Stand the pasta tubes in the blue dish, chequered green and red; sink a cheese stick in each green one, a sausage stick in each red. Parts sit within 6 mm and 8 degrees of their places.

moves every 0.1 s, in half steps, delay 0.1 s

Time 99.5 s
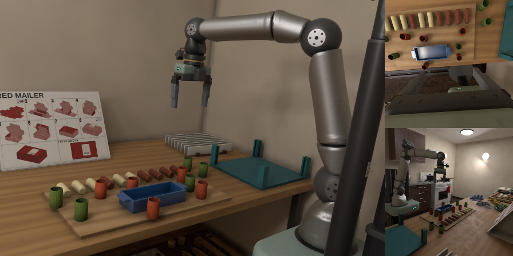C513 R502547532500600500578500562110e580487486

hold
B500504500
B500514500
B500527500
B500540500
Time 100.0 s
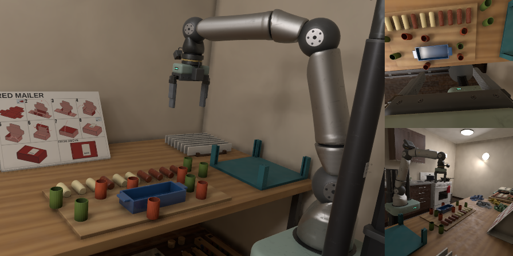C513 R499547530500600500578500562110e578487484

B500550499
B500556499
B500560499
B500560500
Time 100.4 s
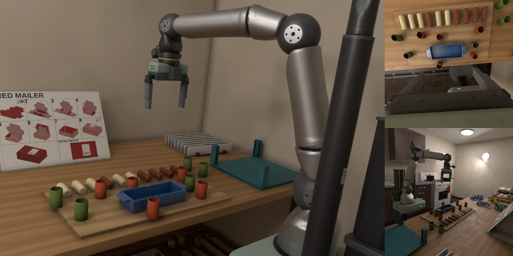C513 R481547516500600500578500562110e562487472

B500557500
B500551500
B500542499
B500531499
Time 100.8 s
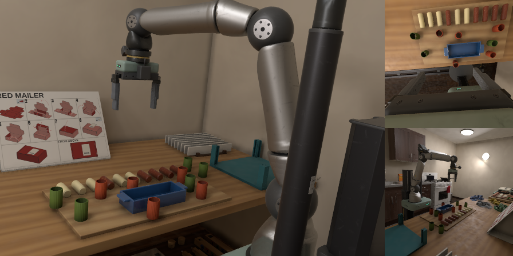C513 R462547501500600500578500562110e542487456

B500519500
hold
hold
hold
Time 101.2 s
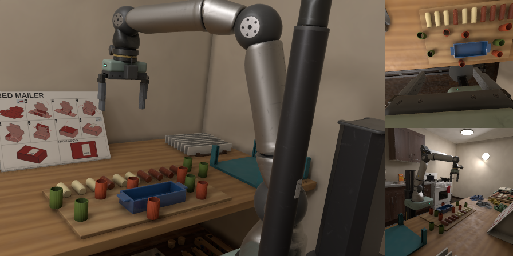C513 R456547496500600500578500562110e534487450

hold
hold
hold
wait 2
R500502500e500490500
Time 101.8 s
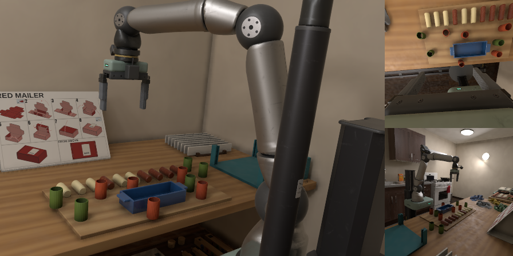C513 R457547497500600500579500562110e534487450

Re500480500
Re498474501
Re498472501
Re498470501
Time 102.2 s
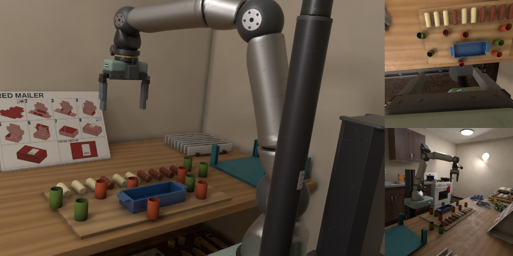C513 R457547497500600500579500562110e534483450

Re496466501
Re496462501
Re495460504
Re495460504
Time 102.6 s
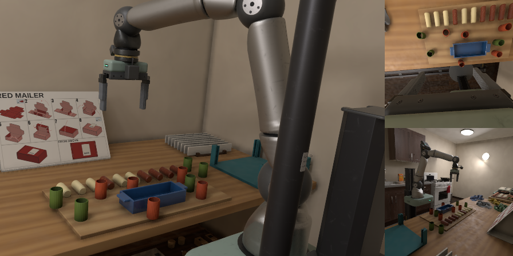C513 R457547497500600500578500562110e533476450

Re493462504
Re493464504
Re492466502
Re492470502
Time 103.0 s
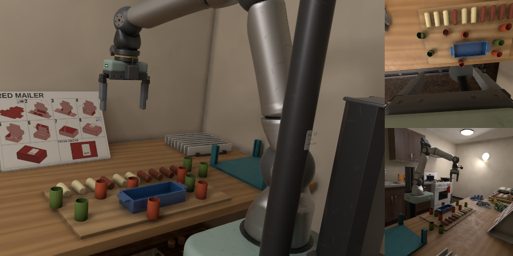C513 R457547497500600500579500562110e532467451

Re495474504
R500498500e495478504
Re496482501
hold
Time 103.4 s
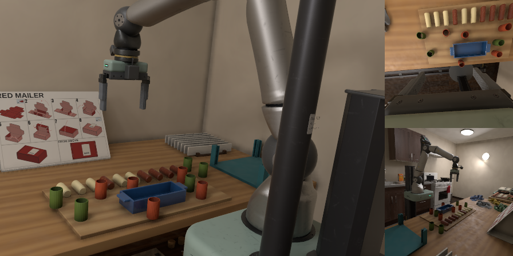C513 R457547497500600500579500562110e531461452

hold
hold
hold
R522504519
R545512541
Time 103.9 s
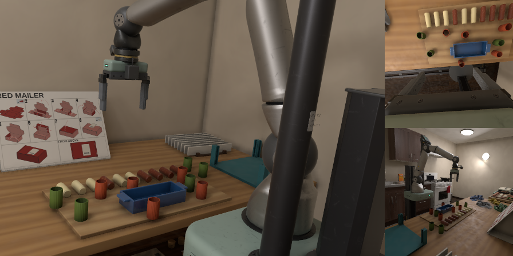C513 R457547497500600500579500562110e530460452

R560516558
R569520565
R574522568
R571520567
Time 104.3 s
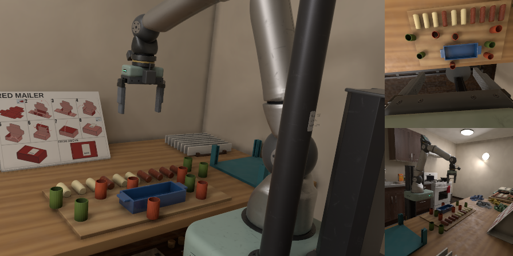C513 R469551508500600500578500562110e534459454

R557516554
R540512536
R520506519
hold
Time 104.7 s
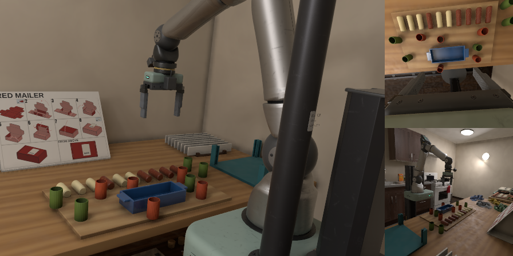C513 R482554520500600500578500562110e536459457

R500500500
hold
R500498500500500500460
R500498500500500500460
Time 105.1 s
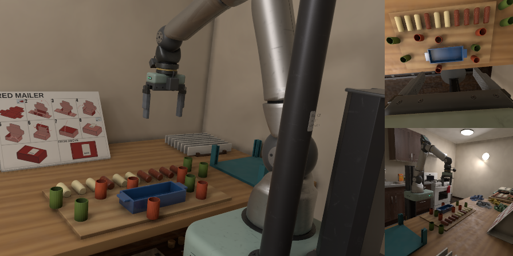C513 R483555521500600500579500562110e536460457

R500500500500500500460
R500500500500500500472
hold
hold
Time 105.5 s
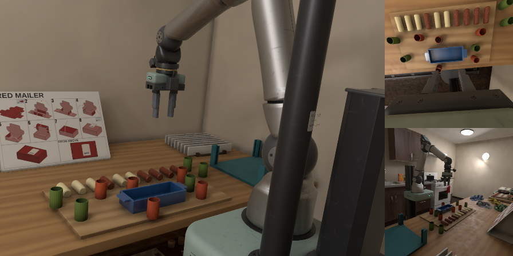C513 R483555521500600500578500562044e536460457

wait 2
R511518522500492500500
R524536547500484500500
R536550567500480500500
R542558573500478500500
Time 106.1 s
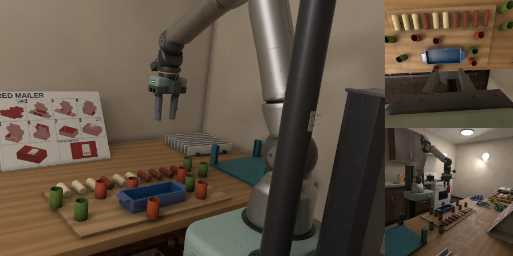C513 R485559526500600500575500567044e534461461

R544562579500476500500
R544562581500474500500
R544560579502474499500
R544560579502476499500
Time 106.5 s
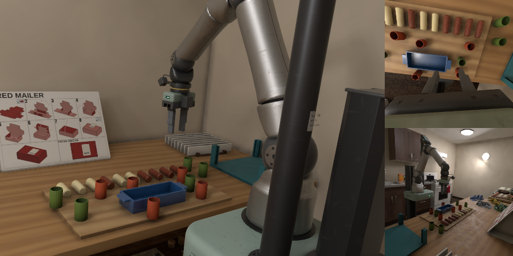C513 R493570541500600499563500578044e530467475

R544560579500476500500
R544560579501476502500
R542560580502476501500
R544560579502474499500
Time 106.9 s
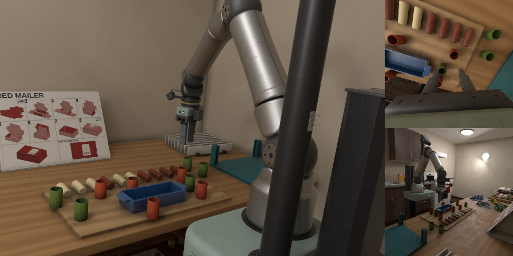C513 R504585561500600499545501589044e529476491

R544562579500474500500
R544560581500476500500
R542560580502476499500
R540558574502478499500
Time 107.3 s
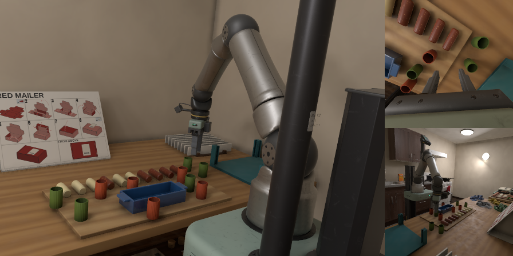C513 R514599580500600499526501596044e532490507

R534546559501482502500
R523532543501486502500
R511516522502492499500
R502506506
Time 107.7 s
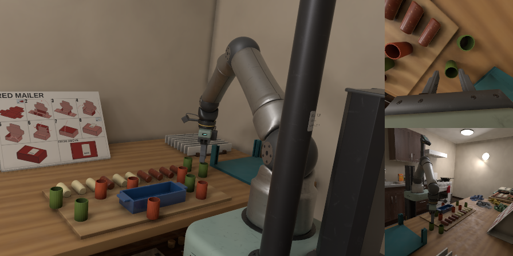C513 R521609592500600499513501599044e537503518

hold
hold
R500514500
R499526498500500500493
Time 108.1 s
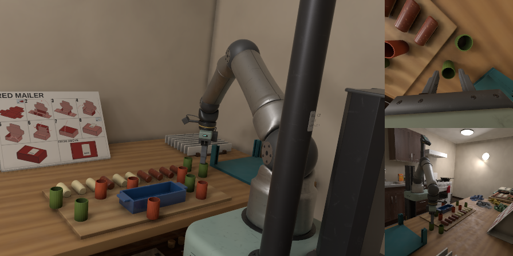C513 R522610594500600500511500599044e537504519

R499526498
R500518500
R500510500
hold
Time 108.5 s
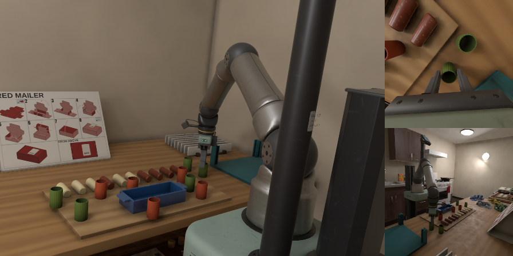C513 R522615594500600500511500599037e537506520

hold
hold
R500500500500500500497
hold
hold
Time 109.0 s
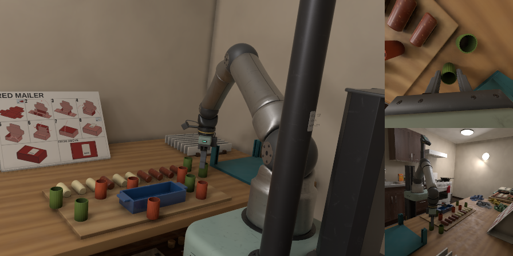C513 R522616594500600500511500599035e537506520

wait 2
R500474500
R497448497
R491436476
R482440453e488436458
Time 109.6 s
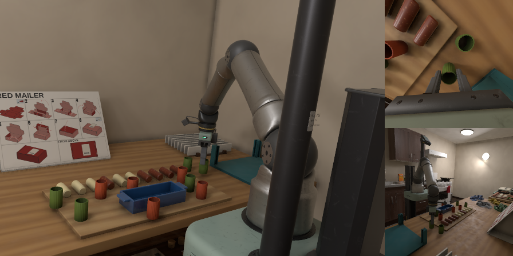C513 R521610593500600500511500599035e537503518

R472456431
R466472418
R466480412
R466480410
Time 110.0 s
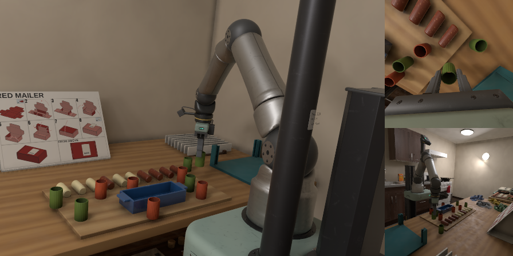C513 R516600579500600500511500599035e534489508

R466480410
R466480412
R466480412
R466480412
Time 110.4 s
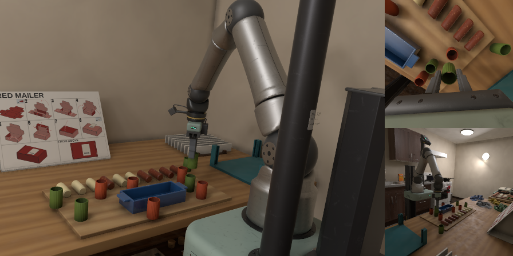C513 R508596559500600501511499599035e532478495

R464480412
R464482412
R467494414
R470506419
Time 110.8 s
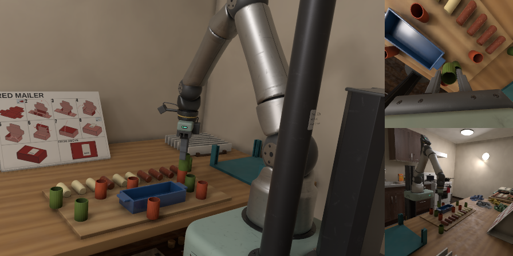C513 R501592542500600501511499599035e531469482

R476518438
R484524461
R493518483
hold
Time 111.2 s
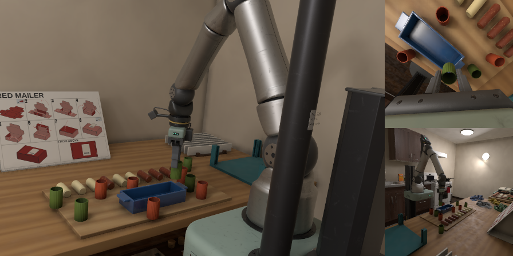C513 R495595525500600500511500599035e528467476

hold
hold
hold
R500522500
R500546500
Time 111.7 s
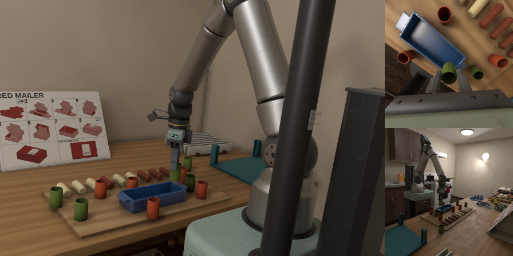C513 R495595525500600500511500599035e528468477

R502560499
R504560499
R508546500
R510528499
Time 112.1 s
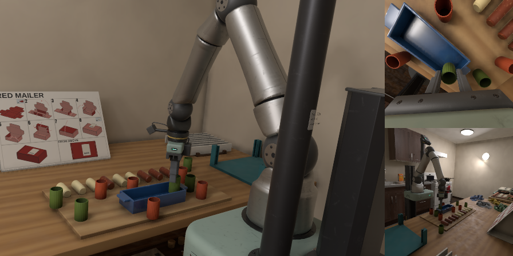C513 R496607525500600500511500599035e523473483

R508512498
R502504499
hold
hold
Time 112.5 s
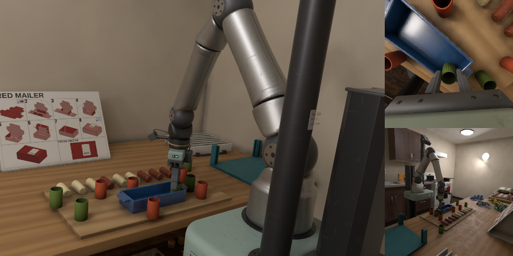C513 R497611524500600500511500599035e523475486

R500500500499502498506
hold
R500500500500500500500
hold
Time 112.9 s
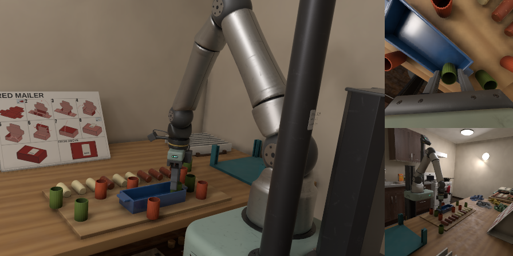C513 R497611524501600500512500599041e522475486

R501496502
R501476502
R500456506
R502450529
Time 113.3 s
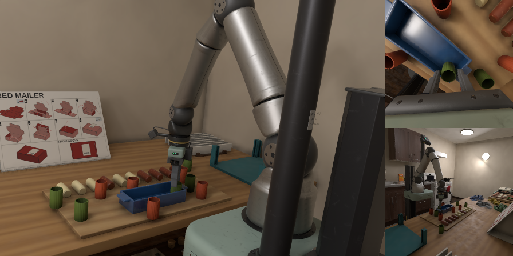C513 R497608525501600500511500599041e523474484

R505458555500500500504
R509484574
R510508585e494530545
R507520590e492540552
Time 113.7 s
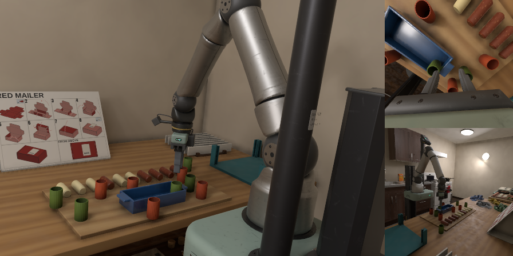C513 R498601538501600500511500599045e527473485

R507520590e497542553
R511518588e500542552
R509516583501500502500e501540548
R506514563e502534537
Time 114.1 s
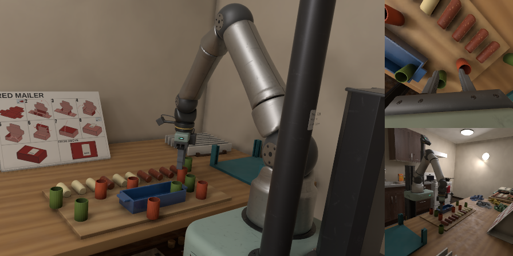C513 R500605555501600500511500599045e526482497

R504510543
R502504522
hold
hold
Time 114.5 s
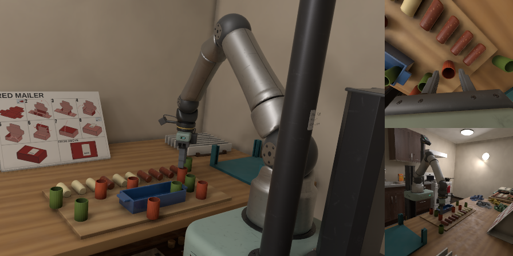C513 R501607566500600500511500599045e526488504

hold
R499514498
R499528498500500500492
R499528498
R500518500
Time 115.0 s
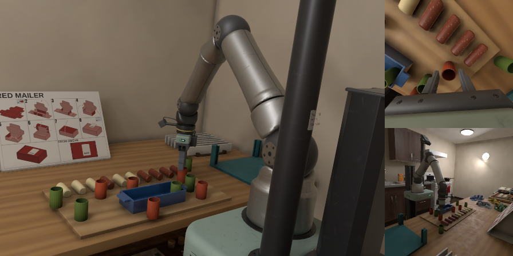C513 R501610566500600500511500599036e526490505

R500510500
hold
hold
R500500500500500500497
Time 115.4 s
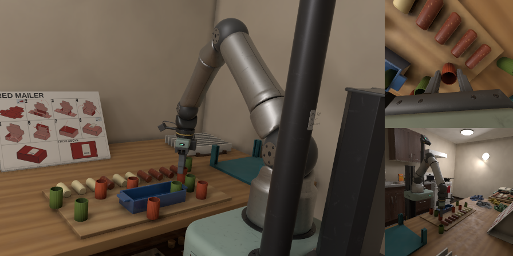C513 R501613566500600500511500599037e525491506

hold
R500500500
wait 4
R498474494
R493448483
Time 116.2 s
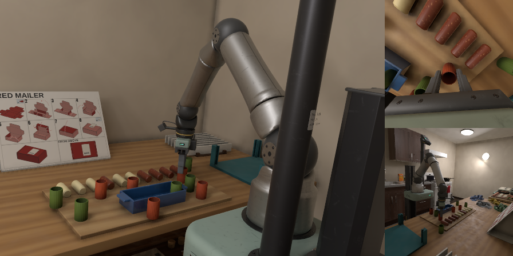C513 R501613566500600500511500599035e525491506

R482448453
R471462423
R467470408
R466474406
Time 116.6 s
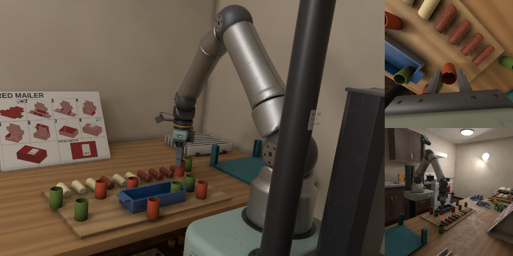C513 R497603556500600500512500599035e525482496

R467476408
R468476411
R474480431
R482488451
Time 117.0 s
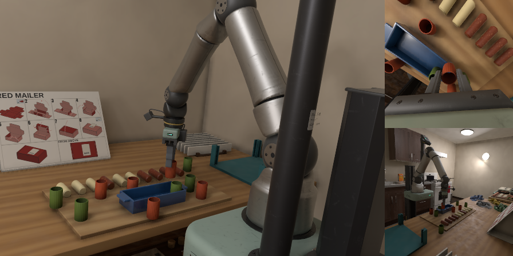C513 R490597535500600500511500599035e524473483

R491494476
R498498492500500500500
R500500500
hold
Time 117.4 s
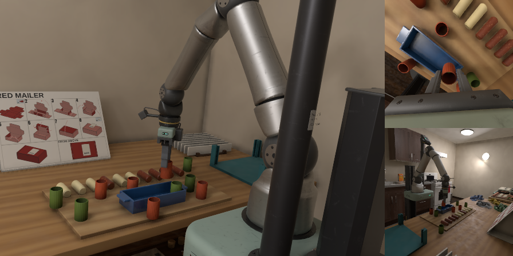C513 R488595528500600500511500599035e524470479

hold
hold
R500530500
R502558499
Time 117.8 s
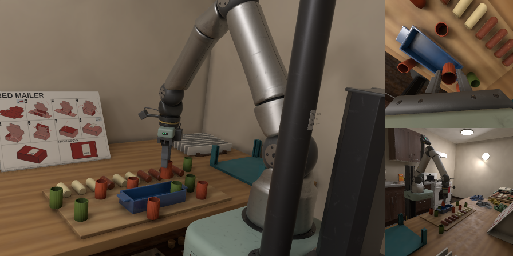C513 R488596528500600500512500599035e524470479

R508562506
R514550513
R517538516
R515526516
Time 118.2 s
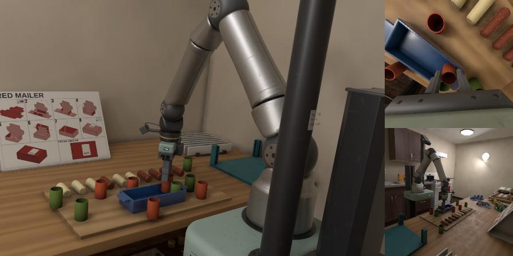C513 R490609530500600500511500599035e520476486

R509512508
R502504501
hold
hold
R501500502500500500506
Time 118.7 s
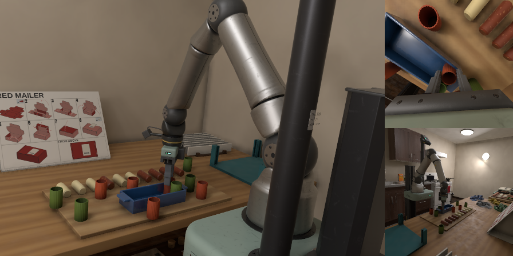C513 R491611532500600500512500599035e520478489

hold
hold
hold
R502484499
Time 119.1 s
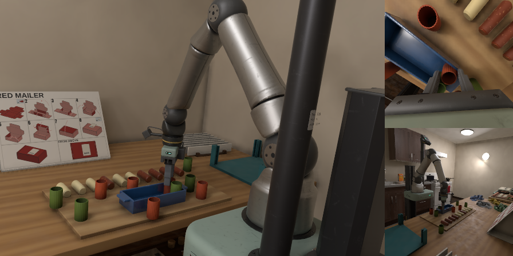C513 R491611532500600500512500599041e520478489

R502456499
R523448502
R560466506
R588492508500502500503
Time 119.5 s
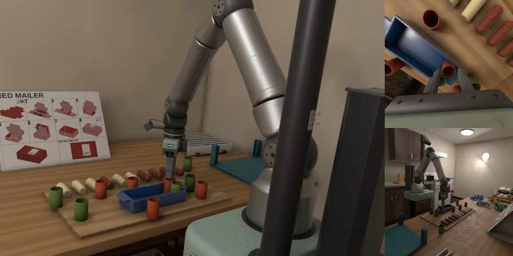C513 R493604532500600500511500599041e524474485

R596516510
R586524509
R566522506
R540512503
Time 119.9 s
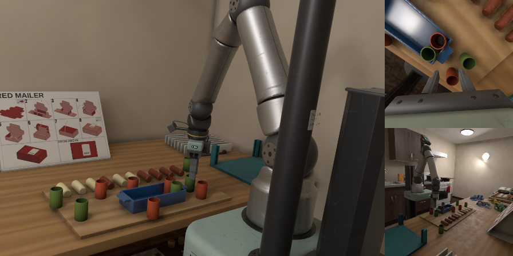C513 R513606534500600500512500599044e534472487

R515506502
hold
hold
hold
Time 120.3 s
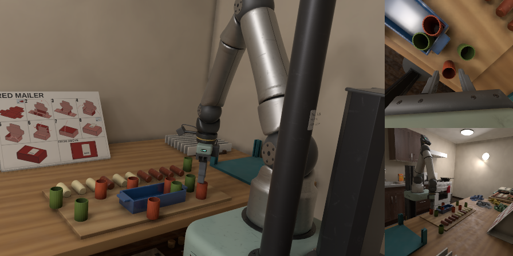C513 R518607534500600500512500599044e536472489

R500514500
R500528500500500500493
R500526500
R500518500
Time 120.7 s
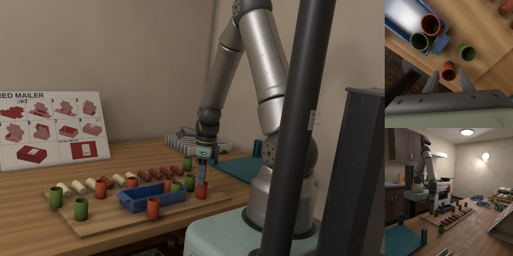C513 R518609534500600500512500599044e535474491

R500510500
hold
hold
hold
R500500500500500500497
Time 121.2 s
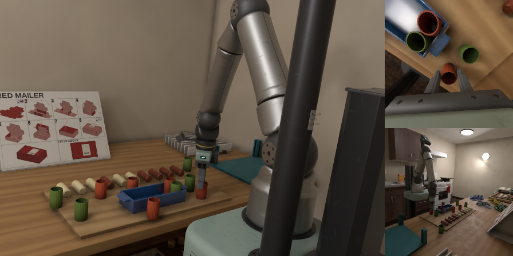C513 R518613534500600500512500599037e534475493

hold
hold
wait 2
R500470500e498484478
R496440499e506468457
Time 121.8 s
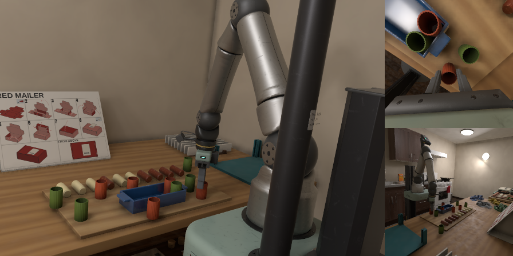C513 R518613534500600500512500599034e534475493

R481424491
R463426481
R437450468
R417482457
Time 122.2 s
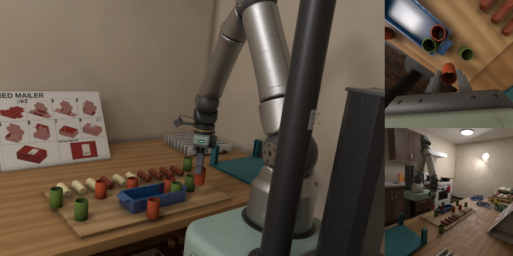C513 R514598532500600500512500599034e536468481

R408498454
R410500455
R429500464
R451502475
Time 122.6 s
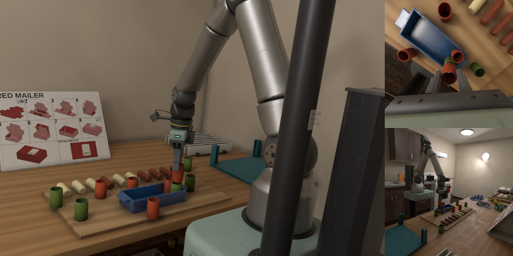C513 R497595524500600500512500599034e528467475

R476500488
R493500496
R500500500
hold
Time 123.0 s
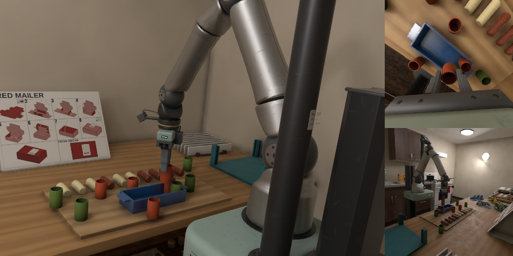C513 R488595519500600500512500599034e525468474

hold
hold
R501500502
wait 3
R502522499
R502546499
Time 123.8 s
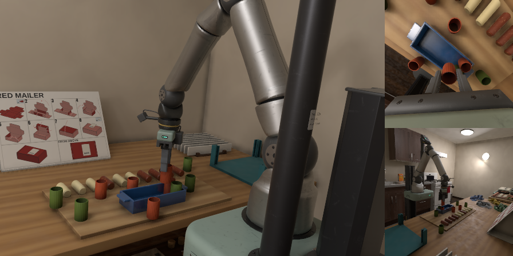C513 R488595519500600500512500599034e525468474

R501560502499500498500
R502560501
R506546498
R510528497
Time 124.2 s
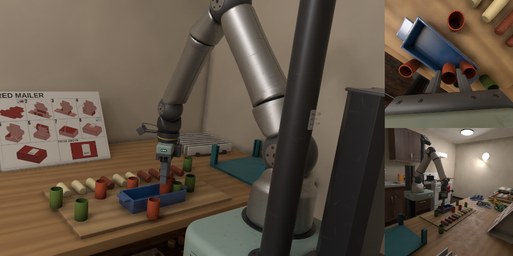C513 R489607519501600500512500599034e520473481

R508512498
hold
R500500500
hold
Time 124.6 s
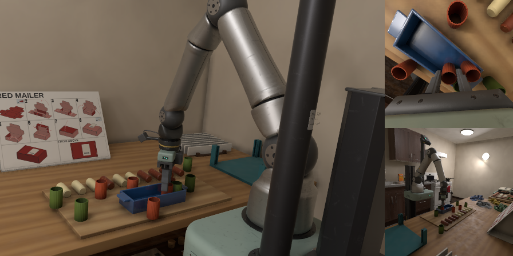C513 R490611519501600500512500599034e519475483

R500500500500500500506
hold
hold
hold
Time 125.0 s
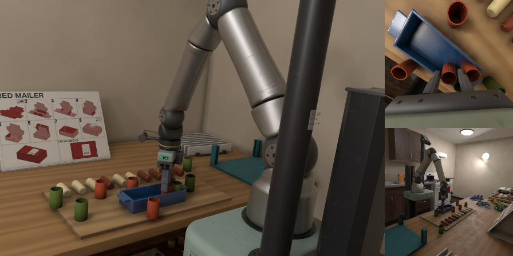C513 R490611519501600500512500599040e519475483

R500496500
R501470502
R501446510
R508448541
R514466577
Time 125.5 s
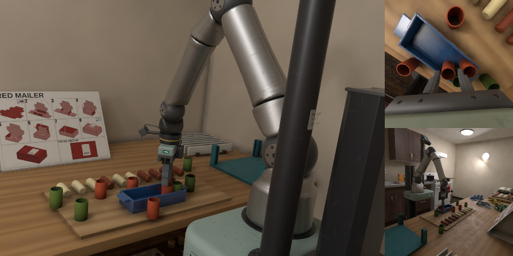C513 R490605520500600500512500599040e522472480

R520490596
R519506603
R520514605
R520516607501500502504
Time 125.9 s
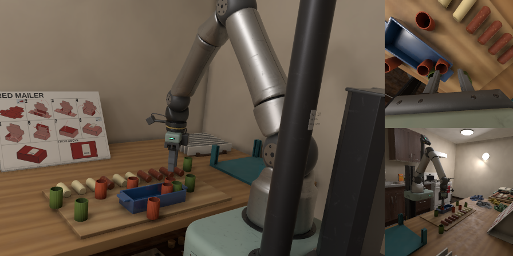C513 R494601540501600500512500599040e525475488

R520514605
R520514605
R520514605e499556554
R520514605e499560554
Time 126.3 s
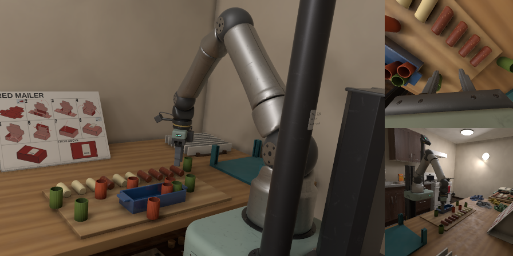C513 R498605563500600499512501599044e527486502

R517514603e506566557
R520514605502500499500
R520514605
R519514601
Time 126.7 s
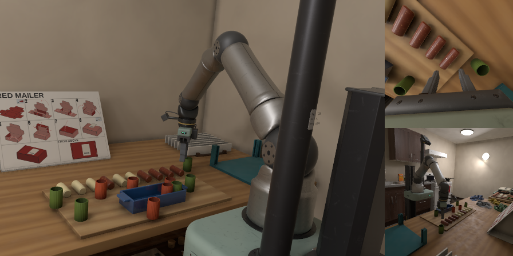C513 R502608587500600499512501599044e528501514

R515512581
R510508557
R504502530
hold
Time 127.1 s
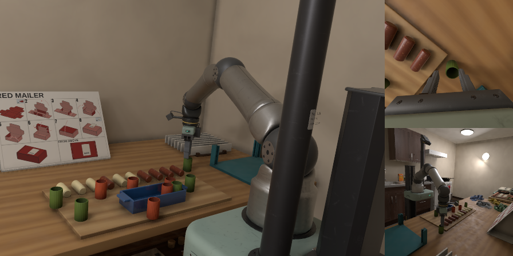C513 R506610605500600500512500599044e530519524

R498498501
hold
R500502500
R500514500
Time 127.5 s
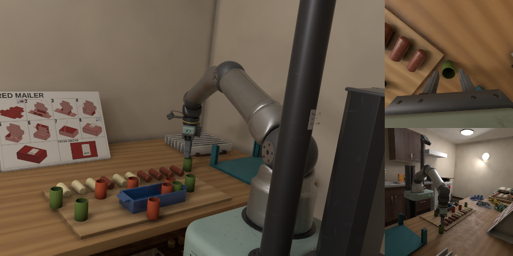C513 R506610606500600500512500599044e530520524

R500526500500500500492
R500528500
R499520498
R500510500
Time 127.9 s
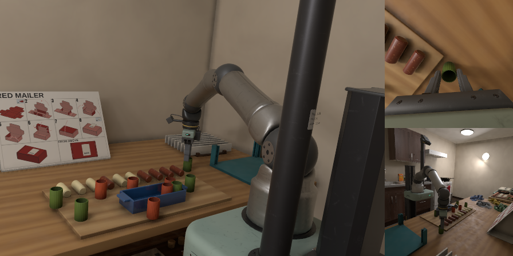C513 R506615606500600500512500599036e530522525

hold
R500500500
R500500500500500500497
hold
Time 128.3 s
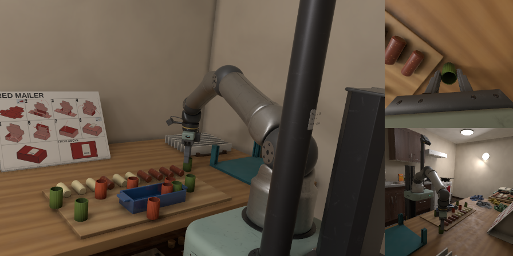C513 R506616606500600500512500599036e530523525

hold
hold
R498472494
R495446483
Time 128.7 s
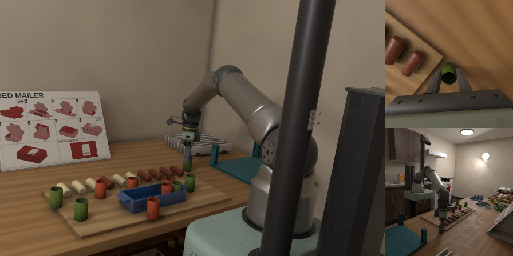C513 R506616605500600500512500599034e530523525

R483450449
R474468416
R470472403
R469472401
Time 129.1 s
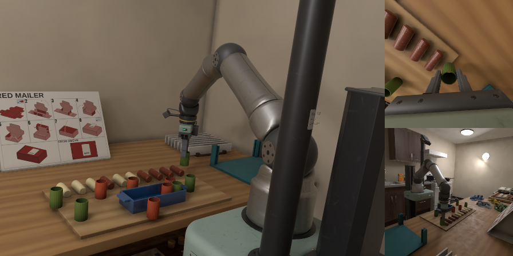C513 R502606592500600500512500599034e528507518

R470476403
R472476402
R471474400
R469474401
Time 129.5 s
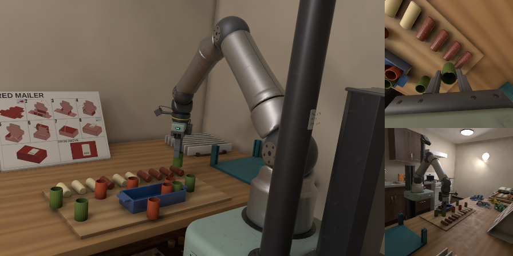C513 R495600570500600501512499599034e526490505

R469476401
R470476403
R470474403
R470476403
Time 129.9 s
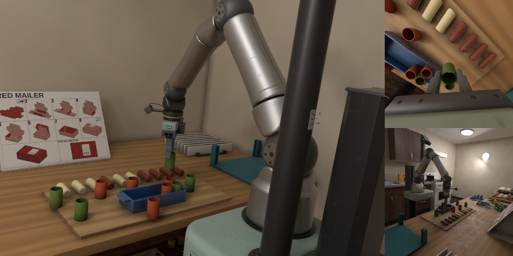C513 R488594548500600501512499599034e524478491

R470486403
R471498406
R478514429
R485524456
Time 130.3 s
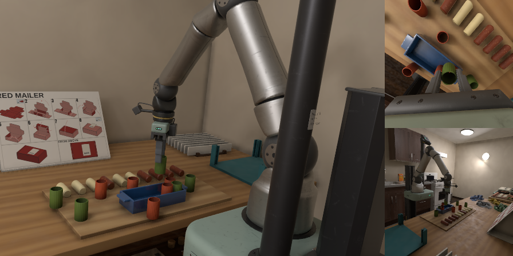C513 R482592527500600501512499599034e524470478

R494518479
R498506494
R500500500
hold
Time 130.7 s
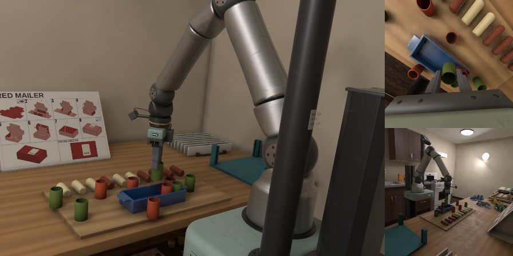C513 R481595523500600500512500599034e522470477

hold
R500530500
R502558501499500498500
R509562508
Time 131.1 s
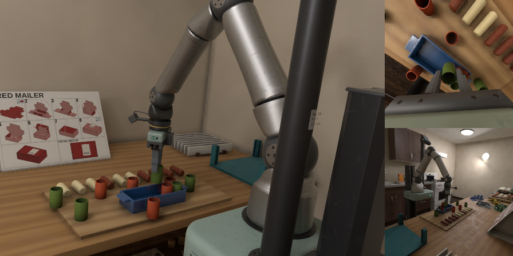C513 R481600523500600500512500599034e521471478

R514550513
R517538516
R515526515
R509514508
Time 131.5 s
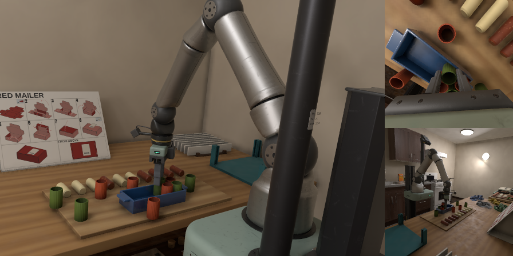C513 R484610526501600500512500599034e517477485

hold
hold
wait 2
R500500500500500500506
hold
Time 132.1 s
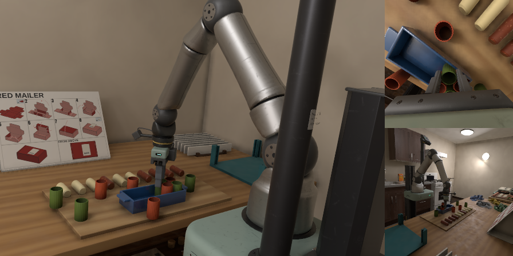C513 R484611526501600500512500599034e517478487

hold
hold
R500486500
R502462499
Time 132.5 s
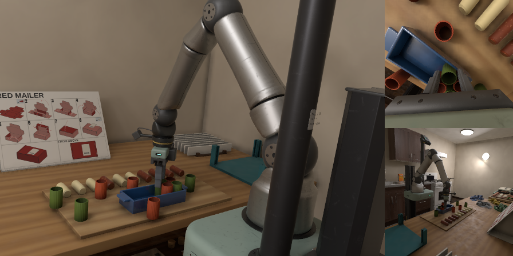C513 R484612526501600500512500599040e517478487

R513452511e522474477
R534456530e530480489
R551476546500500500504e534490509
R564502554e531504528
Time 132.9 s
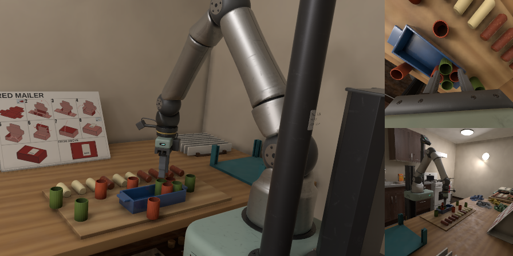C513 R488603529501600500512500599040e522474483

R567520558e526514540
R565524558501500502500e527518542
R556520548
R542514536500500500500
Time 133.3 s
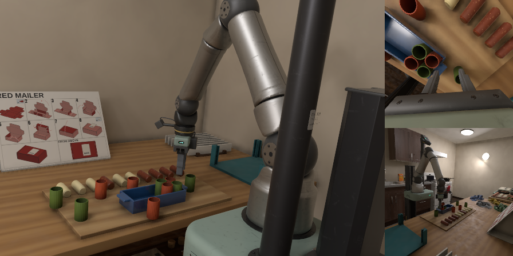C513 R502605542500600500512500599044e528476491

R525508522
hold
R501500502
R498500501
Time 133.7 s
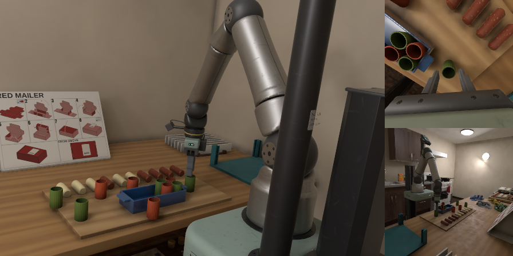C513 R509607547500600500512500599044e531478495

hold
R500508500
R500522500
R500528500500500500493
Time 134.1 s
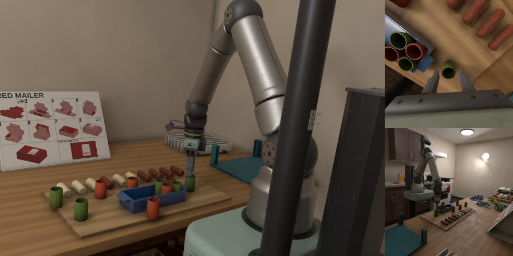C513 R508608547500600500512500599044e531479495

R500524500
R500514500
hold
hold
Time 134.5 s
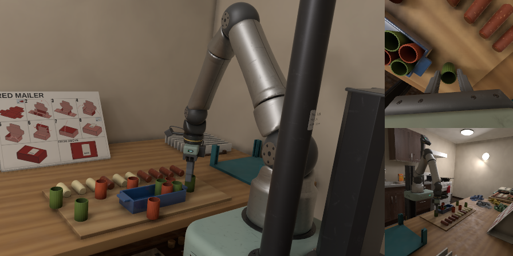C513 R508613547500600500512500599037e530481498

R500500500
R500500500500500500497
hold
hold
hold
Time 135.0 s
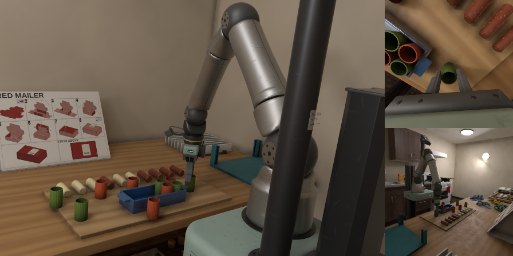C513 R508613547500600500512500599035e530481498

hold
R500472500
R498444499
R488426487
R475424472
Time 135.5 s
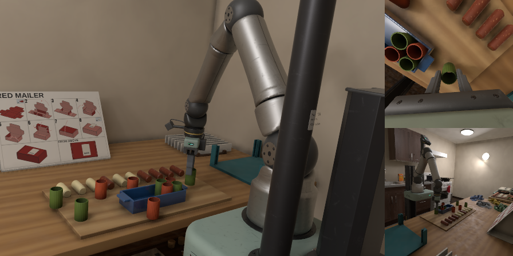C513 R508605547500600500512500599035e531478495

R458448450
R445480431
R436496423
R435500421
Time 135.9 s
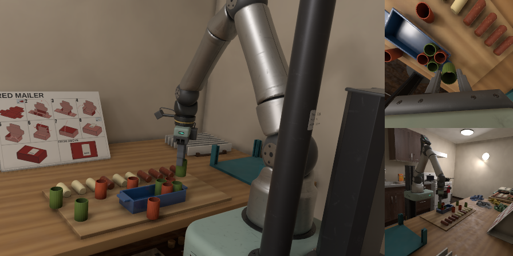C513 R498595534500600500512500599035e530470483

R436500423
R439500426
R452500441
R467500459
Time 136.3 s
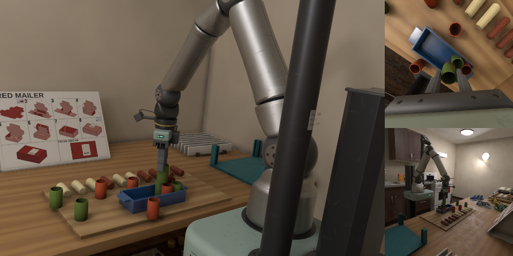C513 R484595517500600500512500599035e525468475

R484500480
hold
hold
hold
R500522500
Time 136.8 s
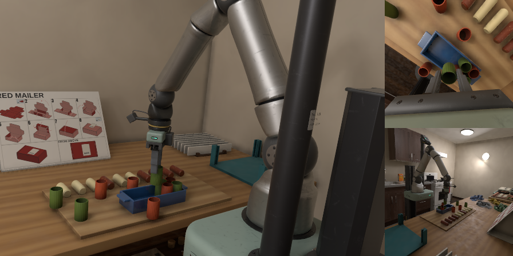C513 R481595514500600500512500599035e523468473

R500546500
R500560500
R504562499
R508548500
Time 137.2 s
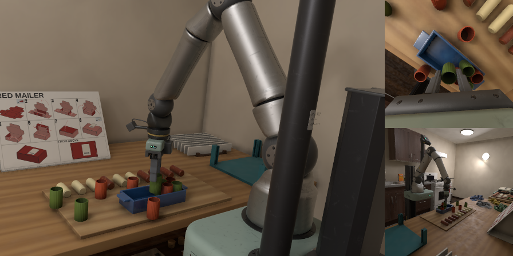C513 R481604514500600500512500599035e519472477

R510528499
R508512498
hold
hold
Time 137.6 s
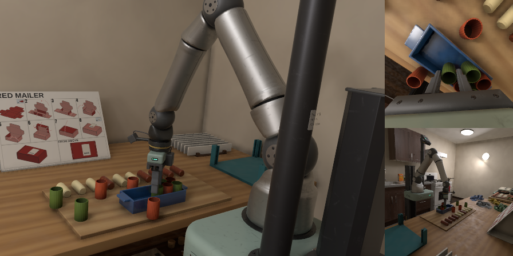C513 R483611513500600500512500599035e516475480

R500500500500500500506
hold
hold
hold
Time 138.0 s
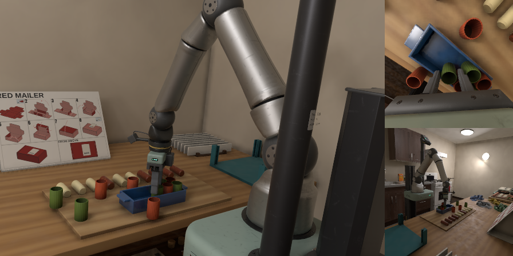C513 R483611513500600500512500599041e516475480

R500494500
R501470502
R493448506
R467456524
R438480545500500500503
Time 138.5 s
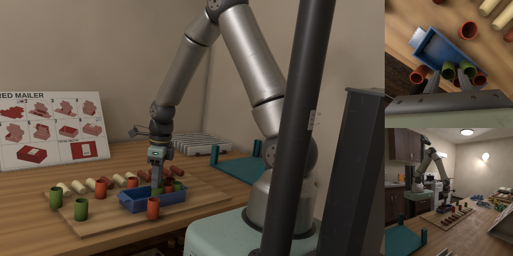C513 R483607514500600500512500599041e519472478

R424506555
R424522553
R437524543
R457518531e467532516
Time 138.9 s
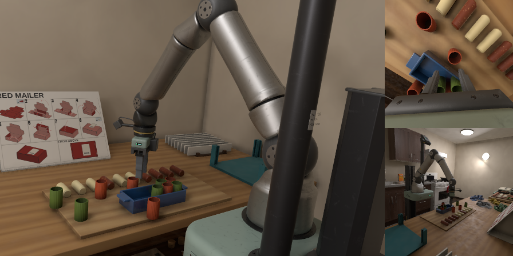C513 R467605525500600500512500599044e512480483

R480508516
hold
hold
hold
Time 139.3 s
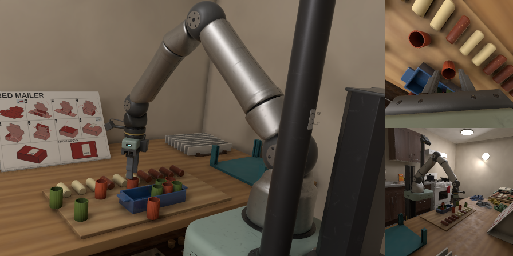C513 R461607529500600500512500599044e507484485

R500514500
R500528500500500500493
R500528500
R502520499
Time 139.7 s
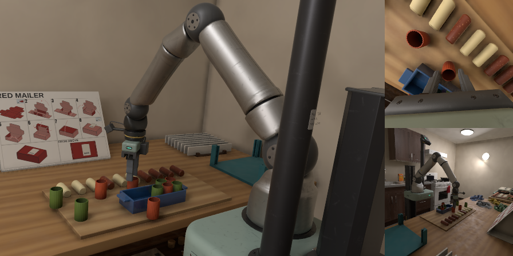C513 R461610529500600500512500599037e506486486

hold
R500502500
hold
R500500500500500500497
hold
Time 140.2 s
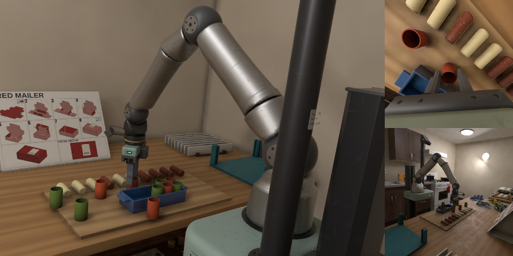C513 R461613529500600500512500599037e505487487

hold
hold
hold
R500478500
R501456498
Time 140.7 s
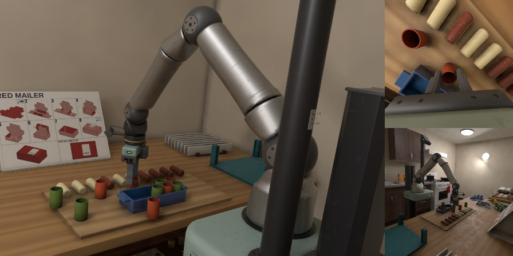C513 R461613529500600500512500599035e505487487

R513440486
R526438474
R541448461
R547466455
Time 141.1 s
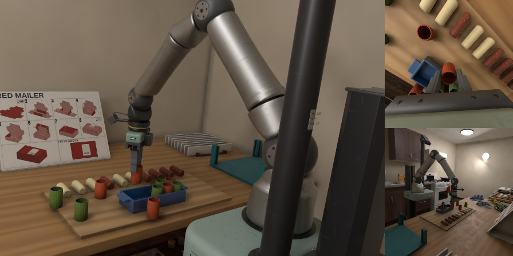C513 R465600525500600500512500599035e511479482

R541480461
R528488473
R515496485
hold
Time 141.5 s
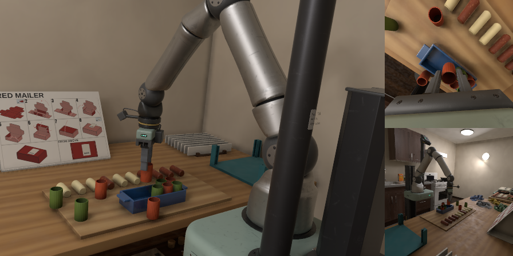C513 R473595517500600500512500599035e518471475

hold
hold
R500528500
R502556499
R508560506
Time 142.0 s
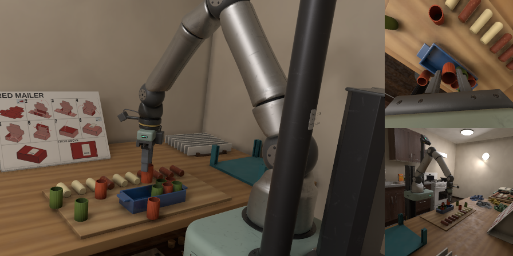C513 R474596517500600500512500599035e518472476

R514550513
R515538516
R515528515
R509514508
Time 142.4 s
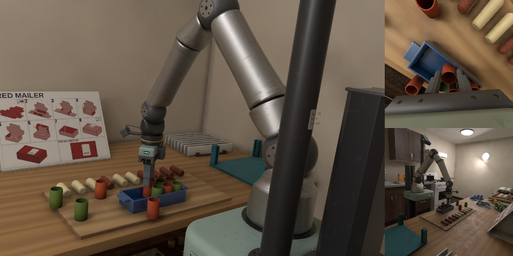C513 R476610519500600500512500599035e514477482

R503504503
hold
hold
R500498500500500500505
hold
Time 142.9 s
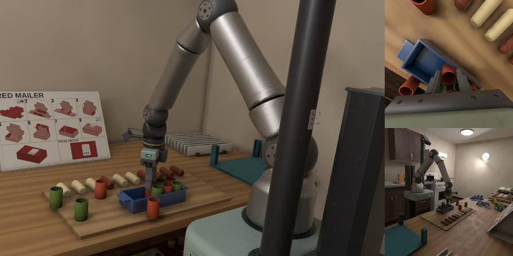C513 R477611521500600500512500599035e514478484

R500500500
hold
R500484500
R501454498
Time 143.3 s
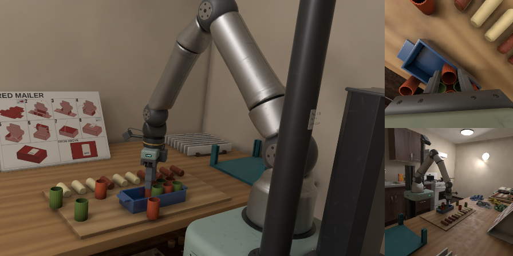C513 R477611521500600500512500599040e514478484

R505448474
R511468437
R514494411500498500504
R515516400
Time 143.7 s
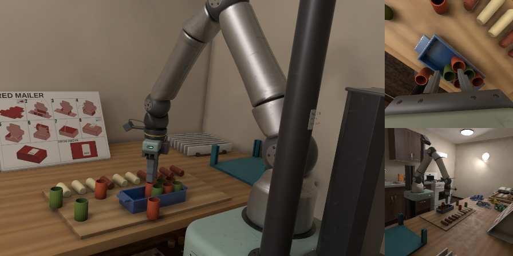C513 R479603511500600500512500599040e518472476

R514524411
R512520432
R509512458
R503506482
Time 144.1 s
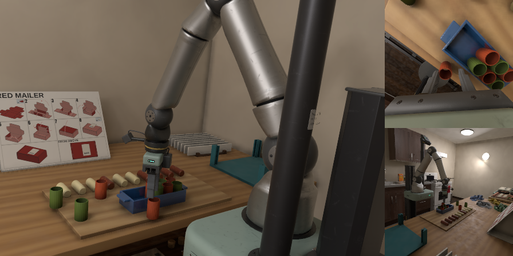C513 R482607494500600500511500599044e517469468

hold
hold
hold
R500514500
R500528500500500500493
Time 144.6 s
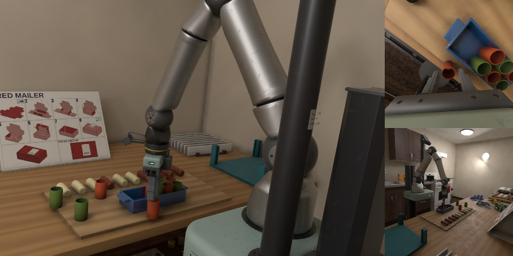C513 R482607493500600500511500599044e517469468

R500528500
R500520500
hold
R500502500
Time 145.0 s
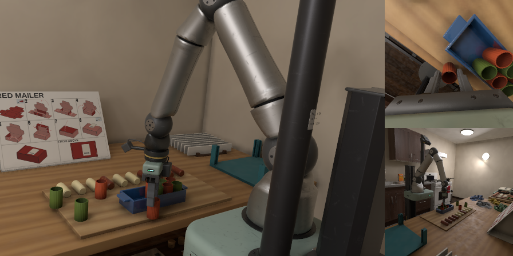C513 R482613493500600500511500599037e513472471

hold
hold
R500500500500500500497
hold
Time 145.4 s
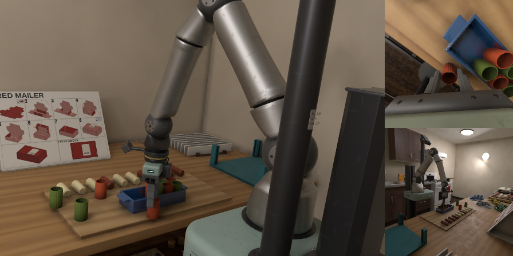C513 R482613493500600500511500599036e513472471

hold
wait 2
R500478500
R499456502
R492440517
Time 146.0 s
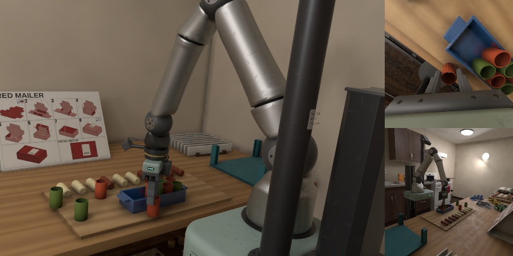C513 R482610493500600500511500599035e514471470

R481436535
R473450551
R470468561
R472482554
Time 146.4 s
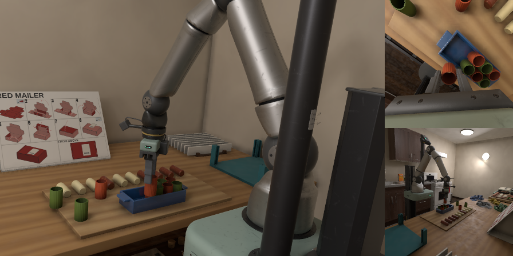C513 R478598501500600500511500599035e521467467

R481490535
R490494517
hold
hold
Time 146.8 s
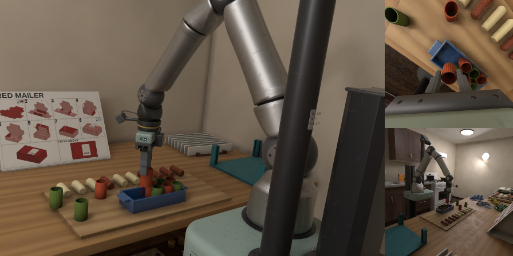C513 R474595508500600500511500599035e520468471

R500500500
hold
R500504500
R500522500
R500544500
R502558499
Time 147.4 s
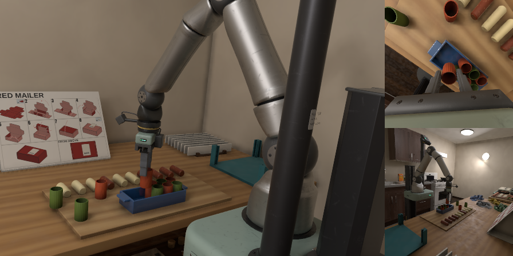C513 R474597508500600500511500599035e519469471

R504562499
R508548498
R510528499
R508510500
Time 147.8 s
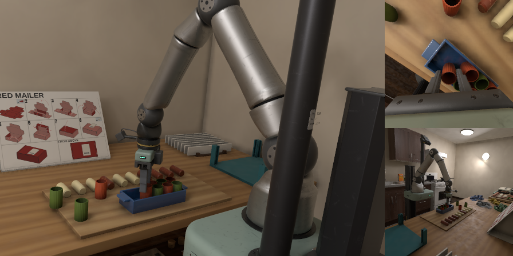C513 R475610508500600500511500599035e513475477

hold
R499500498
hold
hold
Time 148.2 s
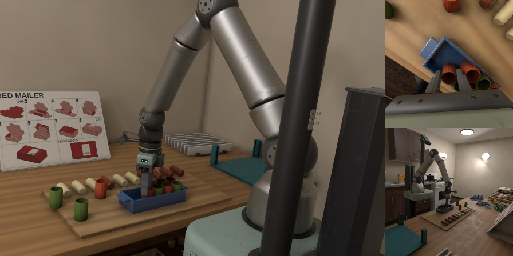C513 R476611508500600500511500599035e513475478

hold
R500500500499500498505
hold
hold
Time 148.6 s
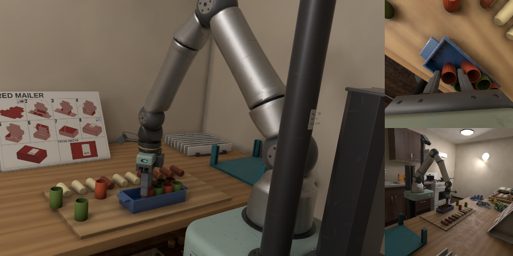C513 R476611508501600500511500599040e512476477

hold
R500484500e504492486
R498458499
R482446487
R452456470
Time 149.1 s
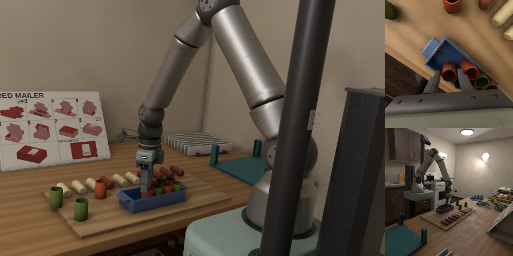C513 R475607507501600500511500599040e514473474

R427480455500500500504
R416502447
R413514444
R413518444
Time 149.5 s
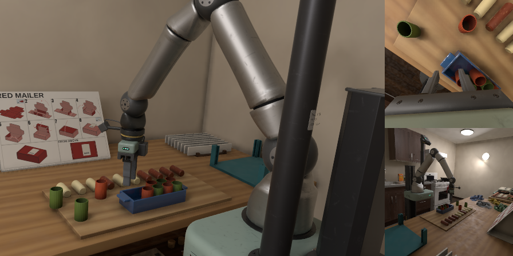C513 R461602498501600500511500599044e510473468

R415518443
R415518445
R425516451
R443512462
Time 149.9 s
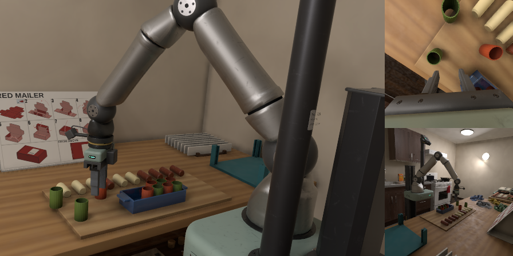C513 R442606486501600500511500599044e498480463

R466506476
R485502492
hold
hold
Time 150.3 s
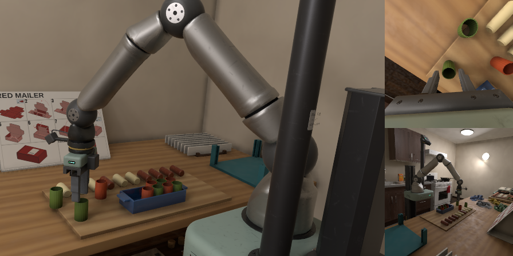C513 R434607480501600500511500599044e493483460

hold
R502514499
R502528499501500502493
R502528499
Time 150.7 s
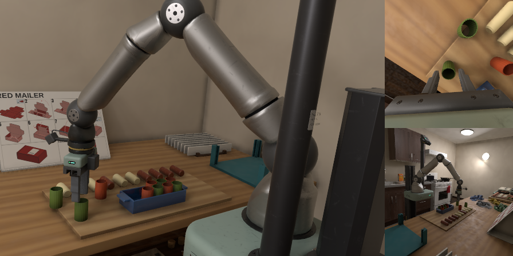C513 R434608480500600500511500599044e493484460

R500518500
R500510500
hold
hold
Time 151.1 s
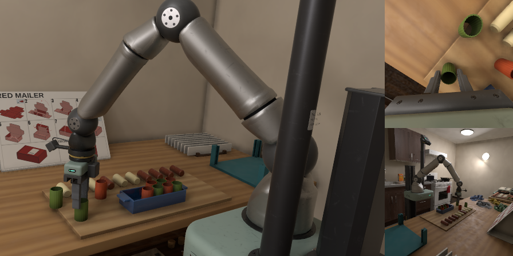C513 R434613480500600500511500599037e491486461

hold
R500500500500500500497
R500500500500500500497
hold
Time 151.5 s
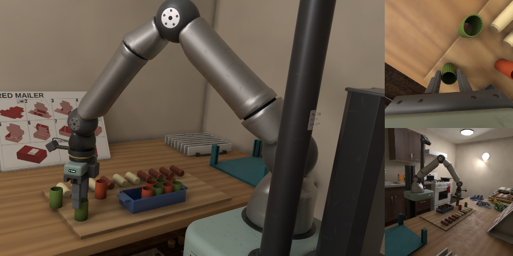C513 R434613480500600500511500599035e491486461

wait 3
R508480506
R517462516
R537460535
R554466551
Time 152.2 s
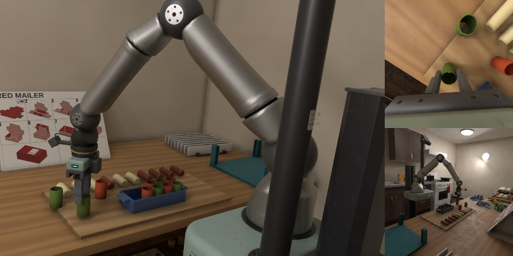C513 R436609482499600500511500599035e494483461

R563466561
R563466561
R561466559
R561466559
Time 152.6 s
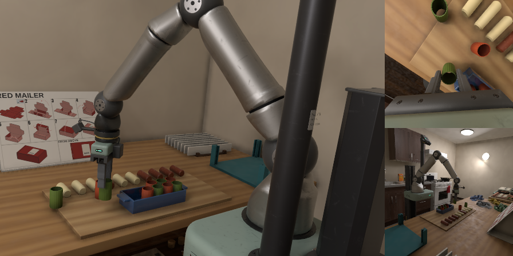C513 R447602493499600500511500599035e504476466

R563470559
R560478556
R546492545
R530506531
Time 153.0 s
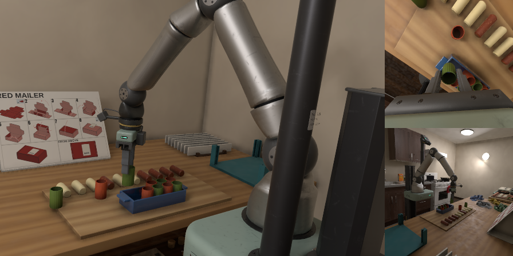C513 R462595507499600500511500599035e514471470

R515508515
hold
hold
hold
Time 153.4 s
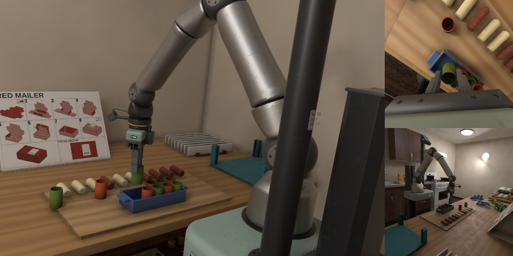C513 R467596511500600500511500599035e516471473

R500528500499500498500e479514506
R500558500
R504562507
R515550515
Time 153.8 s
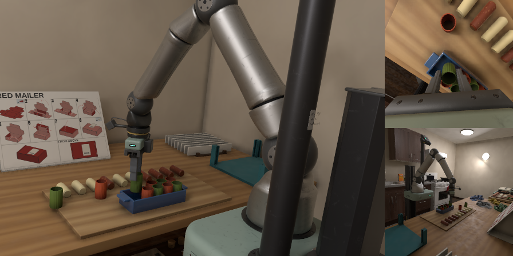C513 R466602511501600500511500599035e512474474

R519538515
R515528515
R509514508
hold
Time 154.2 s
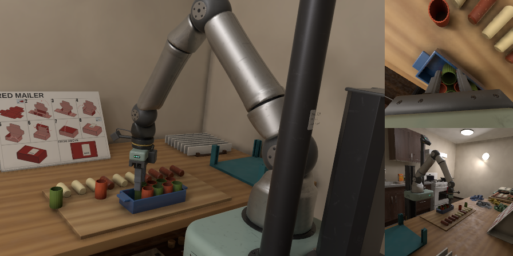C513 R470611515500600500511500599035e509479480

hold
hold
R500500500500500500506
hold
hold
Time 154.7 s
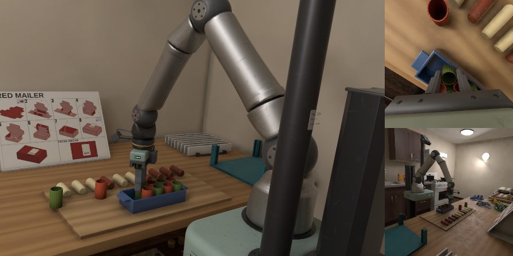C513 R470611515500600500511500599041e509479480

hold
R500494500
R500470500
R493448498
R461448488
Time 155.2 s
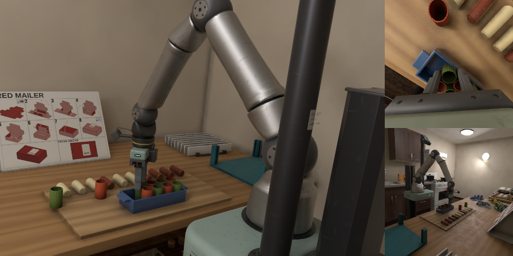C513 R470609515500600500511500599041e511478479

R429464477500500500503
R410488470
R403508468
R399516469
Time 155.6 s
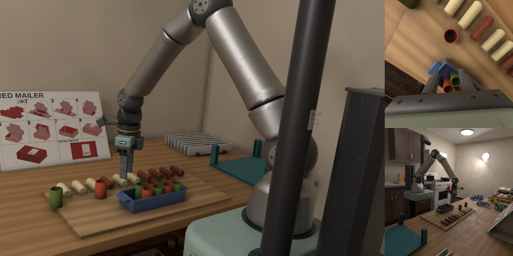C513 R457601510500600500511500599044e508477474

R401514468
R401514468
R401514466
R401514466
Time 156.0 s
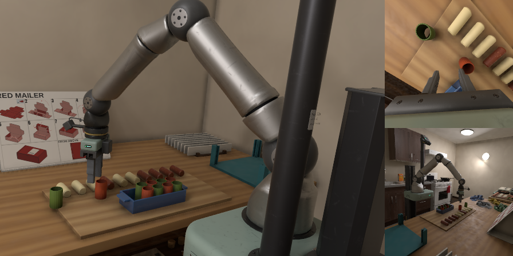C513 R434604503501600500511500599044e495486471

R406514469
R426512475
R449508483
R473502491
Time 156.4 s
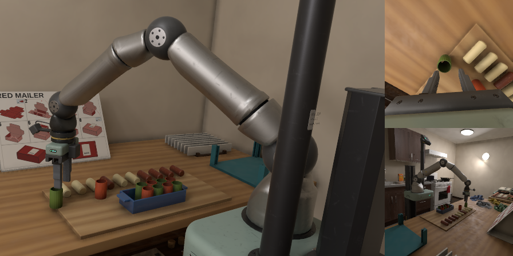C513 R415607496501600500511500599044e484498468

hold
hold
hold
R502514499
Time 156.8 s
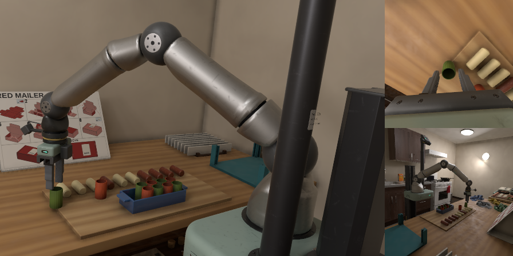C513 R411607495500600500511500599044e482500468

R502528499500500500493
R502530499
R500520500
R500508500
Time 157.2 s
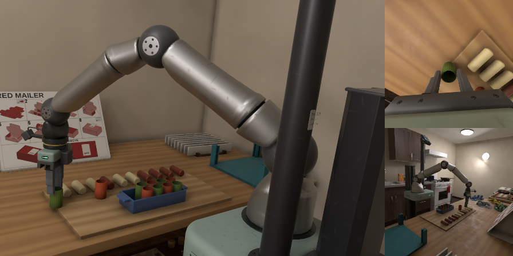C513 R411612495500600500511500599037e481502468

hold
hold
hold
R500500500500500500497
hold
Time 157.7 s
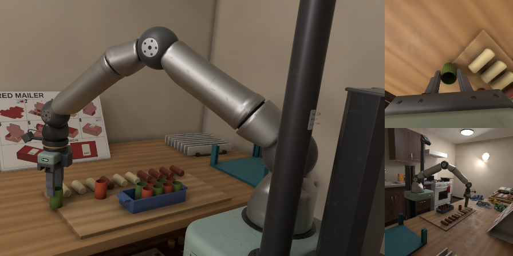C513 R411613495500600500511500599037e481503468

hold
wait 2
R517482501
R537464504
R565460510
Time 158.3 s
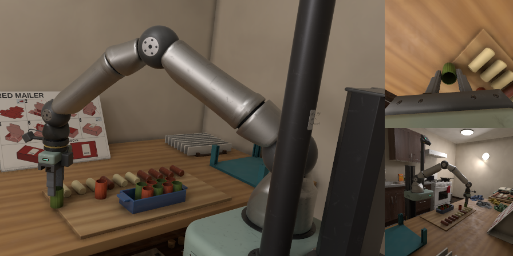C513 R413612495501600500511500599035e482501468

R591470513e553432497
R602474514
R602474514
R603476516
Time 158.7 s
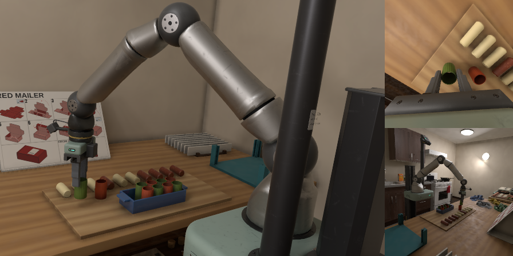C513 R431604497500600500511500599035e493487468

R604476516
R602474514
R598476513
R578482511
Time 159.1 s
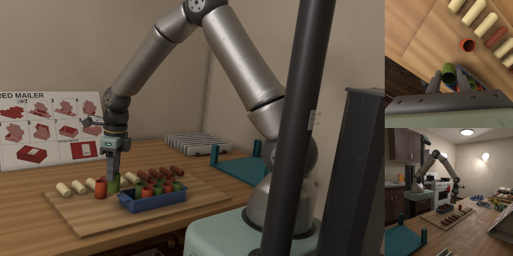C513 R454599501500600500511500599035e508475468

R554486507
R528492502
hold
hold
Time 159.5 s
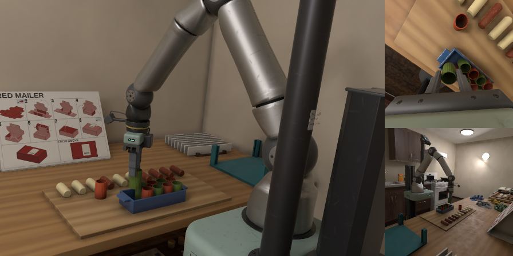C513 R467595503500600500511500599035e516469468

hold
hold
R499516502
R499530502
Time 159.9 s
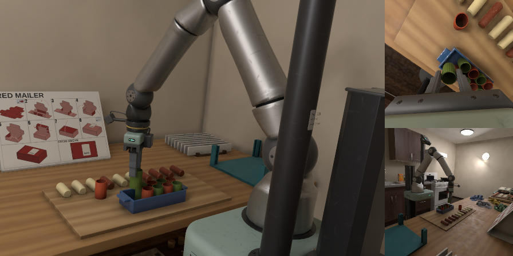C513 R467596503500600500511500599035e516469468

R503528503
R505518503
R505518503
R501522502
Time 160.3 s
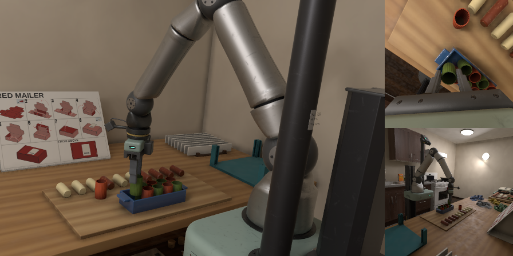C513 R467601504500600500511500599035e513472470

R499532498
R503538495
R505536494
R507526494
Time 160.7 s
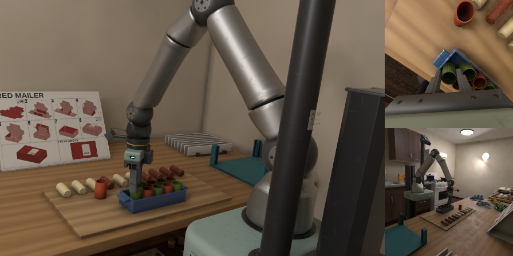C513 R468609503501600500511500599035e510475473

R505514494
hold
hold
R500500500500500500506
hold
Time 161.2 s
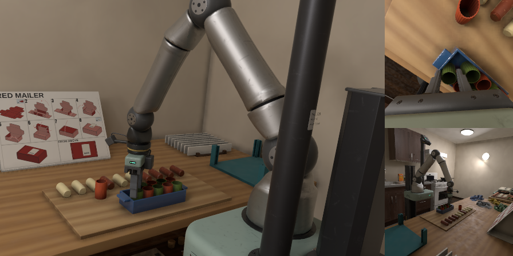C513 R469611502500600500511500599035e508477474

hold
hold
R500496500
R498478501
R489460505
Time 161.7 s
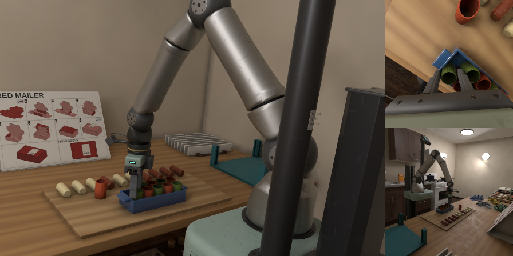C513 R469611502500600500511500599041e508476474

R464468519
R436486531500500500503
R421502537
R420508540
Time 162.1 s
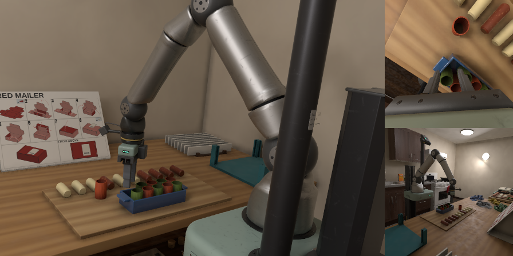C513 R461605506500600500511500599043e508476473

R424510539
R429508535
R443506527
R462504519
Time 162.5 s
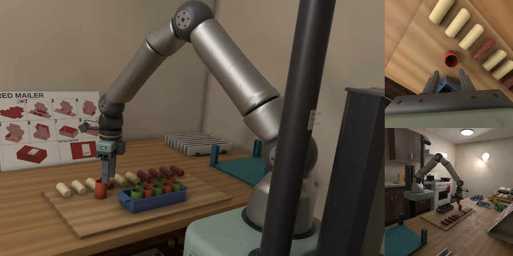C513 R444607514501600500511500599044e499486478

R480502510
hold
hold
hold
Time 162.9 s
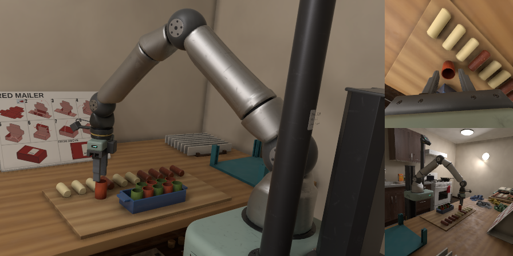C513 R438607517501600500511500599044e496490479

R502514499
R502528499500500500493
R502528499
R500520500
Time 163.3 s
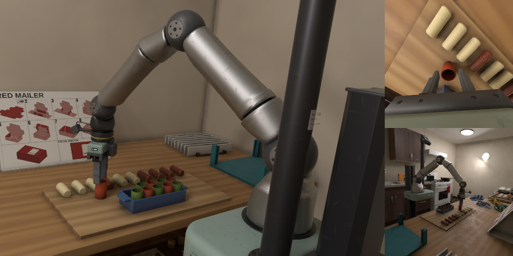C513 R438610517500600500511500599037e495492480

hold
hold
hold
R500500500501500502497
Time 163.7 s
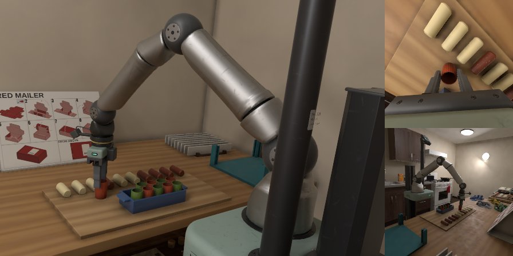C513 R438613517500600500511500599037e494493480

hold
hold
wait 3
R504476499
R513450494
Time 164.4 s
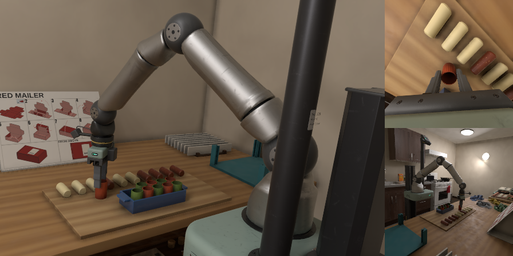C513 R438613517500600500511500599034e494493481

R540444486e535450475
R567452479
R578458475
R580464475
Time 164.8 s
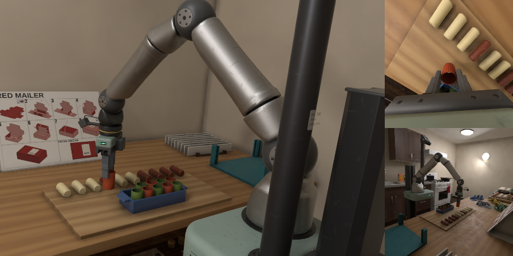C513 R447602514499600500511500599034e502482476

R563474480
R544482485
R521490494
hold
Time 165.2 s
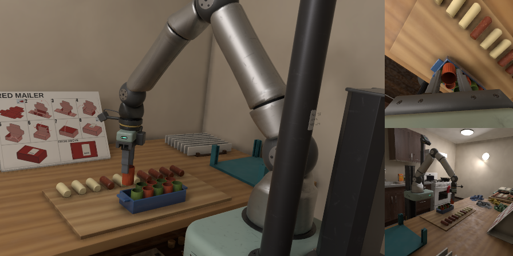C513 R461596510499600500511500599034e512473471

R500500500
hold
R500504500
R500516500
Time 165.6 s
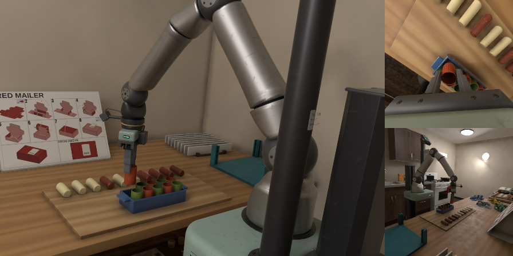C513 R462595509500600500511500599034e513472471

R502528499
R506526500
R508518500
R506518500
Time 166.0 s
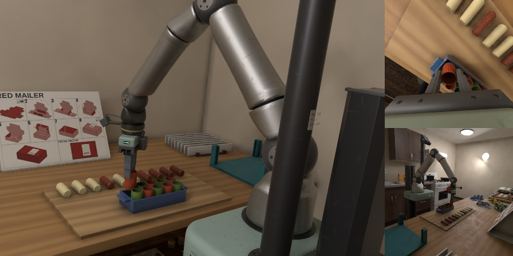C513 R462600509500600500511500599034e511474473

R502522499
R500530500
R500538500
R499536502
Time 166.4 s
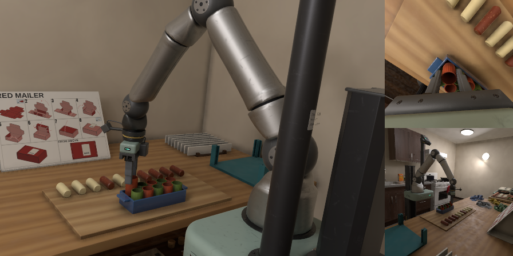C513 R463605509500600500511500599034e509476475

R501528502
R500514500
hold
hold
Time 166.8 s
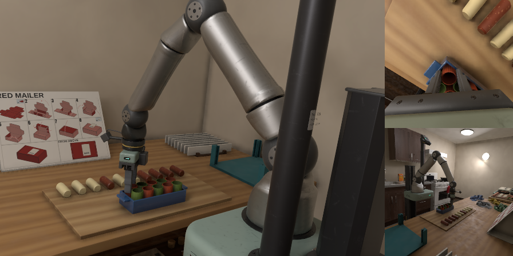C513 R463611509500600500511500599034e506480477

hold
R500500500500500500506
hold
hold
hold
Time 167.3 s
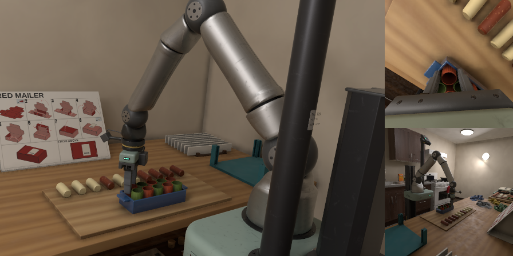C513 R463611509500600500511500599040e506480477

R500486500500502500500
R500464500501506502500
R500454506504512507500
R499458517508520512500
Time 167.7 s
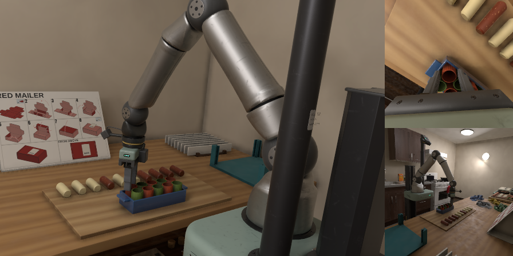C513 R463608509499600500513500599040e508478475

R500472529509528516500
R500490542509530516500
R499508552509530516494
R499518561509530516500
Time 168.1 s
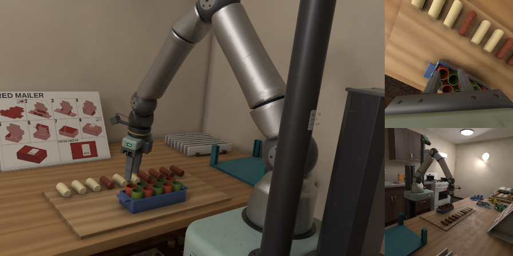C513 R463601516489599508532496595040e513473473

R500522565509528518500
R500522565509528518500
R500524565509530516500
R498522565511530516500
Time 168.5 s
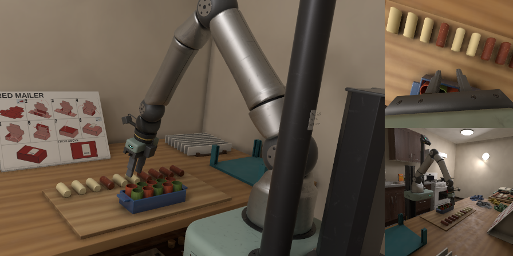C513 R463606530479596518553496584034e513477480

R499522563511528518500
R501522562509528518500
R500518556508526514500
R497514540507518510500
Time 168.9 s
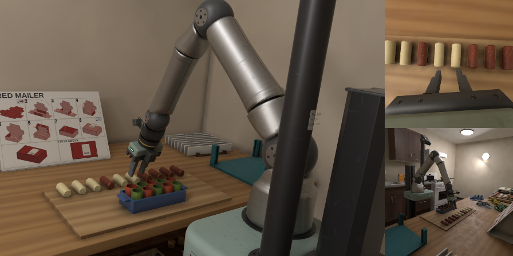C513 R463611544472591531572498570034e512483488

R500508523504510507500
R501502512
hold
hold
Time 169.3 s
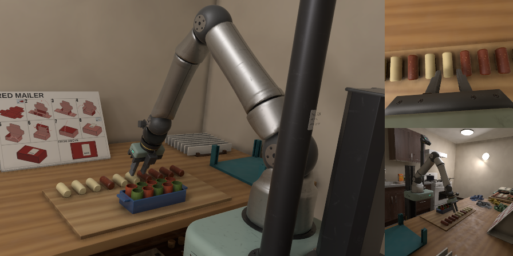C513 R462613550470588536578501563034e512485491

hold
R499522498500502500500
R498542499
R498538501
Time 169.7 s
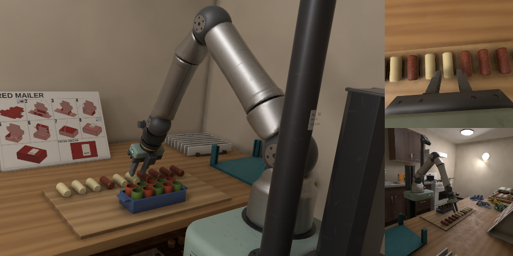C513 R462615550470588536578501562034e511487492

R500524500502500499490
R499514498
hold
R502504499
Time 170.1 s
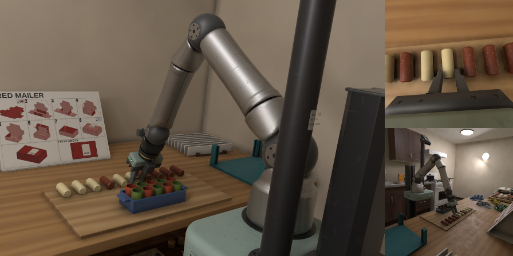C513 R462621550471588537578500562026e508491494

hold
hold
hold
hold
R503496497492502494500
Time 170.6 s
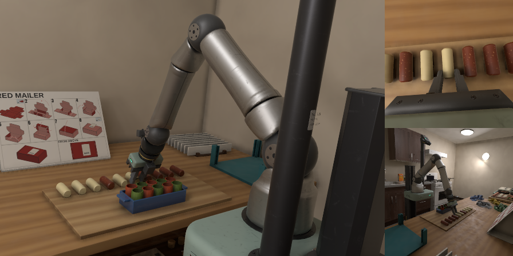C513 R462621550471588537578500562025e509491495

R506490492482502487500
R507484488476500482500
R509482487473500479500
R511480487473500479500
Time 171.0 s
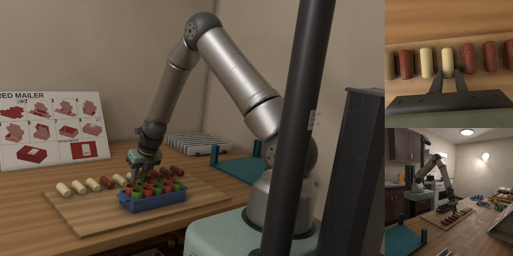C513 R463619548479594527579500562025e506490491

R513482486472500477500
R515482485471500477500
R512484484471500477500
R512486484471500477500
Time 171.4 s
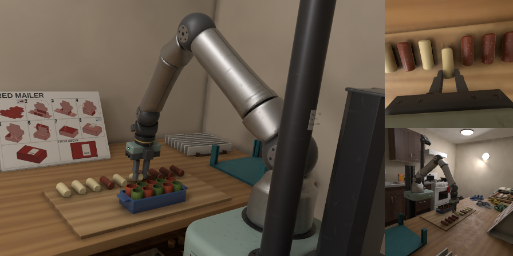C513 R466615545496600505579500562025e502492489

R511486482471500477500
R514486483471500477500
R514488483471500477500e482538516
R514490483471500479500
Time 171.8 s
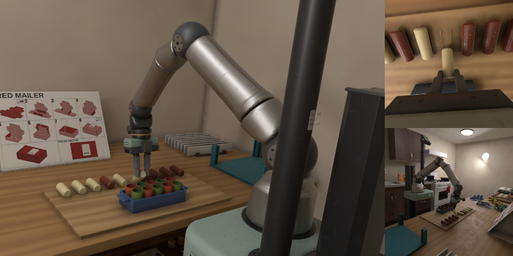C513 R469612541513598483579500562025e499498492

R511490482471500479500
R514490483472500477500
R512492484472498477500
R515486485477492479500
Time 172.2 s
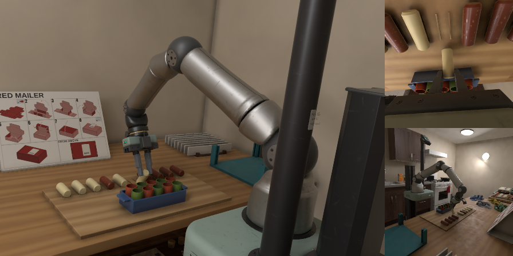C513 R472609538529588463579500562025e495508497

R518480491482486482500
R517472495490476486500
R519468501497468488500
R520464503499466490500
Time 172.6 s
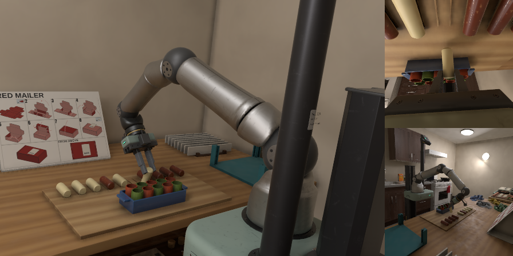C513 R475605536546577456571498570025e493513498

R520464505499466490500
R520464505499466488500
R520464503499466488500
R518462505499464490500
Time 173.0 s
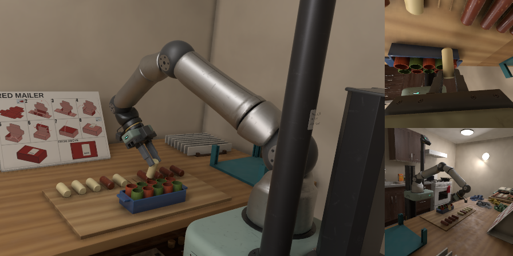C513 R480597537562573470550494586025e491509492

R518464505499466490500
R513472502500474492500
R509482502498482494500
R506490500499490498500
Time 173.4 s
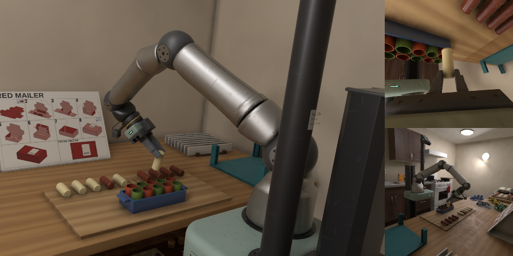C513 R483590538572568486527491596025e490503486

hold
hold
hold
R518500484496496493500
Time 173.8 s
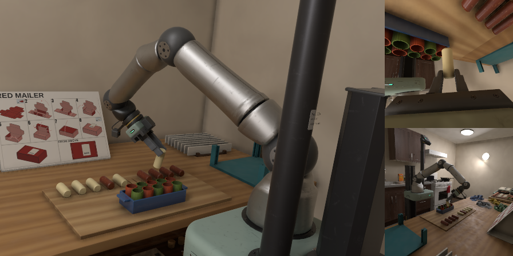C513 R484588538573567489522491597025e490501485

R538500466491492484500
R555498451488490479500
R562500447485490475500
R550512456488492481500
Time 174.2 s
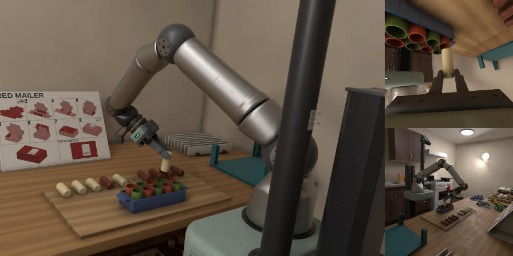C513 R492589531580559489517495598025e490499482

R530526473492494488500
R513530486
R503530497499500498500
R500538500
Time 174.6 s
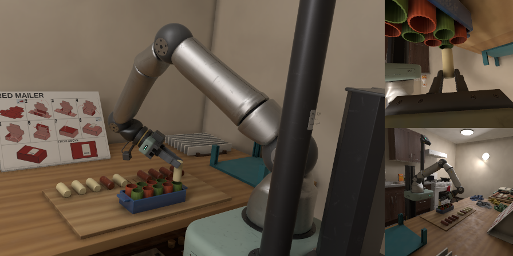C513 R500593524586549490512500599025e488500480

R500550500
R500548500
R500536500e484528503
R500520500
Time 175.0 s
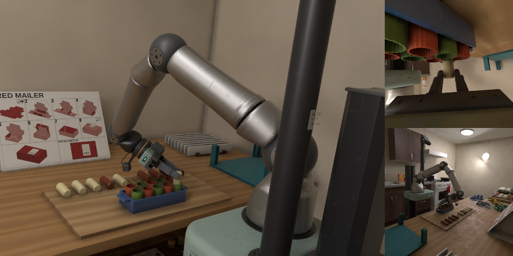C513 R500603524587549490512500599025e486506483

hold
hold
hold
R500500500500500500505
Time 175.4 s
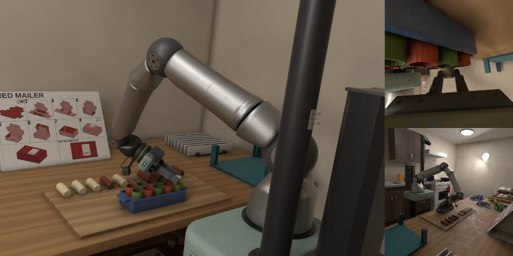C513 R500605524587549490512500599025e484508483

hold
hold
hold
R500496500
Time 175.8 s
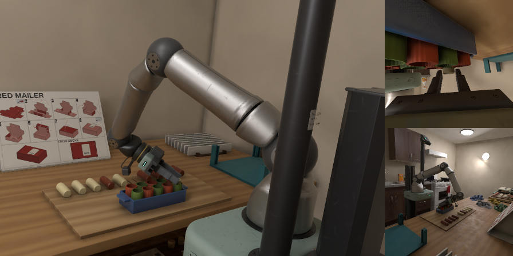C513 R500605524587549490512500599030e484508483

R500478500501500504500
R501458502504504507500
R500456506511508518500
R499468513516512527500
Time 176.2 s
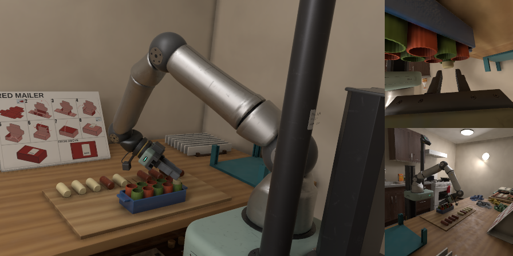C513 R500600524585552489513499599030e486504482

R499480519517514529500
R500490527517514530500
R500502537517514530500
R502510543517514530500
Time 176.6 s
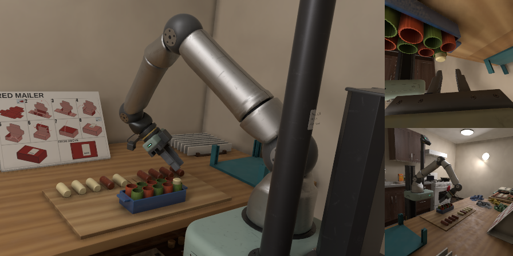C513 R500596528573567489522491597030e495492481

R501518548517514530500
R501518548517514530500
R501518548517514530500
R501518548517514530500
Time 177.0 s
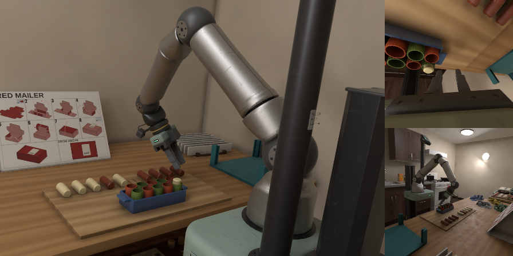C513 R500599539551586493538485591030e502488484

R501516548517512530500
R501516548519512530500
R499518548519514530500
R499518548517514530504
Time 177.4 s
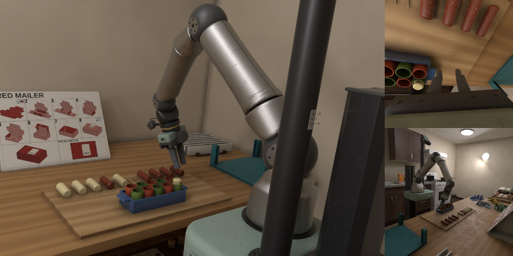C513 R500603550530595501550483585030e509485488

R502516549517514530500
R502516549517514530500
R501518548517512530500
R501518548517512530500
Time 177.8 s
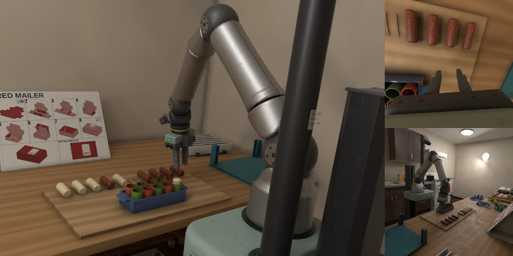C513 R500607561508599512563486576034e517484494

R501516548518514532500
R501516548518514532500
R501516548517514530500
R501514546517512529500
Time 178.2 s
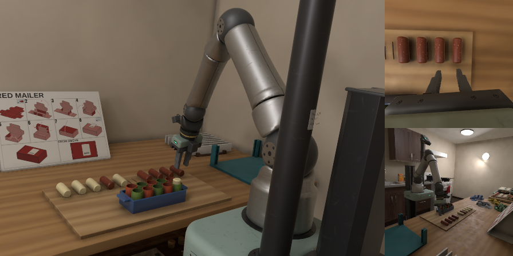C513 R500610570489597523572492569034e529485502

R500512537515510523500
R501508527511508516500
R498504513505504509500
R499502504501500504500
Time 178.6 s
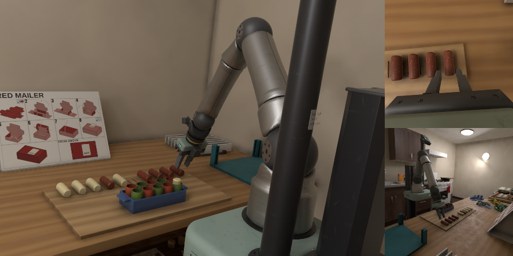C513 R501613580473589537579499561034e543489510

R500500500
hold
R500504500
R500522500
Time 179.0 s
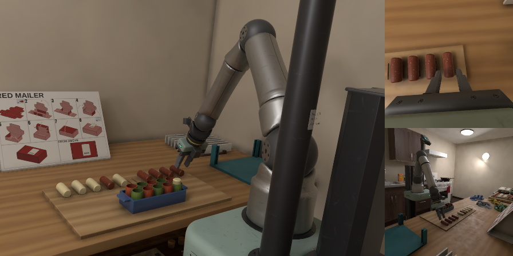C513 R500613580471588537579500561034e545489511

R498538501
R498536501
R500526500500498500490
R502514499
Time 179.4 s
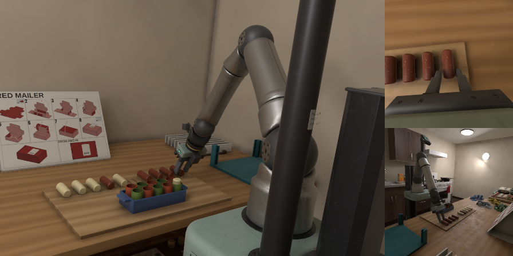C513 R500619581471588537579500561034e544494514

R500506500500500500500
R499504498
hold
hold
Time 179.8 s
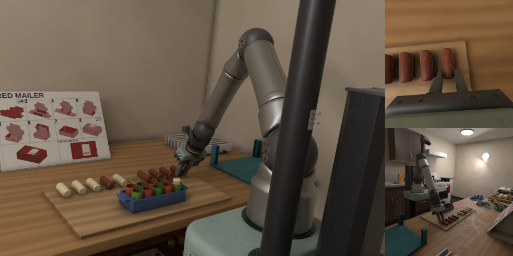C513 R500621580471588537579500561025e545495515

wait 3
R503496497492500494500
R507490494484500488500
R506484492476500482500
R509480489473500479500
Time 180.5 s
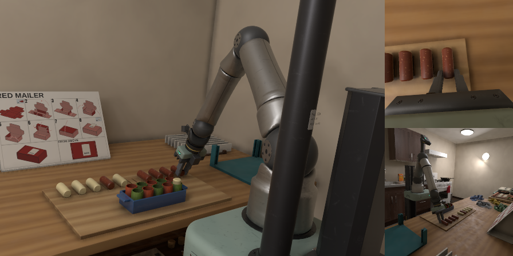C513 R501621580475592532579500561025e540494513

R509480487472500477500
R511482487471500477500
R511482487471500477500
R511482487471500477500
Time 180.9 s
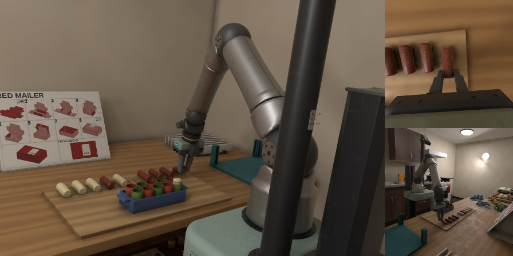C513 R503616577491599511579500561024e527494509

R510486485471500477500
R513488486471500477500
R512488484471500477500
R512488484473500479500
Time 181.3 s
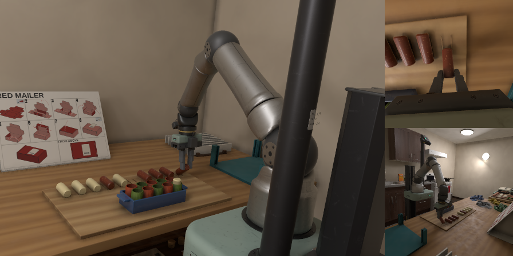C513 R505613574507599491579500561024e520501511

R510488485473500479500
R510490485471500477500
R510492485471500477500
R510492485471500477500
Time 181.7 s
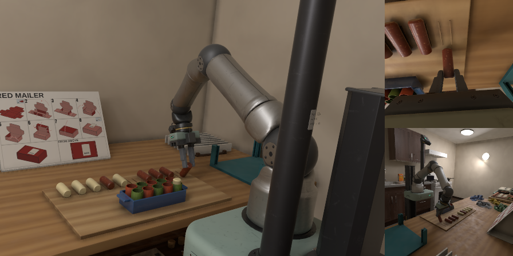C513 R508610571523593470579500561024e516511515

R505486480475494480500
R497480474482486482500
R483472463492476486500
R472468460497468488500
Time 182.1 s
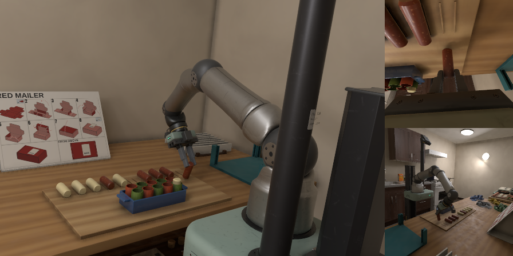C513 R509607566541579454576499565024e512520517

R467462458499464490500
R467464459499464490500
R469464459499466490500
R469464459499466490500
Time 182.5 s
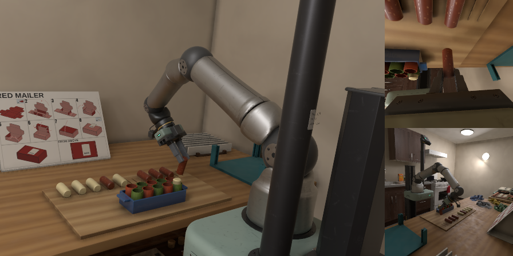C513 R502599557558574466556494583024e503511506

R469462459499466490500
R470464461497468490500
R475472470498474492500
R484482480500482494500
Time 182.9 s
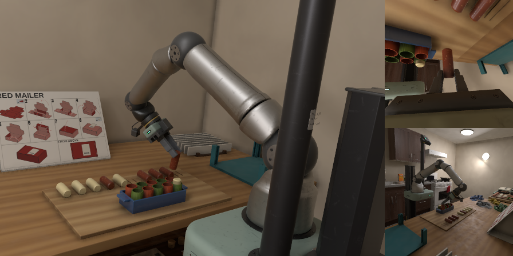C513 R496591547570569482532492594024e497502494

R493492490499490496500
R497498497
hold
hold
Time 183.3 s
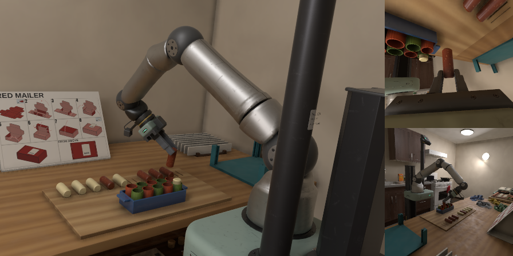C513 R493589545573567489523491597024e496500491

R501498483496496495500
R502498462490492488500
R500500448487488485500e478500473
R501504446487486483500
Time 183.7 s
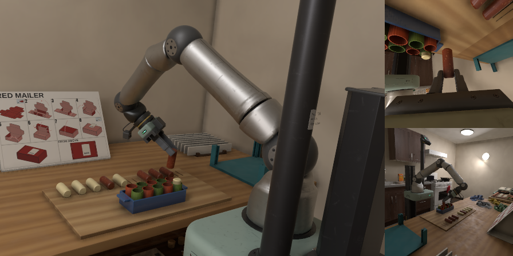C513 R494589542576564489521493598024e494500489

R501516460490490486500
R500528479
R500530492498500499500
R499528498
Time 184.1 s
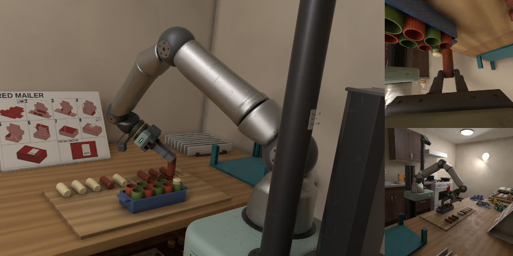C513 R494592532583555490512499599024e490501485

R501538502
R500550500
R500546500
R500534500
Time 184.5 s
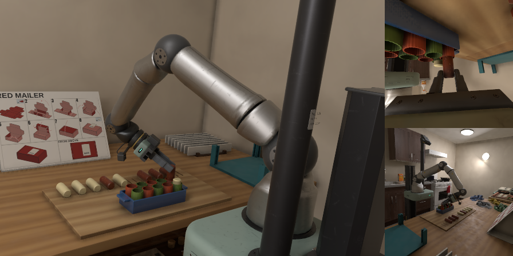C513 R494601532583555490512500599024e488507487

R500516500
R498504501
hold
hold
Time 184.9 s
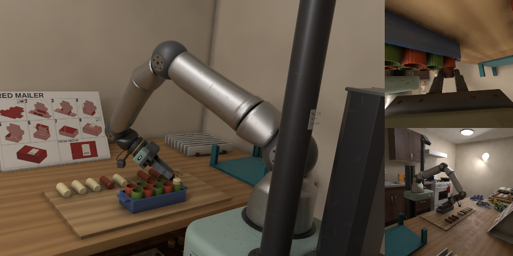C513 R494605532583555490512500599024e487510488

R500500500500500500505
hold
hold
hold
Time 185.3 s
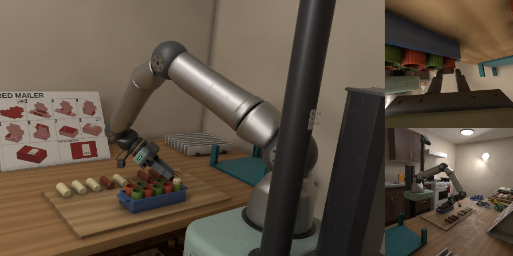C513 R494605532583555490512500599029e487510488

R500496500
R500478500503502503500
R500460500504504507500
R501460502509508516500
R500472506514512525500
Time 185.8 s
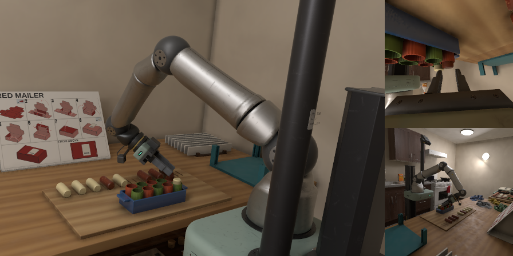C513 R494601532581558490514499599029e489506487

R499480513517514529500
R499488517517514529500
R497496524517514529500
R498504528517514529500
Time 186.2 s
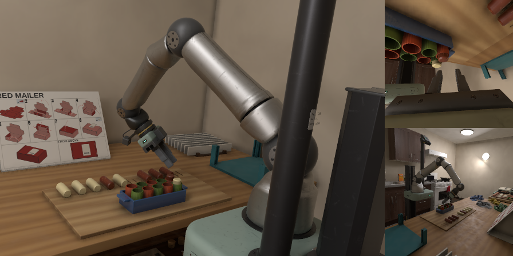C513 R493596534566574490525491597029e497494485

R499512532517514529500
R497516534517514529500
R498518536517514529500
R498518536517514530500
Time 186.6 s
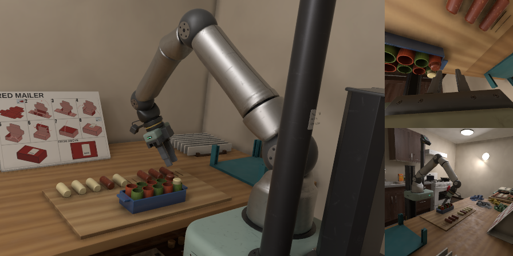C513 R493598541548588494538486592029e503489487

R498518536517514530500
R498518538517512529500
R497518538517512529500
R496518537517514529504
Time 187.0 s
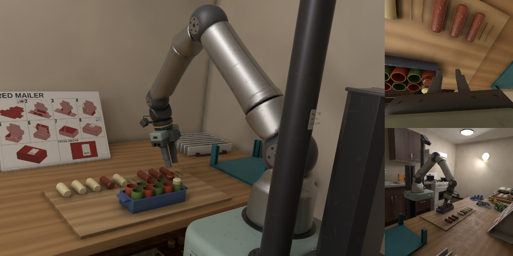C513 R492602549526596502550485585029e510485489

R498518536517514529500
R498516538517514530500
R498516538517514530500
R500518535517514529500
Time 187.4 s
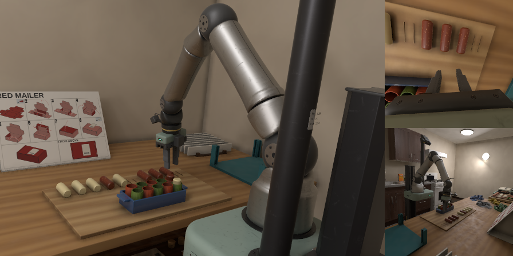C513 R492606558505599513563487577033e516484493

R498518536517512529500
R498518536517512529500
R498518536517514529500
R498516536515514529500
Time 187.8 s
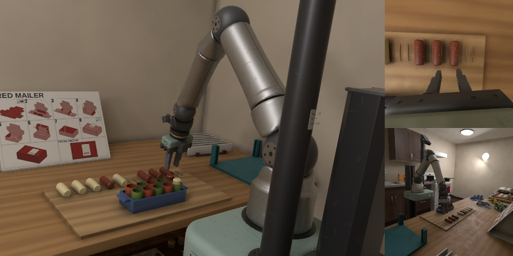C513 R491610566485596526572493569033e525484499

R498512530513510523500
R499508519509506516500
R498504509505504509500
hold
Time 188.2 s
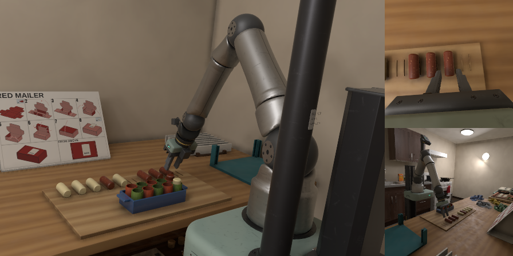C513 R491613572472589536578500562033e536487507

hold
hold
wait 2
R498520501
R498540501
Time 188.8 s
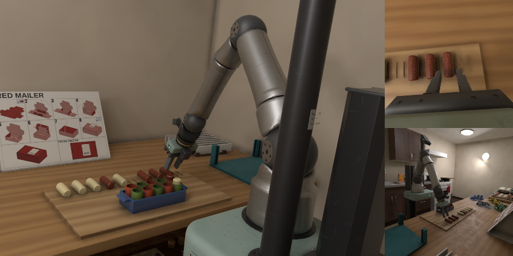C513 R491613573471588537579500561033e537488508

R498540501
R500526500500500500491
R500512500
R500506500
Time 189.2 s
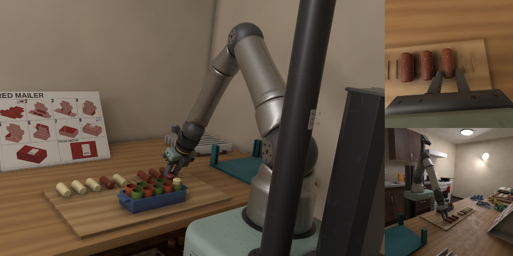C513 R491620573471588537579500561029e537493512

hold
hold
hold
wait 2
R503496497492500494500
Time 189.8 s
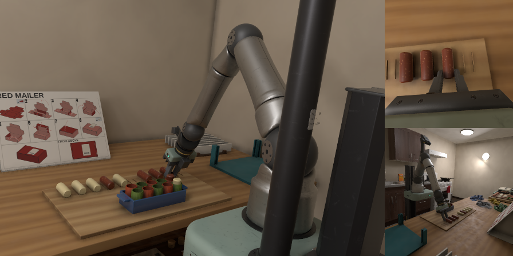C513 R491621573471588537579501561025e536493512

R506490492483500486500
R507484490478500481500
R511482487473500479500
R513480486471500477500
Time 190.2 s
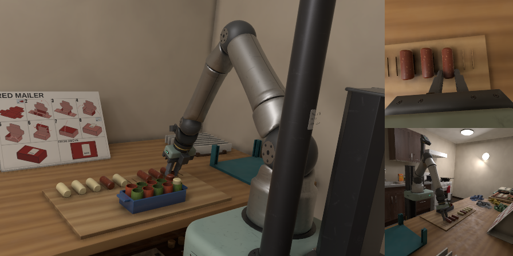C513 R492619571479594527579500561025e530491508

R513480486471500477500
R513484486472500477500
R512486484472500477500
R511486482471500477500
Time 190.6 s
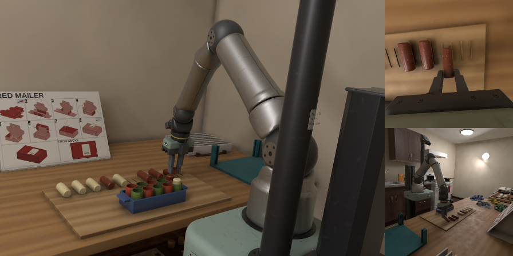C513 R495615568496600505579500561025e521493505

R514486483471500477500
R514488483471500477500
R512488484471500479500
R514488483471500479500
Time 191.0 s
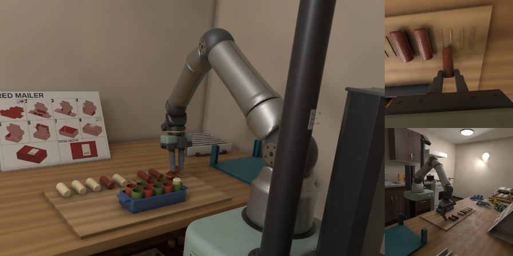C513 R497612564513598483579500561025e516499508

R513490482471500477500
R511492482471500477500
R511490482472500477500
R506486477477494479500
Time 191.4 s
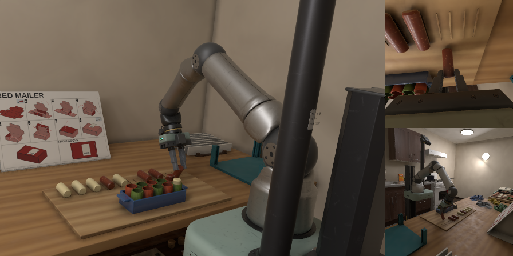C513 R500610561529588462579500562025e513510512

R495480474482484482500
R483474470490476486500
R476468467497468488500
R473462464499466490500
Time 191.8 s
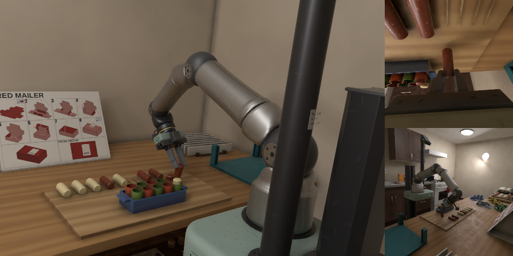C513 R499605555545577456572498570025e507514511

R471462465499466490500
R471464465499464490500
R471464465499464490500
R471464465499466490500
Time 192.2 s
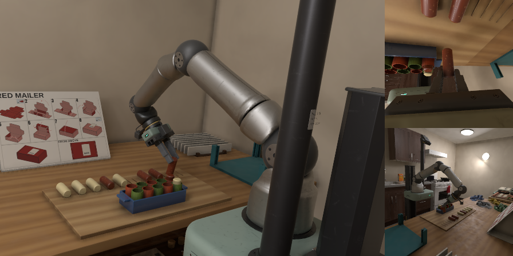C513 R493597547562573470550494587025e500507501

R472466468499468490500
R476472474500474492500
R484482482498482494500
R493490492499490496500
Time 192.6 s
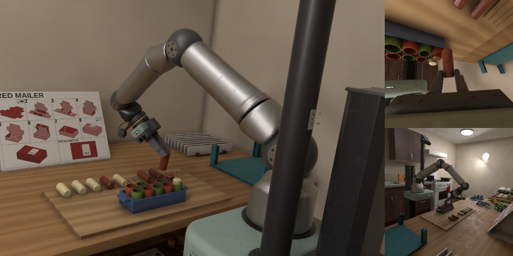C513 R487590540572568486527491596025e495501491

hold
hold
hold
R505500476494498495500e493494483
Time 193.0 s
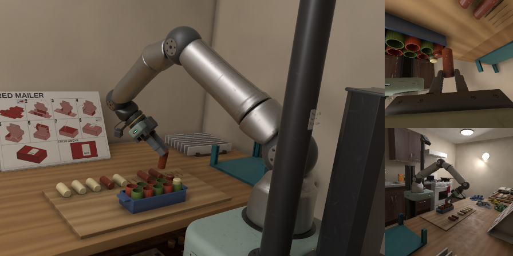C513 R486589539574567489522491597025e494500489

R514500448491494490500e492484471
R520498425490490486500
R524500418487488483500
R518514434488490487500
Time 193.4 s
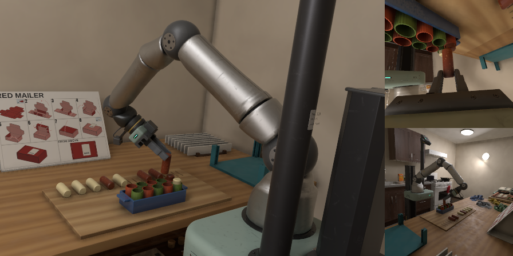C513 R490589527579560489516496599025e493497484

R510526462493494492500
R506530484
R500530494
R500538500
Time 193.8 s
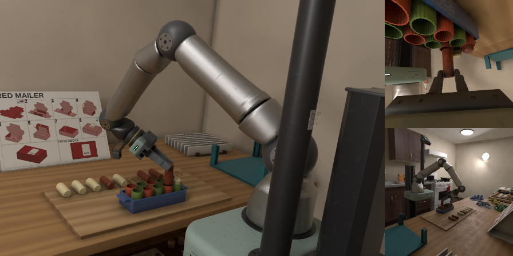C513 R492593519583555490512499599025e491497481

R501548502
R500546500
R500536500
R500520500
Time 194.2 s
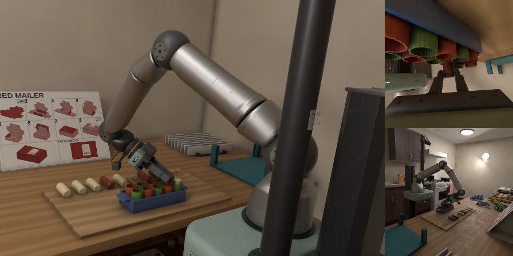C513 R492603519583555490512500599025e488503483

R500506500
hold
hold
R500500500500500500505
hold
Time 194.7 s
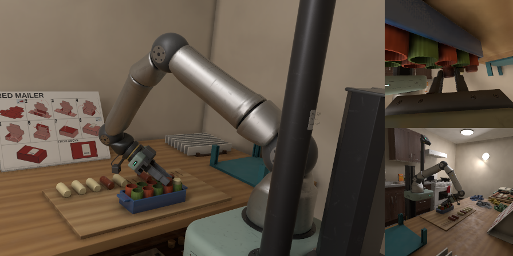C513 R492605519583555490512500599025e487505484

hold
hold
R500496500
R495484504501502504500
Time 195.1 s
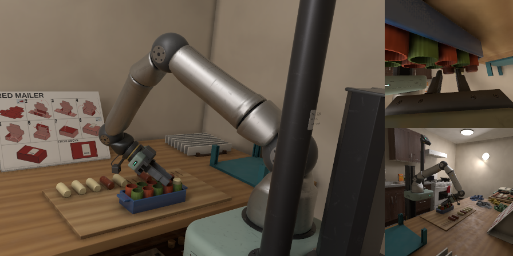C513 R492605519583555490512500599030e487505484

R489472505505504509500
R482480511509508518500
R473498516514512525500
R468506520516512527500
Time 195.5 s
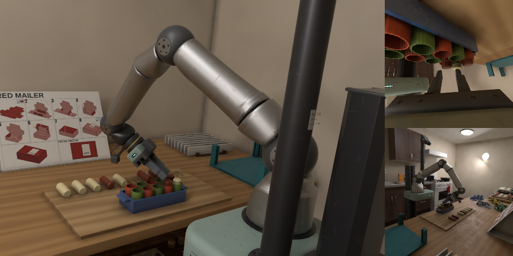C513 R489601521576564489517496598030e490500483

R468506518517514529500
R468506518517514530500
R468506520517514529500
R468506520517514529500
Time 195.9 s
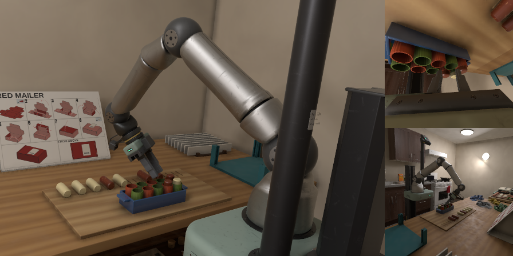C513 R482603525559580491529489595030e494495483

R468508520517514530500
R468506518515512531500
R468506518515512529500
R468506520517514529500
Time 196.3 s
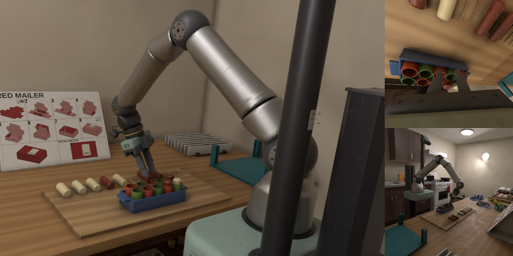C513 R475604529539592497542486590030e498490483

R468504520517514529500
R468504520517514529500
R468506520517514530504
R468506520517514530500
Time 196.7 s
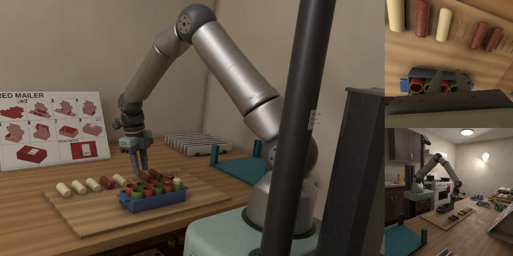C513 R467605533518598506555485582030e501486482

R468506520517512529500
R468510518517512529500
R470512517517514529500
R471514517515514529500
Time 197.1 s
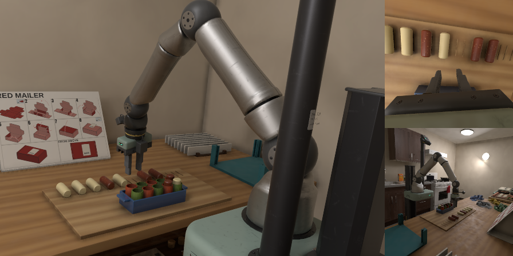C513 R461607537499599516564488576034e504484481

R473516516515512529500
R475518515517512529500
R479518512517514529500
R484516509513512523500
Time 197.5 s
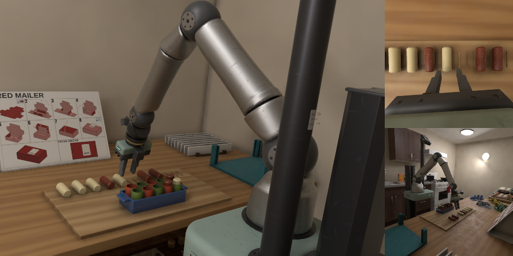C513 R454611541478593530575496566034e504485482

R490512507509506516500
R493506504
hold
hold
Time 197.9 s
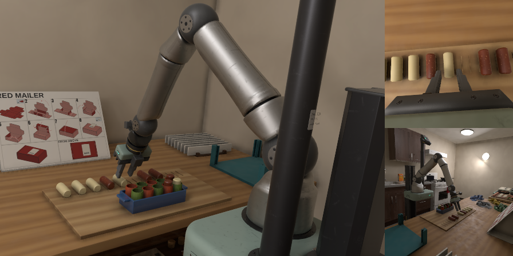C513 R452613542470588536578500563034e503486483

hold
R502522499500502500500
R502540499
R500538500
R500526500500500500490
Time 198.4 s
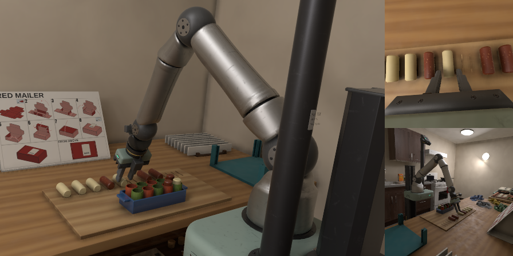C513 R453616542471589536578500562034e501489484

R500514500
hold
hold
hold
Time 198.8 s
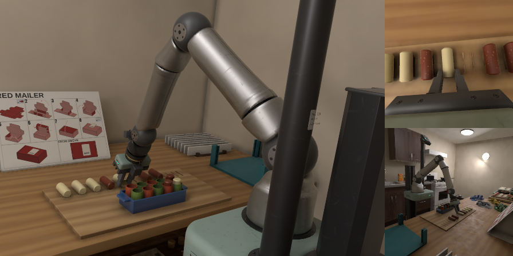C513 R452621542471588536578500562025e499491486

hold
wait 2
R501496498494500493500
R505490494484500488500
R508484491477500484500
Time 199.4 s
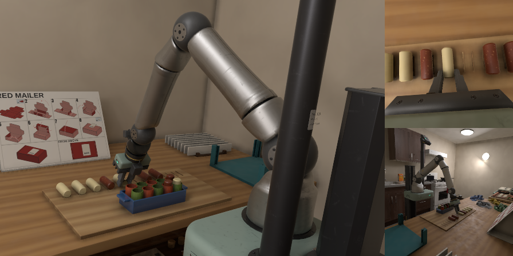C513 R453621542474591533578500562025e499491485

R510482491473500479500
R509482487472500477500
R510482485472500477500
R510484485471500477500
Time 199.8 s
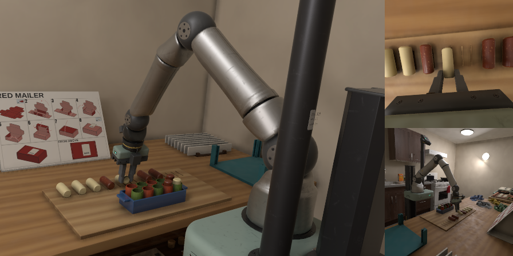C513 R455617539489598514578500562024e502490488

R511484487471500477500
R511486487471500479500
R513486486471500479500
R513486486471500477500
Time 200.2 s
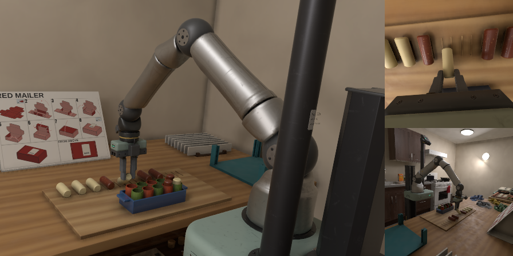C513 R457614537504600495578500562024e501494492

R512488484472500477500
R510490485472500477500
R511490487471500477500
R513492486471500477500
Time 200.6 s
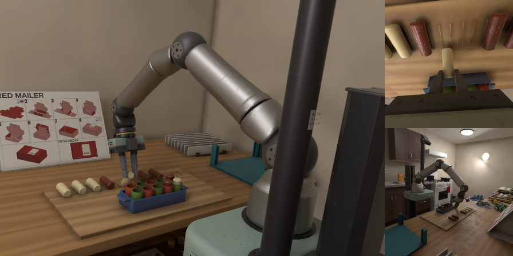C513 R460610533523593471578500562024e498503496

R512490484473500479500
R515486487477494479500
R519482493482486482500
R522474496489476484500
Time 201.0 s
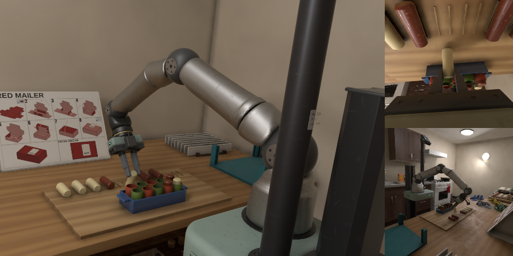C513 R463608530539581455576499565024e495514501

R525466499496468487500
R526462503499466490500
R526462503499466490500
R526464503499466490500
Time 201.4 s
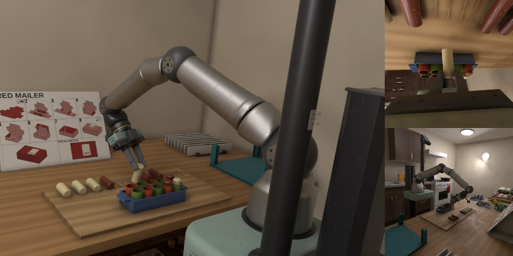C513 R469600530556575464559495581024e493513498

R524464503499464490500
R524464503499464490500
R524466503499468490500
R520472503500474492500
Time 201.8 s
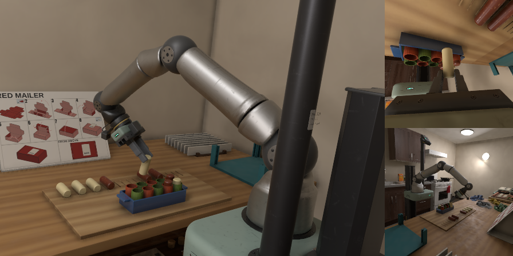C513 R474592531569570481534492594024e492506492

R513480502500482494500
R506490500499490496500
R502498499
hold
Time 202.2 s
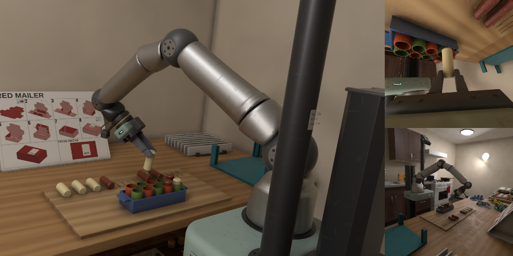C513 R477589531573567489523492597024e493502489

hold
R513500494496498493500
R527498486492494486500
R538500479488490481500
R541502478485488477500
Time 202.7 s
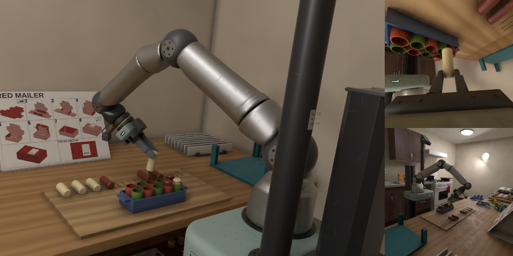C513 R480589530577563488520493598024e492502488

R532514482488490481500
R520526490493494490500
R509530495496498495500
R504528499
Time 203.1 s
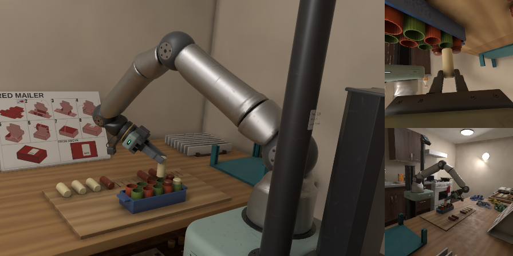C513 R487592526585551490512500599024e490504488

R500538500
R500550500
R500548500
R500536500
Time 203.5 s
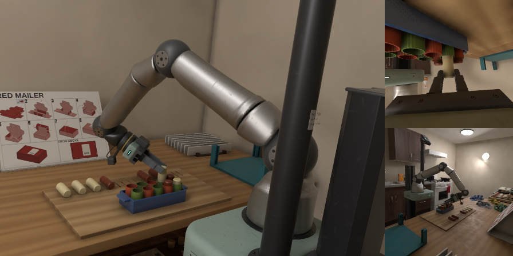C513 R487600526586550489512500599024e488510490

R500518500
hold
R500500500
hold
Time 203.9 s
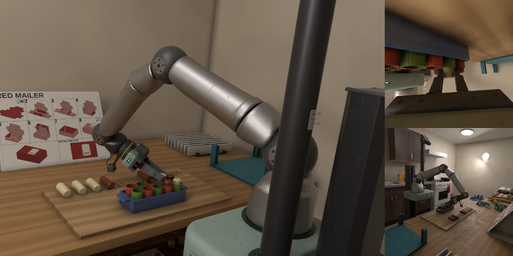C513 R487605526586550489512500599024e487513491

R500500500500500500505
hold
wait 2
R498498499
R494484500503502503500
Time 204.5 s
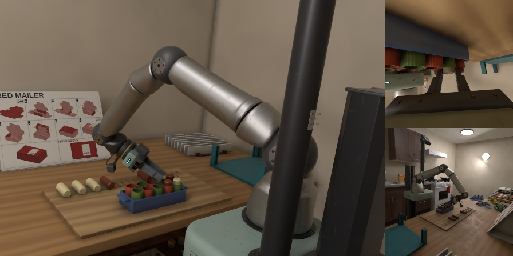C513 R487605526586550489512500599029e487513491

R487474499505504509500
R477484500509508518500
R465502502516512527500
R461508501517514530500
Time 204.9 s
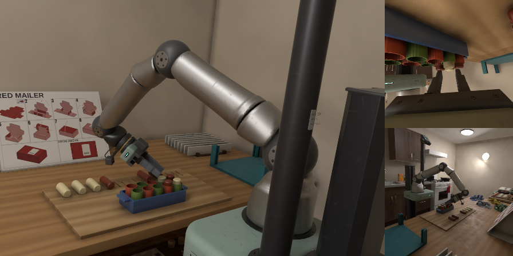C513 R484602526581557489516497599029e489509490

R460510499517514530500
R459512501517512530500
R458510500517512530500
R458510500517514530500
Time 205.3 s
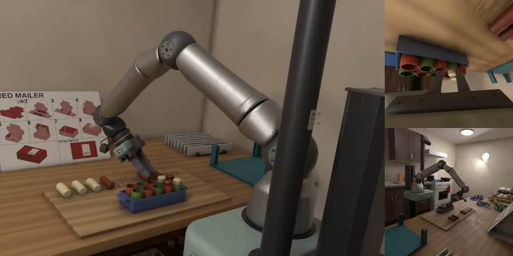C513 R475604526565575490527489596029e492502488

R459510501517514530500
R461510501517514530500
R461508501517514530500
R459510501517514530500
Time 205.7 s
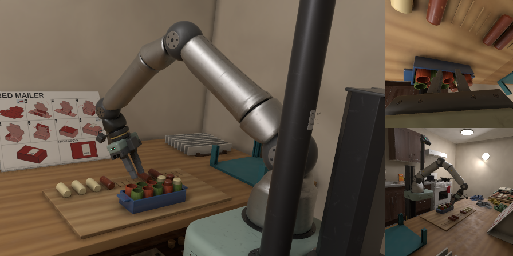C513 R466606526545589495541485590029e495496486

R459510501517512529500
R459508501517512530500
R461510501517514530505
R461508501517514530500
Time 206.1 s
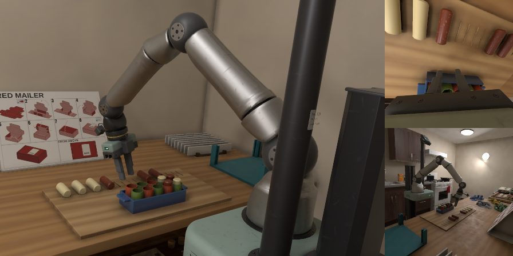C513 R457608526523597504553484583029e497491483

R459508501515512531500
R459508501515512531500
R459510501517514530500
R459510501517514529500
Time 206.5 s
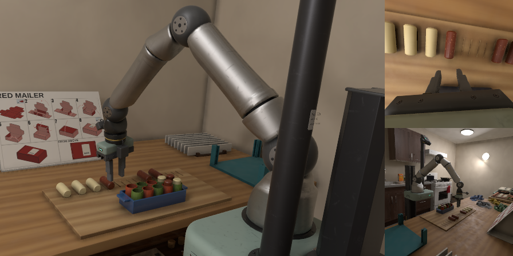C513 R448610527500599515565488575034e498488479

R459508501517514529500
R461508503517514530500
R463508500517512529500
R469506501515510523500
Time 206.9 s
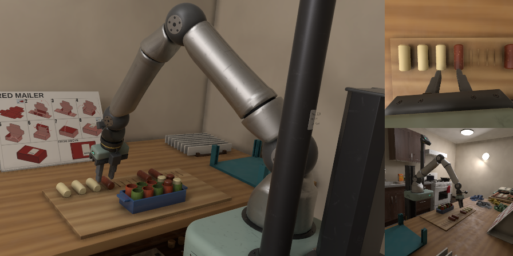C513 R438612527481594528575495566034e494488473

R477504500511506516500
R490500501505502509500
hold
hold
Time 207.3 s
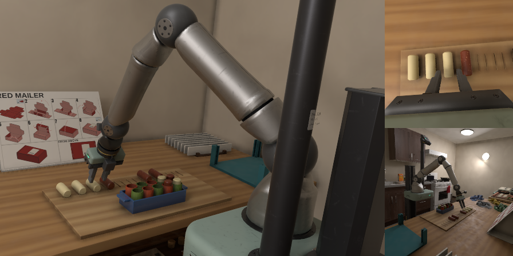C513 R434613527471588537578500562034e490489467

hold
hold
R498522501
R498542499500502500500
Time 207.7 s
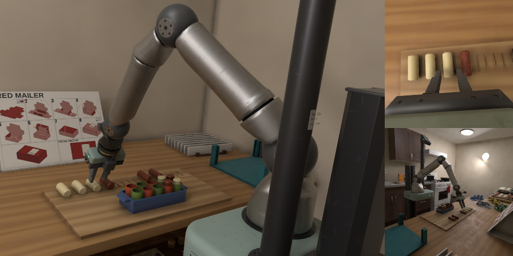C513 R433613527470588537578501562034e490489468

R498540499
R499524498500500500490
R502514499
hold
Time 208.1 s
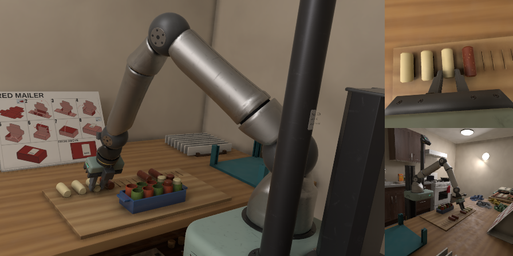C513 R433620527471588537579501562026e486494468

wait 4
R500502500
hold
hold
R503496497492500494500
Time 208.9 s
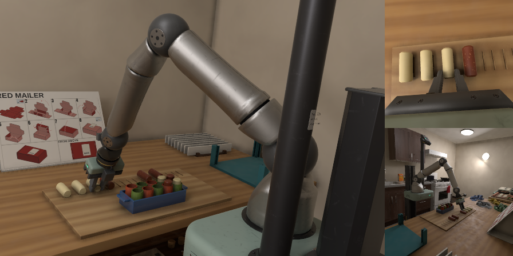C513 R433621527471588537579501562025e486495468

R506490492483500486500
R508484491478500481500
R509480487474500481500
R511480487471500479500
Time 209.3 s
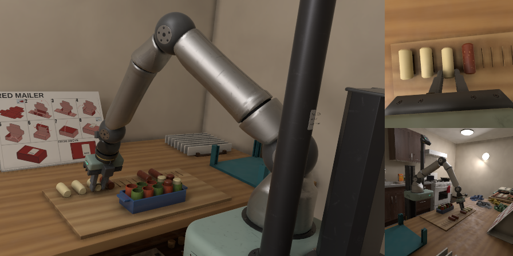C513 R434620525479594527579500562025e490493474

R513482486471500477500
R512484484471500477500
R512484484471500477500
R512484484471500477500
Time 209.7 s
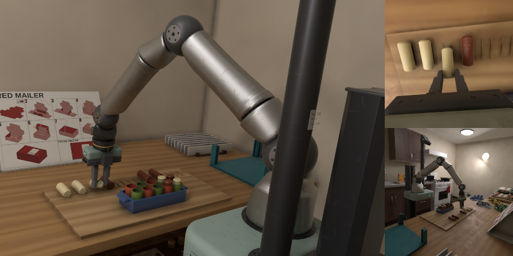C513 R437615522496600506579500562025e495494483

R514486483471500477500
R514488483472500477500
R514488483472500477500
R511490482471500479500
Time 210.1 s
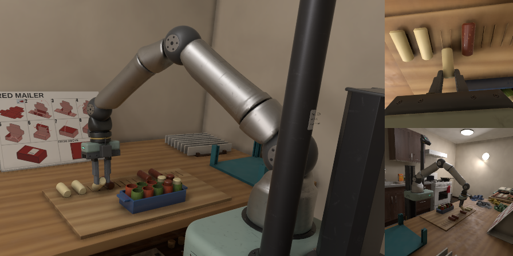C513 R440612519513598484579500562025e494501489

R514490483471500479500
R514490483471500477500
R515490485472500477500
R518488491477494479500
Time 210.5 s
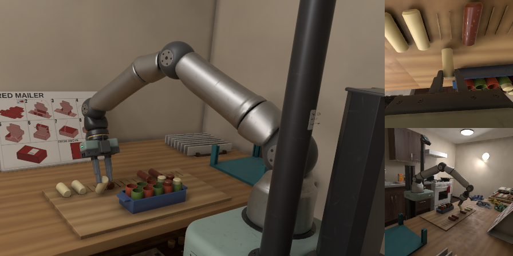C513 R443609515529588463579500562025e491511494

R526482497482486482500
R533474507489476484500
R539466518497468488500
R541462519499466490500
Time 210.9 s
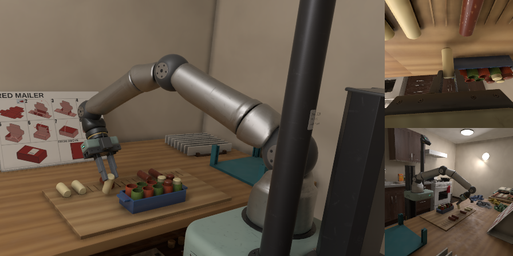C513 R448605515545577456571498570025e488518496

R543462521499464490500
R542466521499464490500
R540464522499466488500
R541464519499466488500
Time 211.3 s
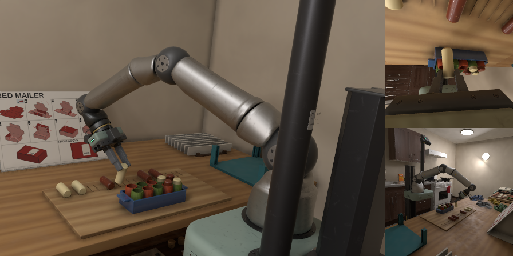C513 R458597519561573470550494587025e489513493

R539464518499466490500
R532470516500474492500
R520480513500482494500
R510492505501490498500
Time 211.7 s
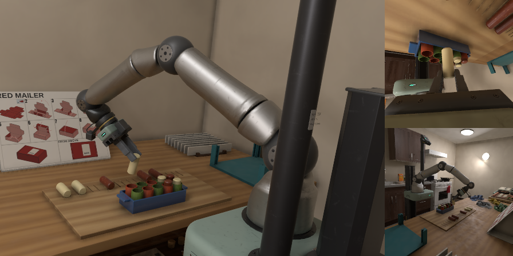C513 R466590523572568485527492596025e490506489

R502498499
R500500500500500500500
hold
R500500500
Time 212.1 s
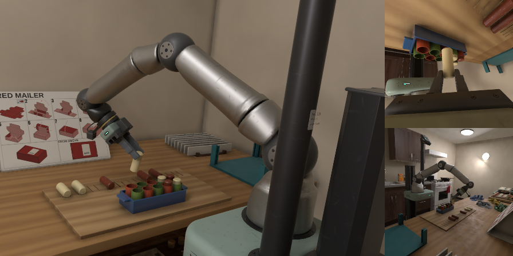C513 R467589524573567489523491597025e491504489

hold
R510500493497498497500
R532500480493494490500
R555498467491492482500
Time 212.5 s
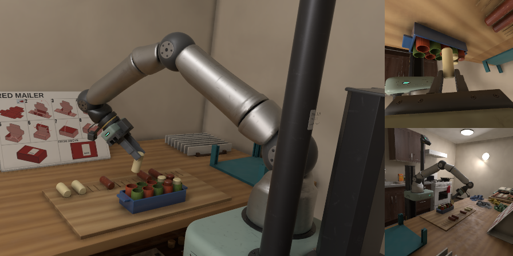C513 R469589523575565489522492597025e491504489

R571498457487490477500
R567506458485490477500
R548520472489492482500
R525528485495496491500
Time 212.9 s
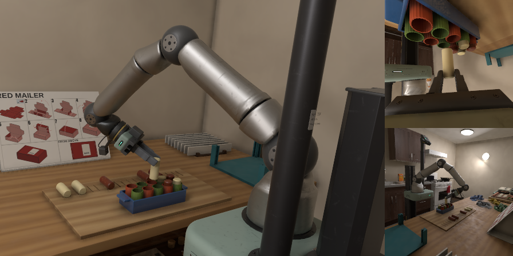C513 R483590514585551489513499599025e492500486

R508528493499498496500
R502532499
R501546502
R500550500
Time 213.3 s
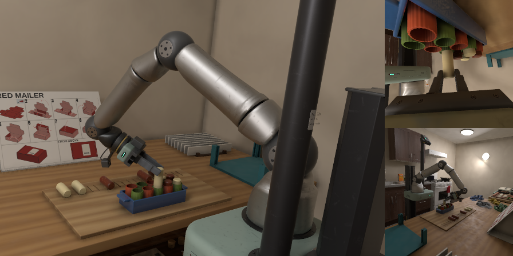C513 R485597513587549490512500599025e490504487

R500542500
R500528500
R500514500
hold
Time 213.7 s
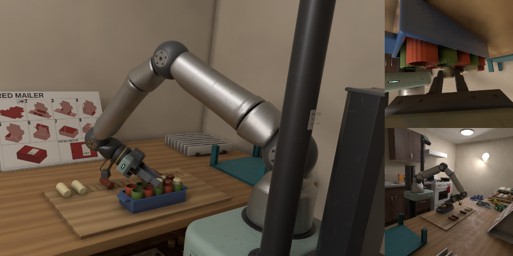C513 R485605513587549490512500599025e488510489

hold
R500498500500500500505
hold
R500496500
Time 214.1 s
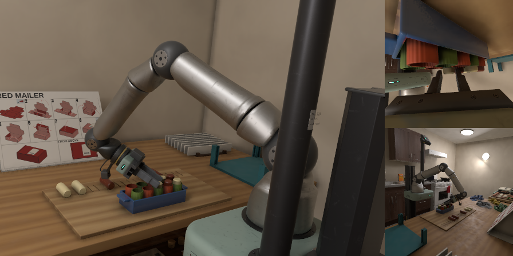C513 R485605513587549490512499599030e488510489

R500478500501502504500
R500460500505504509500
R499458504509508518500
R497468511514512527500
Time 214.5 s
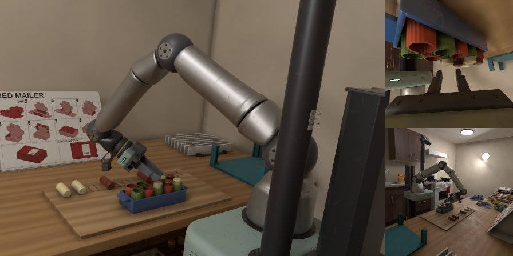C513 R485599513584553489514497599030e490505488

R499480519517514529500
R499490525519514530500
R497500532517514530500
R497508538517514530500
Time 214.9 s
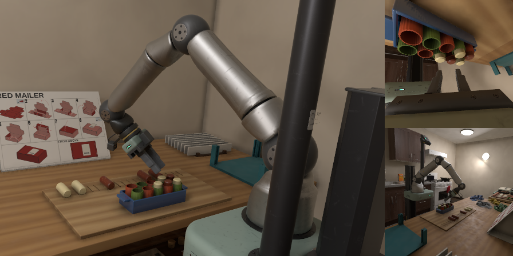C513 R485596518568572490526489596030e499493487

R496516543517514530500
R496518545517514530500
R496518545517514530500
R496518545517514530500
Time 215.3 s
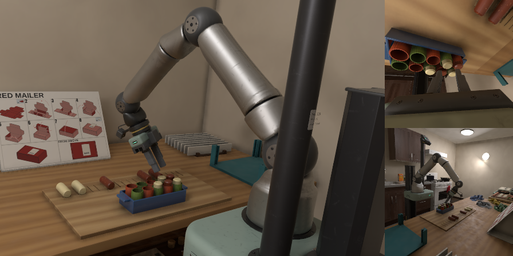C513 R484599528549587494539485591030e506487488

R496518545519514530500
R499518546519512530500
R497516547517512530500
R496516545517514530504
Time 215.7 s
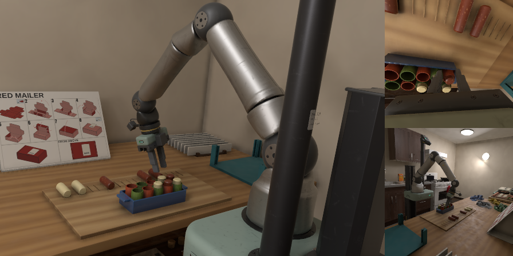C513 R483603538527596502552483584030e512484490

R496518545517514530500
R496518545517514530500
R496516545517514530500
R496516545519514530500
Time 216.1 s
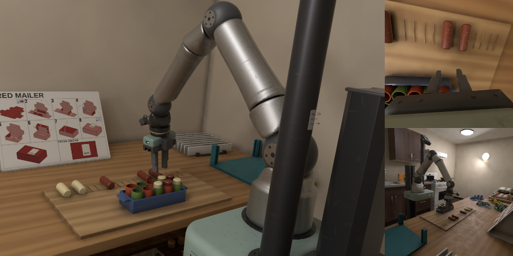C513 R482607548505599513565487575034e518482492

R497516547519512530500
R496516545517512530500
R498516544517514530500
R498516544517514529500
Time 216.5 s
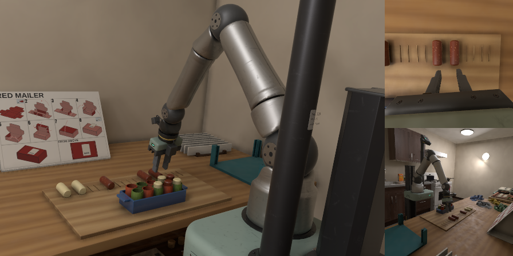C513 R482611558484595527574493567034e523483497

R497514534513510523500
R497508526511506518500
R499502513507504508500
hold
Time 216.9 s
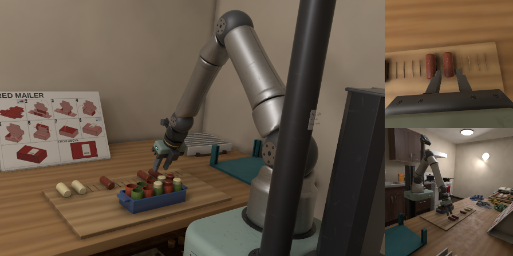C513 R481613565472588537579500561034e527486502

hold
hold
R500522500500498500500
R500542500
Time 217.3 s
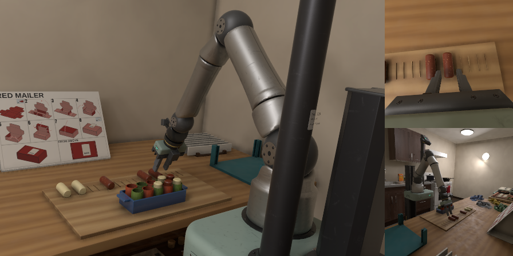C513 R481613565472588538580500560034e527486502

R498540501
R499526498500500500490
R500512500
R500506500
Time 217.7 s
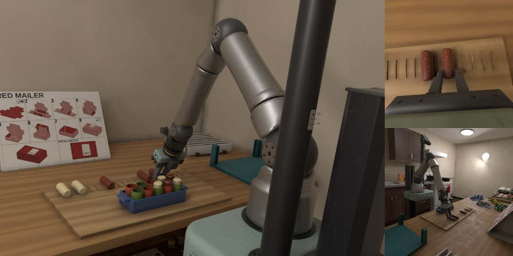C513 R481621565471588537579500561026e525491506

hold
hold
hold
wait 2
R503496497492500494500
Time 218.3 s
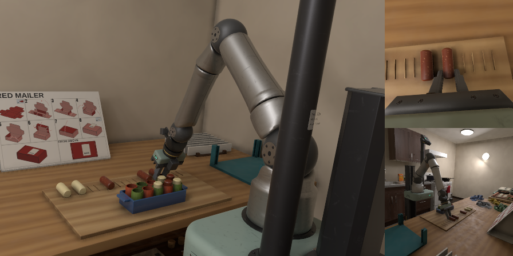C513 R481621565471588537579500561025e524492506

R507490494482500489500
R507482490477500484500
R509480487473500479500
R511482487471500477500
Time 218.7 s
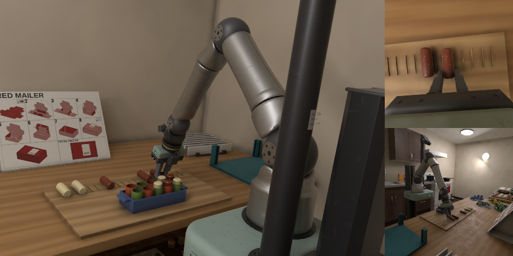C513 R483619563481595525579500561025e526490506

R511484487471500477500
R513484486471500477500
R510484485471500477500
R512484484471500477500
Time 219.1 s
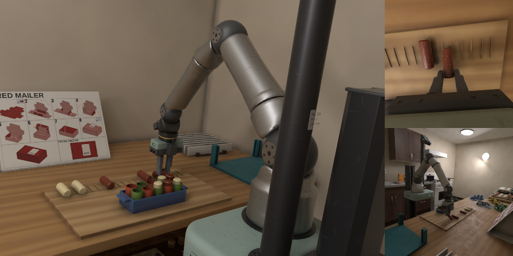C513 R485615560498600502579500561025e525492507

R514486483471500477500
R512488484471500477500
R512488484471500477500
R512488484471500477500
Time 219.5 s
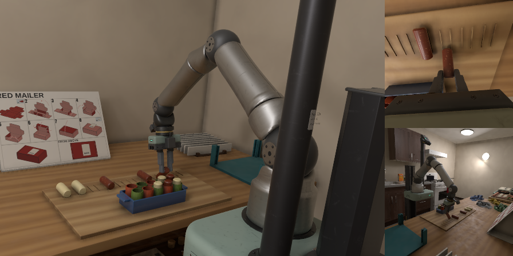C513 R488612557516597480579500561025e521499510

R514490483471500479500
R512492484471500477500
R510492483472498477500
R505488480477490479500
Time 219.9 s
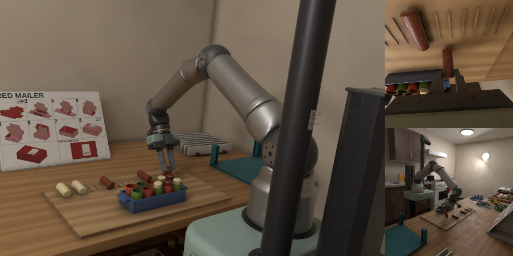C513 R490609554529588462579500561025e517509514

R500482477485484484500
R491476476494474487500
R485472475499468488500
R482470472499466490500
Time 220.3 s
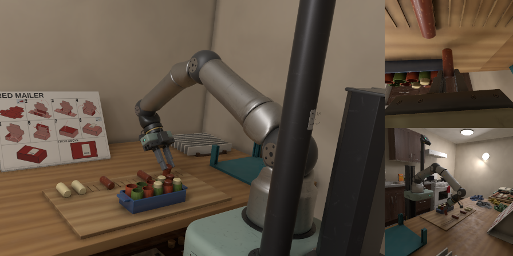C513 R489605548548577459568497573024e511514513

R480470473500464492500
R480468475501464489500e477476469
R482470474501464489500e478476469
R482472474499464490500
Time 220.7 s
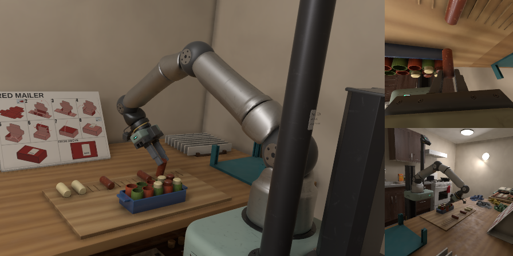C513 R485598542563573474546492589024e505508506

R480470473499466490500
R480470473500466492500
R482472474500466492500
R486476479500474492500
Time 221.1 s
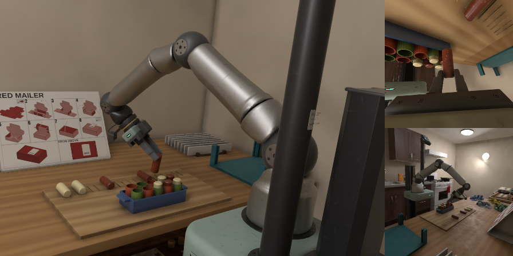C513 R481591536573568493519490598025e500502497

R488484487500482494500
R494492493499490498500
hold
hold
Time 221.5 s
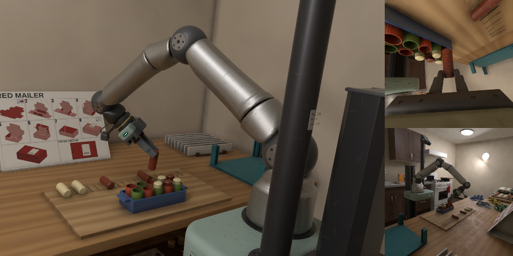C513 R479588534575566502507490599025e498499493

hold
R501500481496496495500
R502500462493490490500
R500500450487486485500
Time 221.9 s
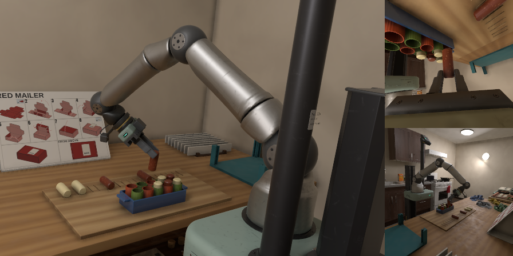C513 R479589531577564502504491600025e498499492

R501504446487484483500
R501518460490488488500
R500528479
R502530493498500499500
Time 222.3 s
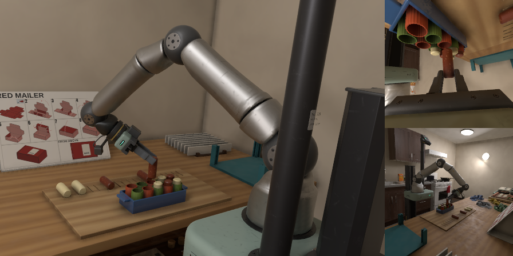C513 R479591521582556505494499600025e494500488

R501528498499500498500
R500538500
R498550501
R500546500
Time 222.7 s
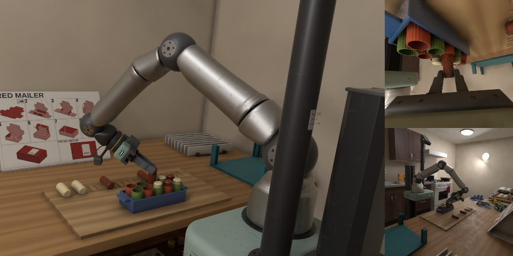C513 R480599521583555505494500600025e492504489

R500534500
R500516500
hold
hold
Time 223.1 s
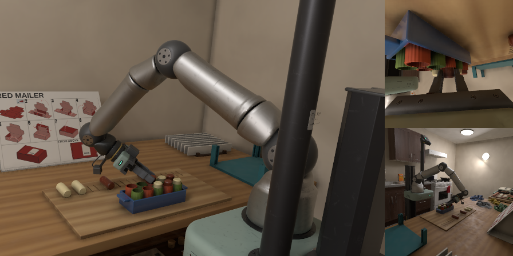C513 R479605521583555505494500600025e489509491

R500500500
hold
R500500500500500500505
hold
hold
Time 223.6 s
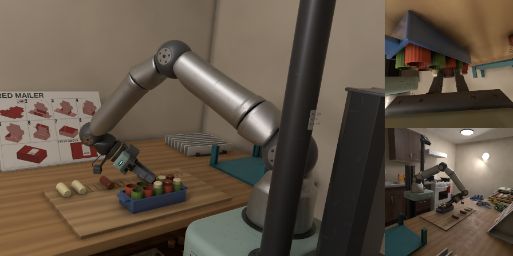C513 R479605521583556505494500600030e489509491

hold
R500488500501500502500
R500468500502502506500
R501460502506508513500
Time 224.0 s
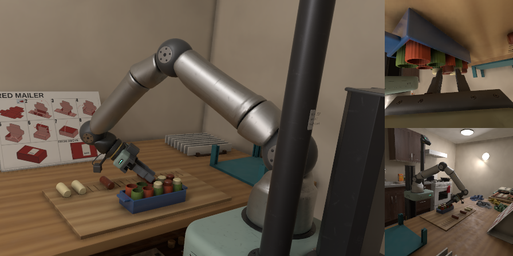C513 R479603521582557505494499600030e490508490

R499466504511514522500
R498476509513516530500
R498484513513518532500
R494492516513518530500
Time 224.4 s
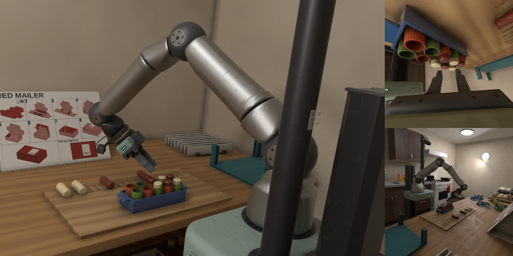C513 R479597522571570502506491599030e497497489

R493500521515518529500
R495506524515518531500
R496512530513516532500
R492516531513516530500
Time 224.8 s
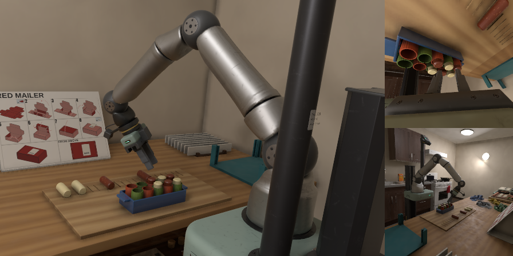C513 R478597527553585502522484596030e505489489

R493518533515518529500
R493520533515518531500
R493518533513516532500
R493518533513516530500
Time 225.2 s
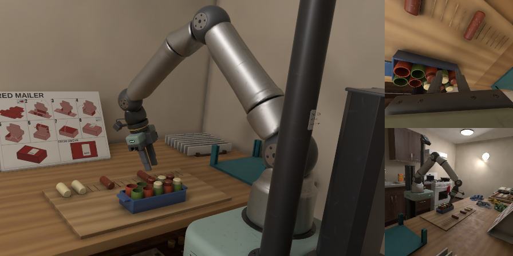C513 R476601534532594506539481590030e511486491

R493518533515518529500
R493518533515518531504
R493518533513516532500
R495518533513516532500
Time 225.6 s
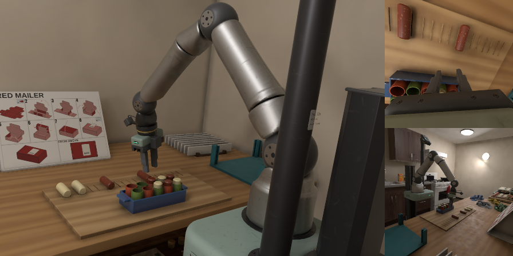C513 R475605542511598513555483582034e515483492

R493516533515518531500
R493516533515518529500
R493518533515516529500
R494518535515516531500
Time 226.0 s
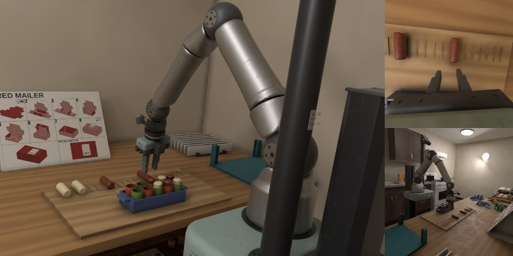C513 R473609550491597524569489572034e518483493

R493516533513516532500
R496514528512514526500
R496510522510512520500
R498506513506508513500
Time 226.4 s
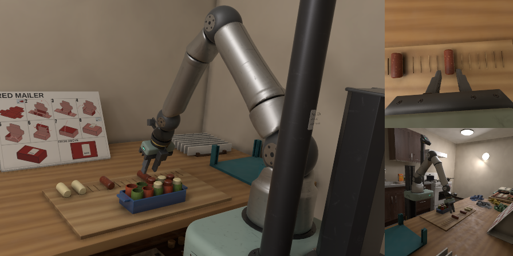C513 R472613556474590535578498563034e519485496

hold
hold
hold
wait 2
R498522501
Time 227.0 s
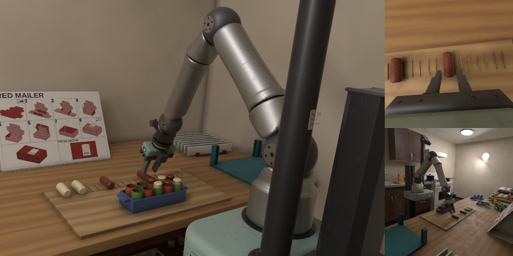C513 R472613558471588537580500561034e518485496

R498542501500498500500
R498540501
R500524500500498500491
R500512500
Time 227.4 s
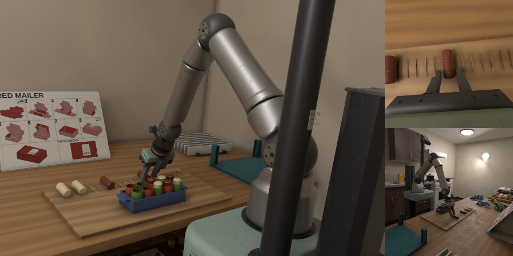C513 R471620558471588537579500561034e515490499

R502508499
hold
hold
hold
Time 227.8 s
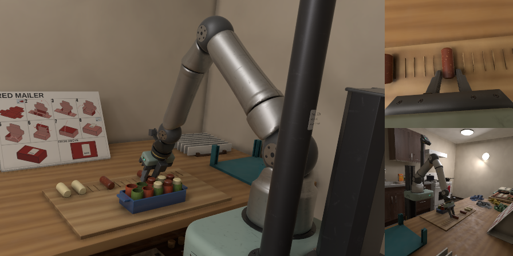C513 R471622558471588537579500562033e514491499

hold
hold
R503494497494500493500
R506488492484500488500
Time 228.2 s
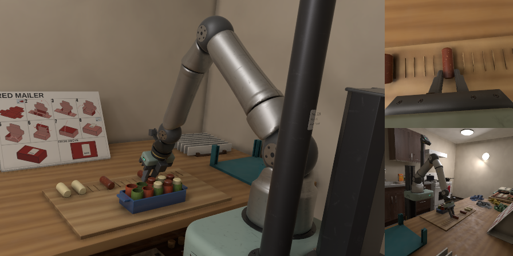C513 R472622558471588537579500562025e514491499

R507484490477500484500
R511482488473502479500
R510480485472500477500e531506522
R510482483471500477500e524512524
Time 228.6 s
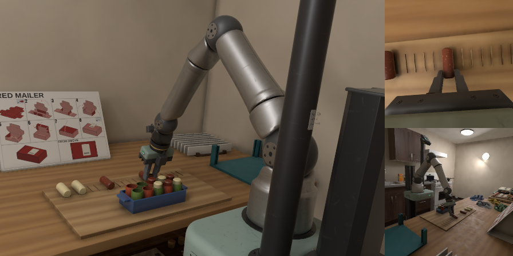C513 R473618556483596522579500561025e521490503

R515484485471500477500e510518520
R512484484471500479500
R512486484471500479500
R512486484471500477500
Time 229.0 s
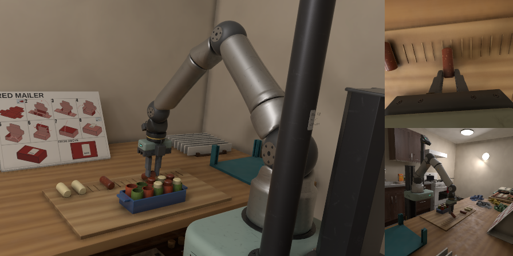C513 R476614552500600500579500561025e524493507

R513488482471500477500
R513488482471500477500
R514490483471500477500
R514490483471500477500
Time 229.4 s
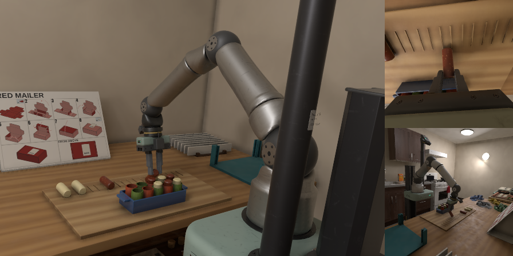C513 R479611548517596478579500562025e521501511

R514490483472500477500
R511490482472498477500
R505488480477494479500
R500482479482486482500
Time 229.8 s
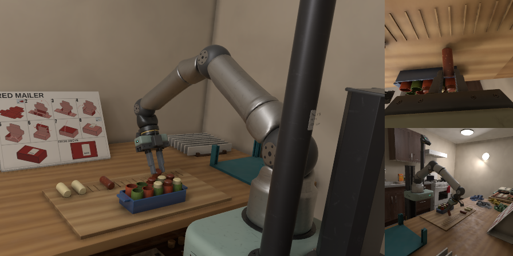C513 R481609545531586461579500562025e516511515

R491472476490476486500
R484466473497468488500
R481462470499466490500
R479464471499466490500
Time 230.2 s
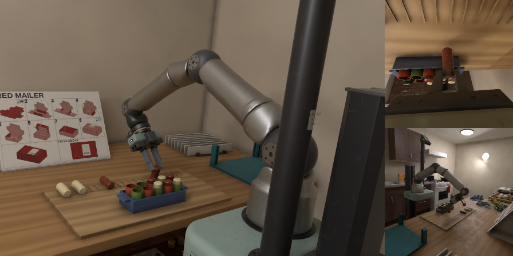C513 R480603539550576459567497574025e509513511

R480464473499464490500
R480464473499464488500
R482464472499466488500
R482466474499468490500
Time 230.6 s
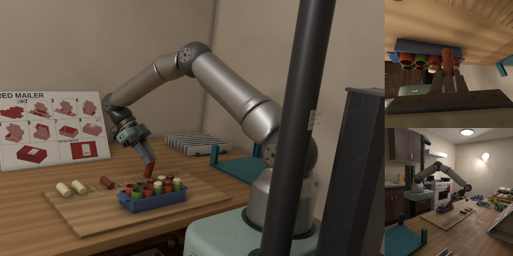C513 R476595533565571474544493590025e502508504

R484472480500474492500
R488480487500482494500
R496490493499490498500
hold
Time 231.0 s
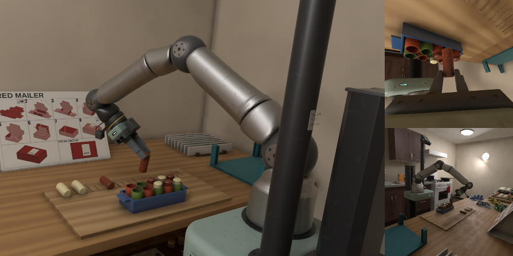C513 R472589528573567488524491597025e498505498

hold
hold
hold
R507500475496498495500
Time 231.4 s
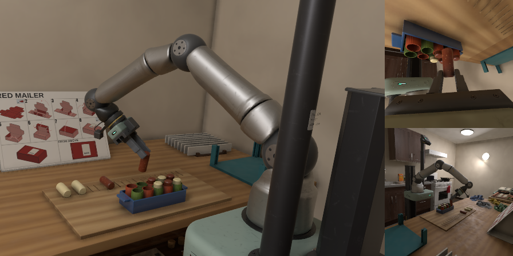C513 R472588528573567489523491597025e498504497

R514500448492494488500e500490492
R520498425487488483500
R523500421486488481500
R518514434490490486500
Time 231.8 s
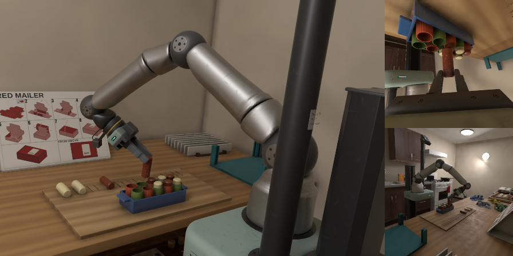C513 R476589515580559489516496599025e498502495

R511528459493494492500
R505530482
R500528494498500499500
R500538500
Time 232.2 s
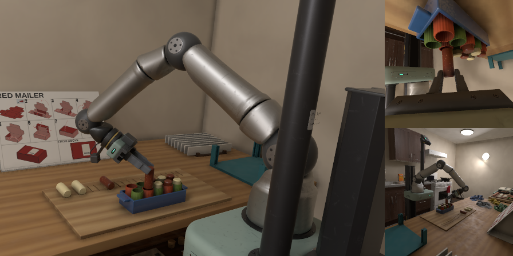C513 R478594508584553490512499599025e495504493

R500550500
R500548500
R500536500
R500518500
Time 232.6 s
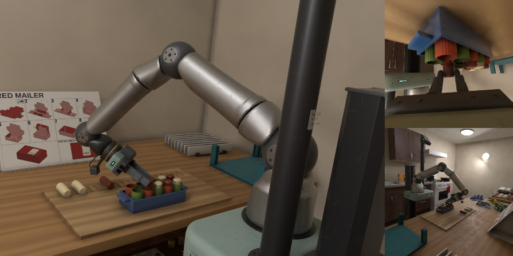C513 R478604507584553490512500599025e492510495

R500506500
hold
hold
R500498500500500500505
hold
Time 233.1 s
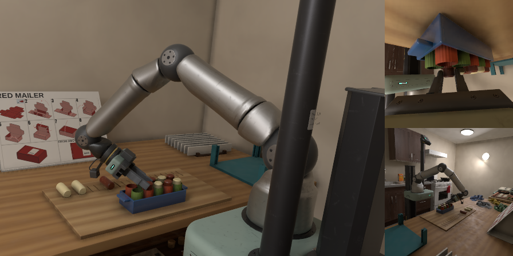C513 R478605507584553490512500599025e491512495

R500498500
R494484502503502503500
R487472504505504509500
R476482505509508518500
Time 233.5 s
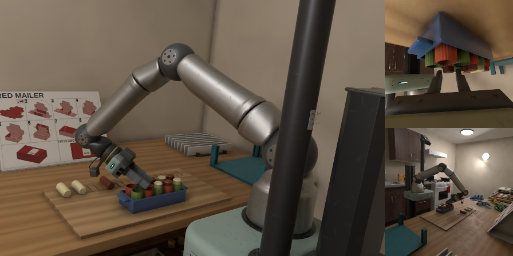C513 R478604508583554490513499599030e492510495

R465500508514512525500
R459508508517514529500
R457510508517514529500
R457510508517514529500
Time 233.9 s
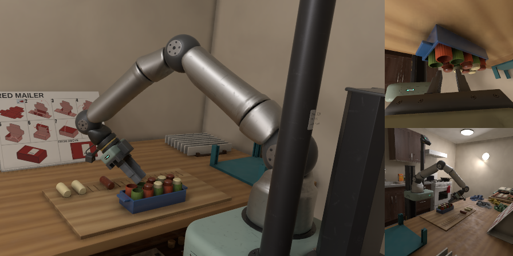C513 R470602509572569489521493597030e495504494

R457508510517514530500
R459508510517514530500
R459508510517514530500e518478499
R457508508515512529500
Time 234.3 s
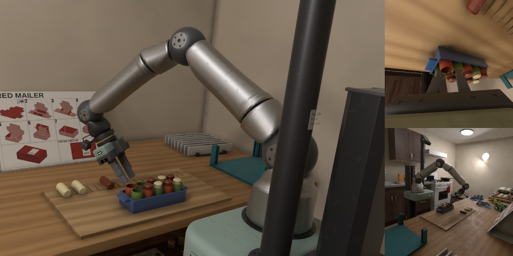C513 R461604511553584493534486593030e497500492

R457508508515512529500
R457508510517514530500
R459508510517514530500
R459506510517514529500
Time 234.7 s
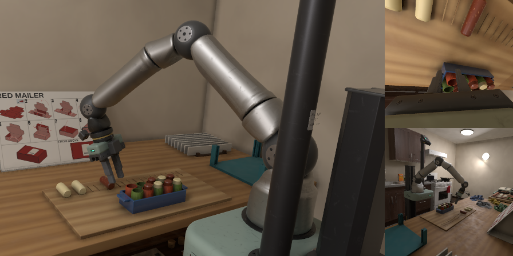C513 R451606513532595499547485587030e500495491

R457508510517514529504
R455506509517512530500
R457506508517512530500
R457506510517514529500
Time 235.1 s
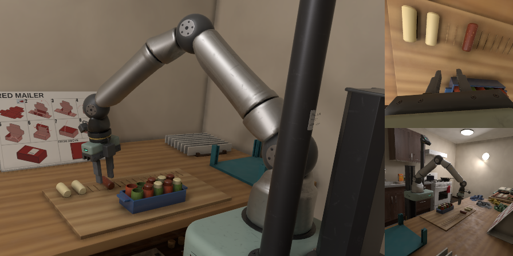C513 R443608515513599508558486580034e501491488

R455508511517514529500
R455510511517514530500
R455512511517512530500
R459514510517512529500
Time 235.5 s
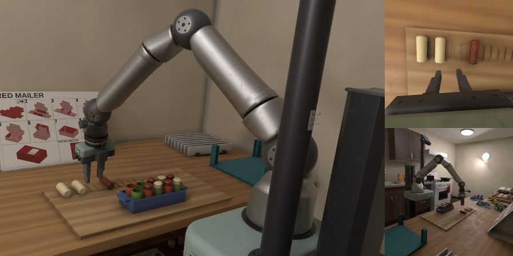C513 R432610518490597522570491571034e498490482

R467514508516512527500
R478512504513510523500
R488508503509508516500
R495504504505504509500
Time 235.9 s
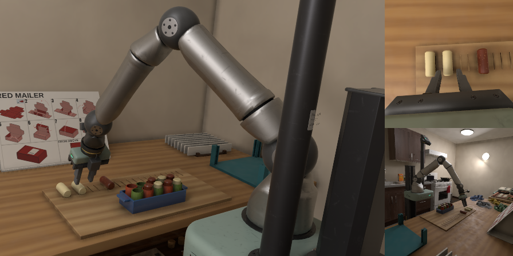C513 R424613519473590534577499564034e491490470

hold
R500500500
hold
hold
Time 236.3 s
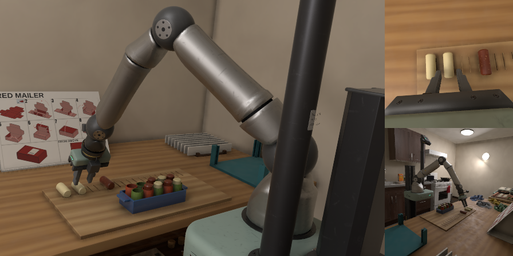C513 R424613519470588536578501562034e488491466

hold
R500522500
R500540500500502500500
R500538500
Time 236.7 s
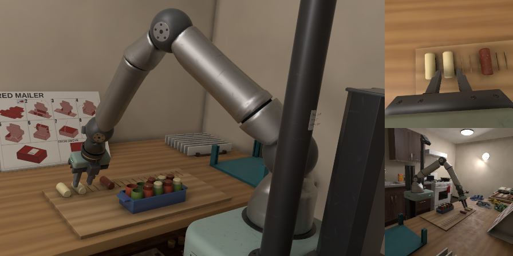C513 R424616519470588536578501562034e487492466

R501526502500500500490
R501514502
R500508500
hold
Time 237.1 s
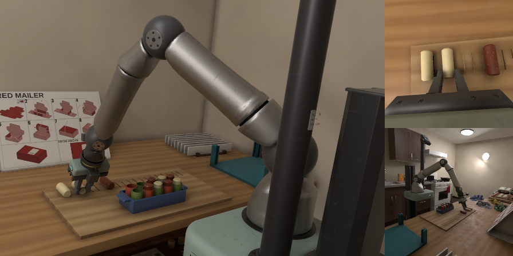C513 R423621520470588537578501562025e484496465

hold
hold
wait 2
R503496497491500492500
R506490492483500486500
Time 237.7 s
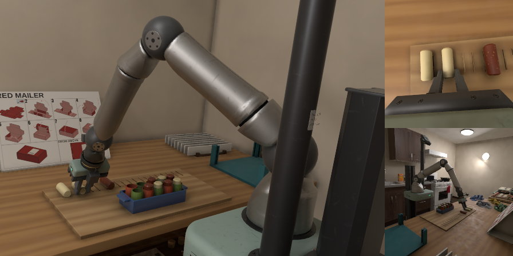C513 R424622519471589536578500562025e483497465

R508482493479500483500
R507480488474500481500
R509480489471500477500
R511482488471500477500e530526566
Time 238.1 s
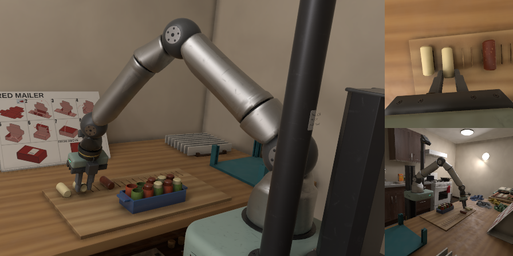C513 R425618517485597520579500562025e493496483

R510482485471500477500
R511484487471500477500
R510486485471500477500
R510488485471500477500
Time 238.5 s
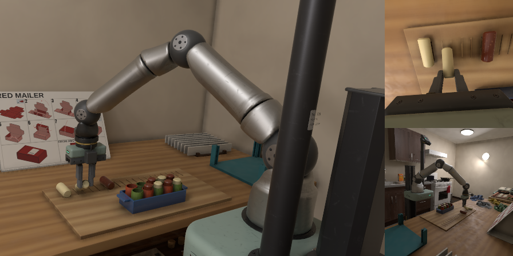C513 R428614514502600497579500562025e497502494

R513488486471500477500
R513488486471500479500
R511488487471500479500
R511490487472500477500
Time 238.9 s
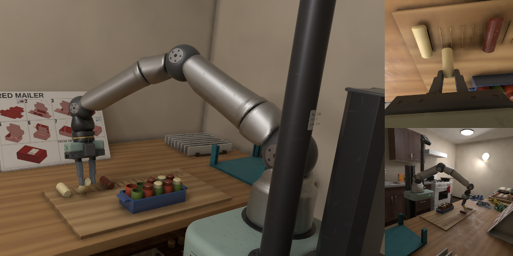C513 R430611511519595475578501562025e495511499

R512492484472500477500
R515492485472500477500
R521486492477494479500
R527480499482486482500
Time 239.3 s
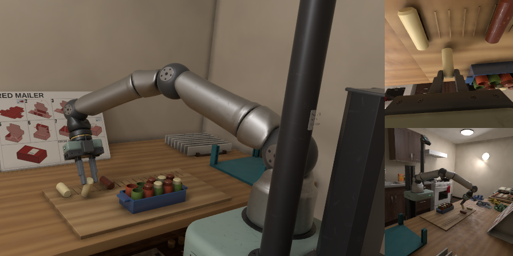C513 R433609508535583457578500563025e490524501

R538472508489476484500
R545468518497468488500
R548462522499464490500
R550464521501464489500
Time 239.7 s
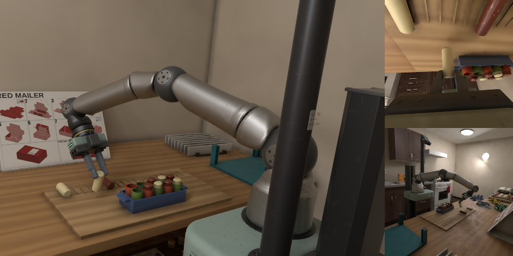C513 R441603510550576459567497575025e489527500

R548464522501464489500
R550462521499466488500
R548464522499466488500e516466499
R545466520499466490500e518462499
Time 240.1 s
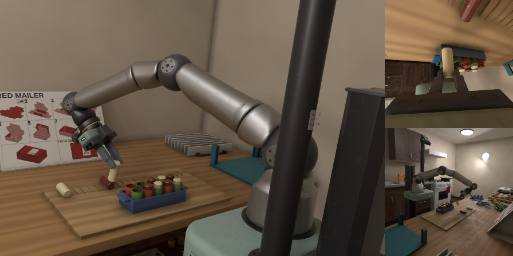C513 R453594515567571476540492591025e491518498

R535472515500474492500
R526480511498482494500
R512490507499490496500
hold
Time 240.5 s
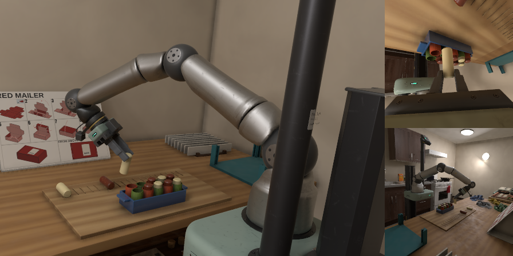C513 R460589518573567488524491597025e494511498

hold
hold
R517500495496496495500
R533500491490492486500
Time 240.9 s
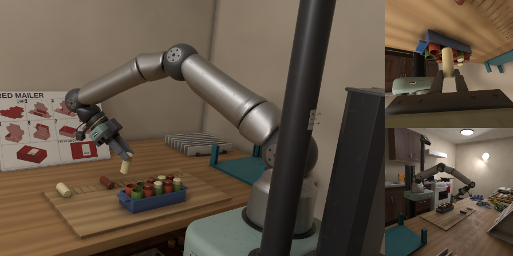C513 R460588519574567489522491597025e494511498

R546498487488490479500
R549502484487488477500e499498496
R540512486489492482500e491500490
R525526493493496490500e488510495
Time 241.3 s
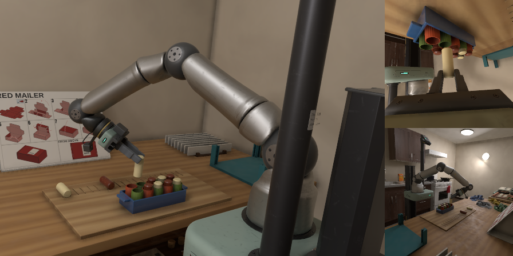C513 R471589515584553490513498599025e495510498

R512530497496498495500e490516501
R504530499
R500538500
R498550501
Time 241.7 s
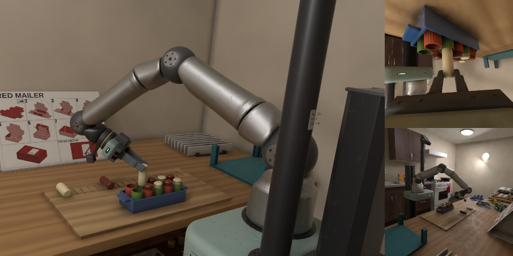C513 R473596515586550490512500599025e492513497

R498548501
R500536500
R500520500
hold
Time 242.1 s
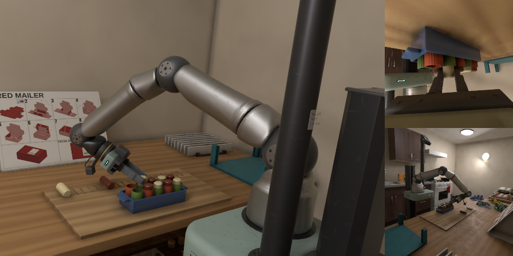C513 R473605515586550490512500599025e490520498

hold
hold
R500500500500500500505
hold
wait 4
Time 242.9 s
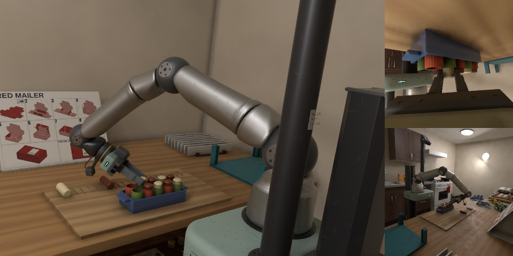C513 R473605515586550490512500599029e490520498

hold
hold
R498492501501500502500
R492476500504502505500
R481476499508506512500
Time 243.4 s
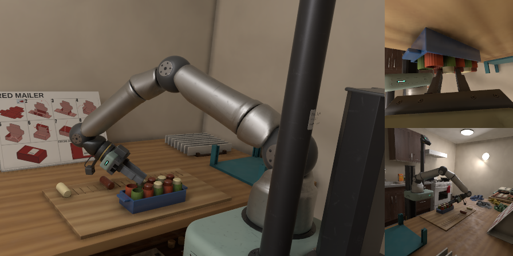C513 R472604515585551490512499599030e490519498

R466494497513510523500
R457508496515512529500
R455510496517514530500
R456510498517514530500
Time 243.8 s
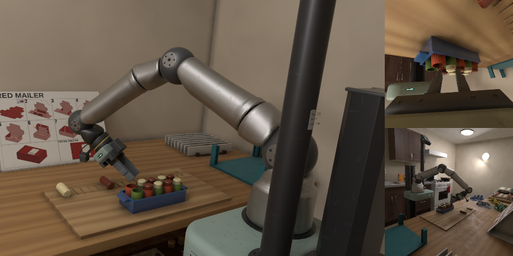C513 R465603514574566489521493598030e492514497

R456510498517514530500
R456510498517514530500
R455510496515514531500
R454510499515512531500e514476498
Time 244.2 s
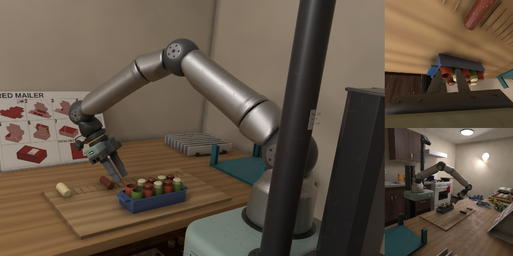C513 R455605514555583492534486593030e494508495

R456510498517512530500e513476496
R456510498517514530500
R455510496517514530500
R456508498517514530500
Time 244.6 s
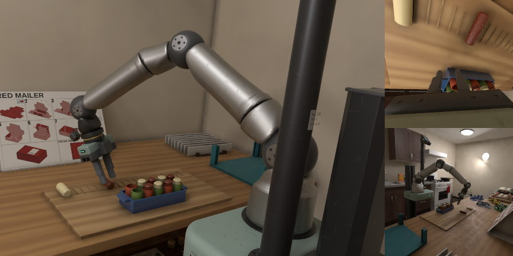C513 R445607513534594499547484587030e497502494

R456508498517512530500
R454508499517512530504
R454510499517514530500
R456510498515514531500
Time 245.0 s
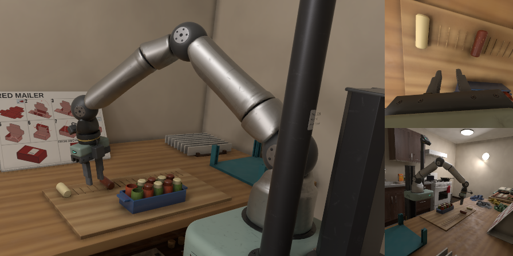C513 R434609513512599509559485580034e498497490

R456508498517512530500
R456506498517512530500
R455508496517514530500
R456508500517514530500
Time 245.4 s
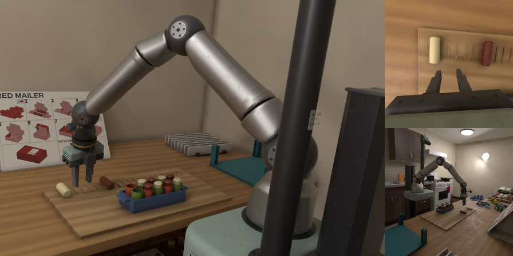C513 R424611512490597522569491571034e496494484

R456508500517512529500
R462508498515512525500
R470506498512510519500
R483502499506504513500
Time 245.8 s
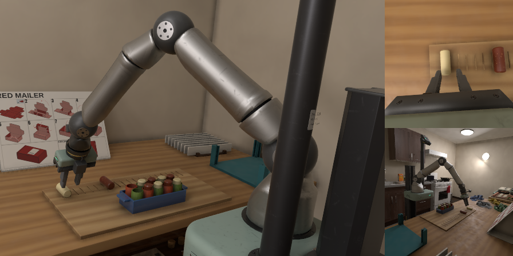C513 R415613512474590534577498564034e488493471

R494500502504502505500
hold
R498500499500500500500
hold
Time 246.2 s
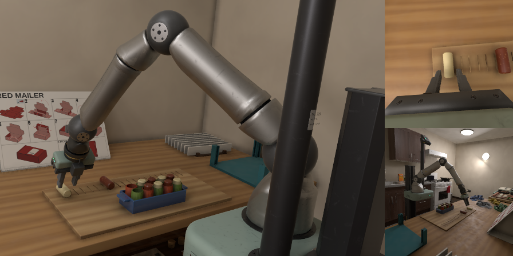C513 R414613512471588537578500562034e486494465

hold
R502520499
R502540499
R500540500
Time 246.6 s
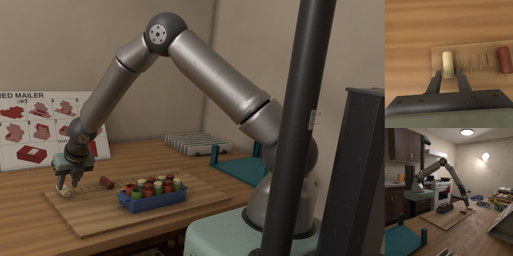C513 R414616512471588536578500562034e485495465

R500526500500500500491
R500512500
R500506500
hold
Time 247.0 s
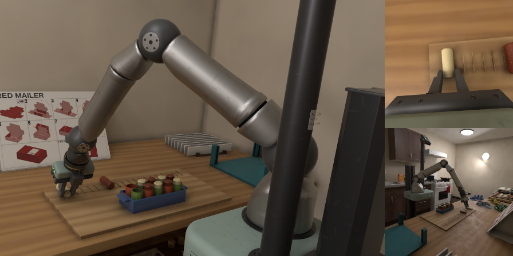C513 R414621512471588537578500562026e481499464

hold
hold
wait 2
R503496497492500494500
R506492492484500488500
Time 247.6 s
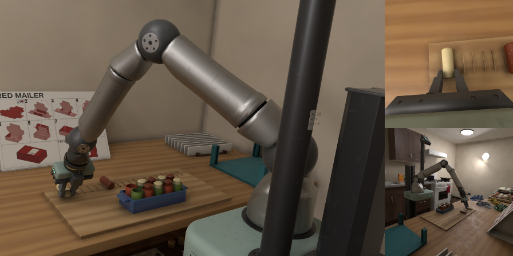C513 R414621511471589536578500563025e481499464

R508484493479502483500
R511480487473500479500e543510590
R511480487471500477500e535520579
R511482487471500477500
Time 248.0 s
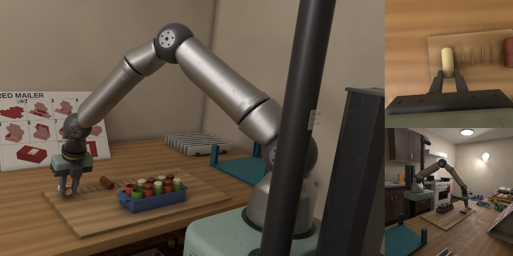C513 R416618509485597520578500562025e489499481

R511484482471500477500
R512482484471500477500
R512484484471500477500
R514488483471500477500
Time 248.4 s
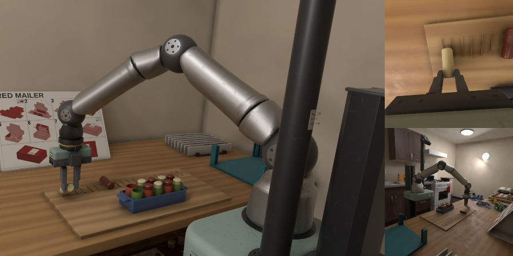C513 R419614506502600497578500562025e492505492

R514488483471500479500
R512488484471500479500
R512488484472500477500
R514490483472500477500
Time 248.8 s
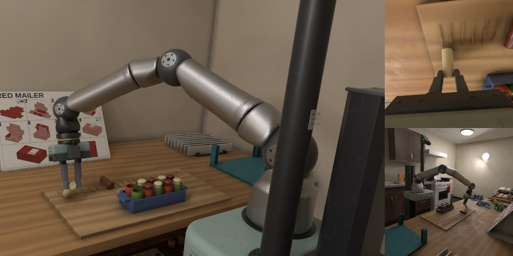C513 R422611502519595475578500562025e490515496

R514492483471500477500
R515492485472498477500
R520488490477494479500
R529480500482486482500
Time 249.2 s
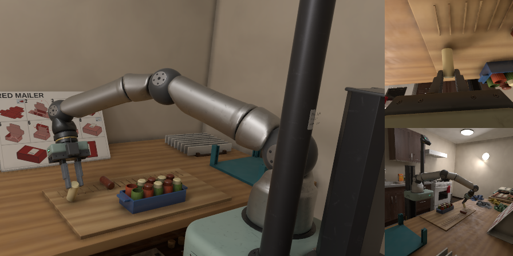C513 R425609499535583457578500563025e486528496

R542472515491476484500
R546468522499468488500
R551464525499466490500
R552462529499466490500
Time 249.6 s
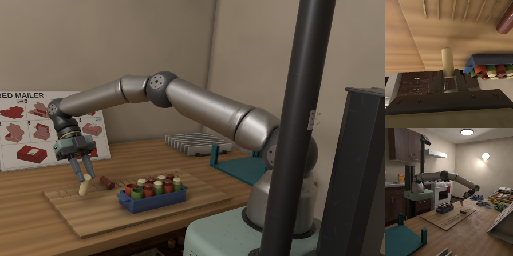C513 R434602502552576461564496577025e484530496

R550464529499464488500e511472501
R550462527499464488500e513470502
R550464527499466490500
R549466525499468490500
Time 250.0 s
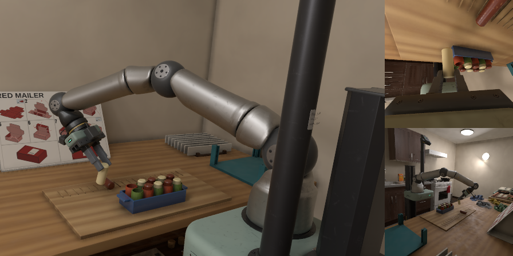C513 R446594508566571476540493591025e487523496

R537472520500474492500
R525480516500482494500
R513490509499490496500
hold
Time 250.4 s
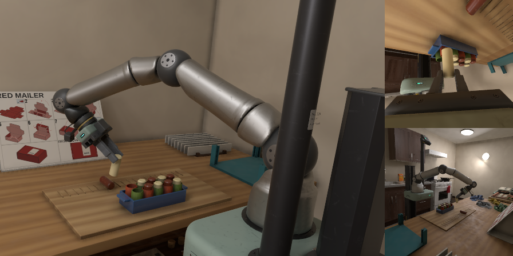C513 R453589512573567488524491597025e490515496

hold
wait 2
R500500500
R512500492499498496500
R534498480495494491500
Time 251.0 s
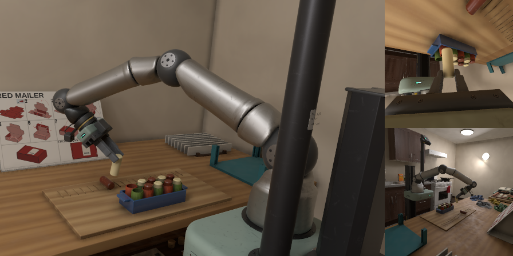C513 R453589513574567489523492597025e490515496

R557498467489492484500
R575498456486488479500
R567506458486488479500e507474490
R546520470492494486500e495492489
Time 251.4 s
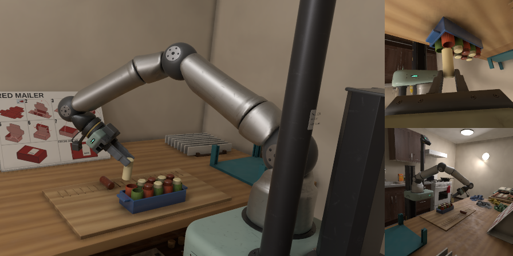C513 R465589506581557490515496599025e494509496

R523530485496498493500
R509528495
R502532499
R498546501
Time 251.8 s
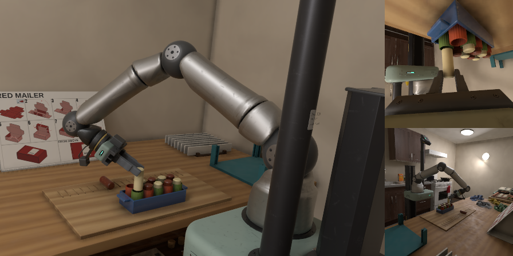C513 R472594502585551490512500599025e493510495

R498550501
R500542500
R500526500
R500512500
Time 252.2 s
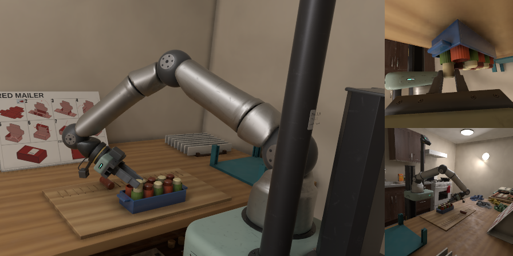C513 R471604502585551490512500599025e490516496

hold
hold
hold
R500498500500500500505
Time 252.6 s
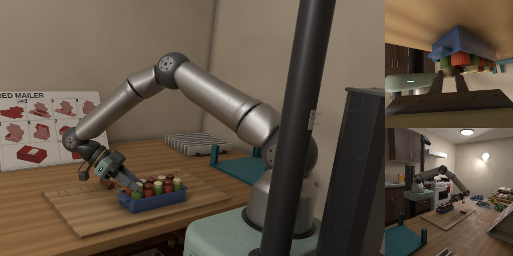C513 R471605502585551490512500599025e490517496

hold
R500500500
hold
R499488502
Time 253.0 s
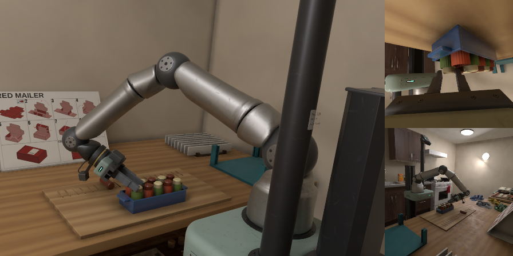C513 R471605502585551490512500599030e490517496

R493466506501500502500
R491462511505504509500
R487482514512510521500
R483500520517512529500
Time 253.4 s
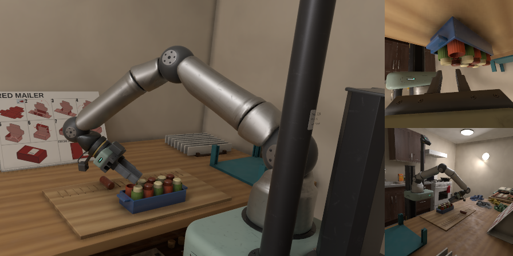C513 R470599504582556489514498599030e491513496

R481508522517514529500
R480514525517514530500
R479514527517514530500
R478512525517514530500e529474508
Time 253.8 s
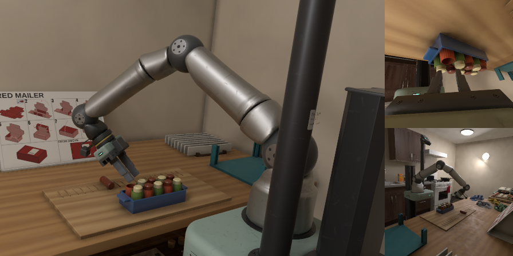C513 R466601509566575490526489596030e497505496

R478512525517514530500
R478512525517514530500
R478512525517514530500
R478512525517512530500
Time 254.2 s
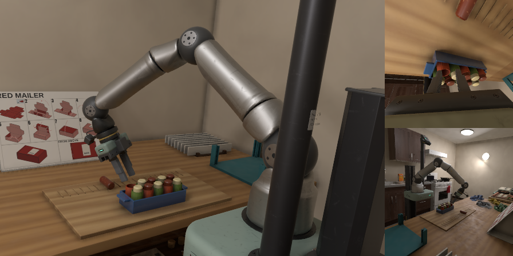C513 R460604514546589495540485590030e503499497

R478512525517512530500
R478512525517514530500
R478512525518514532500
R478512525518514532503
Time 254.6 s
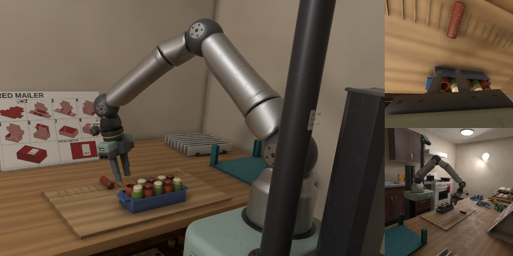C513 R455607520524597504552484584030e508494497

R478510525517514530500
R479510527517512530500
R479510527517514530500
R478510525517514530500
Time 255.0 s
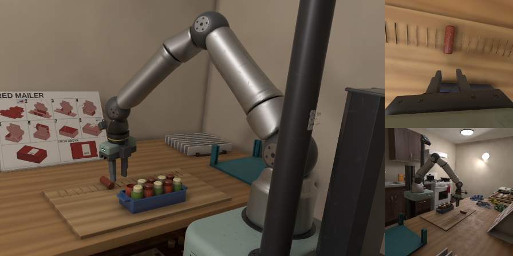C513 R451609526501599515564488576033e511489494

R476510526517512530500
R478512525517512530500
R478512525517514530500
R481508522514512527500
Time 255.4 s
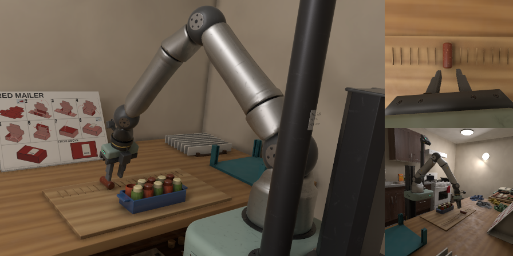C513 R446612531483595527573494568033e508486489

R486506517512508519500
R491502511508506512500
hold
hold
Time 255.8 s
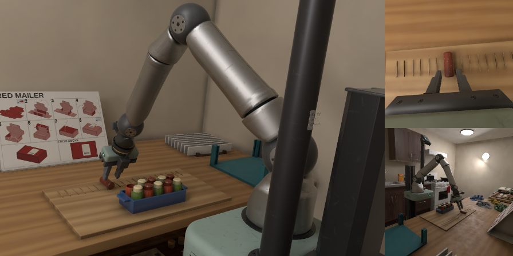C513 R443613535470588537578500562033e498487477

hold
hold
hold
R500522500500502500500
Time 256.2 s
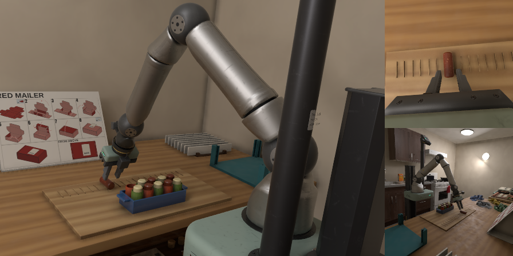C513 R443613535470588537578500562033e497487477

R498540501
R498540499
R500526500500502500491
R500514500
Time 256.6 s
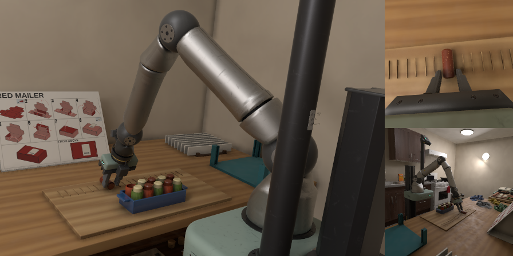C513 R443620535471588537579500561033e492492475

R500506500
hold
hold
hold
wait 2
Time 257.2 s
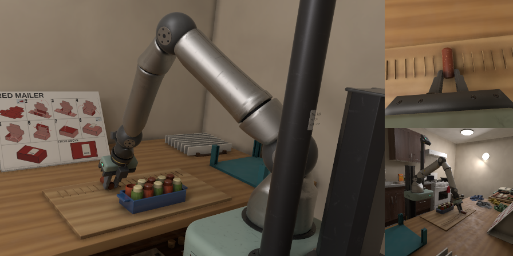C513 R443621535471588537579500561025e490493474

R503500495492500494500
R506494492483500486500
R508482493479500483500
R507476490474500481500
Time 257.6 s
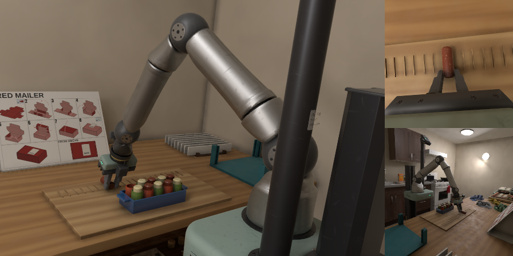C513 R443621534476592532579500561025e498492484

R509478487469500478500
R511482487469500478500
R512482484469498478500
R511484482469498478500
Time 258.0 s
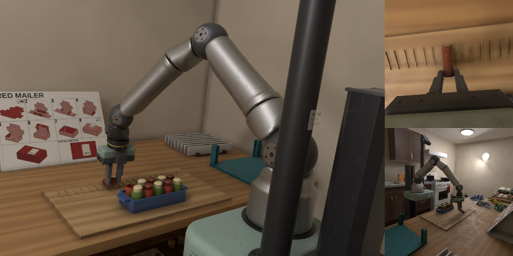C513 R446616531494599508579500561025e512496501

R512486484471500477500
R510486485471500477500
R511488487471500477500
R513490486471502477500
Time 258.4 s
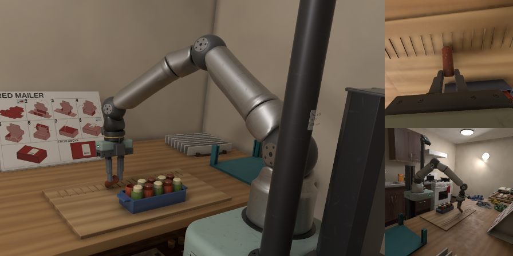C513 R448612527511598485579500561025e512503508

R512490484471500477500
R512488484471500477500
R512490484471500477500
R512492484473498479500
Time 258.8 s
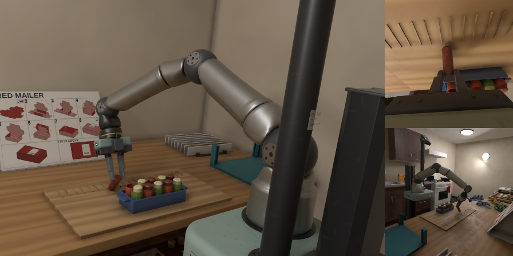C513 R451610524528589464579500561025e508513511

R513488486480492481500
R511482488487482483500
R510476491492474486500
R510474493499468488500
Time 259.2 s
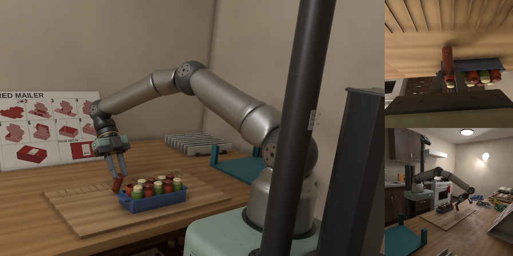C513 R453607521541579455575499567025e502522511

R510470493501464489500
R508470493499464490500
R509472495499464490500
R509470495502464491500e489482482
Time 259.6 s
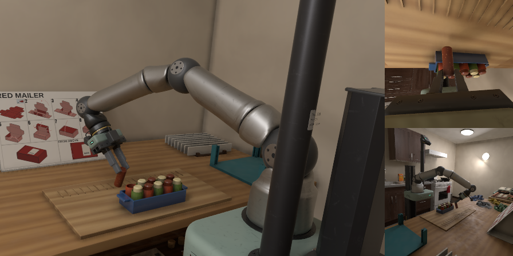C513 R456600520560574469552494585025e497520506

R508468493502464491500
R508470493499464490500
R507470494499466490500
R507472496500468492500
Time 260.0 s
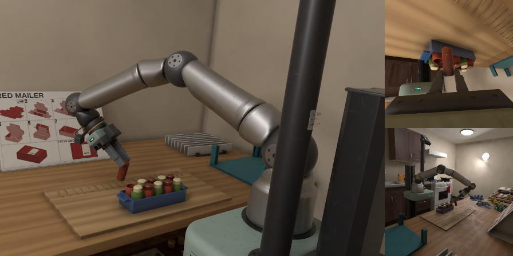C513 R458593518571569488525491596025e495516501

R507478496500474494500
R505484496500480494500
R502492499
hold
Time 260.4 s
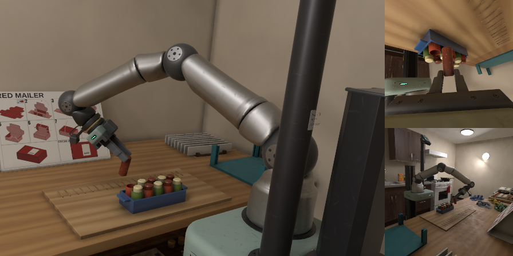C513 R459589517575566501507490599025e494511497

R500500500500500500500
hold
R500500500
hold
R505498494499498496500
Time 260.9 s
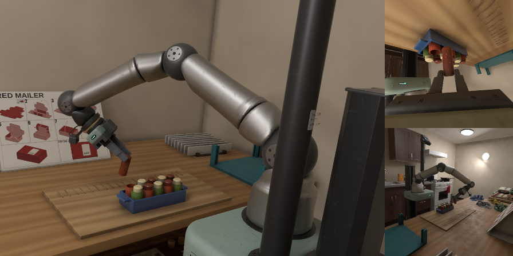C513 R459589517575566502507490599025e494511497

R512498484495494489500e490496486
R520498475491490482500e480494475
R524498468487486477500e477496469
R523506471489486478500e477500471
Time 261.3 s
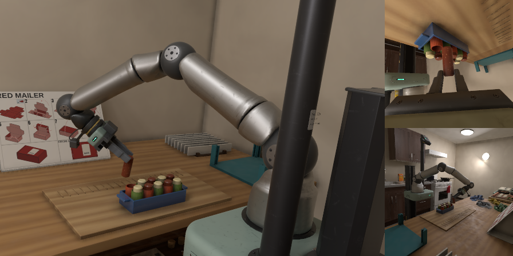C513 R461588515579561502503492600025e492510494

R517520479494492485500e476506474
R511528488495496491500e480512483
R505528494
R500534500
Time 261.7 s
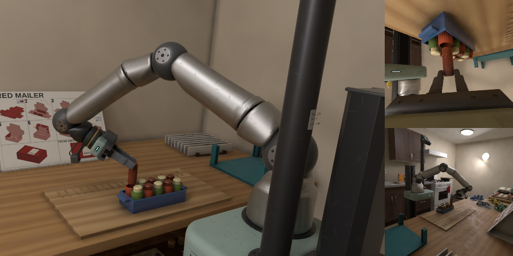C513 R466592509587549505494500600025e487511489

R498548501
R500552500
R500544500
R500528500
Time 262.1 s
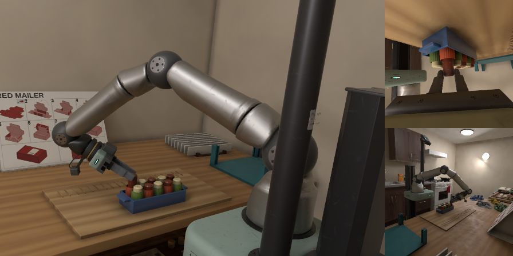C513 R466600509587549505494500600025e484517489

R500512500
hold
hold
R500500500500500500505
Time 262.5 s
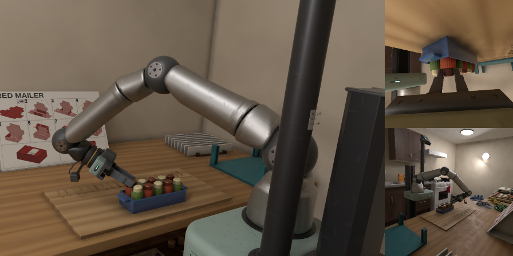C513 R466605509587549505494500600025e483520490

hold
hold
hold
R500484500
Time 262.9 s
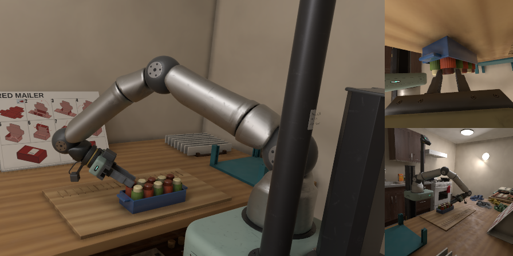C513 R466605509587549505494500600030e483520490

R502456501
R507444502500500508500
R510450505500500521500
R512462507498500530540
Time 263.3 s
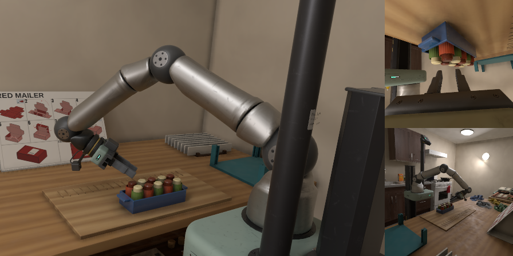C513 R467596510584553505494500600030e486513489

R517470508498500536540
R517474508498500536540
R517476508496500537540
R517476510497500538536
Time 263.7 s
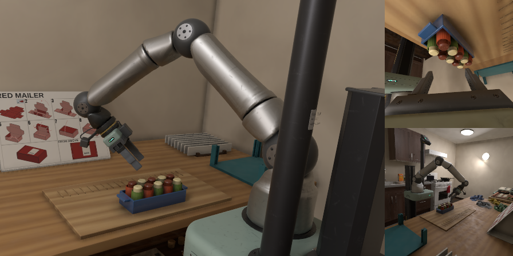C513 R470590511567574505494500600087e499495490

R519474509498500538500
R517474508498500536500
R517474508498502536500
R517474510497502538500
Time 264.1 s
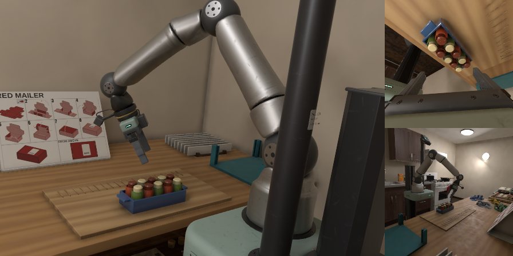C513 R474584513543590503494500600110e516480488

R517474510497500538500e580454481
R517474508498500536500
R517474508498500536500
R514478506499500532500
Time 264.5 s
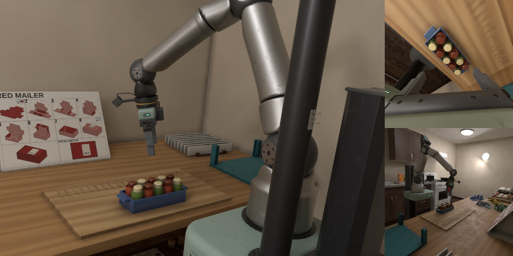C513 R478578515516599501494500600110e533469483

R512484507498500523500
R507490504498500515500
hold
hold
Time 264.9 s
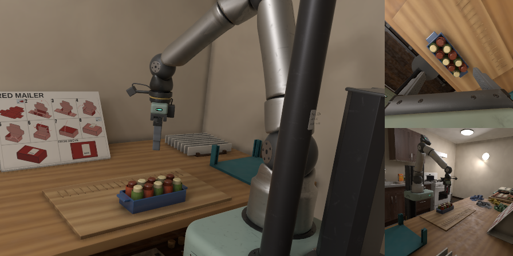C513 R480575516500600500494500600110e543464478

R498500501
hold
hold
hold
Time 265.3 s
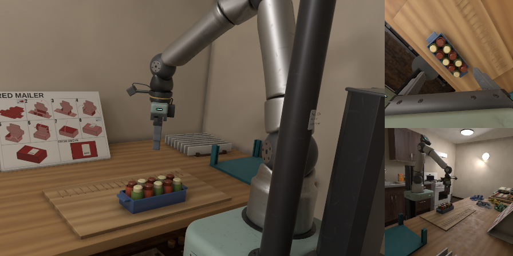C513 R480575517500600500494500600110e543464478

hold
hold
hold
hold
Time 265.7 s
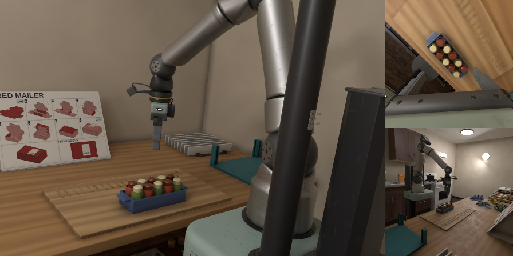C513 R480575517500600500494500600110e543464478

done
